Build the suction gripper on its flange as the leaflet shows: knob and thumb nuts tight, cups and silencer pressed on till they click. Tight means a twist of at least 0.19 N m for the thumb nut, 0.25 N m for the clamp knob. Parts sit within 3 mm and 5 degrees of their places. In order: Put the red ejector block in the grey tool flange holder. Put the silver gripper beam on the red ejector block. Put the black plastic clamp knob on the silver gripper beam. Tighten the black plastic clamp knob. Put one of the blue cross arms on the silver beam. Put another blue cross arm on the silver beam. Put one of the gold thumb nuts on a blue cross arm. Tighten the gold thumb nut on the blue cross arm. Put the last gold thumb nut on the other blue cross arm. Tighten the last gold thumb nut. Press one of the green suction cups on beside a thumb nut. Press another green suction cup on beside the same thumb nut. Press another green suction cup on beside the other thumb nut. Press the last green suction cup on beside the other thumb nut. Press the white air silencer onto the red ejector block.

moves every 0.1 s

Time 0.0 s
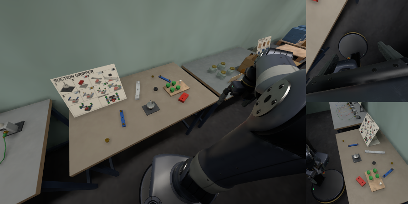C550 R599603330500600499599500489110e550526266

hold
B502498504
B508493514
B515487526
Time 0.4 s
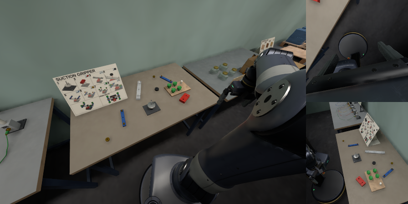C550 R600603330500600499599500489110e549526265

B523480539
B529475551
B535471560
B539468566
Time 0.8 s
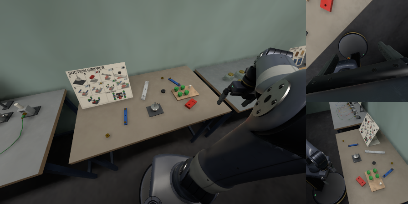C550 R599603330500600499599500489110e548526264

B542466571
B543465574
B543465573
B541466569
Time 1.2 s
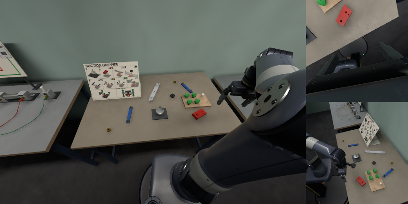C550 R599603330500600499599500489110e548527264

B538469565
B533473557
B526477546
B519483535
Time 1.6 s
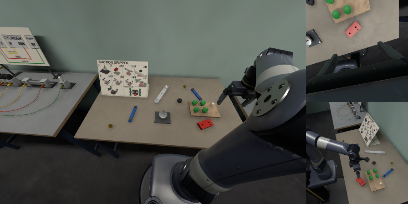C550 R599603330500600499599500489110e549527264

R499499498 B512489523
hold
hold
hold
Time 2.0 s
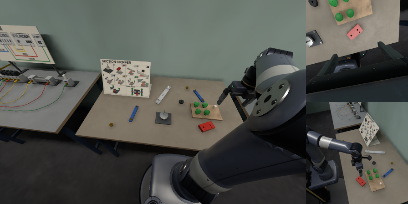C550 R599603330500600499599500489110e550526266

hold
hold
R499524500500516500468
R497549501500531500500
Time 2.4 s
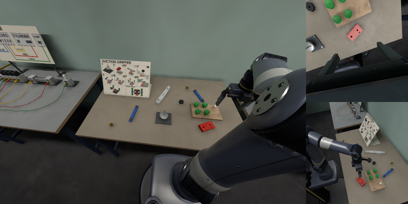C550 R599610330500600499596500473101e550527267

R496559502500536500500
R496558501501537500500
R496557500501537500500
R496556501501537500500
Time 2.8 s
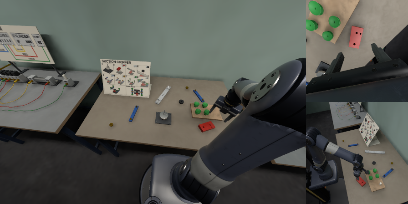C550 R597636331499600499567500426078e556529275

R496557501501536500500
R497555501500533500500
R498546500500522500500
R499536500501511500500
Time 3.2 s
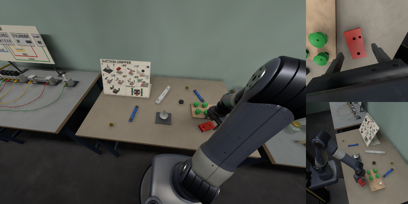C550 R596658331499600499532500405078e564534287

R499520499501504500500
hold
R500500500500500499500
R500499500
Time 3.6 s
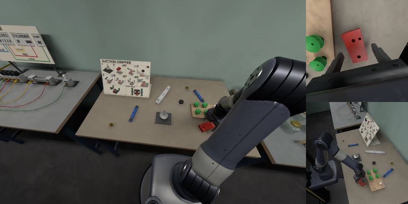C550 R596662331500600500530500404078e567536290

hold
hold
hold
R500507500500500500490
R500515501
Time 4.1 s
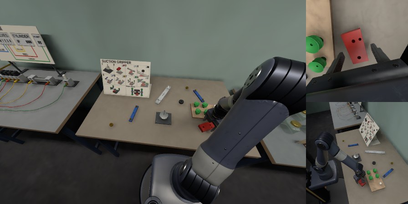C550 R596663331500600500530500404074e567536291

R500518501
R500517501
R500512500
R500506499
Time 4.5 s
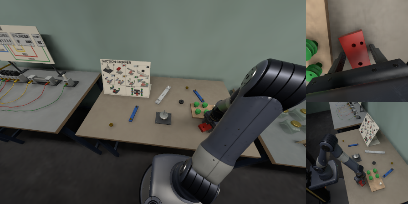C550 R596670332500600500530500404068e570540296

hold
hold
R500499500500500500472
hold
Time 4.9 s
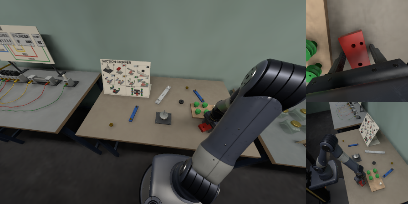C550 R596670332500600500530500404066e571540296

hold
hold
hold
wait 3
R500481499
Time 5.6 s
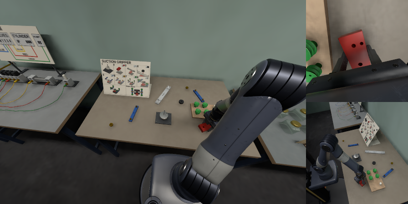C550 R596670332500600500530500404051e571540296

R498462500501499500500
R490457502501495500500
R479463505500489500500
R466470508499482500500
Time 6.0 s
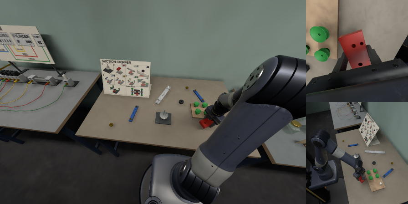C550 R591654333500600500538500407051e561533286

R454475511500477501500
R448478512500474501500
R446479512500474500500
R445479513500473500500
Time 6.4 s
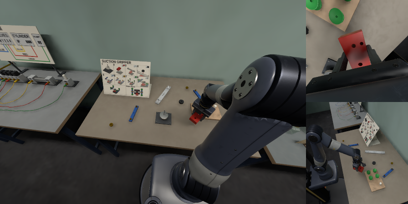C550 R570644338501600500569500428051e550529279

R445479513500472501500
R446480513500473501500
R445479513500473501500
R447481512500473501500
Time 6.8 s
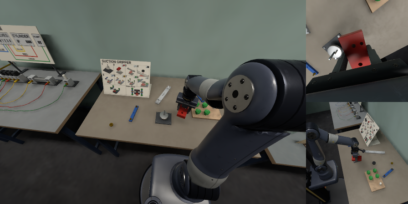C550 R546635344501600500592499462051e543528275

R451485511500475501500
R466499508500483501500
R483513505500491501500
R494512502
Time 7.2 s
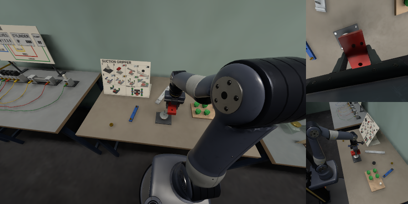C550 R531633347500600500599500487051e540529279

R499504500
hold
hold
R494503497
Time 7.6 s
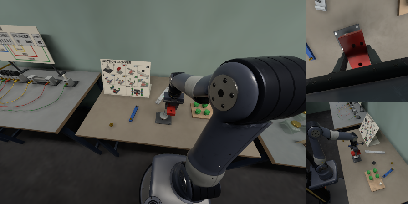C550 R530636347500600500599500488051e540529279

R488507495
R485509494
R486509494
R486509494
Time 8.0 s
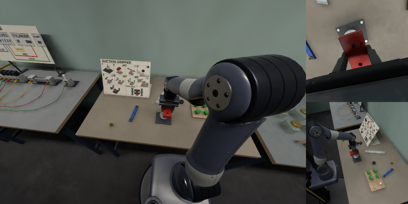C550 R524640345500600500599500488051e538529281

R487508495
R492506496
R497504498
R501502500
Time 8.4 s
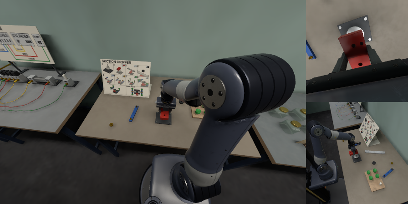C550 R521643344500600500599500489051e536530282

R501502500
R501503499
R501504499
R501505500
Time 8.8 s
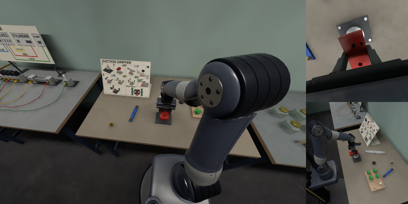C550 R521645344500600500599500488051e536530283

R500504500
R501502499
hold
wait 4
R501498499
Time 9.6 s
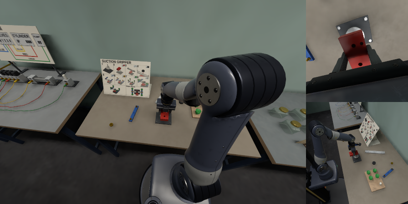C550 R521647344500600500599500488051e536530284

hold
hold
hold
R500506499
R500513499
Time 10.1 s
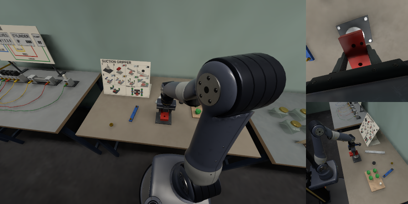C550 R521647344500600500599500488051e535531285

R501515499
R501515499
R501515499
R500515499
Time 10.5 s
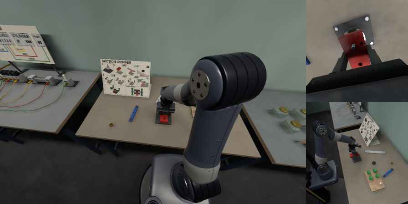C550 R521655344500600500599500489051e534533290

R500511499
R501506499
hold
hold
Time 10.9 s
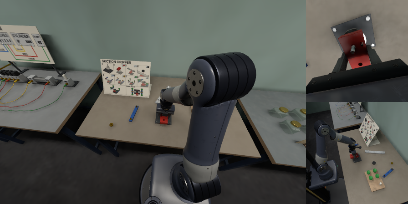C550 R521658344500600500599500488051e534534293

R501501499500500500515
hold
hold
hold
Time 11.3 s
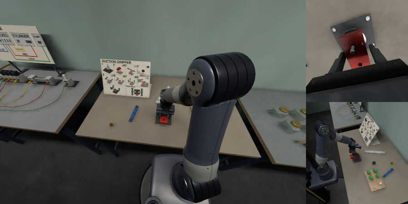C550 R521658344500600500599500489066e533534293

R500488500
R500468500
R501458504500501500496
R502464511500503500500
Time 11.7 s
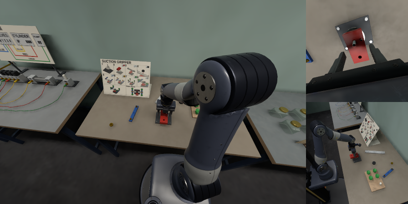C550 R521647345500600500599500488063e535531285

R502478525500505500500
R503493540500507500500
R504505552500509500500
R504512558500510500500
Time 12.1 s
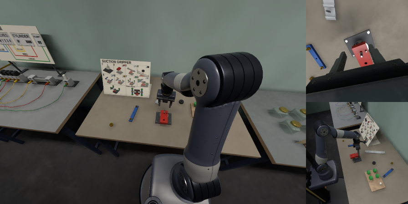C550 R522642361500600500597500477062e535534295

R504515561500510500500
R504516562500511500500
R504516562501511500500
R504516561501511500500
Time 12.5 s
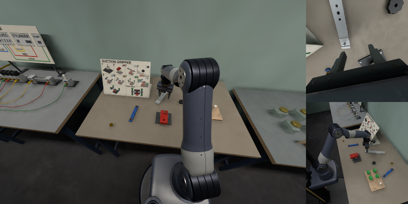C550 R523649388500600499593500462062e534549316

R505517558501511500500
R504519552501509501500
R502523536501506501500
R501529518501504500500
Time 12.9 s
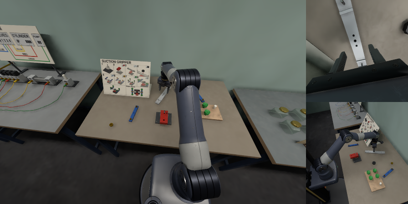C551 R525658410499600499587500450062e534569333

R501524506
R501511501
hold
hold
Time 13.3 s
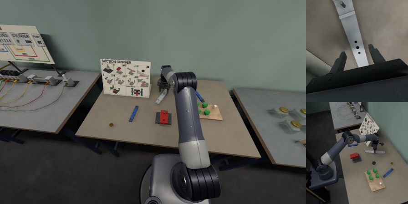C550 R525665412500600500586500449062e533573335

R500499499
hold
hold
R500499499
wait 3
R502504499500500500490
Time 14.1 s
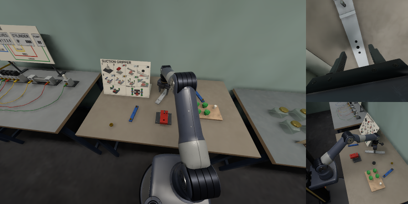C550 R524665412500600500586500449062e533573335

R503509499
R503511499500501500500
R503510500
R502507499
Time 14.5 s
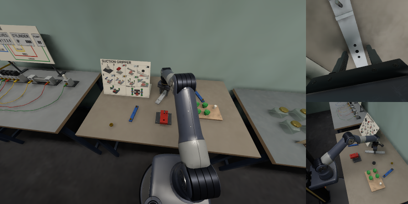C550 R526670412500600500585500448052e534575336

R501504499
hold
R501500499
R501499499501500500472
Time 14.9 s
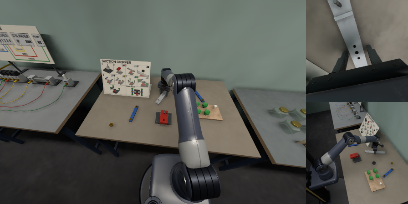C550 R526671412500600500585500448052e534575337

hold
R500499499
hold
hold
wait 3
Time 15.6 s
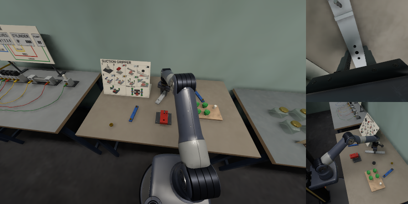C550 R526670412500600500585500448036e534575336

R500479499
R500460496500502500500
R500454486500507500500
R499462473500514500500
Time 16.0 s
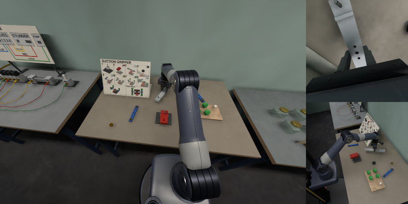C551 R525658409500600500583500444036e534567332

R498469458500522501500
R497475446500527501500
R497478440499530500500
R497479440499531500500
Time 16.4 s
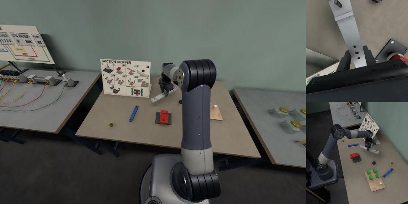C550 R524648391500600501560501420036e534548315

R496479439499532501500
R496479439500532501500
R497479439500531500500
R497483444499528500500
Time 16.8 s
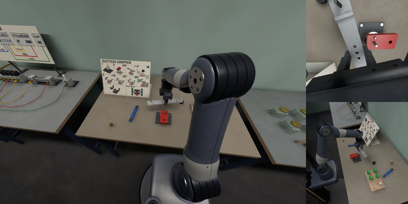C550 R522639361500600501509501400036e536533292

R498498461499520500500
R499512479499511500500
R500512492499505500500
hold
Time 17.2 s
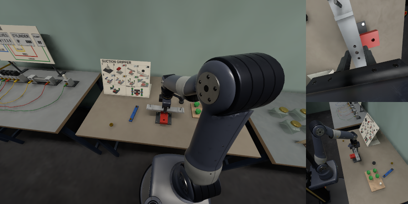C550 R522641350500600500488500401036e536531285

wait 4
R501499500
hold
hold
hold
R501503499
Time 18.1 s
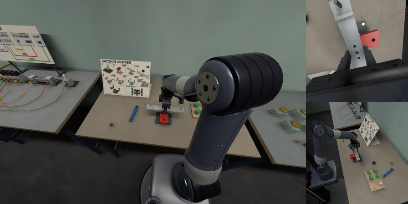C550 R522641350500600500488500401036e536531286

R501506499
R501506499500499501500
R501504499
R501504499
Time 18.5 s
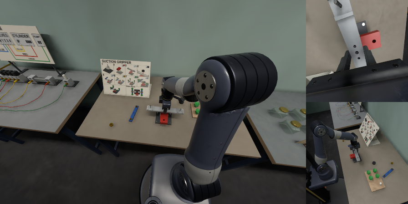C550 R522644350499600500489500401036e536531287

R501504499
R501504499
R501504499
R501502499
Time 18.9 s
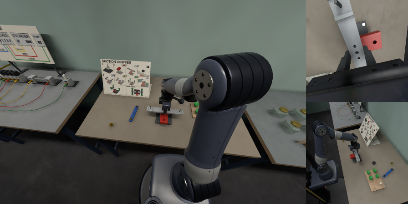C550 R522646350499600500489500401036e536532289

hold
hold
R502503499
R502508499
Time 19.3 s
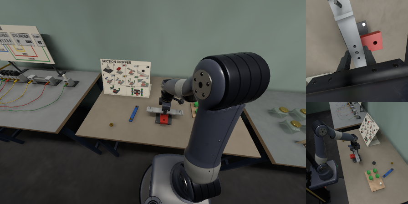C550 R522648350499600500489500401036e536532289

R502510499
R502509499
R502507499
R502505499
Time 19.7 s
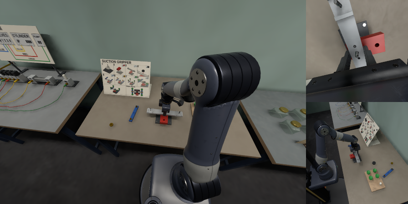C550 R522652350499600500489500401036e535533292

R502503499
hold
hold
R502502499500500500515
hold
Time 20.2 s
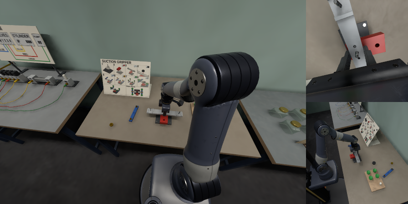C550 R522652350500600500489500401036e535534293

hold
hold
hold
hold
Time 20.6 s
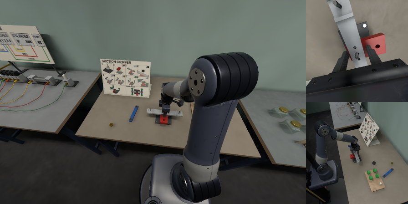C550 R522653350500600500489500401051e535534293

R500489500
R501470500
R507462505500495500513
R517469515500488500500
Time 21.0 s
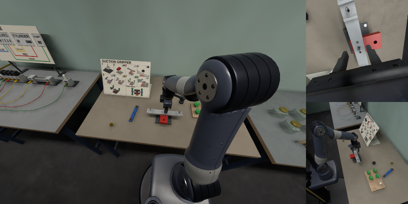C550 R524641352500600500495500400055e536531287

R529482526500480500500
R539493535500473499500
R544499541500469499500
R546500542500467499500
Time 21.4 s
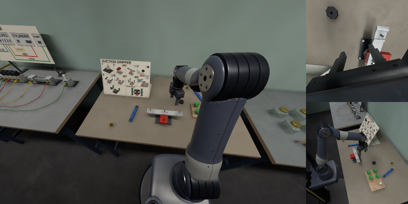C550 R541638368500600500536500407064e541534295

R545501540501468500500
R542503538501470500500
R536507533501474499500
R529513527500478499500
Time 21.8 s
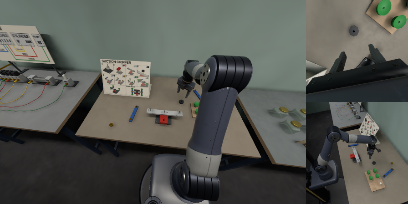C550 R558640384499600500571500430064e548542308

R522518520500484499500
R514523512501490499500
R508527506501495500500
R503531502501498500500
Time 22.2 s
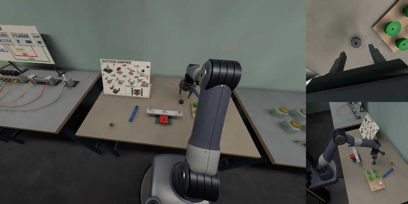C550 R563651389499600500580500440064e552550317

R501533500
R500534499
R500526498
R500511498
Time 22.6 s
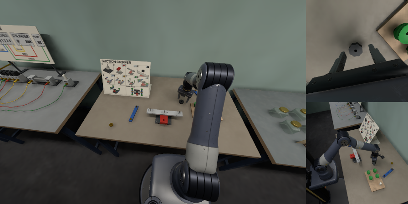C550 R563664389500600500580500441064e553555322

R500501499
R500499499500500500500
hold
R499501500500502500491
R498507500500506500500
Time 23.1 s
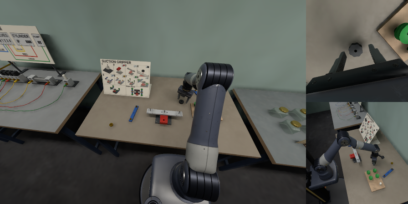C550 R563664389500600500580500440061e553555323

R497511500500508500500
R497512499500509500500
R498510499500507500500
R500506499
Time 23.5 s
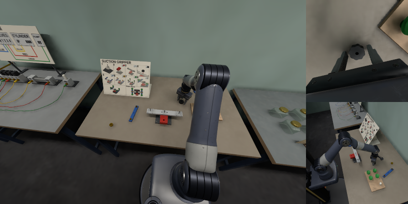C550 R562669389500600500572500431055e552558325

R500503499
hold
hold
R500499499500500500472
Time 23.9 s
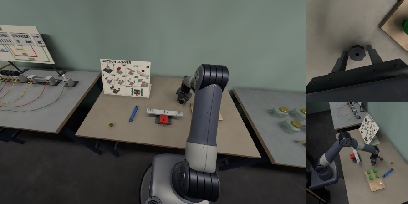C550 R562670389500600500572500430055e552558325

hold
hold
R501499499
hold
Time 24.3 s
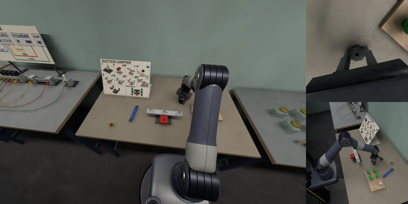C550 R562670389500600500572500430038e552558325

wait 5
R499499498
hold
R500499499
hold
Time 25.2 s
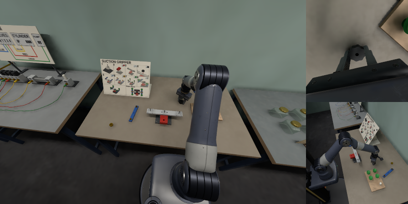C550 R562670389500600500572500430038e552558325

R501495499
R500479499
R499462498501498500500
R497460496501491500500
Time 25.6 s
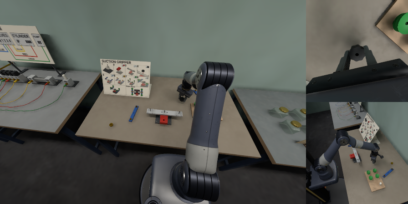C550 R561659389500600501574500433038e552554321

R494468493500482500500
R490479489499471500500
R487487485500463500500
R485491484500458500500
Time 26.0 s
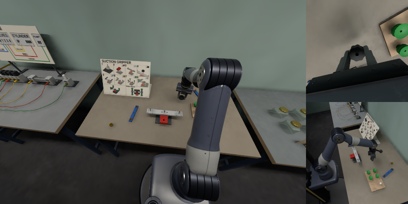C550 R557652385500600500594500466038e549547315

R484492484500457499500
R484492484500457499500
R485491484500457500500
R485491484500457500500
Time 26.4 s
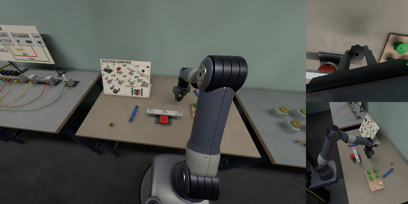C550 R550648377500600500592500539038e546542309

R485492484500457500500
R485492484500457500500
R485491484500457500500
R484491484500456499500
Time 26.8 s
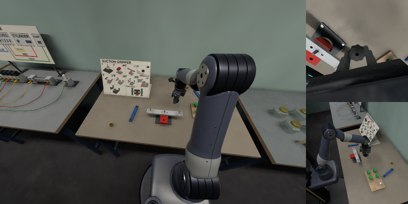C550 R543645371499600500555500583038e543538302

R485492484500457499500
R485492484500457500500
R485492484499457500500
R485491484500457500500
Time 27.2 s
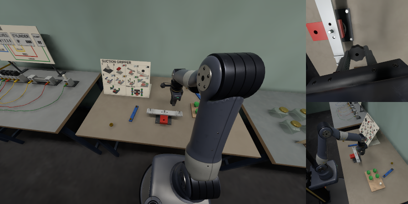C550 R536641364500600500484500599038e540535296

R485491484500457500500
R485492484500457500500
R485492485500457500500
R485492484500457500500
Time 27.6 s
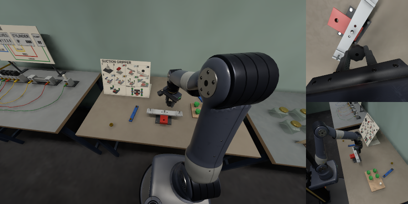C550 R529638357500600500427500568038e538532289

R485491484500457500500
R485492484500457500500
R486495485500460500500
R490507489500472500500
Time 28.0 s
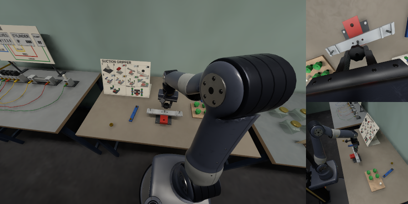C550 R522636351500600500401500514038e537530283

R495517494500485500500
R499514498500494500500
hold
hold
hold
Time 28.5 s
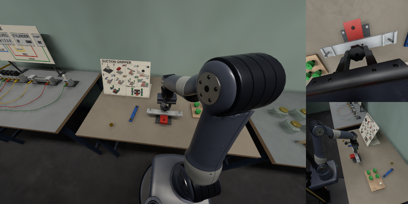C550 R522640350500600500400500505038e536531285

hold
hold
R501500500
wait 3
R501503500
R501507500
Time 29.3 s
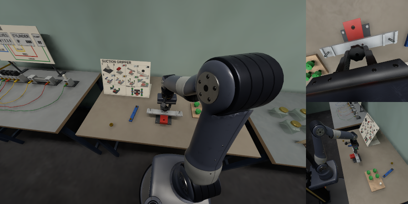C550 R522642350500600500400500505038e536531286

R501508499
R501506499
R501505499
R500505499
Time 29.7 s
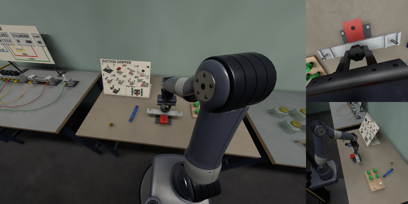C550 R522645350500600500400500505038e536531287

R500506500
R501506500
R501506499
R501506499
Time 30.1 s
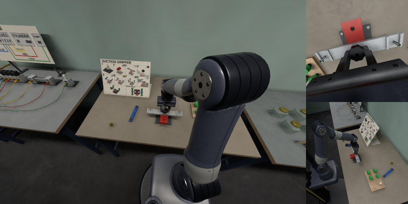C550 R522647350500600500400500505038e535532289

hold
R501501499
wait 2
R501500499500522501500
R501500499500546501500
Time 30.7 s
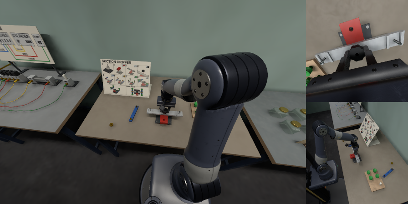C550 R522648350500600500400500510038e535532290

R501500499500554501500
R501500499500554501500
R501500499500555501500
R501500499500554501500
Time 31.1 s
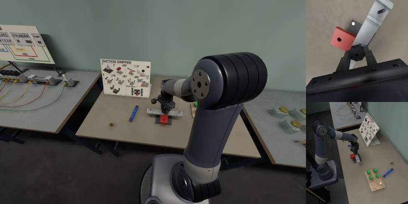C550 R522648350500600500438500579038e535532290

R501500499500554501500
R502500499500555501500
R502500499500555501500
R502500499500554501500
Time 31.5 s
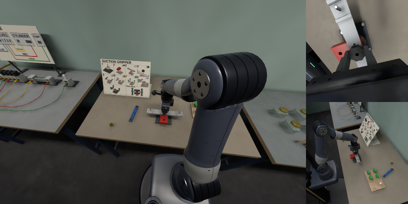C550 R522648350500600500517500599038e535533290

R502500499501555501500
R502500499501555501500
R501500499500555501500
R501500499500554501500
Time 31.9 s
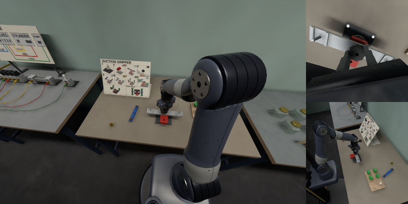C550 R522648350500600500589500545038e535533290

R501500499501554501500
R501500499501554501500
R501500499500555501500
R501500499501555501500
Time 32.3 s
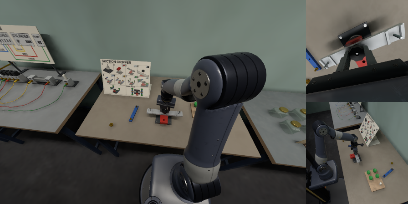C550 R522648350501600500594499465038e535533290

R501500499501554501500
R501500499501554501500
R501500499501555501500
R501500499501554501500
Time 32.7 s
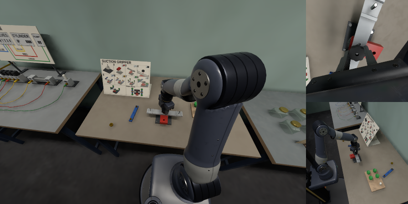C550 R522648350501600499537499407038e535533290

R501500499501554501500
R501500499501555501500
R501499499501554501500
R501499499501554501500
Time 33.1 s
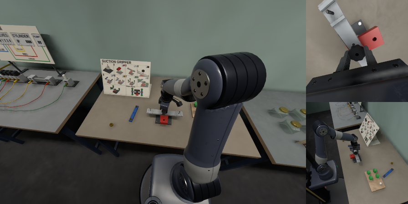C550 R522648350500600499457500410038e535533290

R501499499501555501500
R501499499501551501500
R501499499501531501500
hold
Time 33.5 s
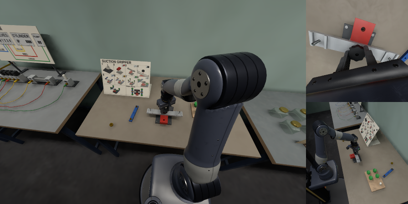C550 R522648350500600499409500458038e535533290

hold
R501499499501500501500
R501499499501500501515
R501499499501500500514
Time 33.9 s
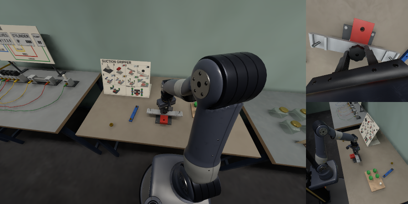C550 R522648350500600499409500459046e535533290

hold
hold
R501500500500496501500
R501500500500476501500
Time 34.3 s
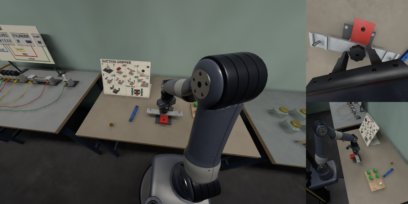C550 R522648350500600500412500453052e535532290

R501500500501455500500
R501499499501446499500
R500499499500445499500
R500500499500445500500
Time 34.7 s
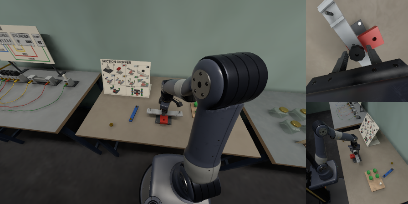C550 R522648350500600500474500403052e535532290

R501500500500446500500
R501499500500445500500
R500499499500444500500
R501500499501444499500
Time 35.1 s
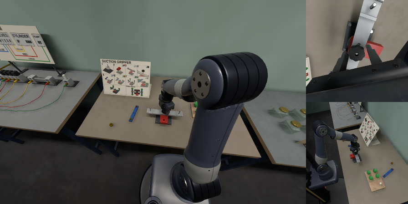C550 R522648350500600500555500416052e535533290

R501500499501444499500
R500499499500445500500
R500499500500445500500
R501500500500445499500
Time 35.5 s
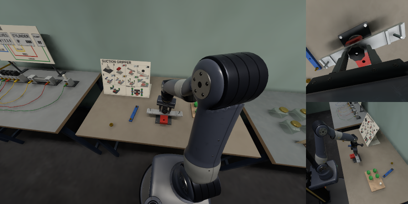C550 R522648350500600500599500485052e535532290

R501500499500444499500
R501499499500444500500
R501499499500445500500
R500500500501445500500
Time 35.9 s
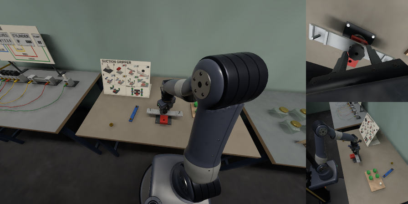C550 R522648350500600500577500564052e535532290

R500500500501445499500
R501499499500445499500
R501499499500445499500
R501500500500445500500
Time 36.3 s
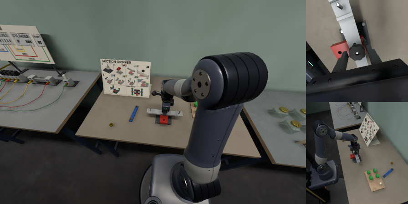C550 R522648350500600500502500600052e535532290

R500500500500445500500
R501499499501445500500
R501499499501444500500
R501500499500445499500
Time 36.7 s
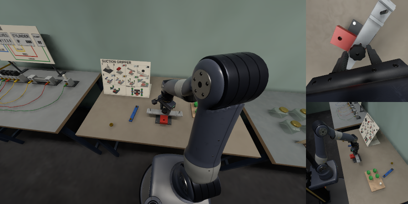C550 R522648350500600500427500568052e535532290

R500500500500449499475
R500499500500468500500
hold
hold
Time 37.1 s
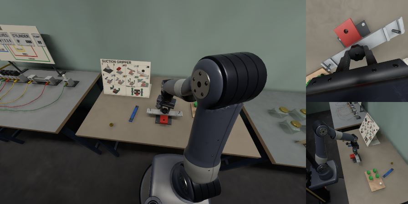C550 R522648350500600500406500535038e535533290

R501500499501504500500
R501500499500523500500
R501500499500544501500
R501500499500554501500
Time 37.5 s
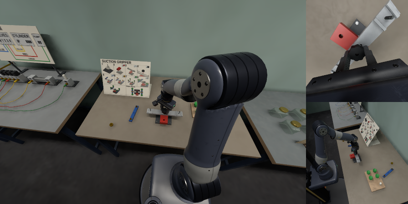C550 R522648350500600500431500572038e535533290

R501500499500556501500
R501500499500556501500
R501500499500555501500
R501500499500556501500
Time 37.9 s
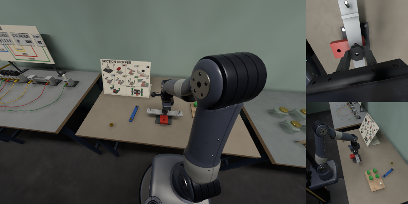C550 R522648350501600500509500600038e535533290

R501500499500555501500
R501500499500555501500
R501500499500555501500
R501500499501556501500
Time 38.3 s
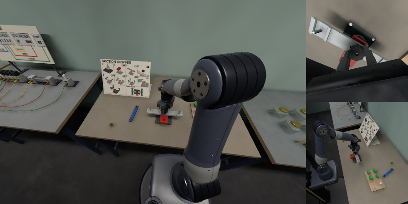C550 R522648350501600500581500559038e535533290

R501500499501556501500
R501500499501555502500
R501500499501555501500
R501500499500555501500
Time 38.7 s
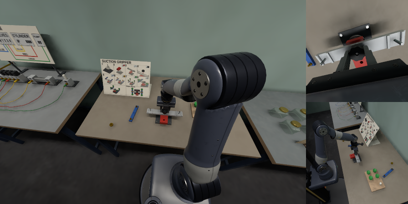C550 R522648350501600500598499479038e535533290

R501500499500555501500
R501500499501556501500
R501500499501555501500
R501500499501555501500
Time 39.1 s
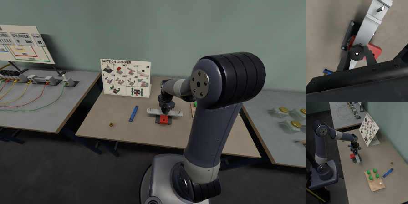C550 R522648350501600499558499419038e535533290

R501500499501555501500
R501500499501555501500
R501500499501555501500
R501500499501556501500
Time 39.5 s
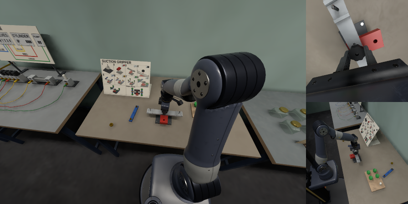C550 R522648350500600499467499405038e535533290

R501500499501556501500
R501500499501555501500
R501500499501552501500
R501500499501532501500
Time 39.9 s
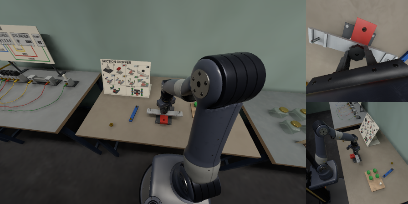C550 R522648350500600499413500450038e535533290

hold
hold
R501500499501500500500
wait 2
R501500499501500500514
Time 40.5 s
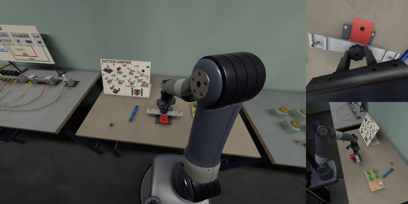C550 R522648350500600499409500459038e535533290

hold
hold
hold
R501499500500495500500
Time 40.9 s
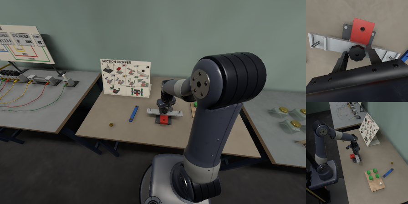C550 R522649350500600500409500458052e535533290

R501499499500476500500
R501499499500456500500
R501499500501447500500
R500500500501445500500
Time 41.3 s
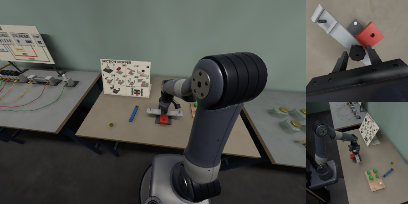C550 R522648350500600500454500411052e535533290

R500500499500444500500
R501500499500444499500
R501499500500445499500
R500499499500445500500
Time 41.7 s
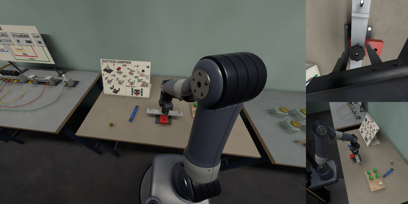C550 R522648350500600500536500407052e535533290

R501500499500445500500
R501500500500445500500
R501500500500444500500
R501499499501445500500
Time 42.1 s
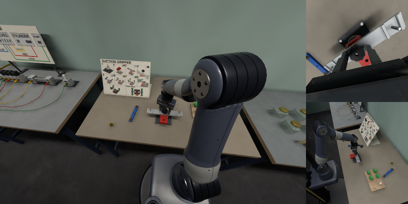C550 R522649350500600500594500465052e535533290

R501499499501445499500
R500499499500445499500
R500500500500445499500
R501500500500445500500
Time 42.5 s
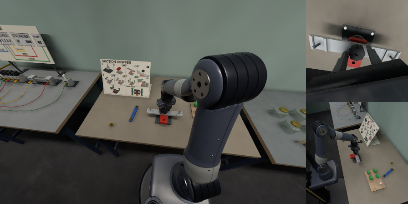C550 R522649350500600500588500547052e535533290

R501500499500445500500
R501499499501445500500
R500499499501444499500
R500500499500444499500
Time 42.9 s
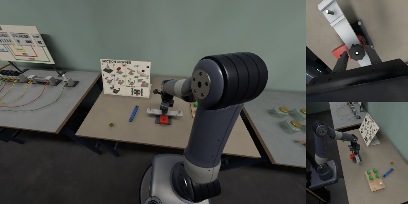C550 R522648350500600500534500594052e535532290

R501500500500445499500
R501499500500445500500
R501499499500445500500
R501500499501444500500
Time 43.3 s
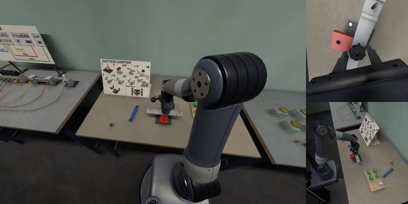C550 R522648350500600500443500582052e535533290

R501500500501445500500
R500499500500449499475
R500499499500468499500
hold
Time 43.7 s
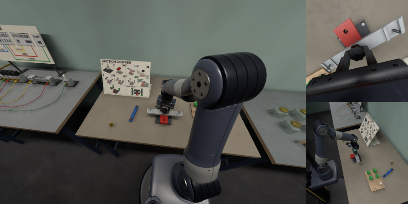C550 R522648350500600500407500536039e535533290

hold
R501500499500504501500
R501500499500524501500
R501500499500545501500
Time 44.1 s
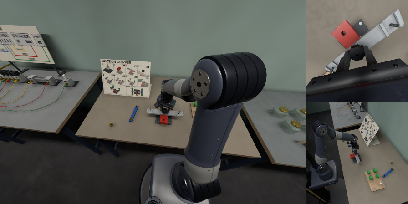C550 R522648350500600500418500557038e535533290

R501500499500554501500
R501500499500556501500
R501500499500556501500
R501500499500556501500
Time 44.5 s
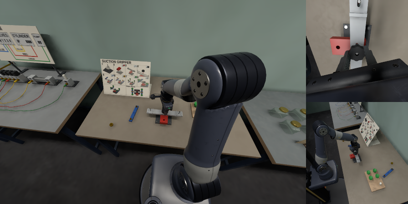C550 R522648350500600500488500599038e535533290

R501500499500555501500
R501500499500555501500
R501500499500555501500
R501500499500556501500
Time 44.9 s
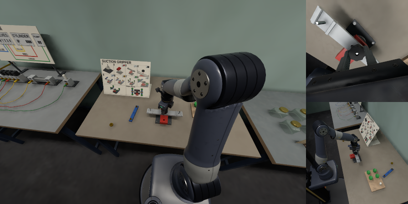C550 R522649350501600500566500575038e535533290

R501500499501556501500
R501500499501555501500
R501500499501555501500
R501500499501556501500
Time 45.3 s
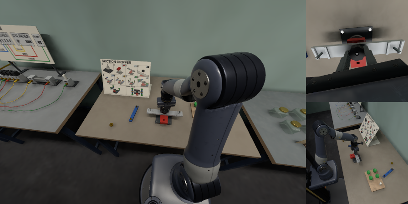C550 R522649350501600500600499500038e535533290

R501500499501555501500
R501500499501555501500
R501500499501555501500
R501500499501555501500
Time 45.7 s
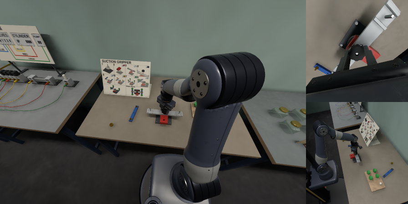C550 R522649350501600499567499426038e535533290

R501500499501556501500
R501500499501556501500
R501500499501556501500
R501500499501556501500
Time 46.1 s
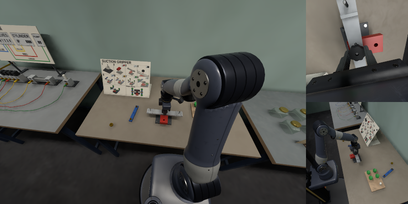C550 R522649350500600499488499401038e535533291

R502500499501555501500
R502500499501555501500
R501500499501556500500
R501500499501552500500
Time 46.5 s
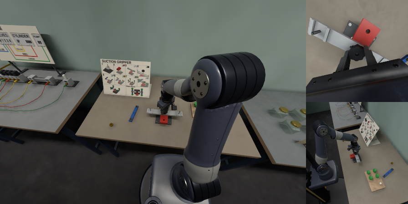C550 R522649350500600499418500443038e535533291

R501500499501532500500
hold
hold
hold
R502500499501500500514
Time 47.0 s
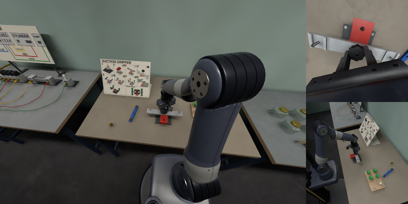C550 R522649350500600499409500459038e535533290

hold
hold
hold
R500499500500487500500
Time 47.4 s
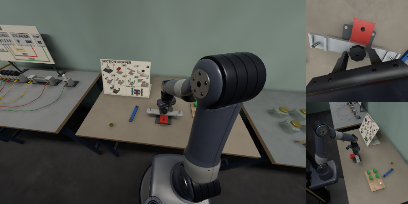C550 R522649350500600500409500459052e535533290

R500499499500464500500
R500500499501449500500
R501500500501445500500
R501499500500443499500
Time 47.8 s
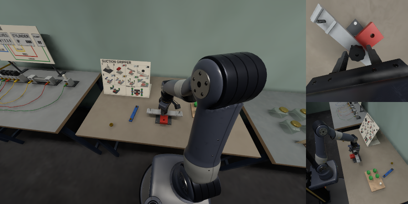C550 R522649350500600500454500411052e535533290

R501499499500443499500
R500500499500444500500
R500500500500444500500
R501499500500444500500
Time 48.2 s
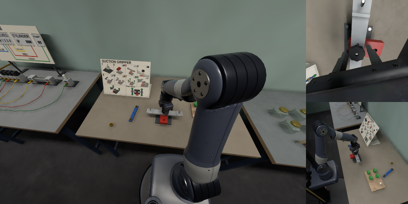C550 R522649350500600500538500408052e535533290

R501499499500445500500
R501500499501445500500
R501500499501444499500
R501499499500443499500
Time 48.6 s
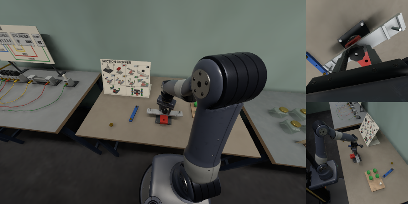C550 R522649350500600500595500467052e535533290

R500499500500443499500
R500500500500445500500
R500500499500445500500
R501499499500444500500
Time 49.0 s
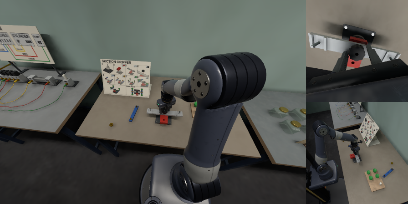C550 R522649350500600500586500550052e535533290

R501499499501444499500
R501500500501445499500
R501500500500444500500
R501499500500444500500
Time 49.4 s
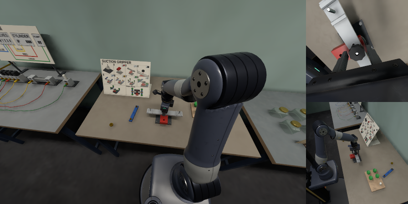C550 R522649350500600500519500598052e535533290

R500499499501444499500
R500500499501457499475
R501500499500480500500
hold
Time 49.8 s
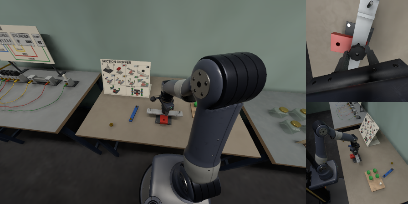C550 R522649350500600500459500591040e535533290

hold
R501499499500500500500
hold
R501499499500513500500
R501499499500536500500
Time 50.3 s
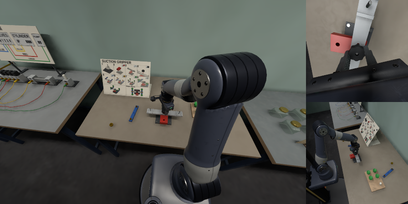C550 R522649350500600500466500594038e535533290

R501499499499551501500
R501499499499556501500
R501500499500556501500
R501500499500556501500
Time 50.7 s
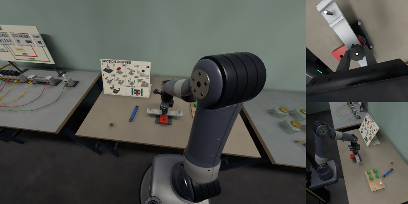C550 R522649350501600500545499589038e535533290

R501499499500556501500
R501499499500557502500
R501499499500556502500
R501499499500556502500
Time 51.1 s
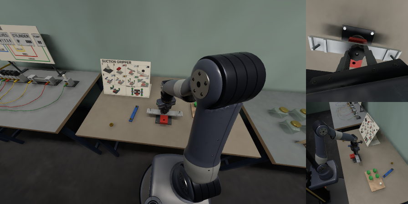C550 R522649350501600500597499525038e535533290

R501499499500556502500
R501499499500557502500
R501499499500557502500
R501499499501556502500
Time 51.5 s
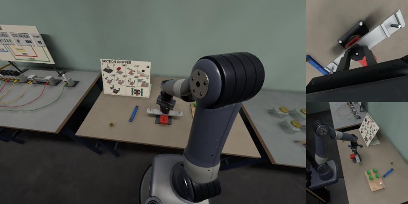C550 R522649350501600499582499443038e535533290

R501499499501556502500
R502499499501556502500
R502499499501556502500
R502499499501556501500
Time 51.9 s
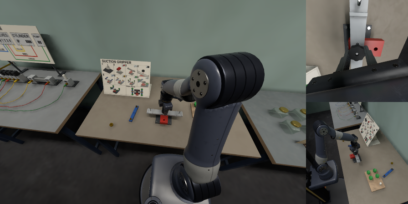C550 R522649350500600499511499401038e535533291

R502499499501556501500
R502499499501556501500
R502499499501556501500
R502499499501557501500
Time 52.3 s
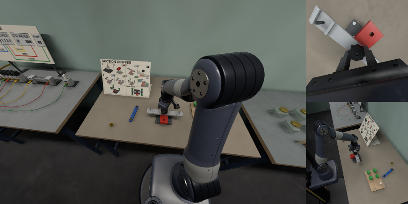C550 R522649350500600499432499427038e535533291

R502499499501544501500
R502499499501521500500
hold
hold
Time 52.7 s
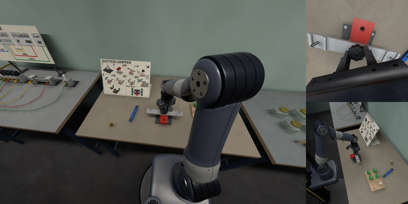C550 R522649350500600499409500459038e535533291

R502499499501499500515
R502499499501499500514
R501499499
hold
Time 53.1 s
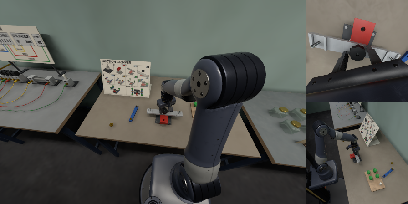C550 R522649350500600500409500459052e535533290

R500500499500496500500
R500500499500476500500
R501500500500455500500
R501499500500446500500
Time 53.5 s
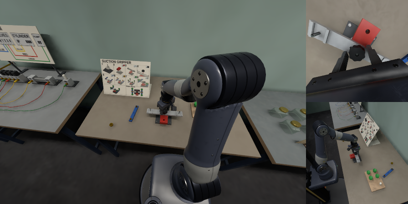C550 R522649350500600500429500430052e535533291

R501499499501444500500
R500499499501444500500
R500500500500445499500
R501500500500444499500
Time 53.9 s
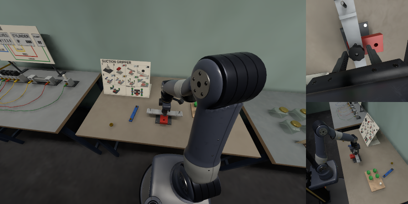C550 R522649350500600500506500400052e535533290

R501500499500444500500
R501499499500444500500
R501499500500444500500
R500499500500444500500
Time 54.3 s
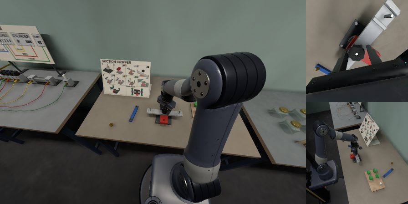C550 R522649350500600500579500439052e535533290

R500500499501444499500
R501500499501444499500
R501499499500444500500
R501499500500444500500
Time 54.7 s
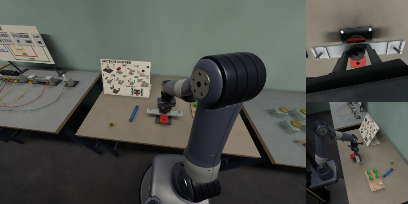C550 R522649350500600500598500520052e535533290

R501500500500444499500
R501500499500444499500
R500500499500444500500
R500499499501445500500
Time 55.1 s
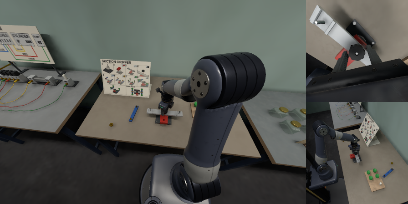C550 R522649350500600500549500587052e535533291

R501499500501444500500
R501499499500444499500
R501500499500447499475
R500500500500468500500
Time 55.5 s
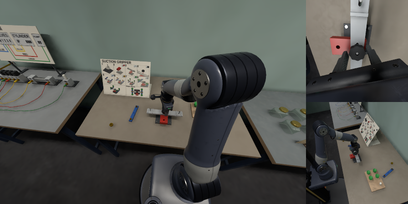C550 R522649350500600500467500595046e535533290

R500500500500490500500
hold
R501499499501504500500
R501499499500523500500
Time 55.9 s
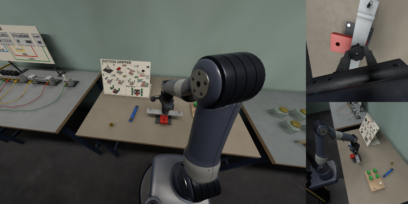C550 R522649350500600500461500592038e535533290

R501500499500543500500
R501500499500552501500
R501500499500554501500
R501500499500554501500
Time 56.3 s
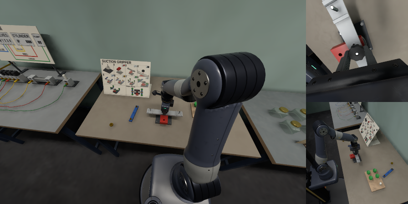C550 R522649350500600500532500595038e535533291

R501499499500555501500
R501499499500554501500
R501500499500554501500
R501500499500554501500
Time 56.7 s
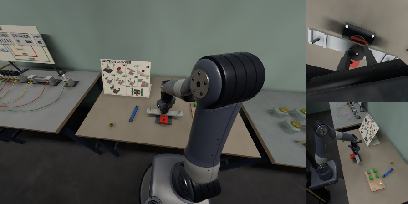C550 R522649350501600500591499541038e535533291

R501500499500554501500
R501500499501554501500
R501500499501554502500
R501500499501554502500
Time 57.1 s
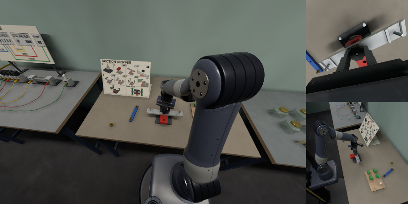C550 R522649350501600500592499460038e535533291

R501500499501554501500
R502499499501554501500
R502499499501554501500
R502499499501554501500
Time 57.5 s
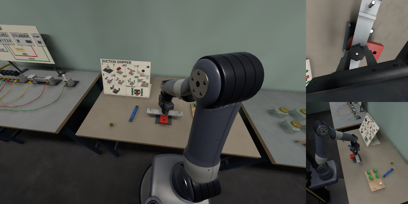C550 R522649350501600499533499406038e535533291

R502499499501552501500
R502499499501541501500
R502499499501529501500
R502499499501524501500
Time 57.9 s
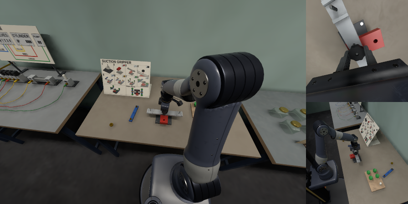C550 R522649350500600499472499404038e535533291

R502499499501524501500
R502499499501524501500
R502499499501522500500
R502499499501515500500
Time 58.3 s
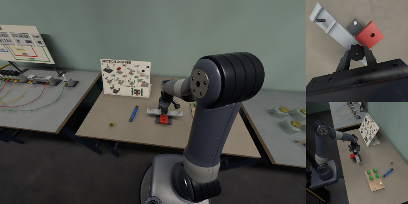C550 R522649350500600500442500419038e535533291

hold
hold
R502499499500502500515
hold
hold
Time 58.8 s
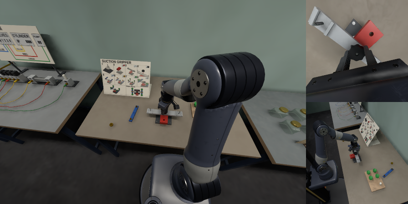C550 R522649350500600500439500421038e535533291

hold
hold
hold
hold
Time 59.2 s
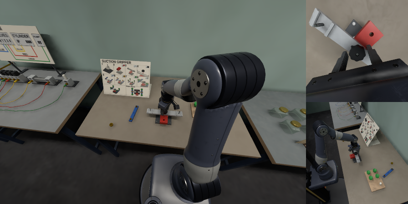C550 R522649350500600500438500422053e535533291

hold
R500497499
R501480500
R504464502501497500497
R514468508501488500500
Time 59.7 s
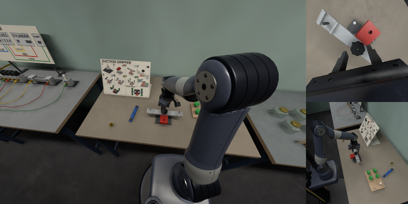C550 R522641351500600501439500421050e536531285

R525482516500479500500
R537497526499469500500
R546507532500460499500
R550513534500457499500
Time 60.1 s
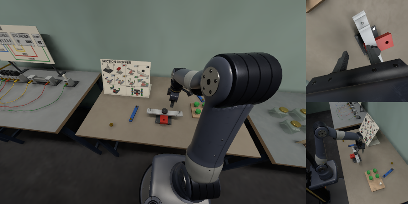C550 R537638361499600500480500402050e541533291

R551513535500456499500
R551513535501455499500
R551513535501455499500
R550513535501456499500
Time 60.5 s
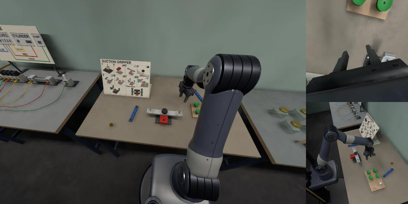C550 R559644377500600500545500411050e549541306

R550513535501456499500
R550513534501456499500
R550513534500456499500
R550513534500456499500
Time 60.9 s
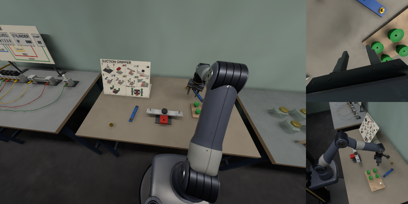C550 R581649392499600500591500458050e560554320

R549513534501456499500
R546514532501458499500
R540516528501464499500
R526522518501477500500
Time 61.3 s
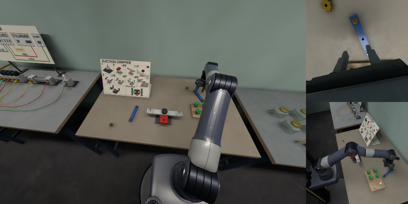C550 R601656407500600500598500519050e571574331

R511526508501489500500
R503518502
hold
R500499499500500499500
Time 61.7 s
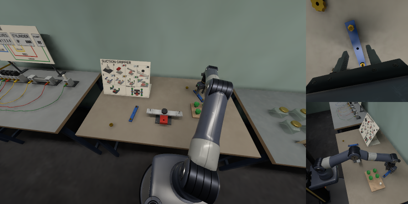C550 R604664409499600500596501528050e574581334

hold
hold
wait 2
R499499499
R498499499
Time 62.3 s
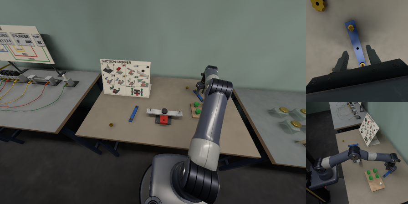C550 R604663409500600500596500529050e573581334

hold
hold
hold
R501504499500501500490
R502509499
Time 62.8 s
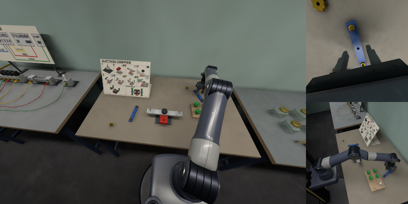C550 R604664409500600500596500528047e573581334

R502512499
R501510498500501500500
R500508498
R500505499
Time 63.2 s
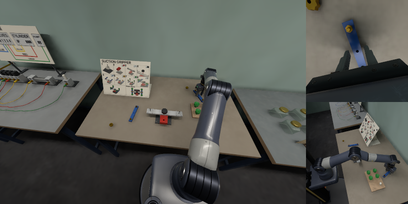C550 R604669409500600500596500527040e574583335

hold
hold
R500499499501500500472
R500499499
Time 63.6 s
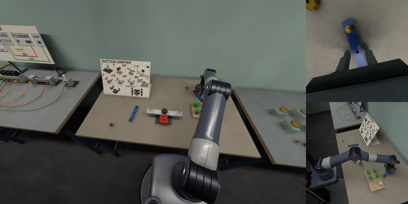C550 R604670409500600500596500527039e574584335

hold
hold
hold
hold
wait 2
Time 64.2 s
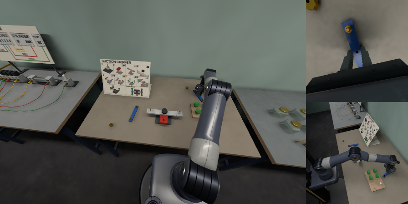C550 R604669409500600500596500527023e574583335

R500479499
R499459498
R496452495500501500500
R490459489499502500500
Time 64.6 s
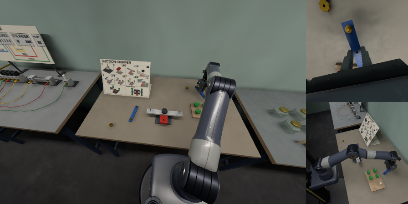C550 R603654407500600500597500526023e573576332

R480468478500503500500
R471475469500505500500
R463480461500507500500
R459485457500508501500
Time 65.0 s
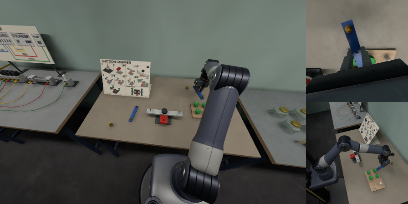C550 R589644393500600501599499517023e565557321

R457486454500508501500
R458486455499508501500
R458486455499508500500
R458486455499508500500
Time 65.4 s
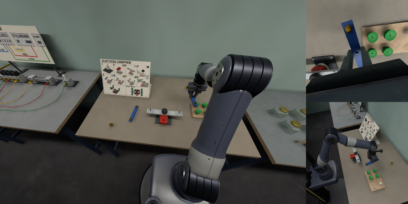C550 R571639373501600500600499505023e555540304

R458486455500508501500
R457487455500509501500
R457487455499508501500
R461490458499507501500
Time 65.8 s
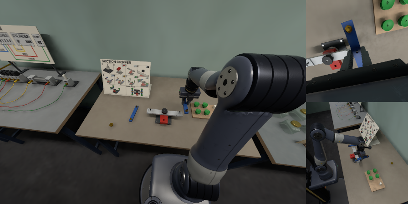C550 R552633353500600500600500493023e546530285

R473503470500506501500
R486515485
R494513495499501500500
hold
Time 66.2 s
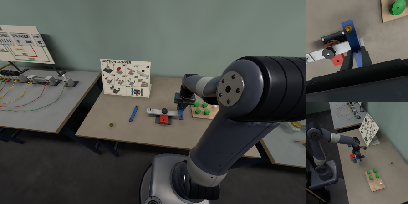C550 R546638347500600500599500488023e544529280

hold
R501499500
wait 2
R501499500
R502500500
hold
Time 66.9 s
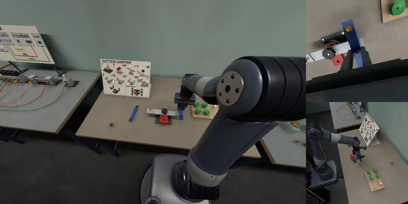C550 R547638347500600500599500488023e544529280

hold
hold
R499503500
R499506500
R500506499
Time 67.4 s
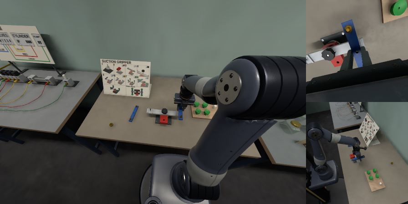C550 R546639347500600500599500488023e544529281

R500505499
R500505499
R500505499
R501505499
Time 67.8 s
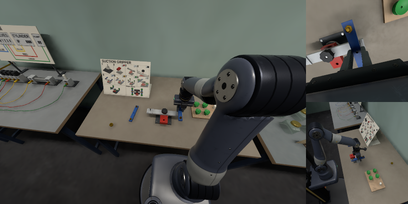C550 R546642347500600500599500488023e544530283

R501504500
R500502500
hold
hold
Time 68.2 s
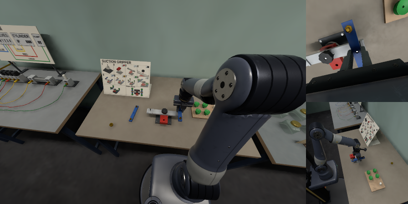C550 R546643347500600500599500488023e544530284

hold
R501507499
R501514499
R501512500
R500506500
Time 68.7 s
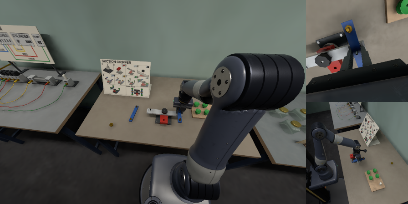C550 R546647347500600500599500488023e544531287

R500503499
hold
hold
R501501499500500501515
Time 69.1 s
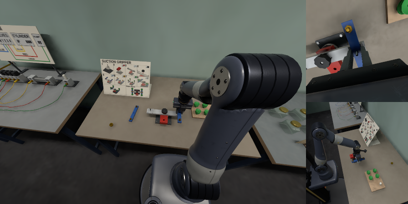C550 R546648348500600500599500488023e544531287

hold
R500500499
hold
R500488499
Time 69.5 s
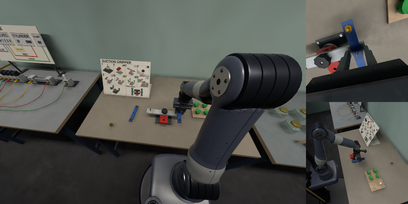C550 R546649347500600500599500488038e544531287

R501468500
R496458500500500500512
R488461501
R474474504500501500500
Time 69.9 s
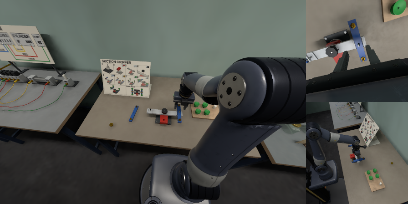C550 R544633348500600500599500488050e543528278

R459488507500502500500
R447498508499503500500
R440504509499503501500
R438506510500503501500
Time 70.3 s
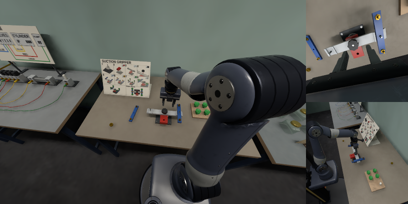C550 R526631351500600500599500485050e537529281

R437507509500503501500
R436507509500503501500
R436508510500503501500
R438508509500503501500
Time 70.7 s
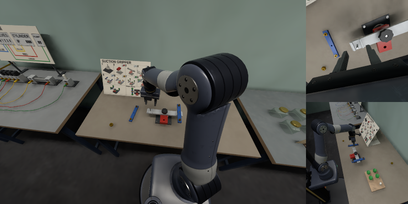C550 R494634356501600500598499480050e526534290

R441509509501503501500
R448512508501503501500
R457516506500502501500
R467521505500501501500
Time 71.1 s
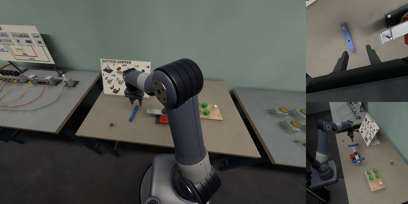C550 R471639359501600500597499476050e513541298

R478525503500501501500
R488529502
R495533501
R500535500
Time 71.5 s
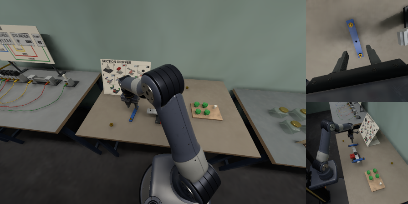C550 R465652360500600500597500475050e507548304

R501534499
R501526499
R501512499
hold
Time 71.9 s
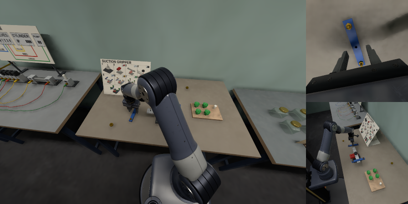C550 R465663360500600500597500475050e504552308

hold
hold
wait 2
R501498499
hold
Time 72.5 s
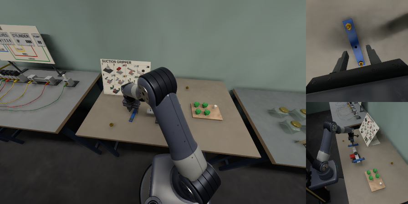C550 R465663360500600500597500475050e504552307

hold
hold
R500505500500501500490
R500510501
R500512501
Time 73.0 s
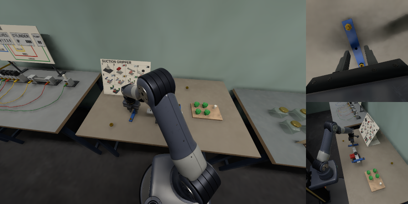C550 R464666361500600500597500474040e503554308

R500510501
R500508501
R501504500
R501501499
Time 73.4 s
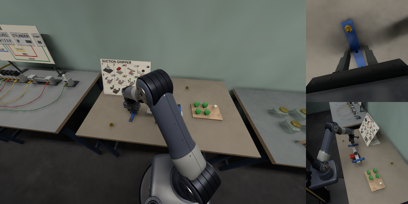C550 R464669361500600500597500474040e502556310

hold
R501499499500500500472
hold
hold
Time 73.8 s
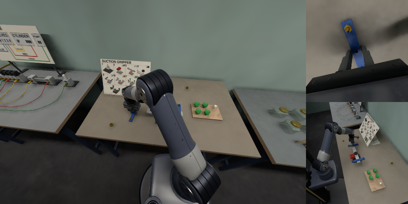C550 R464669361500600500597500474029e502556310

hold
hold
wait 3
R500481500
R501462499
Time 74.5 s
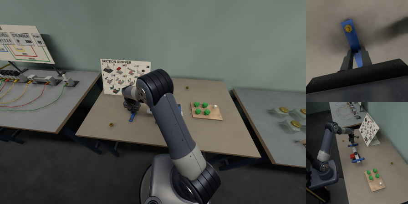C550 R464667361500600500597500474023e503554309

R505455498
R511458497500499500500
R520462495500497500500
R530465492500496500500
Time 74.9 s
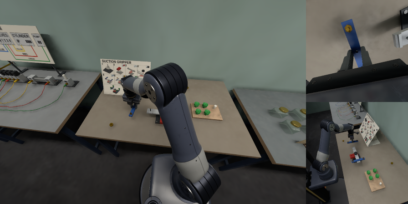C550 R469648360500600500597500476023e510545302

R541469489500495500500
R547472487500494500500
R549474487500494499500
R545479487500495499500
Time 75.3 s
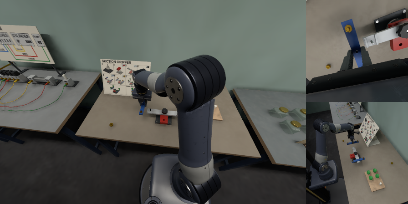C550 R488636355499600500599501485023e523535291

R531496491500496499500
R517511495
R506512499
hold
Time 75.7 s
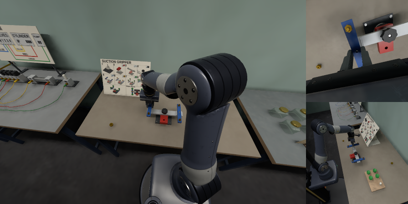C550 R497637352500600500599500488023e527533289

hold
hold
R502502500
R503505500500499501500
R502507500
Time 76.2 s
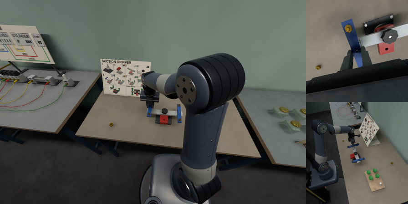C550 R497639353500600500599500489023e527533289

R501507499
R501506499
R501505500
R501505500
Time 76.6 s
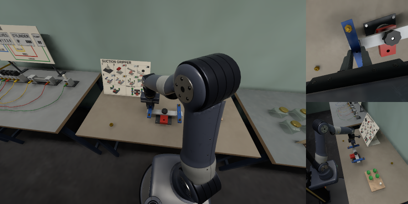C550 R497642353500600500599500489023e526534291

R501504499
hold
hold
hold
R501507500
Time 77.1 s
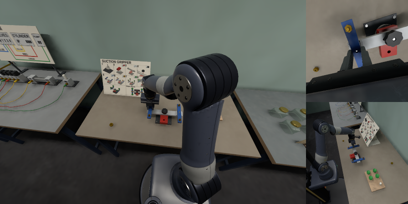C550 R497643353500600500599500489023e526535292

R501514500
R501512499
R501506499
R501502499
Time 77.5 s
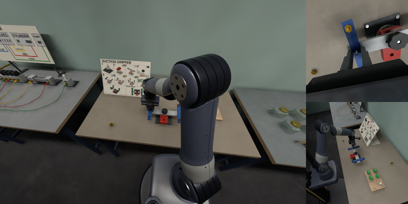C550 R497648353500600500599500489023e525536294

R501501499
hold
hold
R501501499500500500515
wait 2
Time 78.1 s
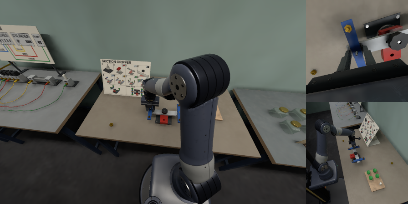C550 R497649353500600500599500489038e525536294

hold
R500488499
R499469499
R491463497500495500510
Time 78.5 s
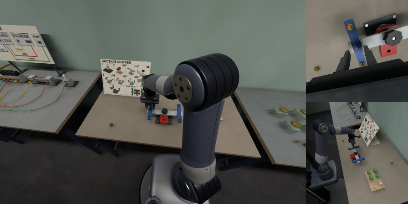C550 R496640353500600500599500490040e526534291

R477473493500487500500
R461489489500479500500
R448501486500472500500
R441508485500468500500
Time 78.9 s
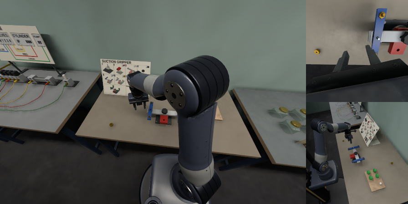C550 R477637348500600500597500525048e521534289

R439510484500467500500
R439510483500467500500
R439510483500467501500
R440511484500468501500
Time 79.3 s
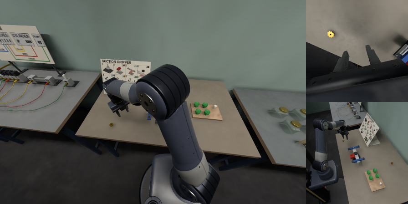C550 R450641341501600500573500569048e506541291

R443512485500469501500
R450515486500473501500
R461518489500479501500
R474523493500485501500
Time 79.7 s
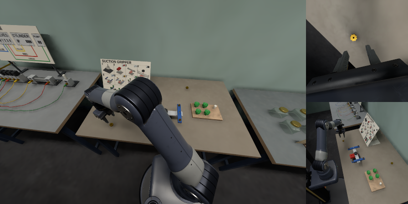C550 R432647336500600500545500589048e492550292

R486528496500491501500
R494532498
R499534500501499500500
R501527500
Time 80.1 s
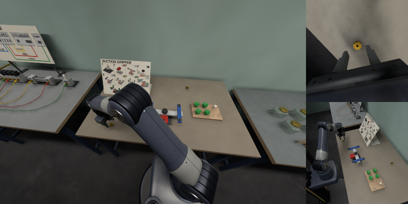C550 R427663335501600500537499593048e486557295

R501512499500500501500
hold
hold
hold
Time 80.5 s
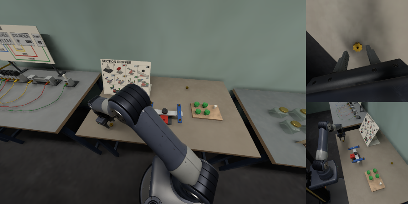C550 R427664335500600500537500593048e485558295

R500504501500507500493
R499509502500513500500
R499511502500515500500
R499509502500515500500
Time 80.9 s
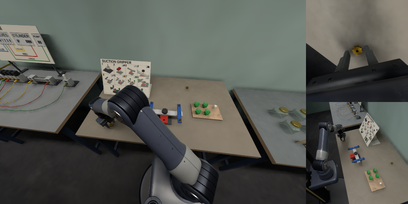C550 R427668336500600500553500585041e484561297

R500507501500510500500
R501504500
hold
hold
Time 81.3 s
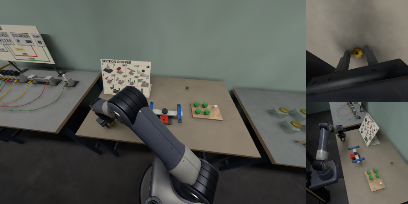C550 R427670336500600500558500581041e483562297

R501500500500500500471
hold
R501499499
hold
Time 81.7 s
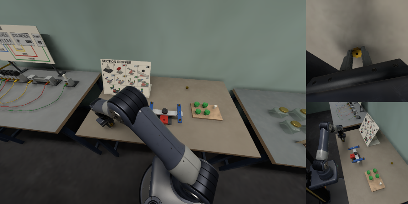C550 R427670336500600500558500581024e483562297

hold
hold
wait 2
R501478500500499500500
R503458501500497500500
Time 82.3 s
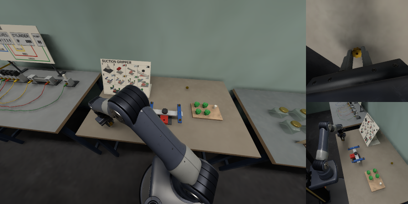C550 R427664336500600500557500582024e484560296

R512456502500489500500
R523466504500479500500
R535475508500468500500
R544481510500460500500
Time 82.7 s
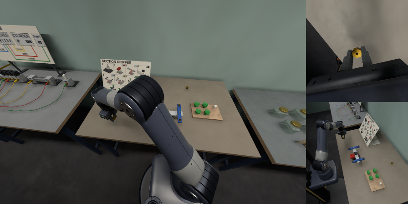C550 R439650339499600500522500598024e494550294

R548484511501455499500
R547485511501455499500
R548485511500454499500
R549485511500454499500
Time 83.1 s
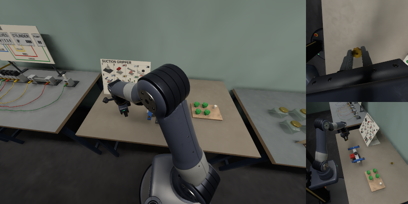C550 R459644344500600500455500589024e507541293

R549484511501454499500
R548484511501454499500
R548485511501454499500
R548485511500455499500
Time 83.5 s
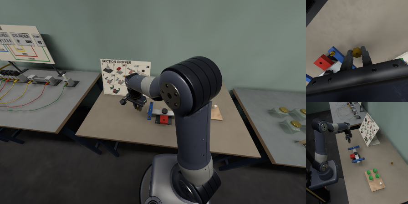C550 R480637349500600500408500539024e519535290

R548485511500455499500
R544488510501457500500
R533502506501469500500
R518515503500483499500
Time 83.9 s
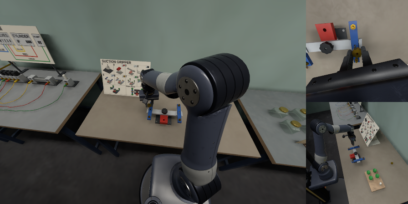C550 R496636353499600500401499487024e527533288

R507513502500492499500
hold
R501499499
hold
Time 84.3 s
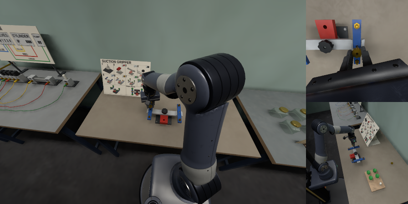C550 R497638353500600500402500482024e527533289

R501500499
R501503499
R501506499
R501507499
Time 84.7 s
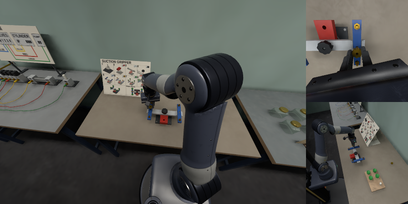C550 R497640353500600500402500483024e527534290

R501506499
R501505499
R501505499
R500505500
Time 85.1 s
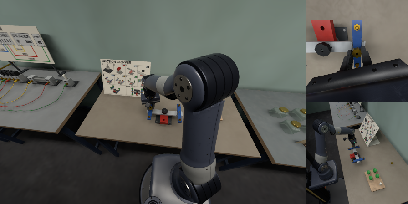C550 R497643353500600500402500483024e526534291

R501505500
R501505499
R501504499
R501502499
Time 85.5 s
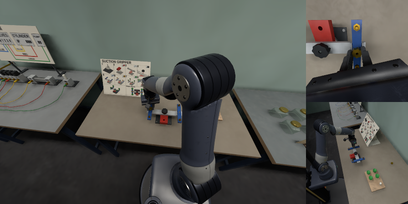C550 R497645353500600500402500483024e526535292

hold
hold
R501500499500523500500
R501500499500546500500
R501500499500554501500
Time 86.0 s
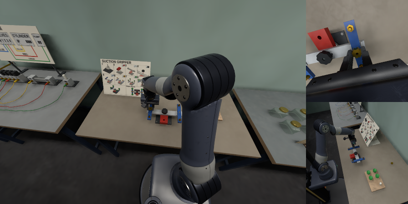C550 R497645353500600500401500517024e525535292

R501500499500554501500
R501500499500554501500
R501500499500555501500
R501500499500554501500
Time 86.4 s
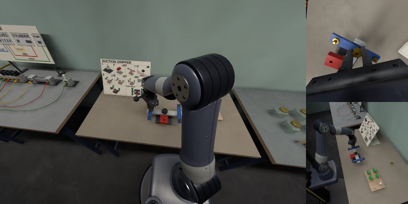C550 R497645353501600500446500584024e525535293

R501500499500554501500
R501500499500554502500
R501500499500554502500
R502500499500555501500
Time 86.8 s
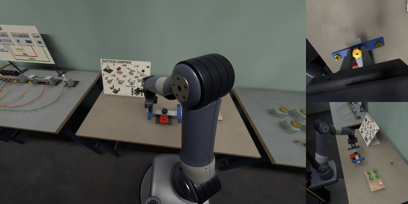C550 R497645353500600500525500597024e525535293

R502500498500555501500
R501500498499554501500
R501500498499554501500
R501500498499555501500
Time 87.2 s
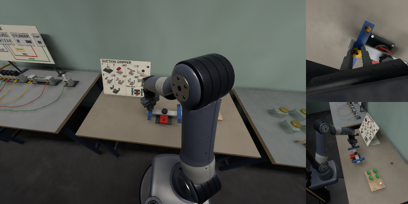C550 R497645353500600501588499547024e525535293

R501500498499555501500
R501500498500555501500
R501500498500554501500
R501500498500554502500
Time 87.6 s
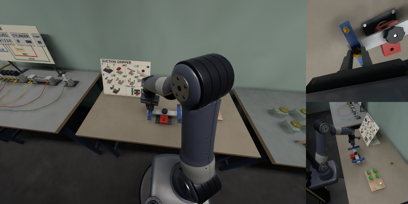C550 R497645353501600500594499466024e525535293

R501500498500555502500
R501500498500555502500
R501500498500554501500
R501500498500554501500
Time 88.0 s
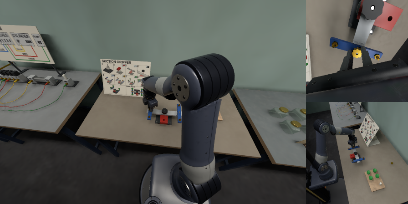C550 R497645353501600500538500408024e525535293

R501500498500554501500
R501500498500555501500
R501500498500555502500
R501500499500554502500
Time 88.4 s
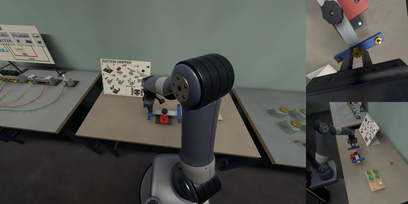C550 R497645353500600500458500409024e525535293

R501499499500551501500
R501499499500532500500
hold
hold
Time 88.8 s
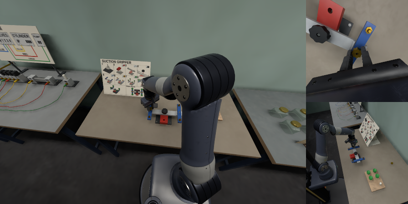C550 R497645353500600500420501440024e525535293

hold
R501500499500500500515
R501500499500500500512
hold
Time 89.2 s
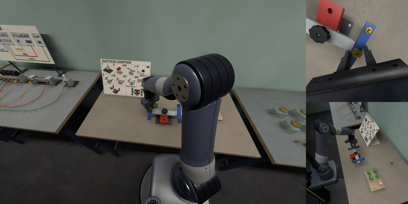C550 R497645353500600500420501440036e525535293

R501499499
R501499499500488500500
R501499499500465500500
R501499500500450500500
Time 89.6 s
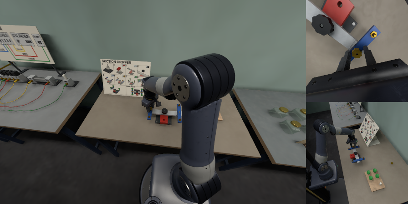C550 R497645353500600500446500416036e525535293

R501499500500446500500
R500500499500445500500
R500500499500444500500
R501499499500444500500
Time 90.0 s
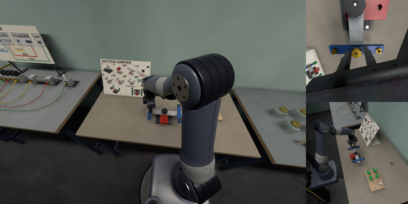C550 R497645353500600500527500404036e525535293

R501499500501445500500
R501499500501445500500
R501500499500445499500
R501500499500445499500
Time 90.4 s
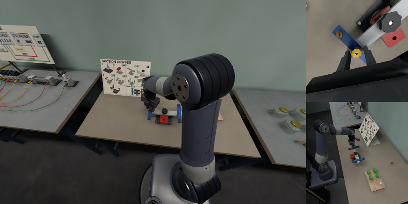C550 R497645353500600500585500447036e525535293

R501499499500445500500
R501499500500445500500
R501499500501445500500
R501500499501444500500
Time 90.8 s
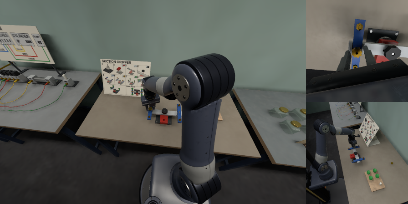C550 R497645353500600500593500538036e526535293

R501500499500444499500
R501499500500445499500
R501499500500445500500
R501499499501445500500
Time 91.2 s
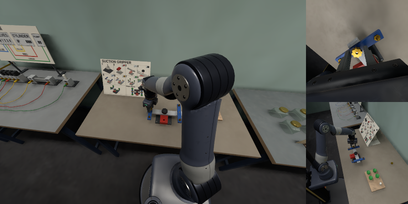C550 R497645353500600500533500594036e526535293

R501500499501445500500
R500500499500444499500
R501499499500444499500
R501499499501445500500
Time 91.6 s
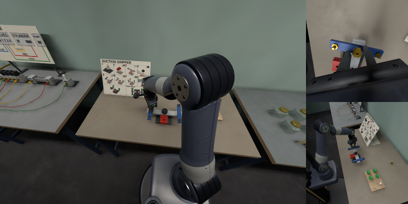C550 R497645353500600500451500587036e525535293

R501499499501445500500
R501499500500445500500
R500500500500444500500
R501500500500457500477
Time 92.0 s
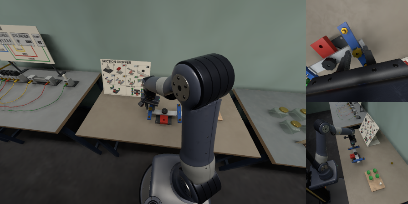C550 R497645353500600500403500523036e525535293

R501499499501480500500
hold
R501499499500500500500
hold
hold
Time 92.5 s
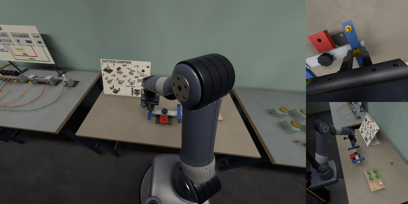C550 R497645353500600500401500514024e526535293

R501500499500513500500
R501500499500535500500
R501500499499550500500
R501500499499555501500
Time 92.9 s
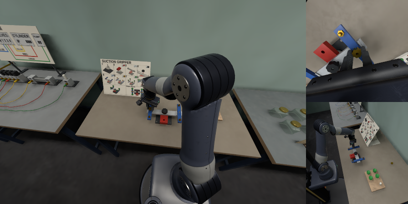C550 R497645353500600500412500547024e525535293

R501500499500555501500
R501500499499555501500
R502500499499556501500
R502500499500555501500
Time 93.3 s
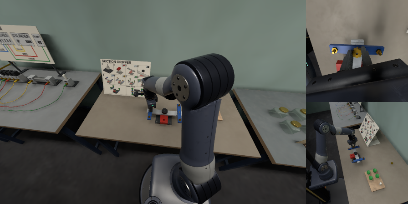C550 R497645353500600500487500599024e525535293

R502500499500555501500
R502500498500556501500
R502500498499556501500
R501500498499556501500
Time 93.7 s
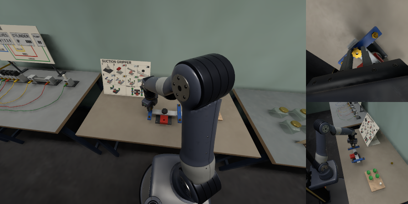C550 R497645353500600501557500582024e526535293

R501500498499556501500
R501500498499555501500
R501500498499554501500
R501500498499555501500
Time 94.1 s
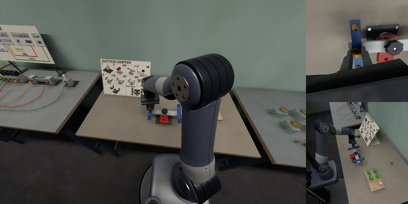C550 R497645353501600501600499501024e525535293

R501500498499555501500
R501500498500556501500
R501500498500556502500
R501500498500555502500
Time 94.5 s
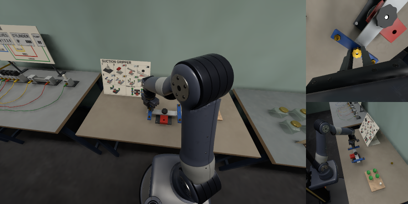C550 R497646353501600500567500425024e525535293

R501500498500555501500
R501500498500555501500
R501500498500555501500
R501500498500556501500
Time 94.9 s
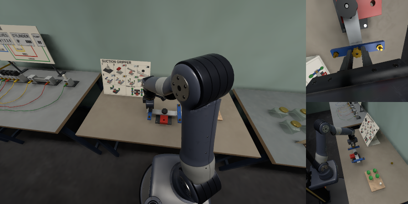C550 R497646353501600500489500401024e525535293

R501500499500555501500
R501500499500555501500
R501500499500542501500
R501500499500520501500
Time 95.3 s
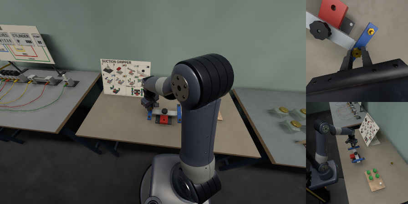C550 R497646353500600500423500436024e525535293

hold
hold
R501499499500500501515
R501499499500500501512
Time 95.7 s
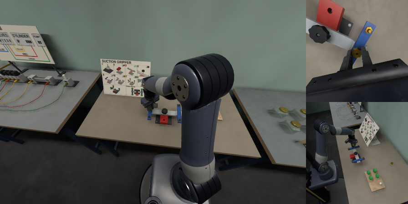C550 R497646353500600500420500440026e525535293

hold
hold
R501500499500496500500
R501500499500477500500
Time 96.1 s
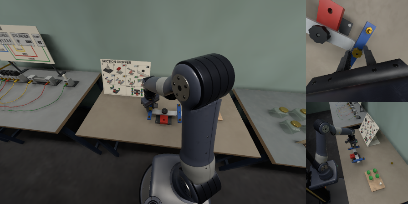C550 R497646353500600500421500438036e526535293

R500499500501456500500
R500499500501446500500
R501499499500445499500
R501500499500445499500
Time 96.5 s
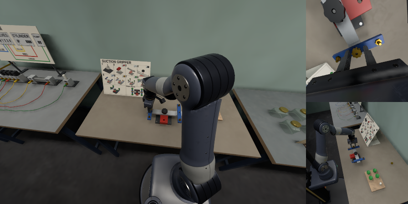C550 R497646353500600500484500401036e525535293

R501500499500444500500
R501499499500445500500
R501499500501444500500
R501499500501444500500
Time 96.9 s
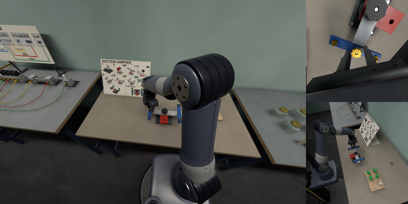C550 R497646353500600500555500417036e525535293

R501500499500445500500
R501500499500445499500
R501499500501445499500
R500499499500445500500
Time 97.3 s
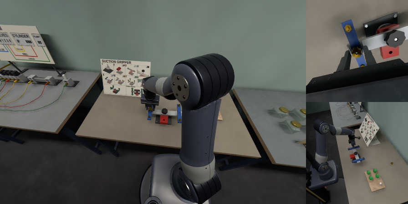C550 R497646353500600500600500497036e525535293

R501499499500445500500
R501500500500444500500
R501500500501445499500
R501499499501445499500
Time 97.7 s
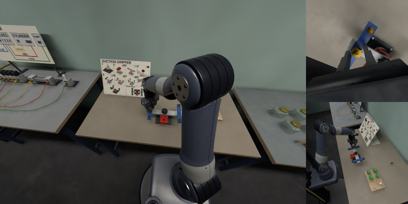C550 R497646353500600500569500572036e525535293

R501499499500444500500
R501500499500445500500
R501500500501445500500
R501499499501444499500
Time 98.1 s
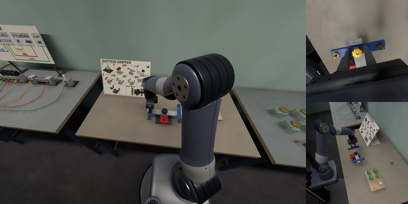C550 R497646353500600500492500600036e526535293

R501499499500444499500
R500499499500444500500
R501499500500445500500
R501499500501445500500
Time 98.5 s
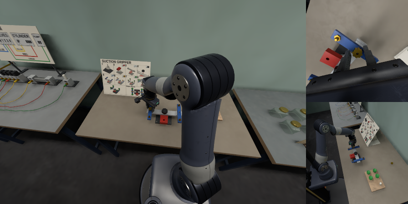C550 R497645353500600500420500560036e525535293

R501500499501449500477
R501500499500469500500
R501499499500489500500
hold
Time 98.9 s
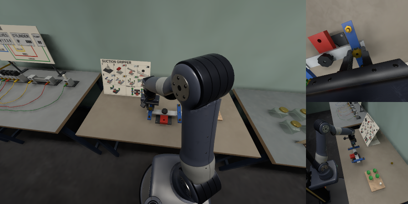C550 R497646353500600500401500514024e526535293

R501499500500504500500
R501499500500524500500
R501499500500545500500
R501499500500554500500
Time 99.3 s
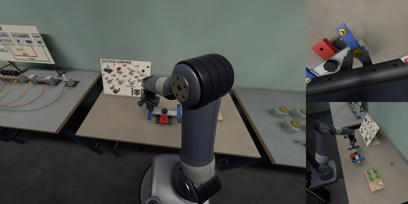C550 R497646353500600500412500547024e525535293

R502499499500555500500
R502499499500555501500
R502499499500555501500
R502499499500556501500
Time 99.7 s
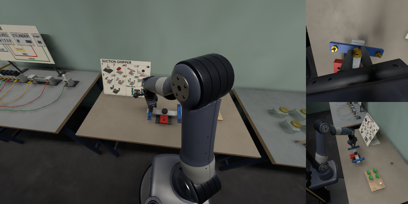C550 R497646353500600500477500597024e526535293

R502499499500555501500
R502499498499555501500
R502499498499555501500
R502499498499555500500
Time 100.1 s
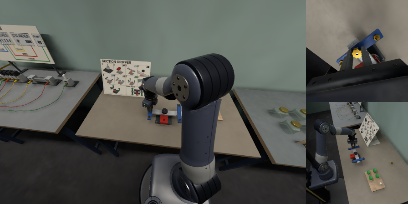C550 R497646353500600501557500582024e526535293

R502499498499555500500
R502499498499556501500
R502499498499556501500
R501499497499555501500
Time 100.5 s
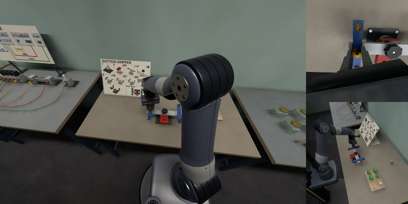C550 R497646353500600501599499511024e525535293

R501499497499554501500
R501499497499555501500
R501499497500555502500
R501499498500556502500
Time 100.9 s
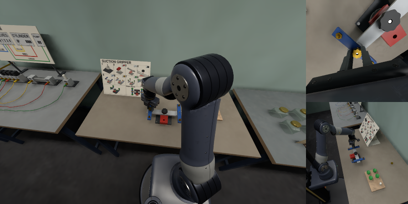C550 R497646353501600500575500433024e525535293

R501499498500556501500
R500499498500556501500
R500499498500555501500
R500499498500554502500
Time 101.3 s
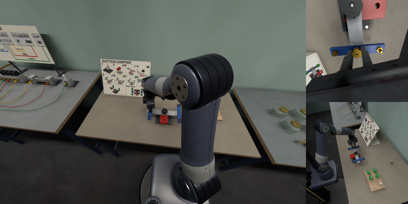C550 R497646353501600500499500400024e525535293

R500499498500555502500
R500499499500556501500
R500499499500551501500
R500499499500532501500
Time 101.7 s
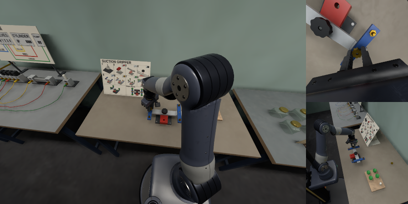C550 R497646353500600500426500433024e525535293

hold
R500499499500502501500
hold
hold
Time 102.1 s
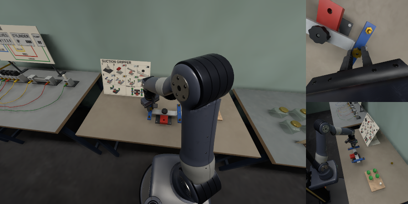C550 R497646353500600500420501440024e525535293

R501499499500500501515
R501499499500500501512
hold
hold
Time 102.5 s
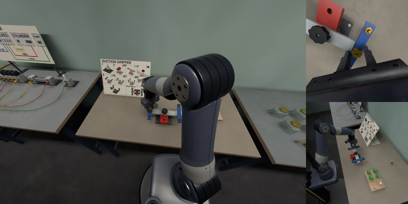C550 R497646353500600500420500440036e525535293

R501500500500496500500
R501500500500476500500
R500500499500455500500
R501499499500445500500
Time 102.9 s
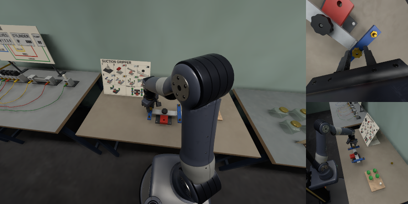C550 R497646353500600500446500416036e525535293

R501499499501444499500
R501499500501444500500
R500499499500443500500
R501500499500444499500
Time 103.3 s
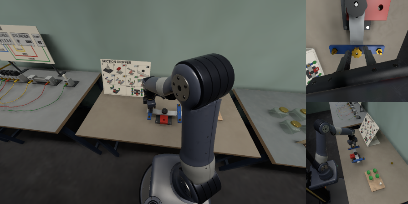C550 R497646353500600500528500404036e525535293

R501500499500445499500
R501499500500444500500
R501499500500444500500
R501499499501444500500
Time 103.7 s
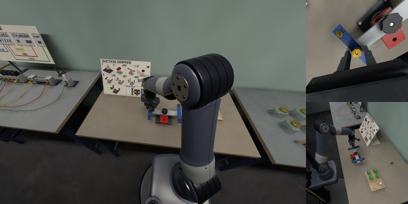C550 R497646353500600500591500458036e525535293

R501500499501444500500
R501500499500445500500
R501499500500444499500
R501499500500444499500
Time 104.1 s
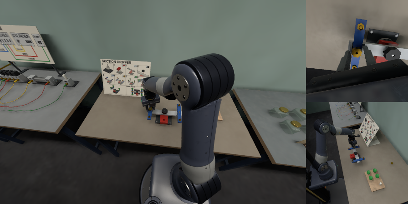C550 R497646353500600500591500542036e525535293

R501500499500444500500
R501500499500444500500
R501499499501445500500
R500499499501444500500
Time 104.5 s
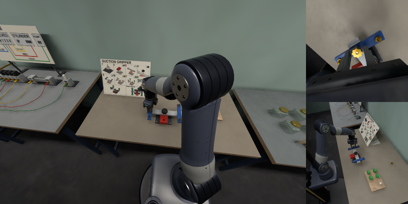C550 R497646353500600500528500596036e525535293

R501499500501444499500
R501499500501444499500
R501500499500448500477
R501500499500468500500
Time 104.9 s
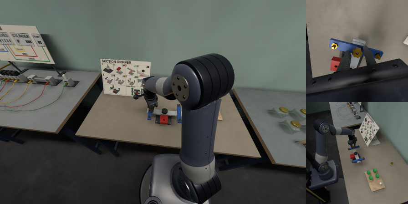C550 R497646353500600500448500586032e525535293

R501499500500489500500
hold
R501499498500504500500
R501499498500524500500
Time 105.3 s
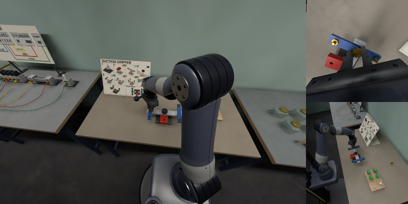C550 R497646353500600500440500580024e525535293

R501499498500545500500
R501499498500555500500
R501499498500557501500
R501499498500556501500
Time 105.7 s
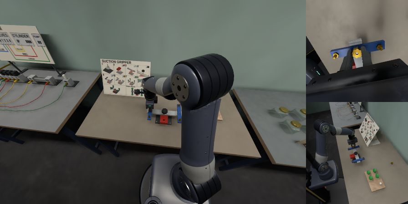C550 R497646353500600500513499599024e525535293

R501499499499557501500
R501499499499557501500
R501499499500557501500
R501499498500556501500
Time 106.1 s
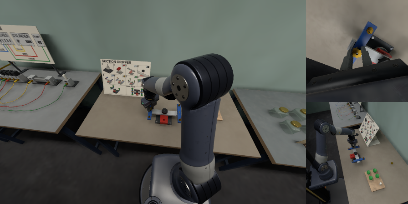C550 R497646353501600500584499555024e525535293

R501499498500556501500
R501499499500557501500
R501499499500556502500
R501499499500555502500
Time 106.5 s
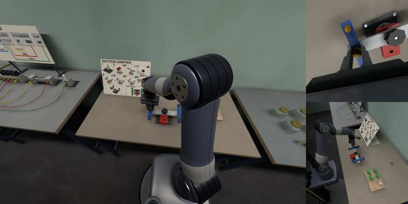C550 R497646353501600500596499472024e525535293

R501499499500556501500
R501499499500556501500
R501499499500556501500
R501499499500556502500
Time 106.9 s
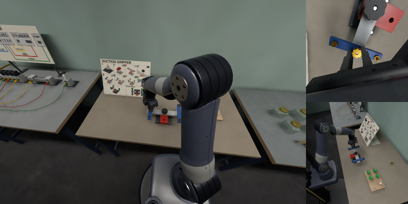C550 R497646353501600500552499414024e525535293

R501499499500556502500
R501499499500556501500
R501499498500556501500
R501499498500555501500
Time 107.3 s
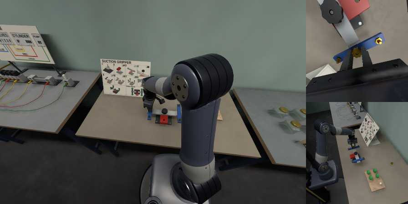C550 R497646353500600500459500409024e525535293

R501499498500552501500
R501499498500532500500
R501499498500511500500
hold
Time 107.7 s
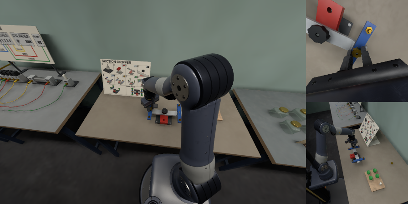C550 R497646353500600500420500440024e525535293

hold
R501499498500500500515
R501499498500500500512
R501499499
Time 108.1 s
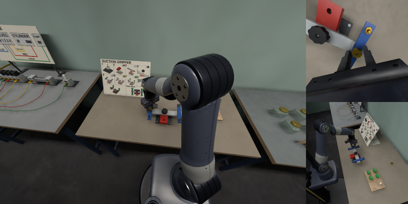C550 R497646353500600500420500441036e525535293

hold
R501500500500495500500
R501500500500476500500
R501499499500455500500
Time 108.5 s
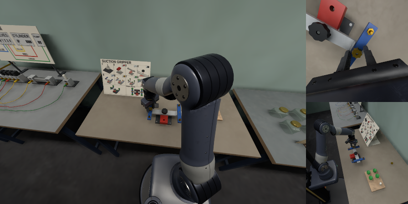C550 R497646353500600500425500434036e525535293

R501499499500445500500
R501499499500445500500
R501500500500445500500
R501500500501444500500
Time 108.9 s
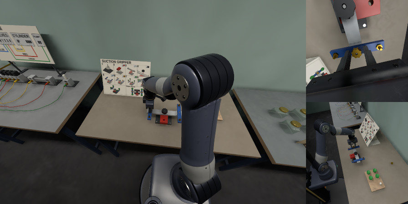C550 R497646353500600500507500400036e525535293

R501499499501444500500
R501499499500444499500
R501499499500444499500
R500500500500444500500
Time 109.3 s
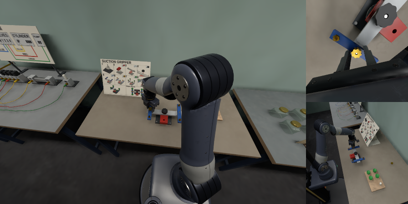C550 R497646353500600500580500440036e525535293

R500499500500444500500
R501499499501444500500
R501499499501444500500
R501500499500444499500
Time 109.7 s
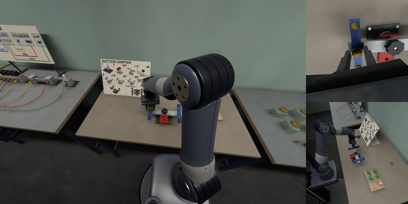C550 R497646353500600500598500521036e525535293

R501500500500444499500
R501499500500444500500
R501499499501444500500
R501500499501444500500
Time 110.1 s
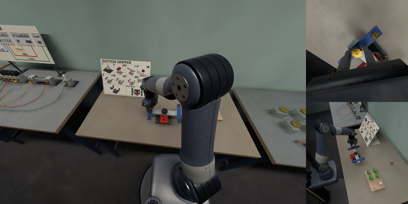C550 R497646353500600500548500588036e525535293

R501500499500444499500
R501499500500444499500
R501499500501444500500
R501499499501449500477
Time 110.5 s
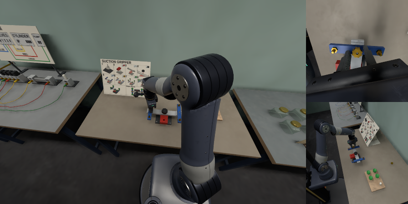C550 R497646353500600500465500594036e525535293

R501499499500468500500
hold
R501500499
R501500498500504500500
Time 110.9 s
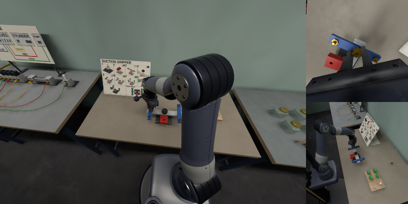C550 R497646353500600500440500580024e525535293

R501500499500522500500
R501500499500543500500
R501500499500552500500
R501500498500553501500
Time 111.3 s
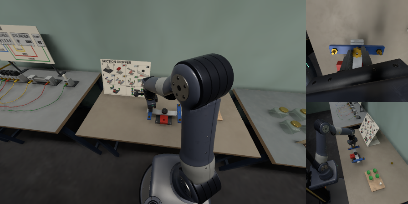C550 R497646353500600500489500599024e525535293

R501500498500553501500
R501500498499553501500
R501500498499553501500
R501500498499553501500
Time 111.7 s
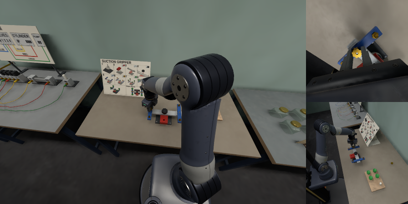C550 R497646353500600501565499576024e525535293

R501500498499553501500
R501500498499553501500
R501500498499553501500
R501500498500553501500
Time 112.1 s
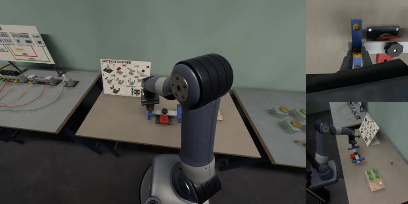C550 R497646353501600500600499506024e525535293

R501500498500553501500
R501500498500553502500
R501500498500553502500
R501500498500553501500
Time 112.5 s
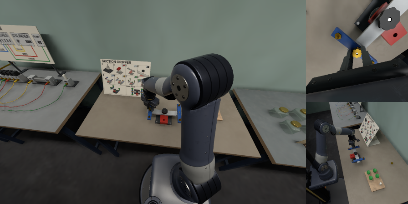C550 R497646353501600500573500431024e525535293

R501500498500553501500
R501500498500551501500
R501500498500540501500
R501500498500528501500
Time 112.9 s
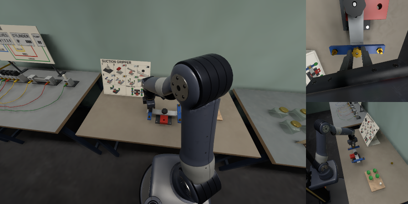C550 R497646353501600500514500401024e525535293

R501500498500524501500
R501500498500523501500
R501500498500523501500
R501500498500522501500
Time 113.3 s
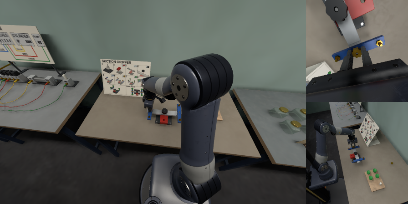C550 R497646353500600500475500403024e525535293

R501500498500515501500
hold
hold
R501500498500501500515
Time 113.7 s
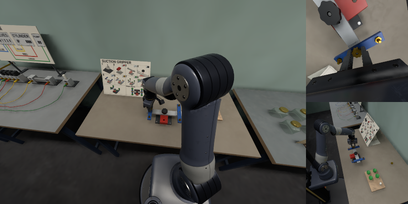C550 R497646353500600500463500407024e525535293

hold
R501499499500501500500
R501499500
R501496500
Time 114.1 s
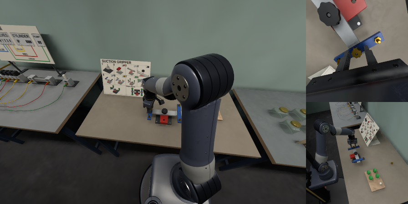C550 R497646353500600500463500407039e525535293

R501480500
R504464502500498500509
R513467510500492499500
R524481521499484497500
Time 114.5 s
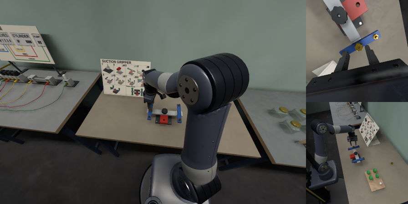C550 R500635355500600500468501405048e528533289

R536498532499476496500
R544508539500471495500
R547512542500469495500
R548513543501468495500
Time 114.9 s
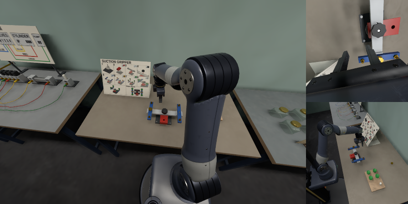C550 R514636369506600500502500400048e531537299

R548513543502468495500
R547512543502468495500
R547512544503468495500
R547512544504468495500
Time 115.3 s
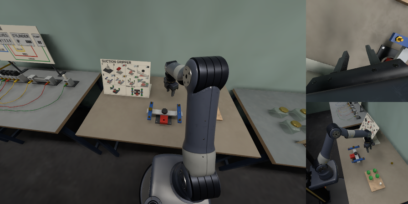C550 R537642390511599507554500416048e537545312

R546512543505468496500
R546512544505468496500
R545512544505468496500
R545512544505468497500
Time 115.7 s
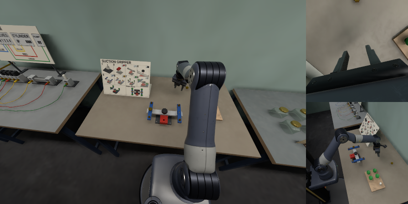C550 R557648410510598518587500452048e546555323

R545512544506468498500
R543512543506468498500
R541513541506470499500
R535516536505474500500
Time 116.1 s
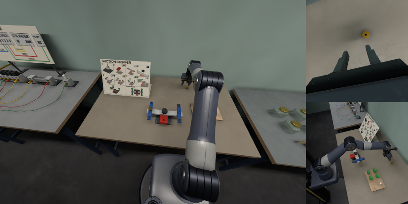C550 R576653429500596528600500497048e559572334

R523523523504483500500
R509527510502492500500
R502517503
hold
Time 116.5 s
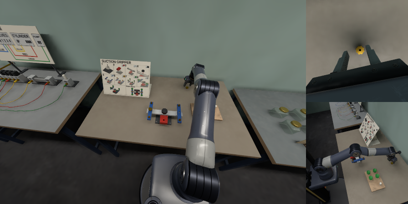C551 R582663435495595530599501514048e564586339

R500499499
hold
hold
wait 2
R499499499
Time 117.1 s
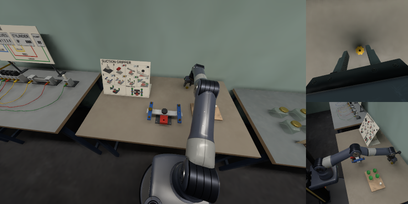C550 R582663435495595530599500514048e564585339

hold
hold
hold
R502505499500505500493
R503511499500510500500
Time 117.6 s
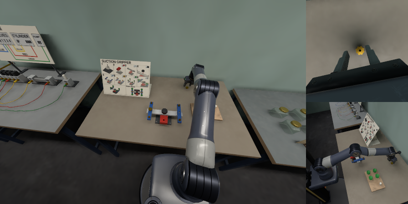C550 R582664436496595530599500511042e564586339

R503513499500512500500
R504511499501511500500
R502508499501506500500
R501504499500502500500
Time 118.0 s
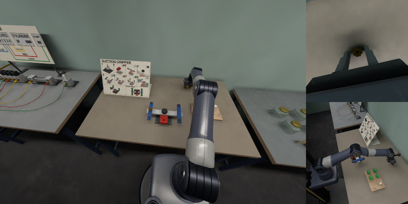C550 R583669435501595531600500496041e563587339

R500501499
hold
hold
R500499500500500500471
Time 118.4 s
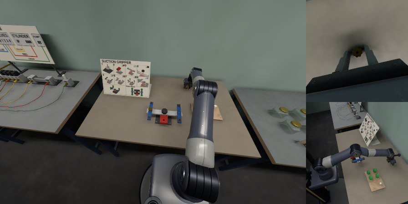C550 R583670435501595531600500496041e563587340

hold
R500499499
hold
hold
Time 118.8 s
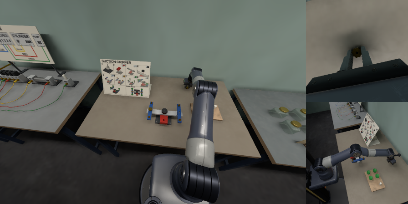C550 R583670436501595531600500496024e563588340

hold
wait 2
R500478498
R499459496500498500500
R495456488500489500500
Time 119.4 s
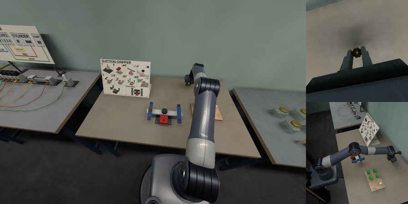C550 R583659434500595531600500499024e563582338

R489467478500479500500
R483474465500469500500
R479480455500461499500
R478483451500456499500
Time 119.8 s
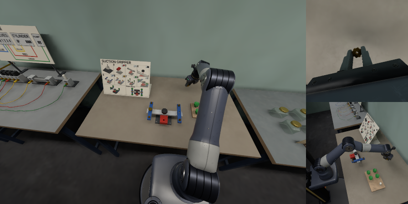C550 R575648418486595528587499549024e562564328

R477485450499455500500
R477485449499455500500
R478484449499455500500
R478484448499455500500
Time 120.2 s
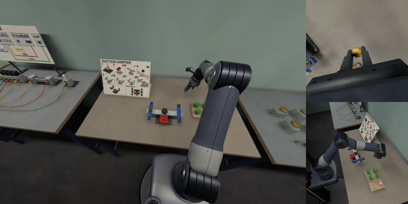C550 R565642396472595512537499593024e560552317

R479485448499455500500
R479485448499455500500
R479484448499455500500
R480484448500455500500
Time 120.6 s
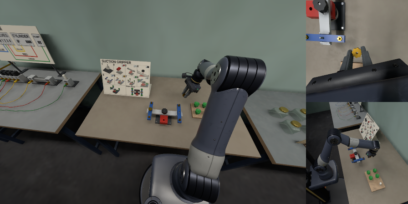C550 R556635374470595492470499595024e556543307

R481484448500455500500
R482484449499455500500
R483486451499456499500
R486495460499464499500
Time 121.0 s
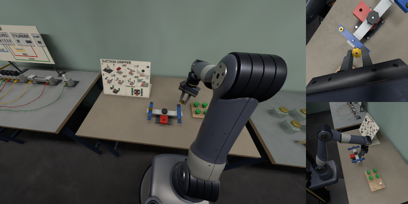C550 R548629353482595476418499557024e549535295

R490505470499474500500
R495518483499485500500
R498526493500494500500
R500519499
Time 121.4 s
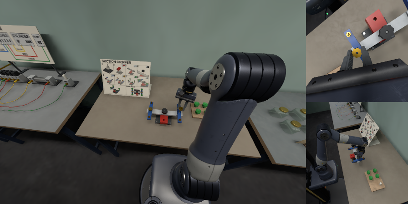C550 R546637346487595471408499540024e547534294

R501506500
hold
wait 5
R501500500
hold
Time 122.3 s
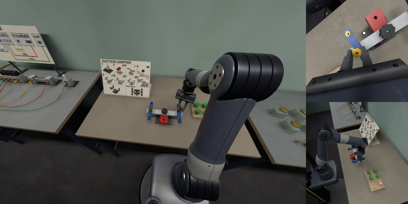C550 R546638347487595472409499541024e547534295

hold
hold
R499502499
R498504499499500500500
R499506499
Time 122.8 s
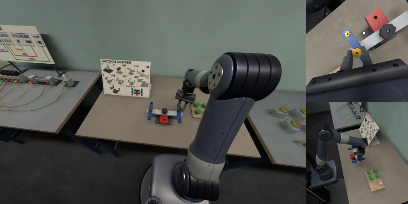C550 R546639347487595471409500541024e547535296

R500506500
R500506499
R500506499
R501505499
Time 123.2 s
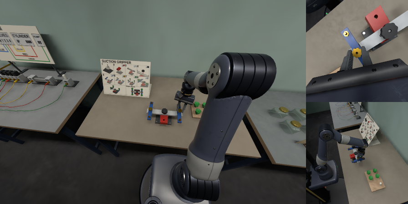C550 R546642347487595471409500541024e547536297

R501505499
R501505500
R500504500
R500502499
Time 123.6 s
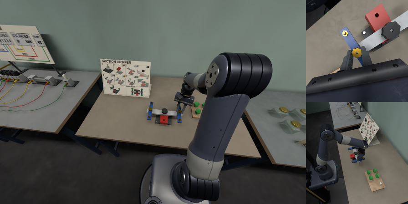C550 R546644347487595471409500541024e547536299

hold
hold
R501502499501500500515
R501502499501500500512
hold
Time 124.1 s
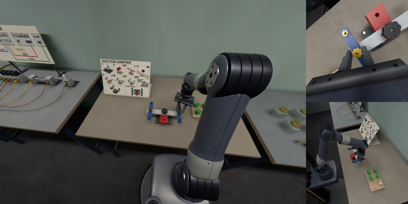C550 R546645347487595471409500541034e547536299

R500499500
R500499500509500496500
R501499501524500489500
R501498501526500488477
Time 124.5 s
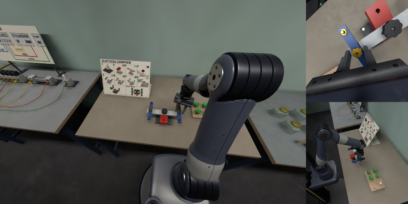C550 R546645347494599487409500541036e545532290

R500498500515500494500
hold
hold
R501500500500513500500
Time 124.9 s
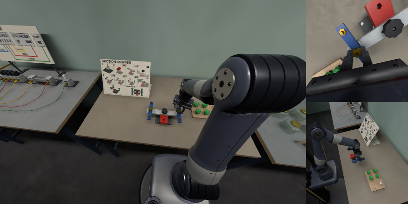C550 R546645347500600500409500541024e544530285

R501500500500536500500
R501500500500552501500
R501500500500557501500
R501500500500558501500
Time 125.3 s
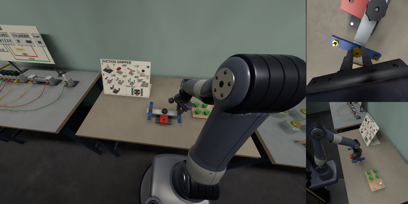C550 R546645347500600500455500589024e544530285

R501500500500557501500
R501500500500557501500
R501500499500558501500
R501500499500557501500
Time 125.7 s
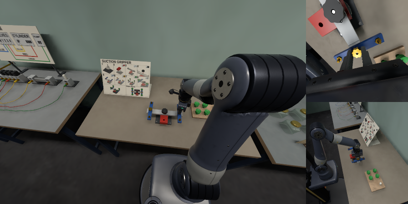C550 R546645347501600500540500592024e544530285

R501500499500557501500
R501500499500557501500
R501500499500558501500
R501500499500558501500
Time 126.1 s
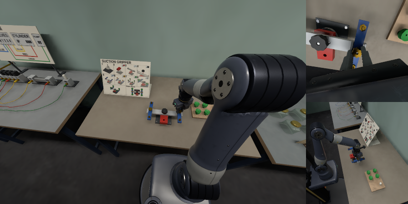C550 R546645347500600500596500528024e544530285

R501500499500558501500
R500500499501558501500
R500500499501557501500
R500500499500557501500
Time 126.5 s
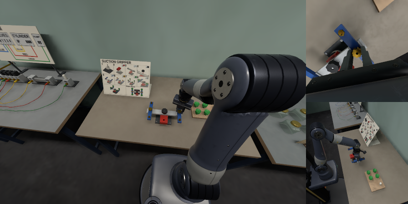C550 R546645347501600500583499444024e544530285

R500500499500557501500
R500500499501558501500
R500500499501558501500
R500500499501557501500
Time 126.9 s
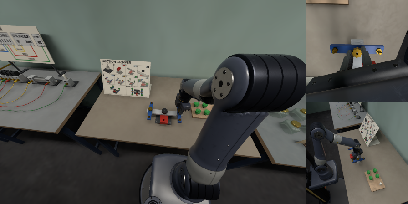C550 R546645347501600499509499400024e544530285

R500500499501557501500
R500500500501558501500
R500500500501557501500
R500500500501557501500
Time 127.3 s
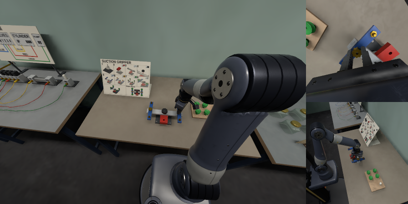C550 R546645347500600499430500429024e544530285

R500500500501558501500
R500500500501544501500
R500500500501521500500
hold
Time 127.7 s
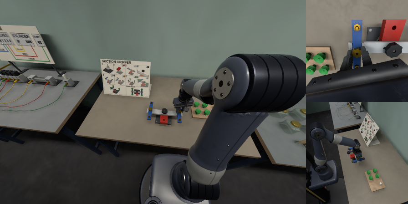C550 R546645347500600500402500482024e544530285

hold
hold
R500500500500500500514
R500500500500500500512
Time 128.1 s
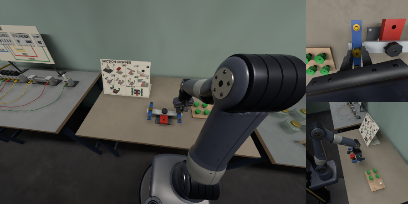C550 R546645347500600499401500484028e544530285

hold
hold
R501500499501487500500
R501500499501465500500
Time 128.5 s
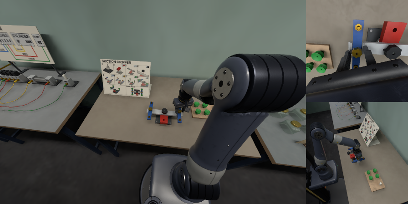C550 R546645347500600500405500469036e544530285

R501499500500450500500
R500499500500446500500
R500500500500445500500
R500500499500444499500
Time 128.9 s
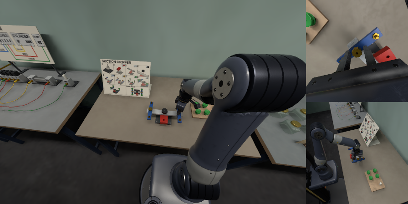C550 R546645347500600500458500409036e544530285

R501500499500444499500
R501499499500444500500
R501499500500445500500
R500500500500445500500
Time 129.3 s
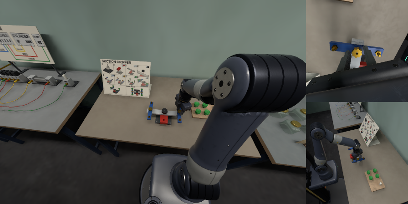C550 R546645347500600500541500409036e544530285

R500500499500445499500
R500500499500445499500
R500499500500445500500
R501499500500444500500
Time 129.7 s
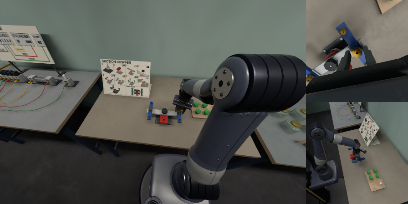C550 R546645347500600500596500470036e544530285

R501500499500445500500
R500500499500445500500
R500500500500445499500
R501499500501444499500
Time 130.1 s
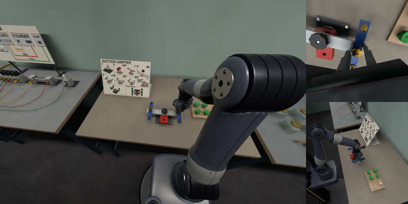C550 R546645347500600500586500552036e544530285

R501499499500445500500
R501500499500445500500
R500500500500445499500
R500500499500444499500
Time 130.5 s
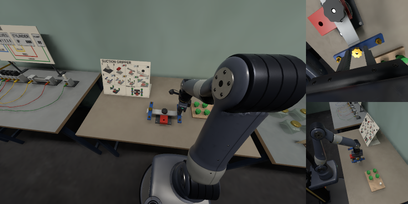C550 R546645347500600500518500598036e544530285

R500500499500445500500
R501500500500445500500
R501499500501444500500
R500499499501445500500
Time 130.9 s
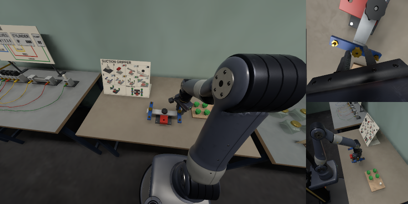C550 R546645347500600500439500579036e544530285

R500499499500457499477
R500500500500479499500
hold
hold
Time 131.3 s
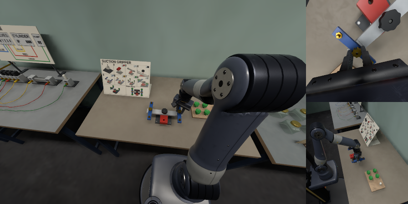C550 R546645347500600500418500558024e544530285

hold
hold
R500500499500513501500
R500500499500535501500
R500500499500550501500
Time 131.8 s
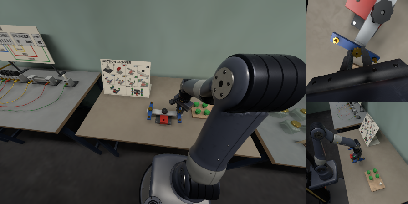C550 R546645347500600500443500582024e544530285

R500500499500555501500
R500500499500556501500
R500500499500556501500
R500500499501556501500
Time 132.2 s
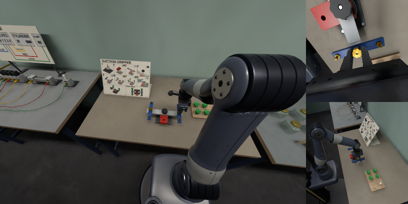C550 R546645347501600500524500597024e544530285

R500500499501555501500
R500500499501555501500
R500500499500556501500
R500500499500556501500
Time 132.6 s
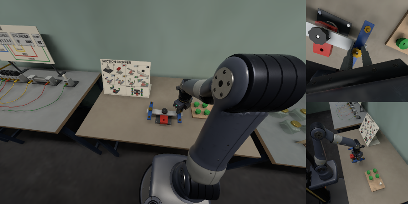C550 R546645347501600500589500546024e544530285

R500500499501555501500
R500500499500556501500
R500500499500555501500
R500500499500555501500
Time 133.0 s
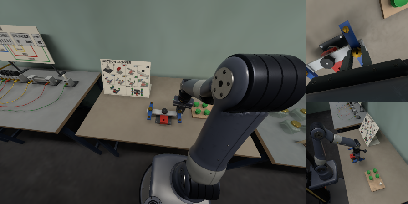C550 R546645347501600500593499465024e544530285

R500500499500555501500
R500500499501556501500
R500500499501556501500
R500500499501556501500
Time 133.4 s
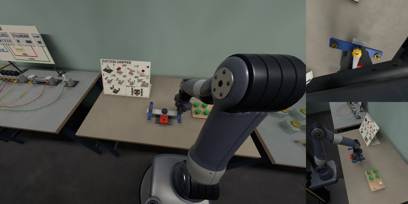C550 R546645347501600500535499406024e544530285

R500500499501555501500
R500500499501555502500
R500500499501556501500
R500500499500555501500
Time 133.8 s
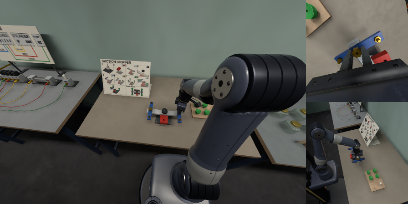C550 R546645347500600500453500412024e544530285

R500500499500555501500
R500500499500555501500
R500500499500555501500
R500500499501543501500
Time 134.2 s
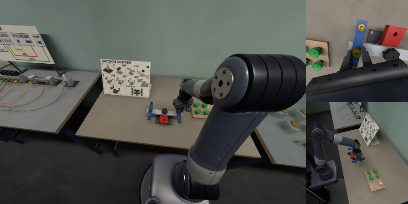C550 R546645347500600500403500474024e544530285

R500500500500521500500
hold
hold
hold
R500500499501500501514
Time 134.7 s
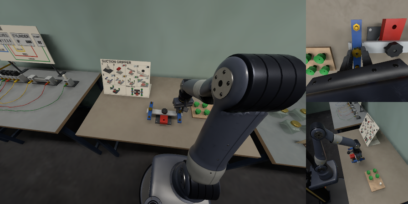C550 R546646347500600500401500484024e544530285

R500500499500500500512
R501500500500500500500
R501499500
R501499499500487500500
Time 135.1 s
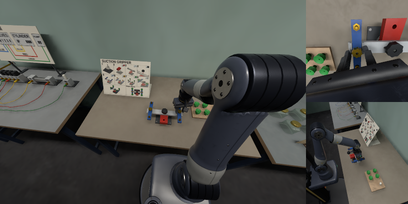C550 R546646347500600500401500484036e544530285

R500499499500465500500
R500500500500450500500
R500500500500445499500
R501500500500444499500
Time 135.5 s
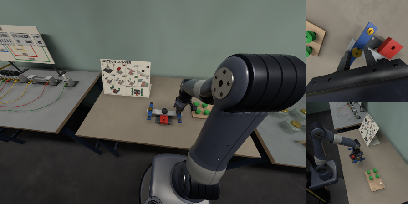C550 R546646347500600500433500426036e544530285

R501499499500445500500
R500499499500445500500
R500500499500445500500
R500500500500444500500
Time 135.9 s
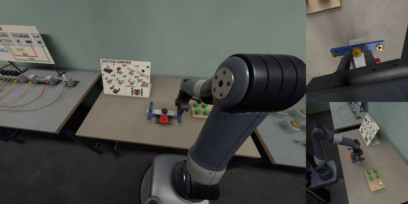C550 R546645347500600500511500401036e544530285

R501500500500445500500
R501499499500445500500
R501499499500445499500
R500500500501445499500
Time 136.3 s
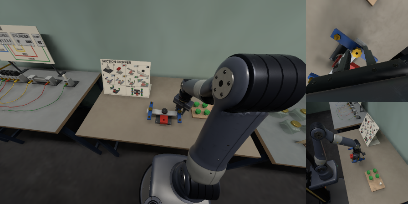C550 R546645347500600500581500442036e544530285

R500500500500445500500
R500500499500445500500
R501500499500445500500
R501499499500445499500
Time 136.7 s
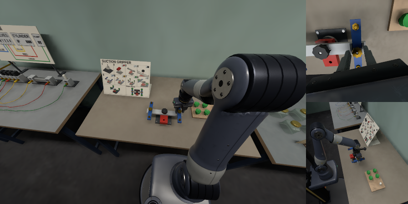C550 R546646347500600500598500522036e544530285

R500499500500445499500
R500500500500445500500
R501500500500445500500
R501499499501444499500
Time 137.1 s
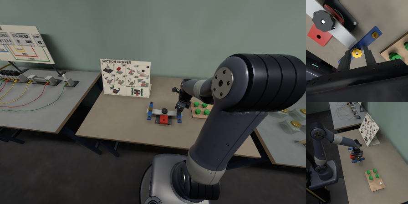C550 R546646347500600500548500588036e544530285

R500499499501444499500
R500500499500445500500
R500500500500445500500
R501500500500445499500
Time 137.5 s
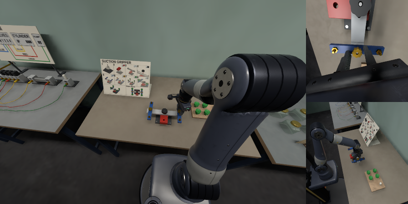C550 R546646347499600500466500594036e544530285

R501499499500445499500
R500499499500457500477
R500500500500480500500
hold
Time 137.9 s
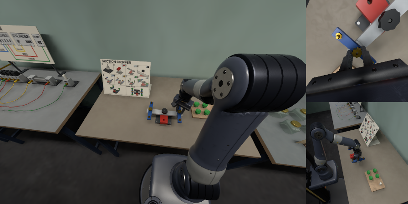C550 R546645347500600500419500559026e544530285

hold
R501500500501513500500
R501500500500535500500
R501500500500550501500
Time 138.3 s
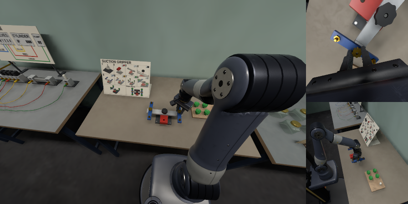C550 R546645347500600500436500577024e544530285

R501500500500555501500
R501500500500556501500
R501500499500556500500
R501500499500556501500
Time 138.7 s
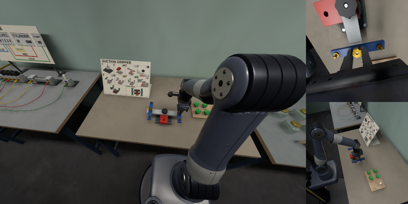C550 R546645347500600500514500599024e544530285

R501500499500556501500
R501500499500555500500
R501500499500555500500
R501500499500555501500
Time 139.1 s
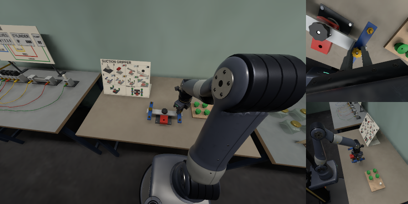C550 R546645347500600500583500555024e544530285

R501500499500555501500
R500500499500556501500
R500500499500555501500
R500500499500555501500
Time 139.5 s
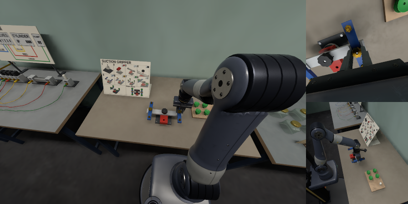C550 R546646347501600500597499474024e544530285

R500500499500555501500
R500500499501555501500
R500500499501555501500
R500500499501555502500
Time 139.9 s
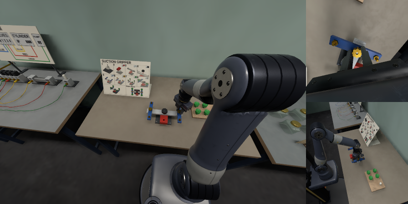C550 R546646347501600500545499411024e544530285

R500500499501556502500
R500500499501555501500
R500500499500555501500
R500500499500555501500
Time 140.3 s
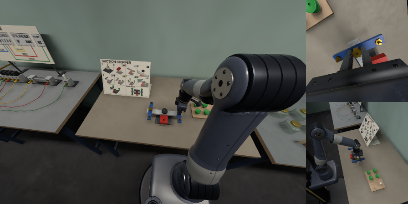C550 R546646347500600500463500407024e544530285

R500500500500556501500
R500500500500555501500
R500500500501555501500
R500500500501543501500
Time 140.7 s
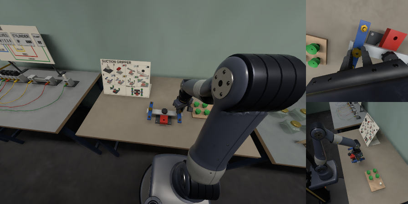C550 R546646347500600500410500457024e544530285

R500500500500520501500
hold
hold
R500500500500500500514
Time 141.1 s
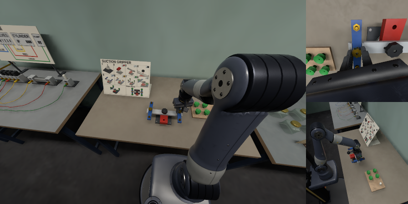C550 R546646347500600500401500484024e544530285

R500500500500500500512
hold
hold
R501499499500496500500
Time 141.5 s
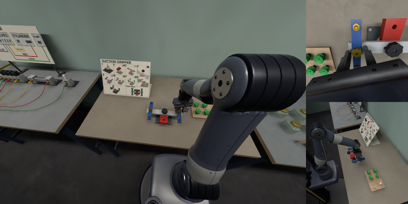C550 R546646347500600500401500484036e544531285

R501499499500477500500
R501500499500456500500
R500500499500446500500
R500500500500445500500
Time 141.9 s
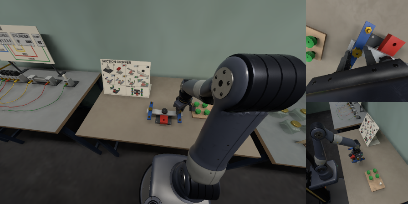C550 R546646347500600500425500434036e544530285

R500499500500445500500
R501499499500444500500
R501500499501445500500
R500500500501445500500
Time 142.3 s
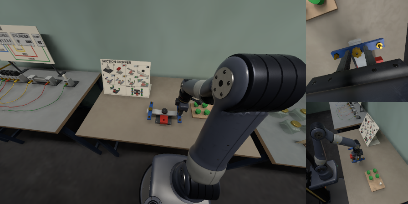C550 R546646347500600500500500400036e544530285

R500500500500444499500
R500500499500445499500
R501499499500445499500
R501499499500445500500
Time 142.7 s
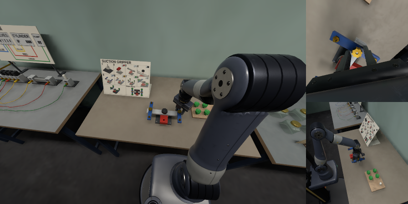C550 R546646347500600500575500434036e544530285

R500500500500445500500
R500500500500445499500
R501499499500445499500
R501499499500445500500
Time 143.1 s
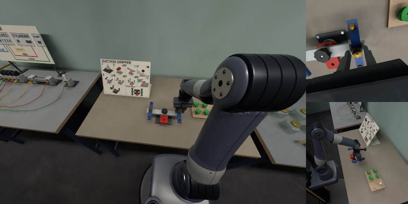C550 R546646347500600500599500512036e544530285

R500500499500444500500
R500500500500444499500
R501500500500445499500
R501500500500445500500
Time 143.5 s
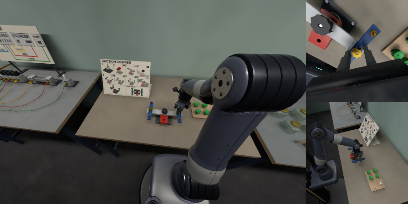C550 R546646347500600500557500582036e544530285

R500499499500444500500
R500499499501445500500
R500500499501445499500
R501500500500445499500
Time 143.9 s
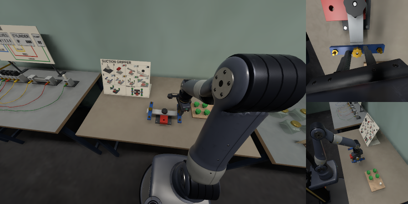C550 R546646347500600500476500597036e544530285

R501499500500445499500
R501499499500448500477
R500500499500468500500
hold
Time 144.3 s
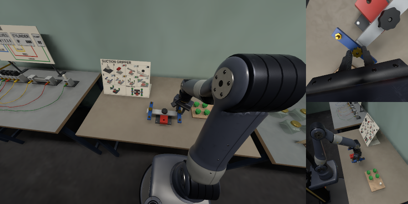C550 R546646347500600500419500559025e544530285

hold
R500500499500504500500
R500500499500524500500
R500500499500544501500
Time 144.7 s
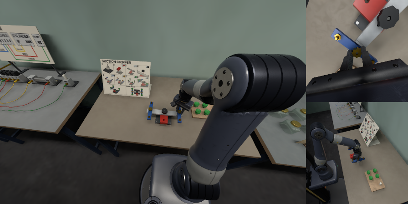C550 R546646347500600500423500564024e544530285

R500500499500554501500
R500500499500555501500
R500500499500555501500
R500500499500555501500
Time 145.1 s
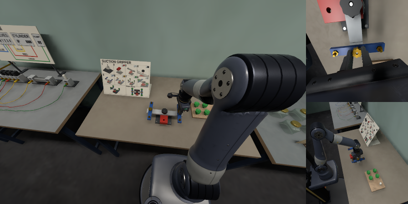C550 R546646347500600500493500600024e544530285

R500500499500555501500
R500500499501556501500
R500500499501555501500
R500500499500556501500
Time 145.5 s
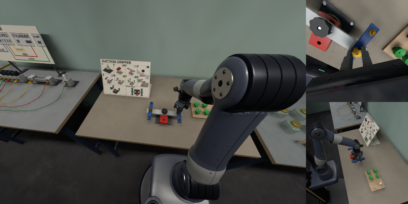C550 R546646347501600500577500564024e544530285

R500500499500556501500
R500500499500555501500
R500500499501555501500
R500500499501555501500
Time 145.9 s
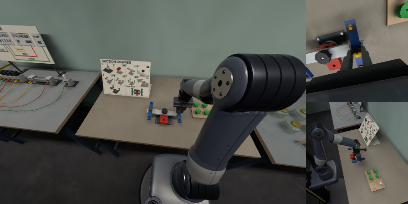C550 R546646347501600500599499485024e543530285

R500500499500556501500
R500500499500556502500
R500500499501555502500
R500500499501556501500
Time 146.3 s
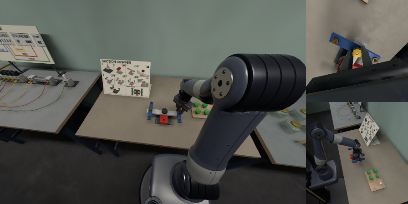C550 R546646347500600500554500416024e544531285

R500500499500556501500
R500500499500555501500
R500500499501555501500
R500500499501555501500
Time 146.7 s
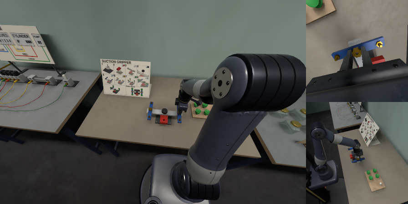C550 R546646347501600500483500401024e544531285

R500500499501555501500
R500500499501556501500
R500500499500556501500
R500500499500552501500
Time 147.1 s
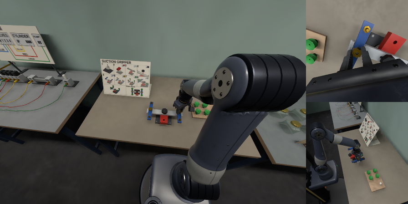C550 R546646347500600500410500456024e544530285

R500500499500532501500
R500500499500511501500
hold
hold
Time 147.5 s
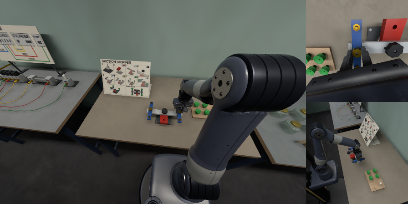C550 R546646347500600500401500484024e544531285

R500500499500500501514
R500500499500500501512
hold
R501499500
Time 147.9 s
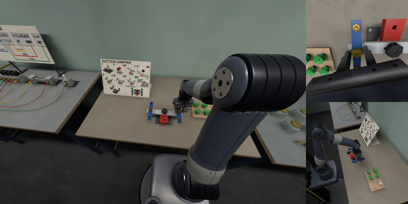C550 R546646347500600500401500484036e544531285

R501499500500496500500
R500499500500476500500
R500500500501455500500
R501500500501446499500
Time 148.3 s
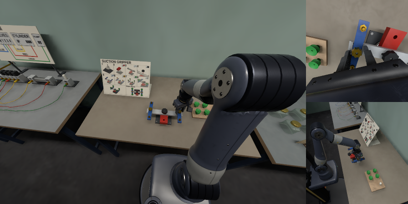C550 R546646347500600500413500450036e544530285

R501499499500445499500
R500499499500444500500
R500500500500443500500
R501500500500444499500
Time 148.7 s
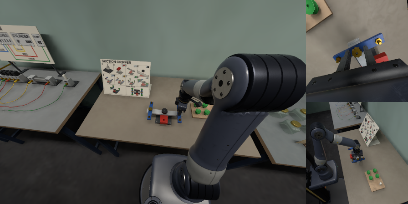C550 R546646347500600500481500402036e544531285

R500500499500444499500
R500499499500444500500
R501499499500444500500
R501500500500444500500
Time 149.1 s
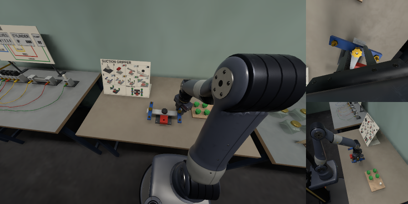C550 R546646347500600500561500421036e544530285

R500500500500444499500
R500500500500445499500
R500500499500444500500
R501500499500444500500
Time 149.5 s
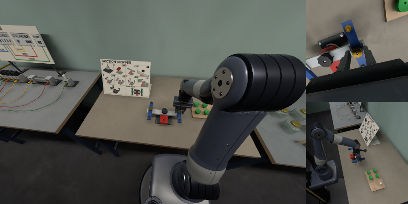C550 R546646347500600500600500495036e544531286

R501499499500444499500
R501499500500444499500
R500499500500444500500
R500500499500444500500
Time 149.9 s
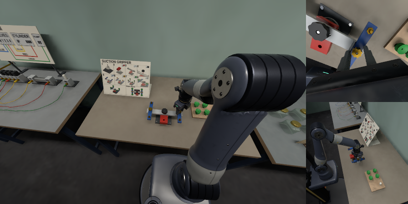C550 R546646347500600500577500564036e544531286

R500500499500444500500
R501500500500445499500
R501500500501448499477
R500499499501467500500
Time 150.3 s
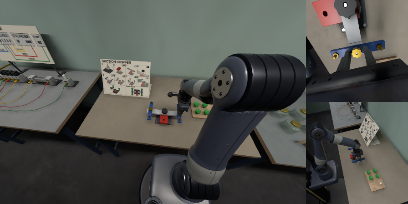C550 R546646347500600500503500600036e544531286

R500499499500489500500
hold
R501500499500504500500
R501500499500524500500
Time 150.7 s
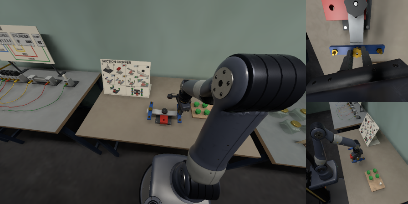C550 R546646347500600500486500599024e544530285

R501500499500545501500
R501500499500553501500
R501500499500555501500
R501500499500556501500
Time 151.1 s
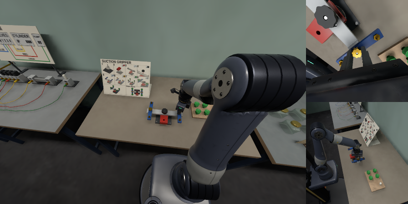C550 R546646347500600500557500582024e544530285

R500500499500555501500
R500500499500555501500
R500500499500556501500
R500500499500556501500
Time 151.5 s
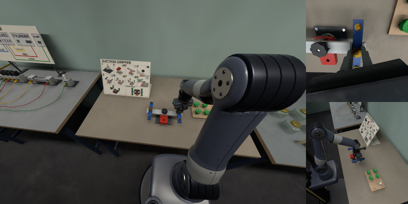C550 R546646347501600500599499511024e544531285

R500500499500555501500
R500500499500555502500
R500500499501556502500
R500500499501556501500
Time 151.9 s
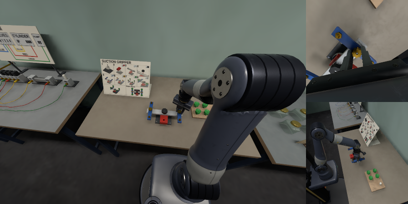C550 R546646347501600500574499433024e544531286

R500500499500554501500
R500500499500542501500
R500500499501530501500
R500500499501524501500
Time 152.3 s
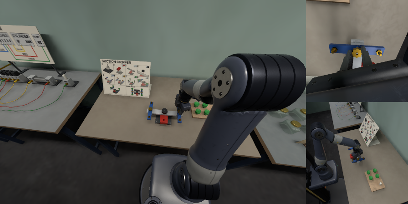C550 R546646347501600500519500402024e544531286

R500500499501523501500
R500500499500523501500
R500500499500522501500
R500500499500514500500
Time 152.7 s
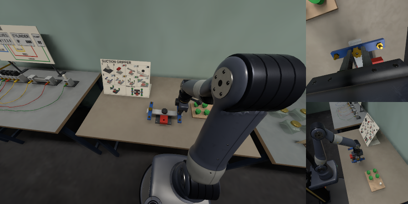C550 R546646347500600500486500401024e544531286

R500500499500506500500
hold
hold
R500500499500501500515
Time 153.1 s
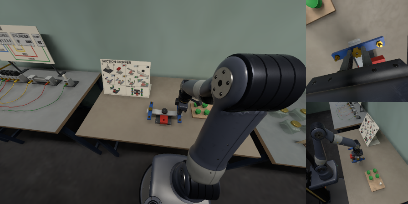C550 R546646347500600500482500402024e544531286

hold
hold
R501499500
hold
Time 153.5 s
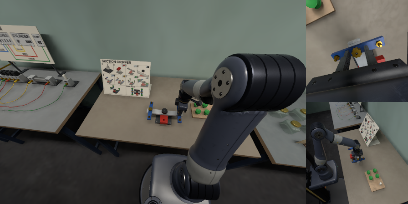C550 R546646347500600500481500402039e544531286

hold
R501489500
R501470501
R508465505501496500517
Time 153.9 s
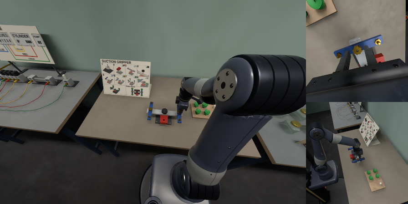C550 R546640348500600500481500402039e544529282

R519478511500489500500
R532496520499483500500
R543511528500478500500
R549519533500474500500
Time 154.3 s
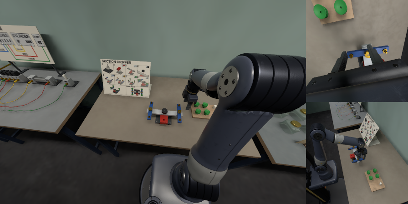C550 R559637356500600500505500400056e548531287

R551521533500473499500
R551522533501473499500
R549522532501473499500
R541525526500478499500
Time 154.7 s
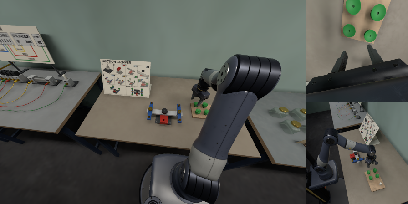C550 R581646371500600500545500411056e559541304

R526529516500487499500
R511524507501494500500
R503511502
R500501500501499499500
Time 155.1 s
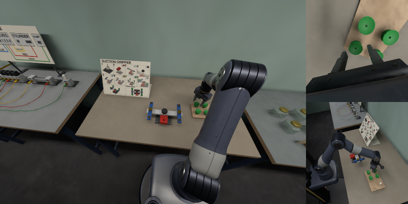C550 R588655375499600500556500417056e564548312

hold
hold
hold
R500501501
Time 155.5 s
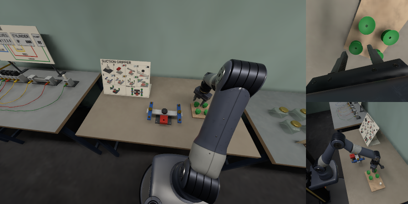C550 R588655376500600500556500417056e563548312

R501504502
R501509501
R500513500
R500515500
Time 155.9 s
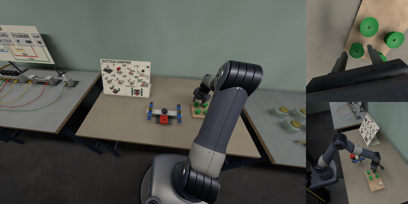C550 R588660376500600500556500417056e564550314

R500514499
R500510499
R500505499
hold
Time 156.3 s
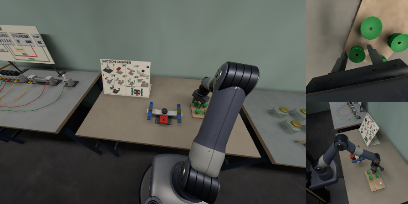C550 R588664376500600500556500417056e565552316

hold
R500499499500500500470
hold
hold
hold
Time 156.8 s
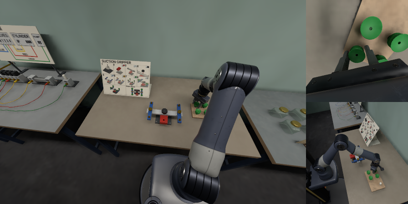C550 R588664376500600500556500417038e565552316

hold
hold
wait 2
R500478499
R499457499
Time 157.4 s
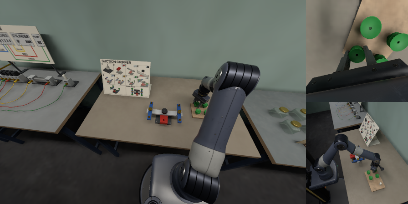C551 R588661376500600500556500417037e564550314

R493451498
R485458498
R471468497
R457476495
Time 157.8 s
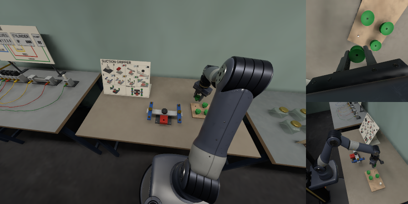C550 R581642376500600500556500417037e558542306

R444484494
R437488494
R434490493
R435491493
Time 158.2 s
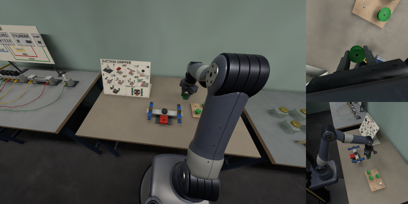C550 R555636373501600500556500417037e547537300

R434490493
R434490493
R434490493
R435491493
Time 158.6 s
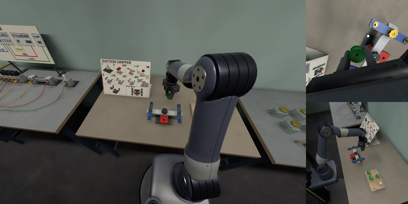C550 R526632370501600500556500417037e536535296

R435491494500500502500
R439494494
R456506495
R476517497
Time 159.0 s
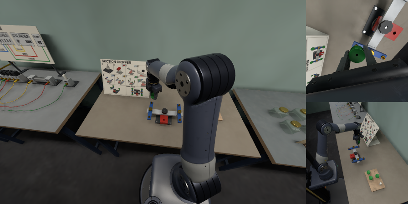C550 R502630368500600500556500417037e527537297

R492513499
R499505500
hold
R501499499
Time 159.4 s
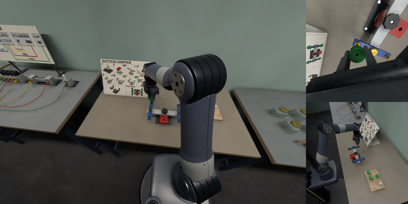C550 R498635368500600500556500417037e526538298

hold
hold
R502502499
R503505499
R503507499
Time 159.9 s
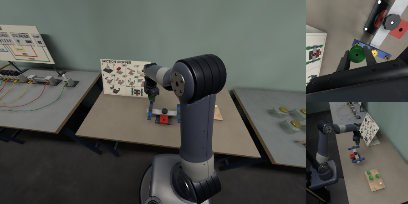C550 R499636368500600500556500417037e526538298

R502507499
R501506500
R501506500
R501507499
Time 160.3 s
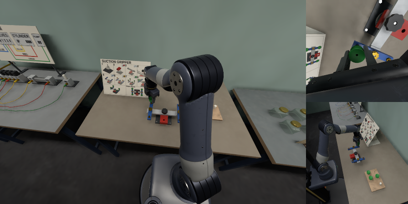C550 R499639368500600500556500417037e526539300

R501507499
R501508499
R501508499
hold
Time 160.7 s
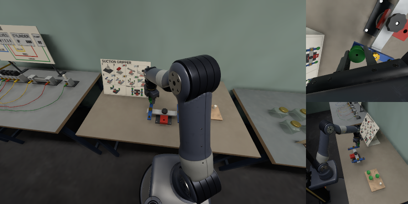C550 R499642368500600500556500417037e525540301

hold
R501504499
R501502499
R501500499
R501498499
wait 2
R501499499501500500514
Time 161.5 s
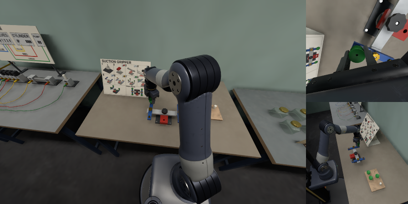C550 R499641368500600500556500417037e525539301

R501500499501500500515
R501501499500500501500
hold
hold
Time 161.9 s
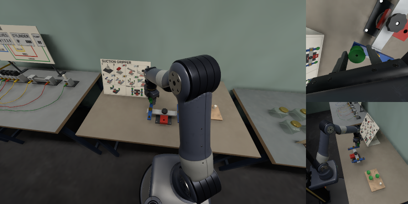C550 R499642368500600500556500417052e525540301

R501496499
R501478499
R503460499500500500504
R510459500500497500500
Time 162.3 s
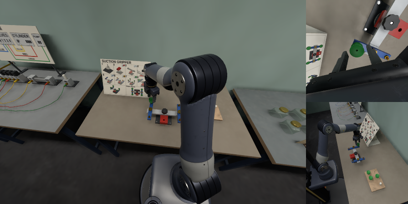C550 R499633368500600500556500417052e527537297

R521469501500493500500
R537486502500487500500
R551501502500482500500
R560511502500479499500
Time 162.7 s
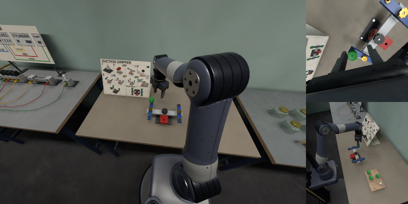C550 R514626369499600500571500429056e533534294

R564515502500478499500
R565516503501477500500
R565516503501477499500
R565516503500477499500
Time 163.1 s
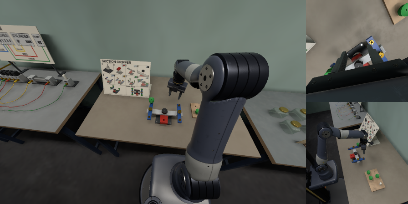C550 R538632370499600500589501454056e542535296

R565516503500477499500
R566517503500477499500
R565517503500477499500
R565517503500477499500
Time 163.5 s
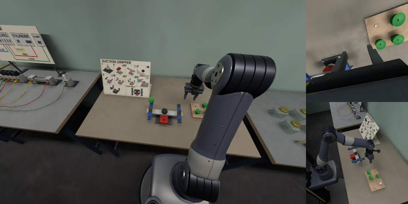C550 R570640372499600500600501491056e553539302

R565516503501477499500
R564516503501477499500
R560517503500479499500
R544523502500484499500
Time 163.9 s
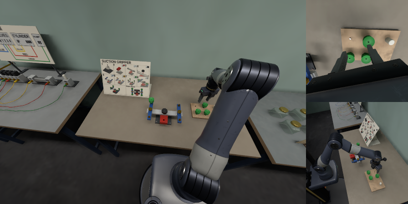C550 R598648373499600500597501525056e567546308

R523527500500491499500
R508518500
R502505500
R500499500501500499500
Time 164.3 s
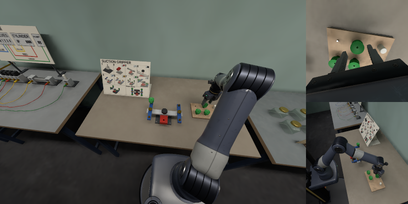C550 R604655374499600499594501533056e571551312

hold
hold
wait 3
R499499499
hold
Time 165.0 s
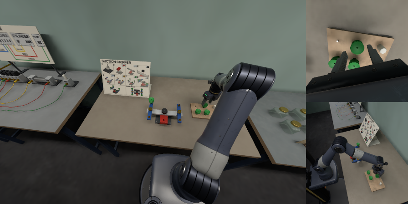C550 R604655374500600500594500533056e571550311

hold
hold
R500502500
R501504502
R501509502
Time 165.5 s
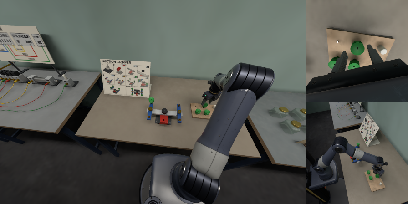C550 R604656374500600500594500533056e571551312

R500513500
R500515499
R500514499
R500509499
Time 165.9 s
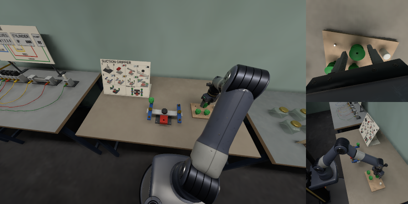C550 R604662374500600500594500533056e573554315

R500505499
hold
hold
R500499499500500500470
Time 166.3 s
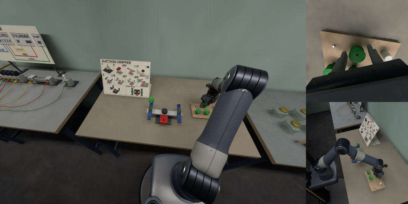C550 R604664374500600500594500533056e573554315

hold
hold
hold
hold
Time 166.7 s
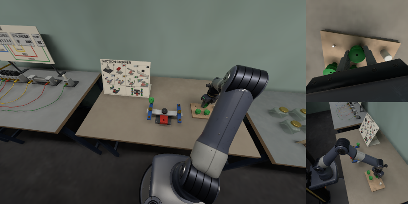C550 R604664374500600500594500533037e573554315

hold
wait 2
R499478499
R499457499
R500449499
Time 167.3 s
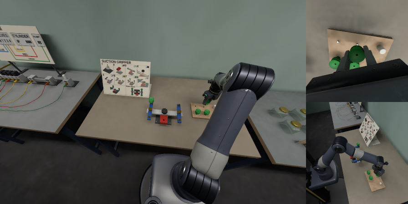C550 R604652374500600500594500533037e571550312

R499452499
R493456497
R485462494
R475469491
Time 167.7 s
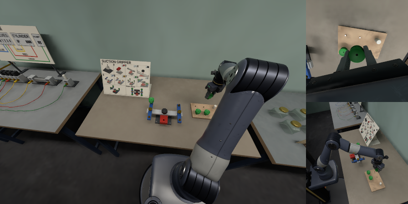C550 R599634373500600500594500533037e566543304

R465477489
R455486485
R447493481
R442497480
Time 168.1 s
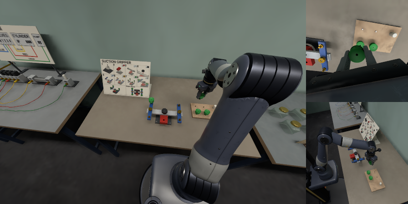C550 R579629366501600500594499533037e556535295

R439498479
R437499479
R438499479
R439499479
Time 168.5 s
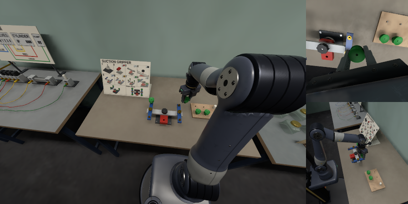C550 R551629357501600500594499533037e546530284

R439499479
R438499479
R437500479
R437500479
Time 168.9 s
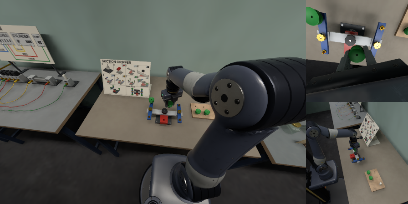C550 R528629349501600500594499533037e539528277

R438499479500500502500
R438499479
R443502481
R459513486499500501500
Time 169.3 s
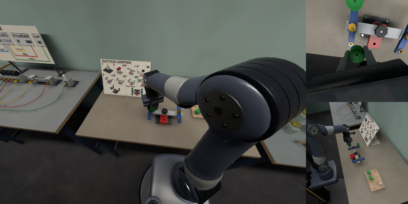C550 R499629339501600501594499533037e534528275

R478521492
R492515497
hold
hold
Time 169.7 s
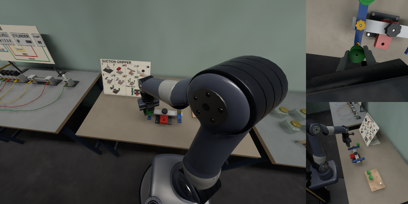C550 R495635338500600500594500533037e530529277

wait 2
R500500500
R501502500
R501506501
R502508501
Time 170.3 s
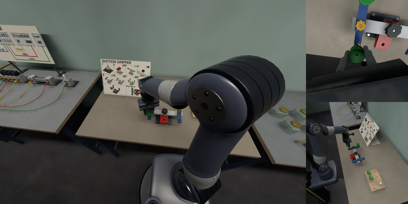C550 R495636338500600500594500533037e530529278

R501507500
R501505499
R501505499
R501506500
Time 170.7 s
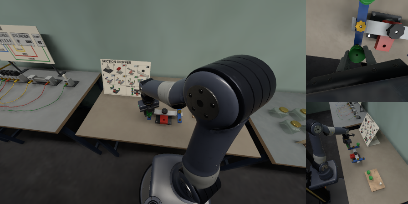C550 R495639338500600500594500533037e529530280

R501507500
R501509500
R501509500
R500507500
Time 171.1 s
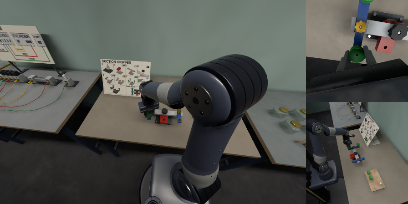C550 R496642338500600500594500533037e528530282

R500507500
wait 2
R500505500
R500502500
R500500500
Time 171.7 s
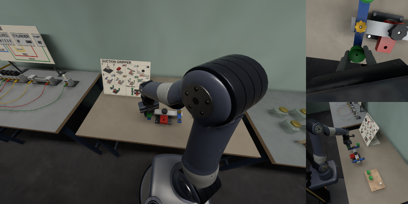C550 R495642338500600500594500533037e528530281

R500498500
hold
hold
R500499500500500500514
R500500500500500500516
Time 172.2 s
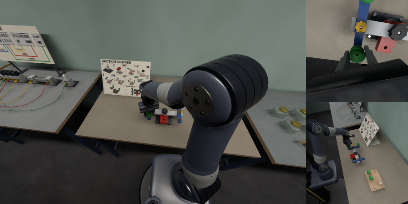C550 R495642338500600500594500533044e528530281

hold
hold
hold
R501497499
R501480500
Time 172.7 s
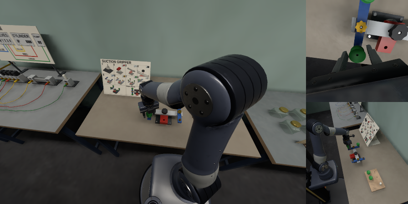C550 R495641338500600500594500533053e528530281

R502463500500500500503
R509460500500499500500
R517467503
R530482507500498500500
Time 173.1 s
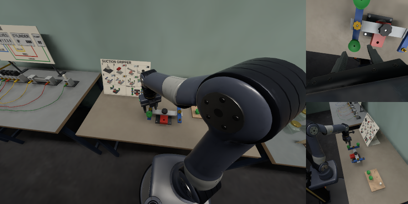C550 R499626339500600500594500534056e534528273

R543495510500496500500
R553504512500495500500
R558509513500496499500
R561512513500496499500
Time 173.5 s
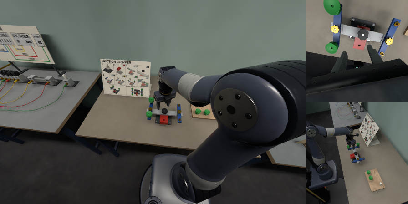C550 R520626344499600500592501539056e538527273

R561512513500495499500
R561511514501495499500
R562511514501495499500
R560512514500495499500
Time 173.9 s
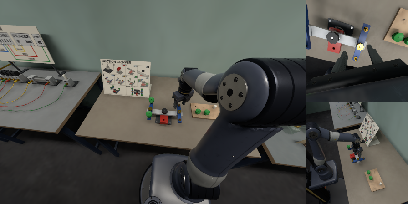C550 R543631349499600500589501545056e544528279

R560512513500495499500
R560512513500495499500
R559512513500495499500
R552515512500496499500
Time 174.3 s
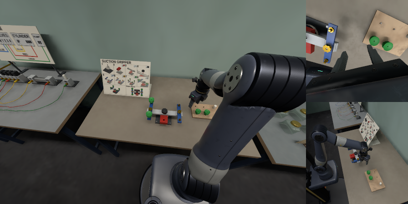C550 R572636356499600500585501553056e552532289

R542519509501496499500
R529525506
R516529503500499499500
R507531501
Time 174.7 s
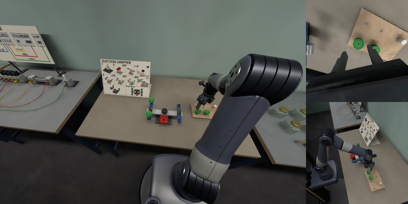C550 R585647359499600500583501556056e560537297

R502530500
R500519500
hold
hold
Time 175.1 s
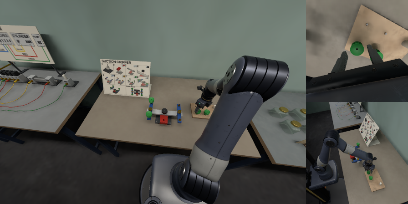C550 R586655359500600500583501556056e562540302

hold
R500507499
R500515499
R500518499
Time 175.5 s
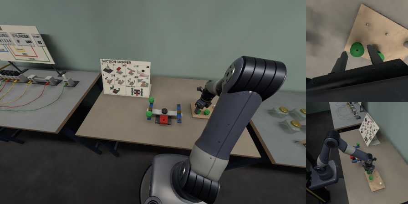C550 R586658359500600500583500556056e562542304

R500516499
R500511498
R500506499
hold
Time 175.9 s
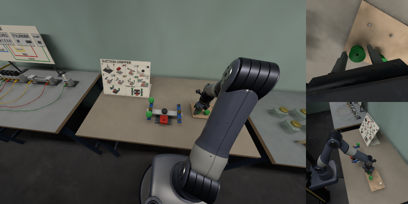C550 R586664359500600500583500556056e564544306

hold
R500499499500500500470
hold
hold
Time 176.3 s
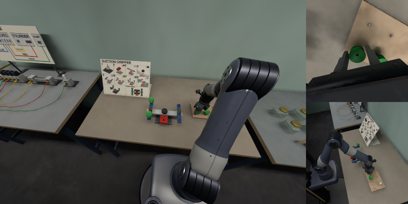C550 R586664359500600500583501556042e564544307

hold
hold
hold
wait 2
R499479499
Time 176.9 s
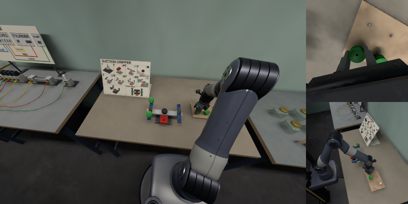C550 R586663359499600499583501556037e564544306

R494459500
R479455501
R464460503500500500500
R452464504
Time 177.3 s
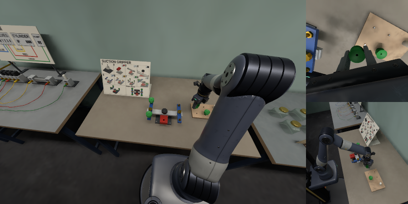C550 R574644360500600500583500556037e556536297

R446465504
R445467504
R448471505
R463490503
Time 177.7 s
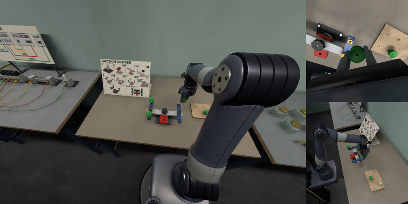C550 R552631362501600500583499556037e546532289

R480509501
R493512501
R498504500
hold
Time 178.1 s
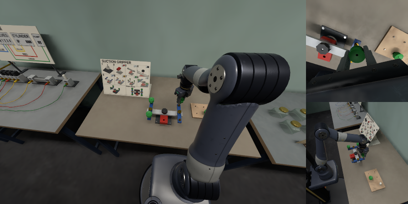C550 R548635362500600500583500556037e544533291

hold
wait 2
R502500500
hold
hold
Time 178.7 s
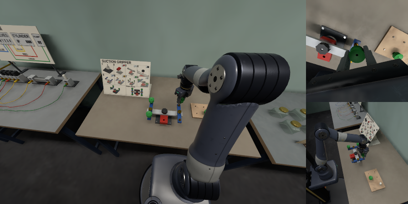C550 R549635363500600500583500556037e545533291

hold
R500502499
R499505498
R499506498
R500506499
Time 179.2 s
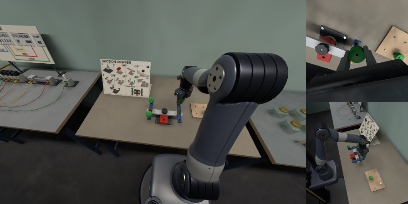C550 R548637362500600500583500556037e544533292

R500506500
R500507499
R500507499
R501508499
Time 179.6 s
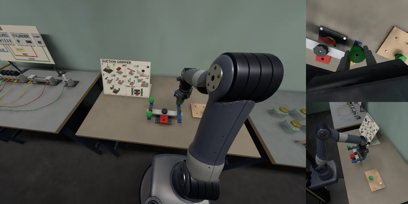C550 R548640362500600500583500556037e545534293

R502510499
R502509499
hold
R502506499
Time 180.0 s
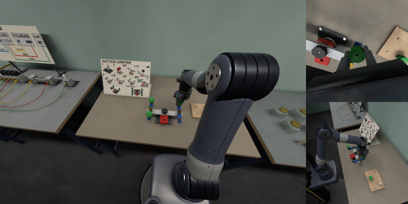C550 R548642363499600500583501556037e545534295

hold
hold
R502504499
R502502499
R502500499
R502498499
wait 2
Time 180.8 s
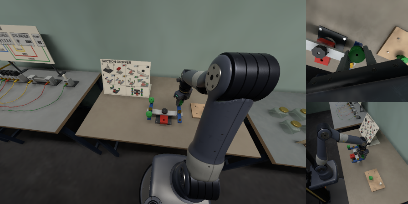C550 R548641362499600500583501556037e545534294

R502499499501500499514
R502501499501500499516
hold
hold
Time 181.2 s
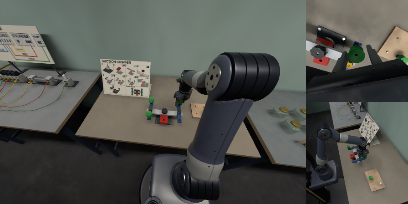C550 R548642362500600500583500556053e545534294

hold
R500496500
R500480500
R502464499
R507462498500501500500
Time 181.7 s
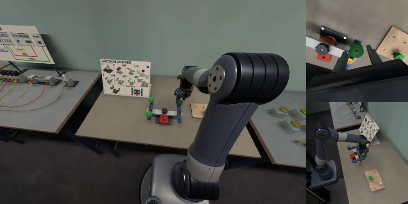C550 R549634362500600500583500556053e544532290

R513470498500504500503
R526486497500507500500
R538500496499510500500
R548513495499513500500
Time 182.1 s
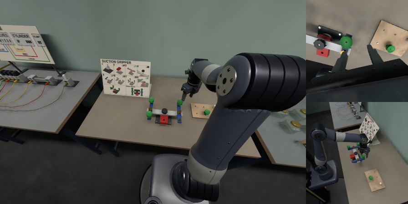C550 R559627361500600500588500547056e547531287

R553520495500515500500
R555522494500515500500
R555522493500515500500
R555522494500515499500
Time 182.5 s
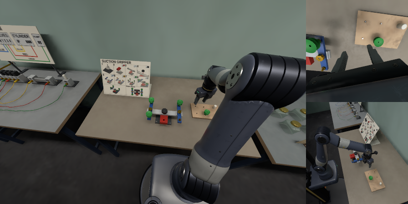C550 R583636359499600500597501526056e557534292

R552523494500514499500
R542525495501512499500
R529527497501508499500
R515529498500504499500
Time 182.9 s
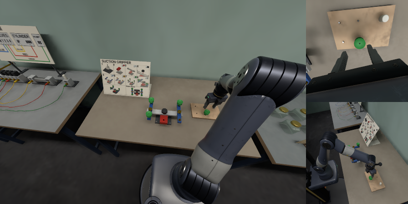C550 R601647357500600500600500509056e567540298

R505529499
R500518499
hold
hold
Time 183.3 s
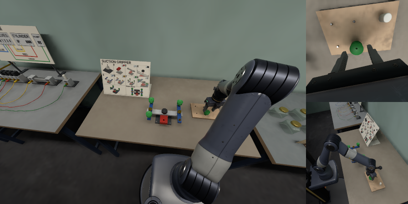C550 R602655357500600500600500508056e569543302

R500499500
R500501500
R500507500
R500514499
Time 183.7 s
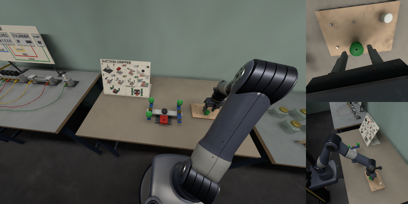C550 R602656357500600500600500508056e570543302

R499518499
R499516499
R500511499
R500505500
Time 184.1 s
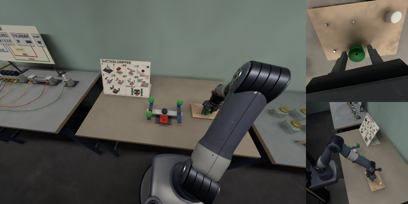C550 R602664357500600500600500508056e571546305

R500502500
hold
hold
R500499499500500500470
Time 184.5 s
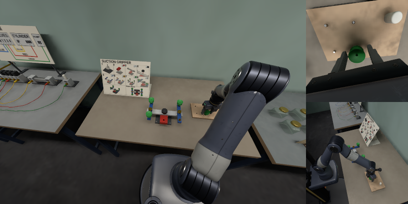C550 R602664357500600500600500508055e572546306

hold
hold
hold
hold
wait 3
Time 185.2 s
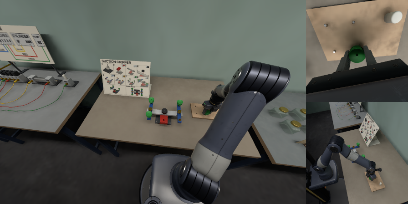C550 R602664357500600500600500508037e572546306

R498480499
R495462497
R482461492
R468469486
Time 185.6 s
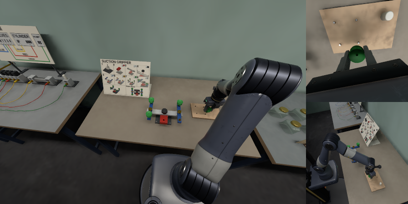C550 R598652356500600500600500508037e566540299

R456474481
R450477478500500501500
R447478477
R447479477
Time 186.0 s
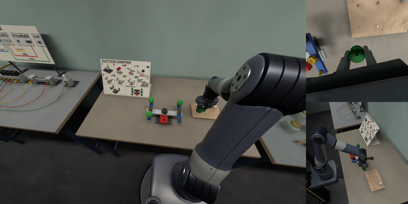C550 R578641347501600500600499508037e553531285

R447479477
R448479477
R447480477
R451484479
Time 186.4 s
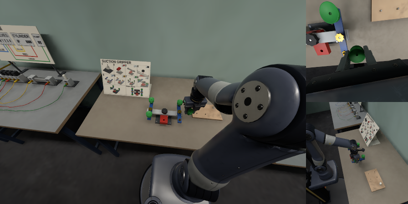C550 R555632337501600501600499507037e544526268

R466499485
R482513492
R494512498
hold
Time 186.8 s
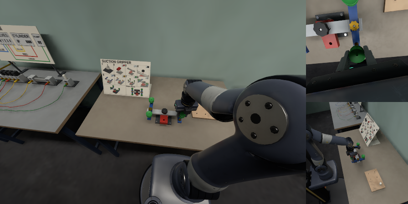C550 R545635332500600500600500508037e543526265

R500500500
hold
hold
hold
R500504500
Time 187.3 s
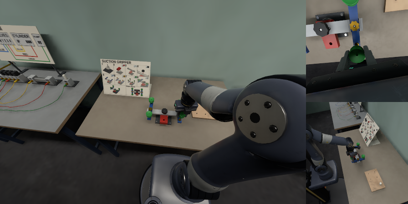C550 R545635333500600500600500507037e543526265

R500508499
R500508499
R500506499
R500505500
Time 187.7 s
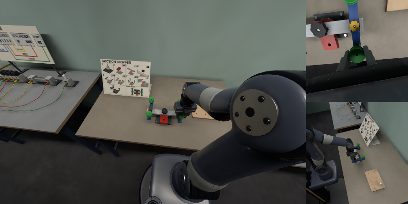C550 R544638332500600500600500507037e543526267

R501506500
R501507500
R500508500
R500508499
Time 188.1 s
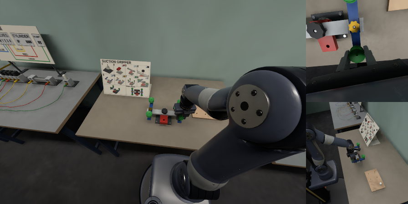C550 R544641333500600500600500508037e543527270

R500508499
hold
R500506499
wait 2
R500504499
R500502499
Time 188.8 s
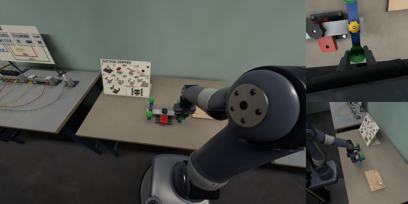C550 R545642333501600500600499507037e543527270

R500500499
R500499499
R500498499
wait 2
R500499500500500502515
R500501500
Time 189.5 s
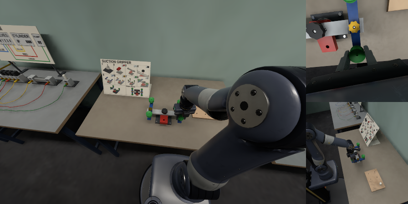C550 R545642333501600501600499507043e543527270

hold
hold
hold
R500496499
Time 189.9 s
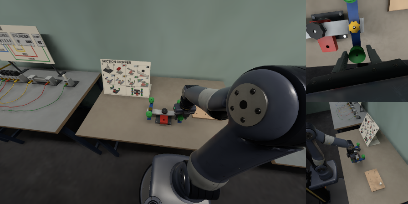C550 R544642333500600500600500507052e543527270

R501478499
R502461500500500500490
R508461504
R518472508
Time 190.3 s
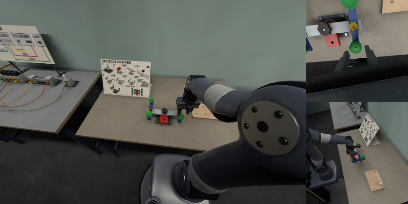C550 R547628334500600501600500507042e543526262

R532488516
R544504521
R553515526
R556519527500500499500
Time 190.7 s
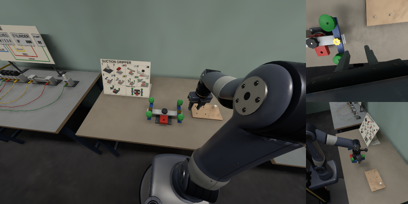C550 R566630343499600500600501507042e547527272

R557520527
R558521528
R557521527
R557521527
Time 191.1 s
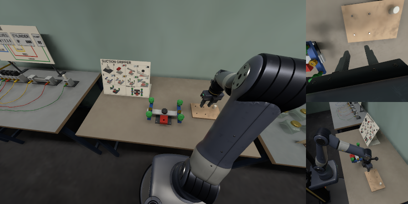C550 R588638354499600500600501507042e558534290

R557521527
R557521528
R556521528
R552521525
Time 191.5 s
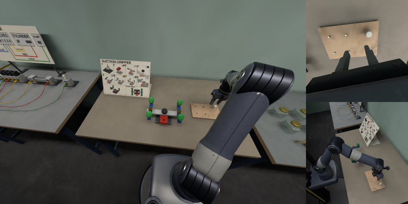C550 R616648368499600500600501507042e574547305

R537525518
R520528510
R508519504
hold
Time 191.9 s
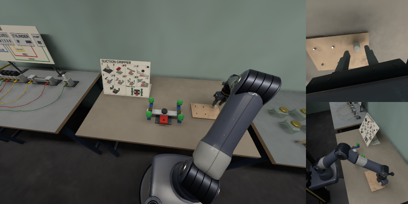C550 R624657372499600500600501507042e582557312

hold
hold
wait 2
R499499499
R498499499
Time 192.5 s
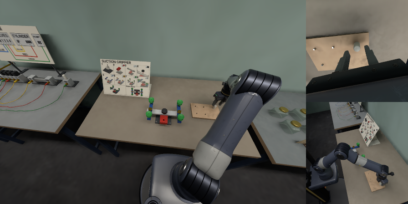C550 R624657372500600500600500507042e582557312

hold
hold
hold
R500507500500500500493
R500515500
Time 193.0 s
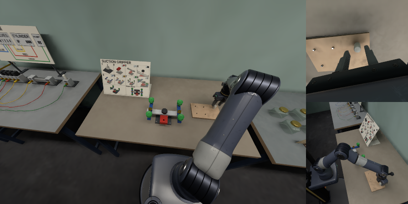C550 R623659372499600500600501507037e582557313

R500518500
R500516500
R500511499
R500505499
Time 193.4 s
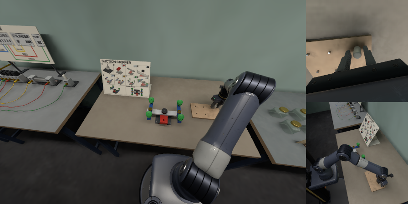C550 R623665372499600500600501507035e583560315

hold
hold
R499499499500500499473
hold
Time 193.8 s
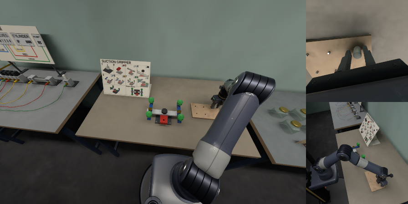C550 R623666372500600500600500507029e583560315

R500499500500500500500
hold
R500500499
hold
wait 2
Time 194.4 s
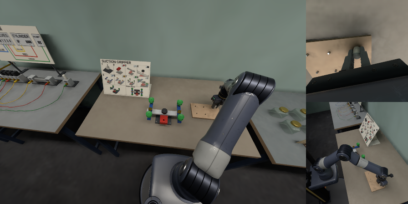C550 R624666372500600500600500507018e583560315

R499480499
R496461498
R487458495
R474466491
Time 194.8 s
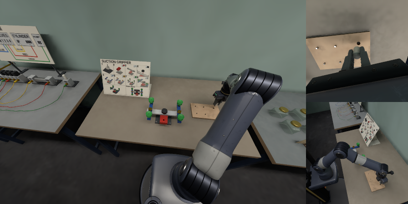C550 R621653371500600500600500507018e579554311

R460474486
R449479482
R445483481
R443484480
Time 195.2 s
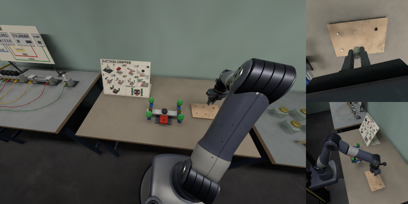C550 R604644365501600500600499507018e566541301

R442483480
R443483480500500501500
R444484481
R443483481
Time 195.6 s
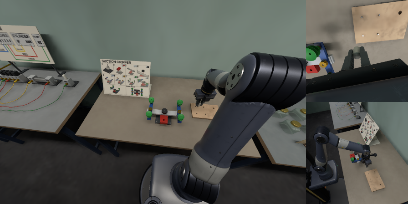C550 R576637356501600501600499507018e553532289

R443483480
R443483480
R443484481
R443484481
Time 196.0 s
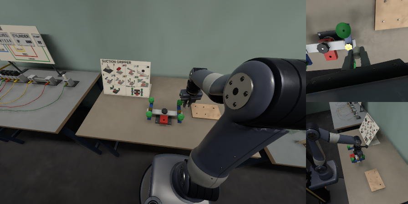C550 R554630348501600501600499507018e544528275

R444485481
R447487482
R454493485
R463501487
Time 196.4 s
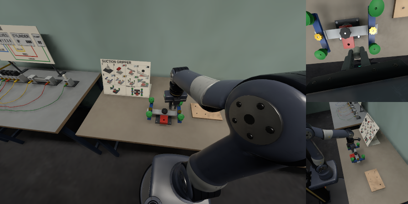C550 R528624340501600501600499507018e541526267

R473510491
R482518494
R491526497
R497530499500500501500
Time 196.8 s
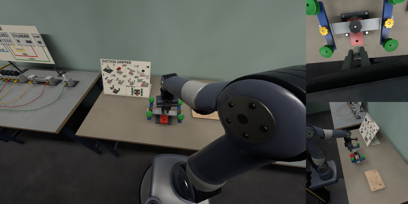C550 R520632337501600500600499507018e539527270

R500532500
R500531500
R500519500
hold
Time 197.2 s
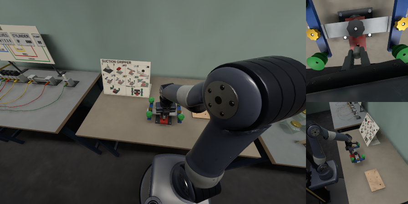C550 R519644337500600500600500507018e536528277

hold
hold
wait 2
R502500500
hold
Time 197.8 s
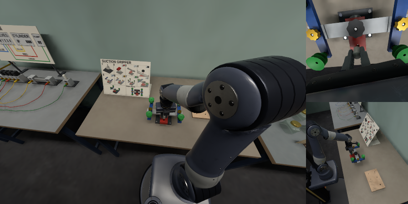C550 R519644337500600500600500507018e536528278

hold
hold
R502503499
R503506499
R503507500
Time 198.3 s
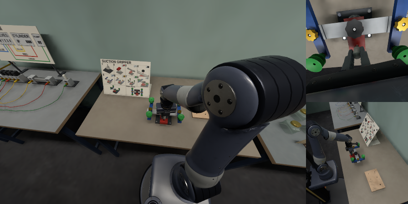C550 R520646337500600500600500507018e536529278

R501506500
R500506499
R501506499
R501507500
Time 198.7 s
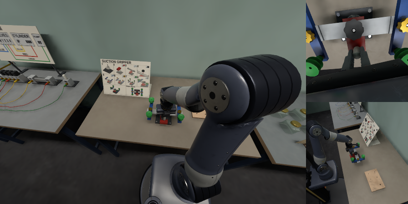C550 R520649337500600500600500507018e536529281

R501508500
R501509500
R501508500
hold
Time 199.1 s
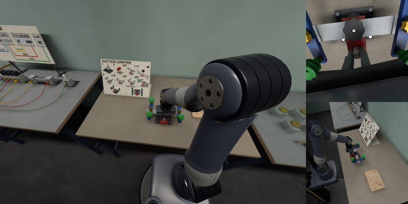C550 R520651337500600500600500507018e535530283

hold
R502505500
R502503500
R502500500
R502499500
R502498500
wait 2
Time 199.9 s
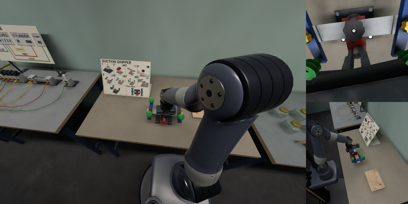C550 R520651336500600500600500507018e536530282

R502499500500500500515
R502500500
hold
R501500500
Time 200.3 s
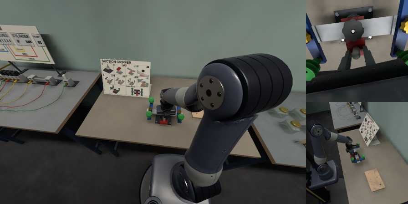C550 R520651337500600500600500507033e535530282

R500500500
R500497500
R501483500
R501468499
R501461498
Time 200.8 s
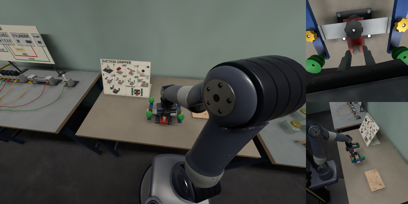C550 R520644337500600500600500507033e537528277

R500460499500500500540
R500459498500500500540
R500458496500500500540
R500456494499500500540
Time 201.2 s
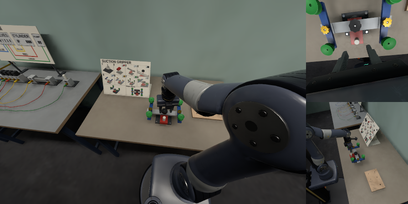C550 R520626336500600501600500507056e540526265

R500455492499500500540
R500455491500500500540
R500458491500500500536
R500473494
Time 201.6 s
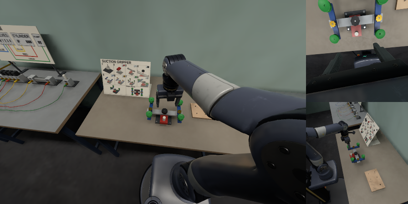C550 R520606332500600501600500507092e543526254

hold
hold
hold
hold
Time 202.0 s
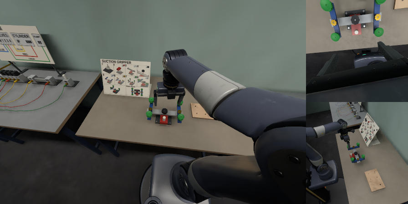C550 R520604332500600500600500507110e544526253

hold
hold
hold
hold
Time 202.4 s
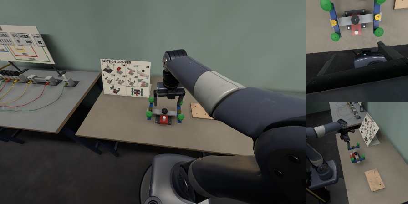C550 R520604332500600500600500507110e544526253

hold
hold
hold
hold
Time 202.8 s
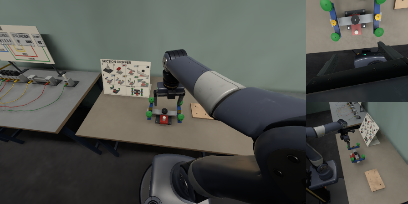C550 R520604332500600500600500507110e544526253

done
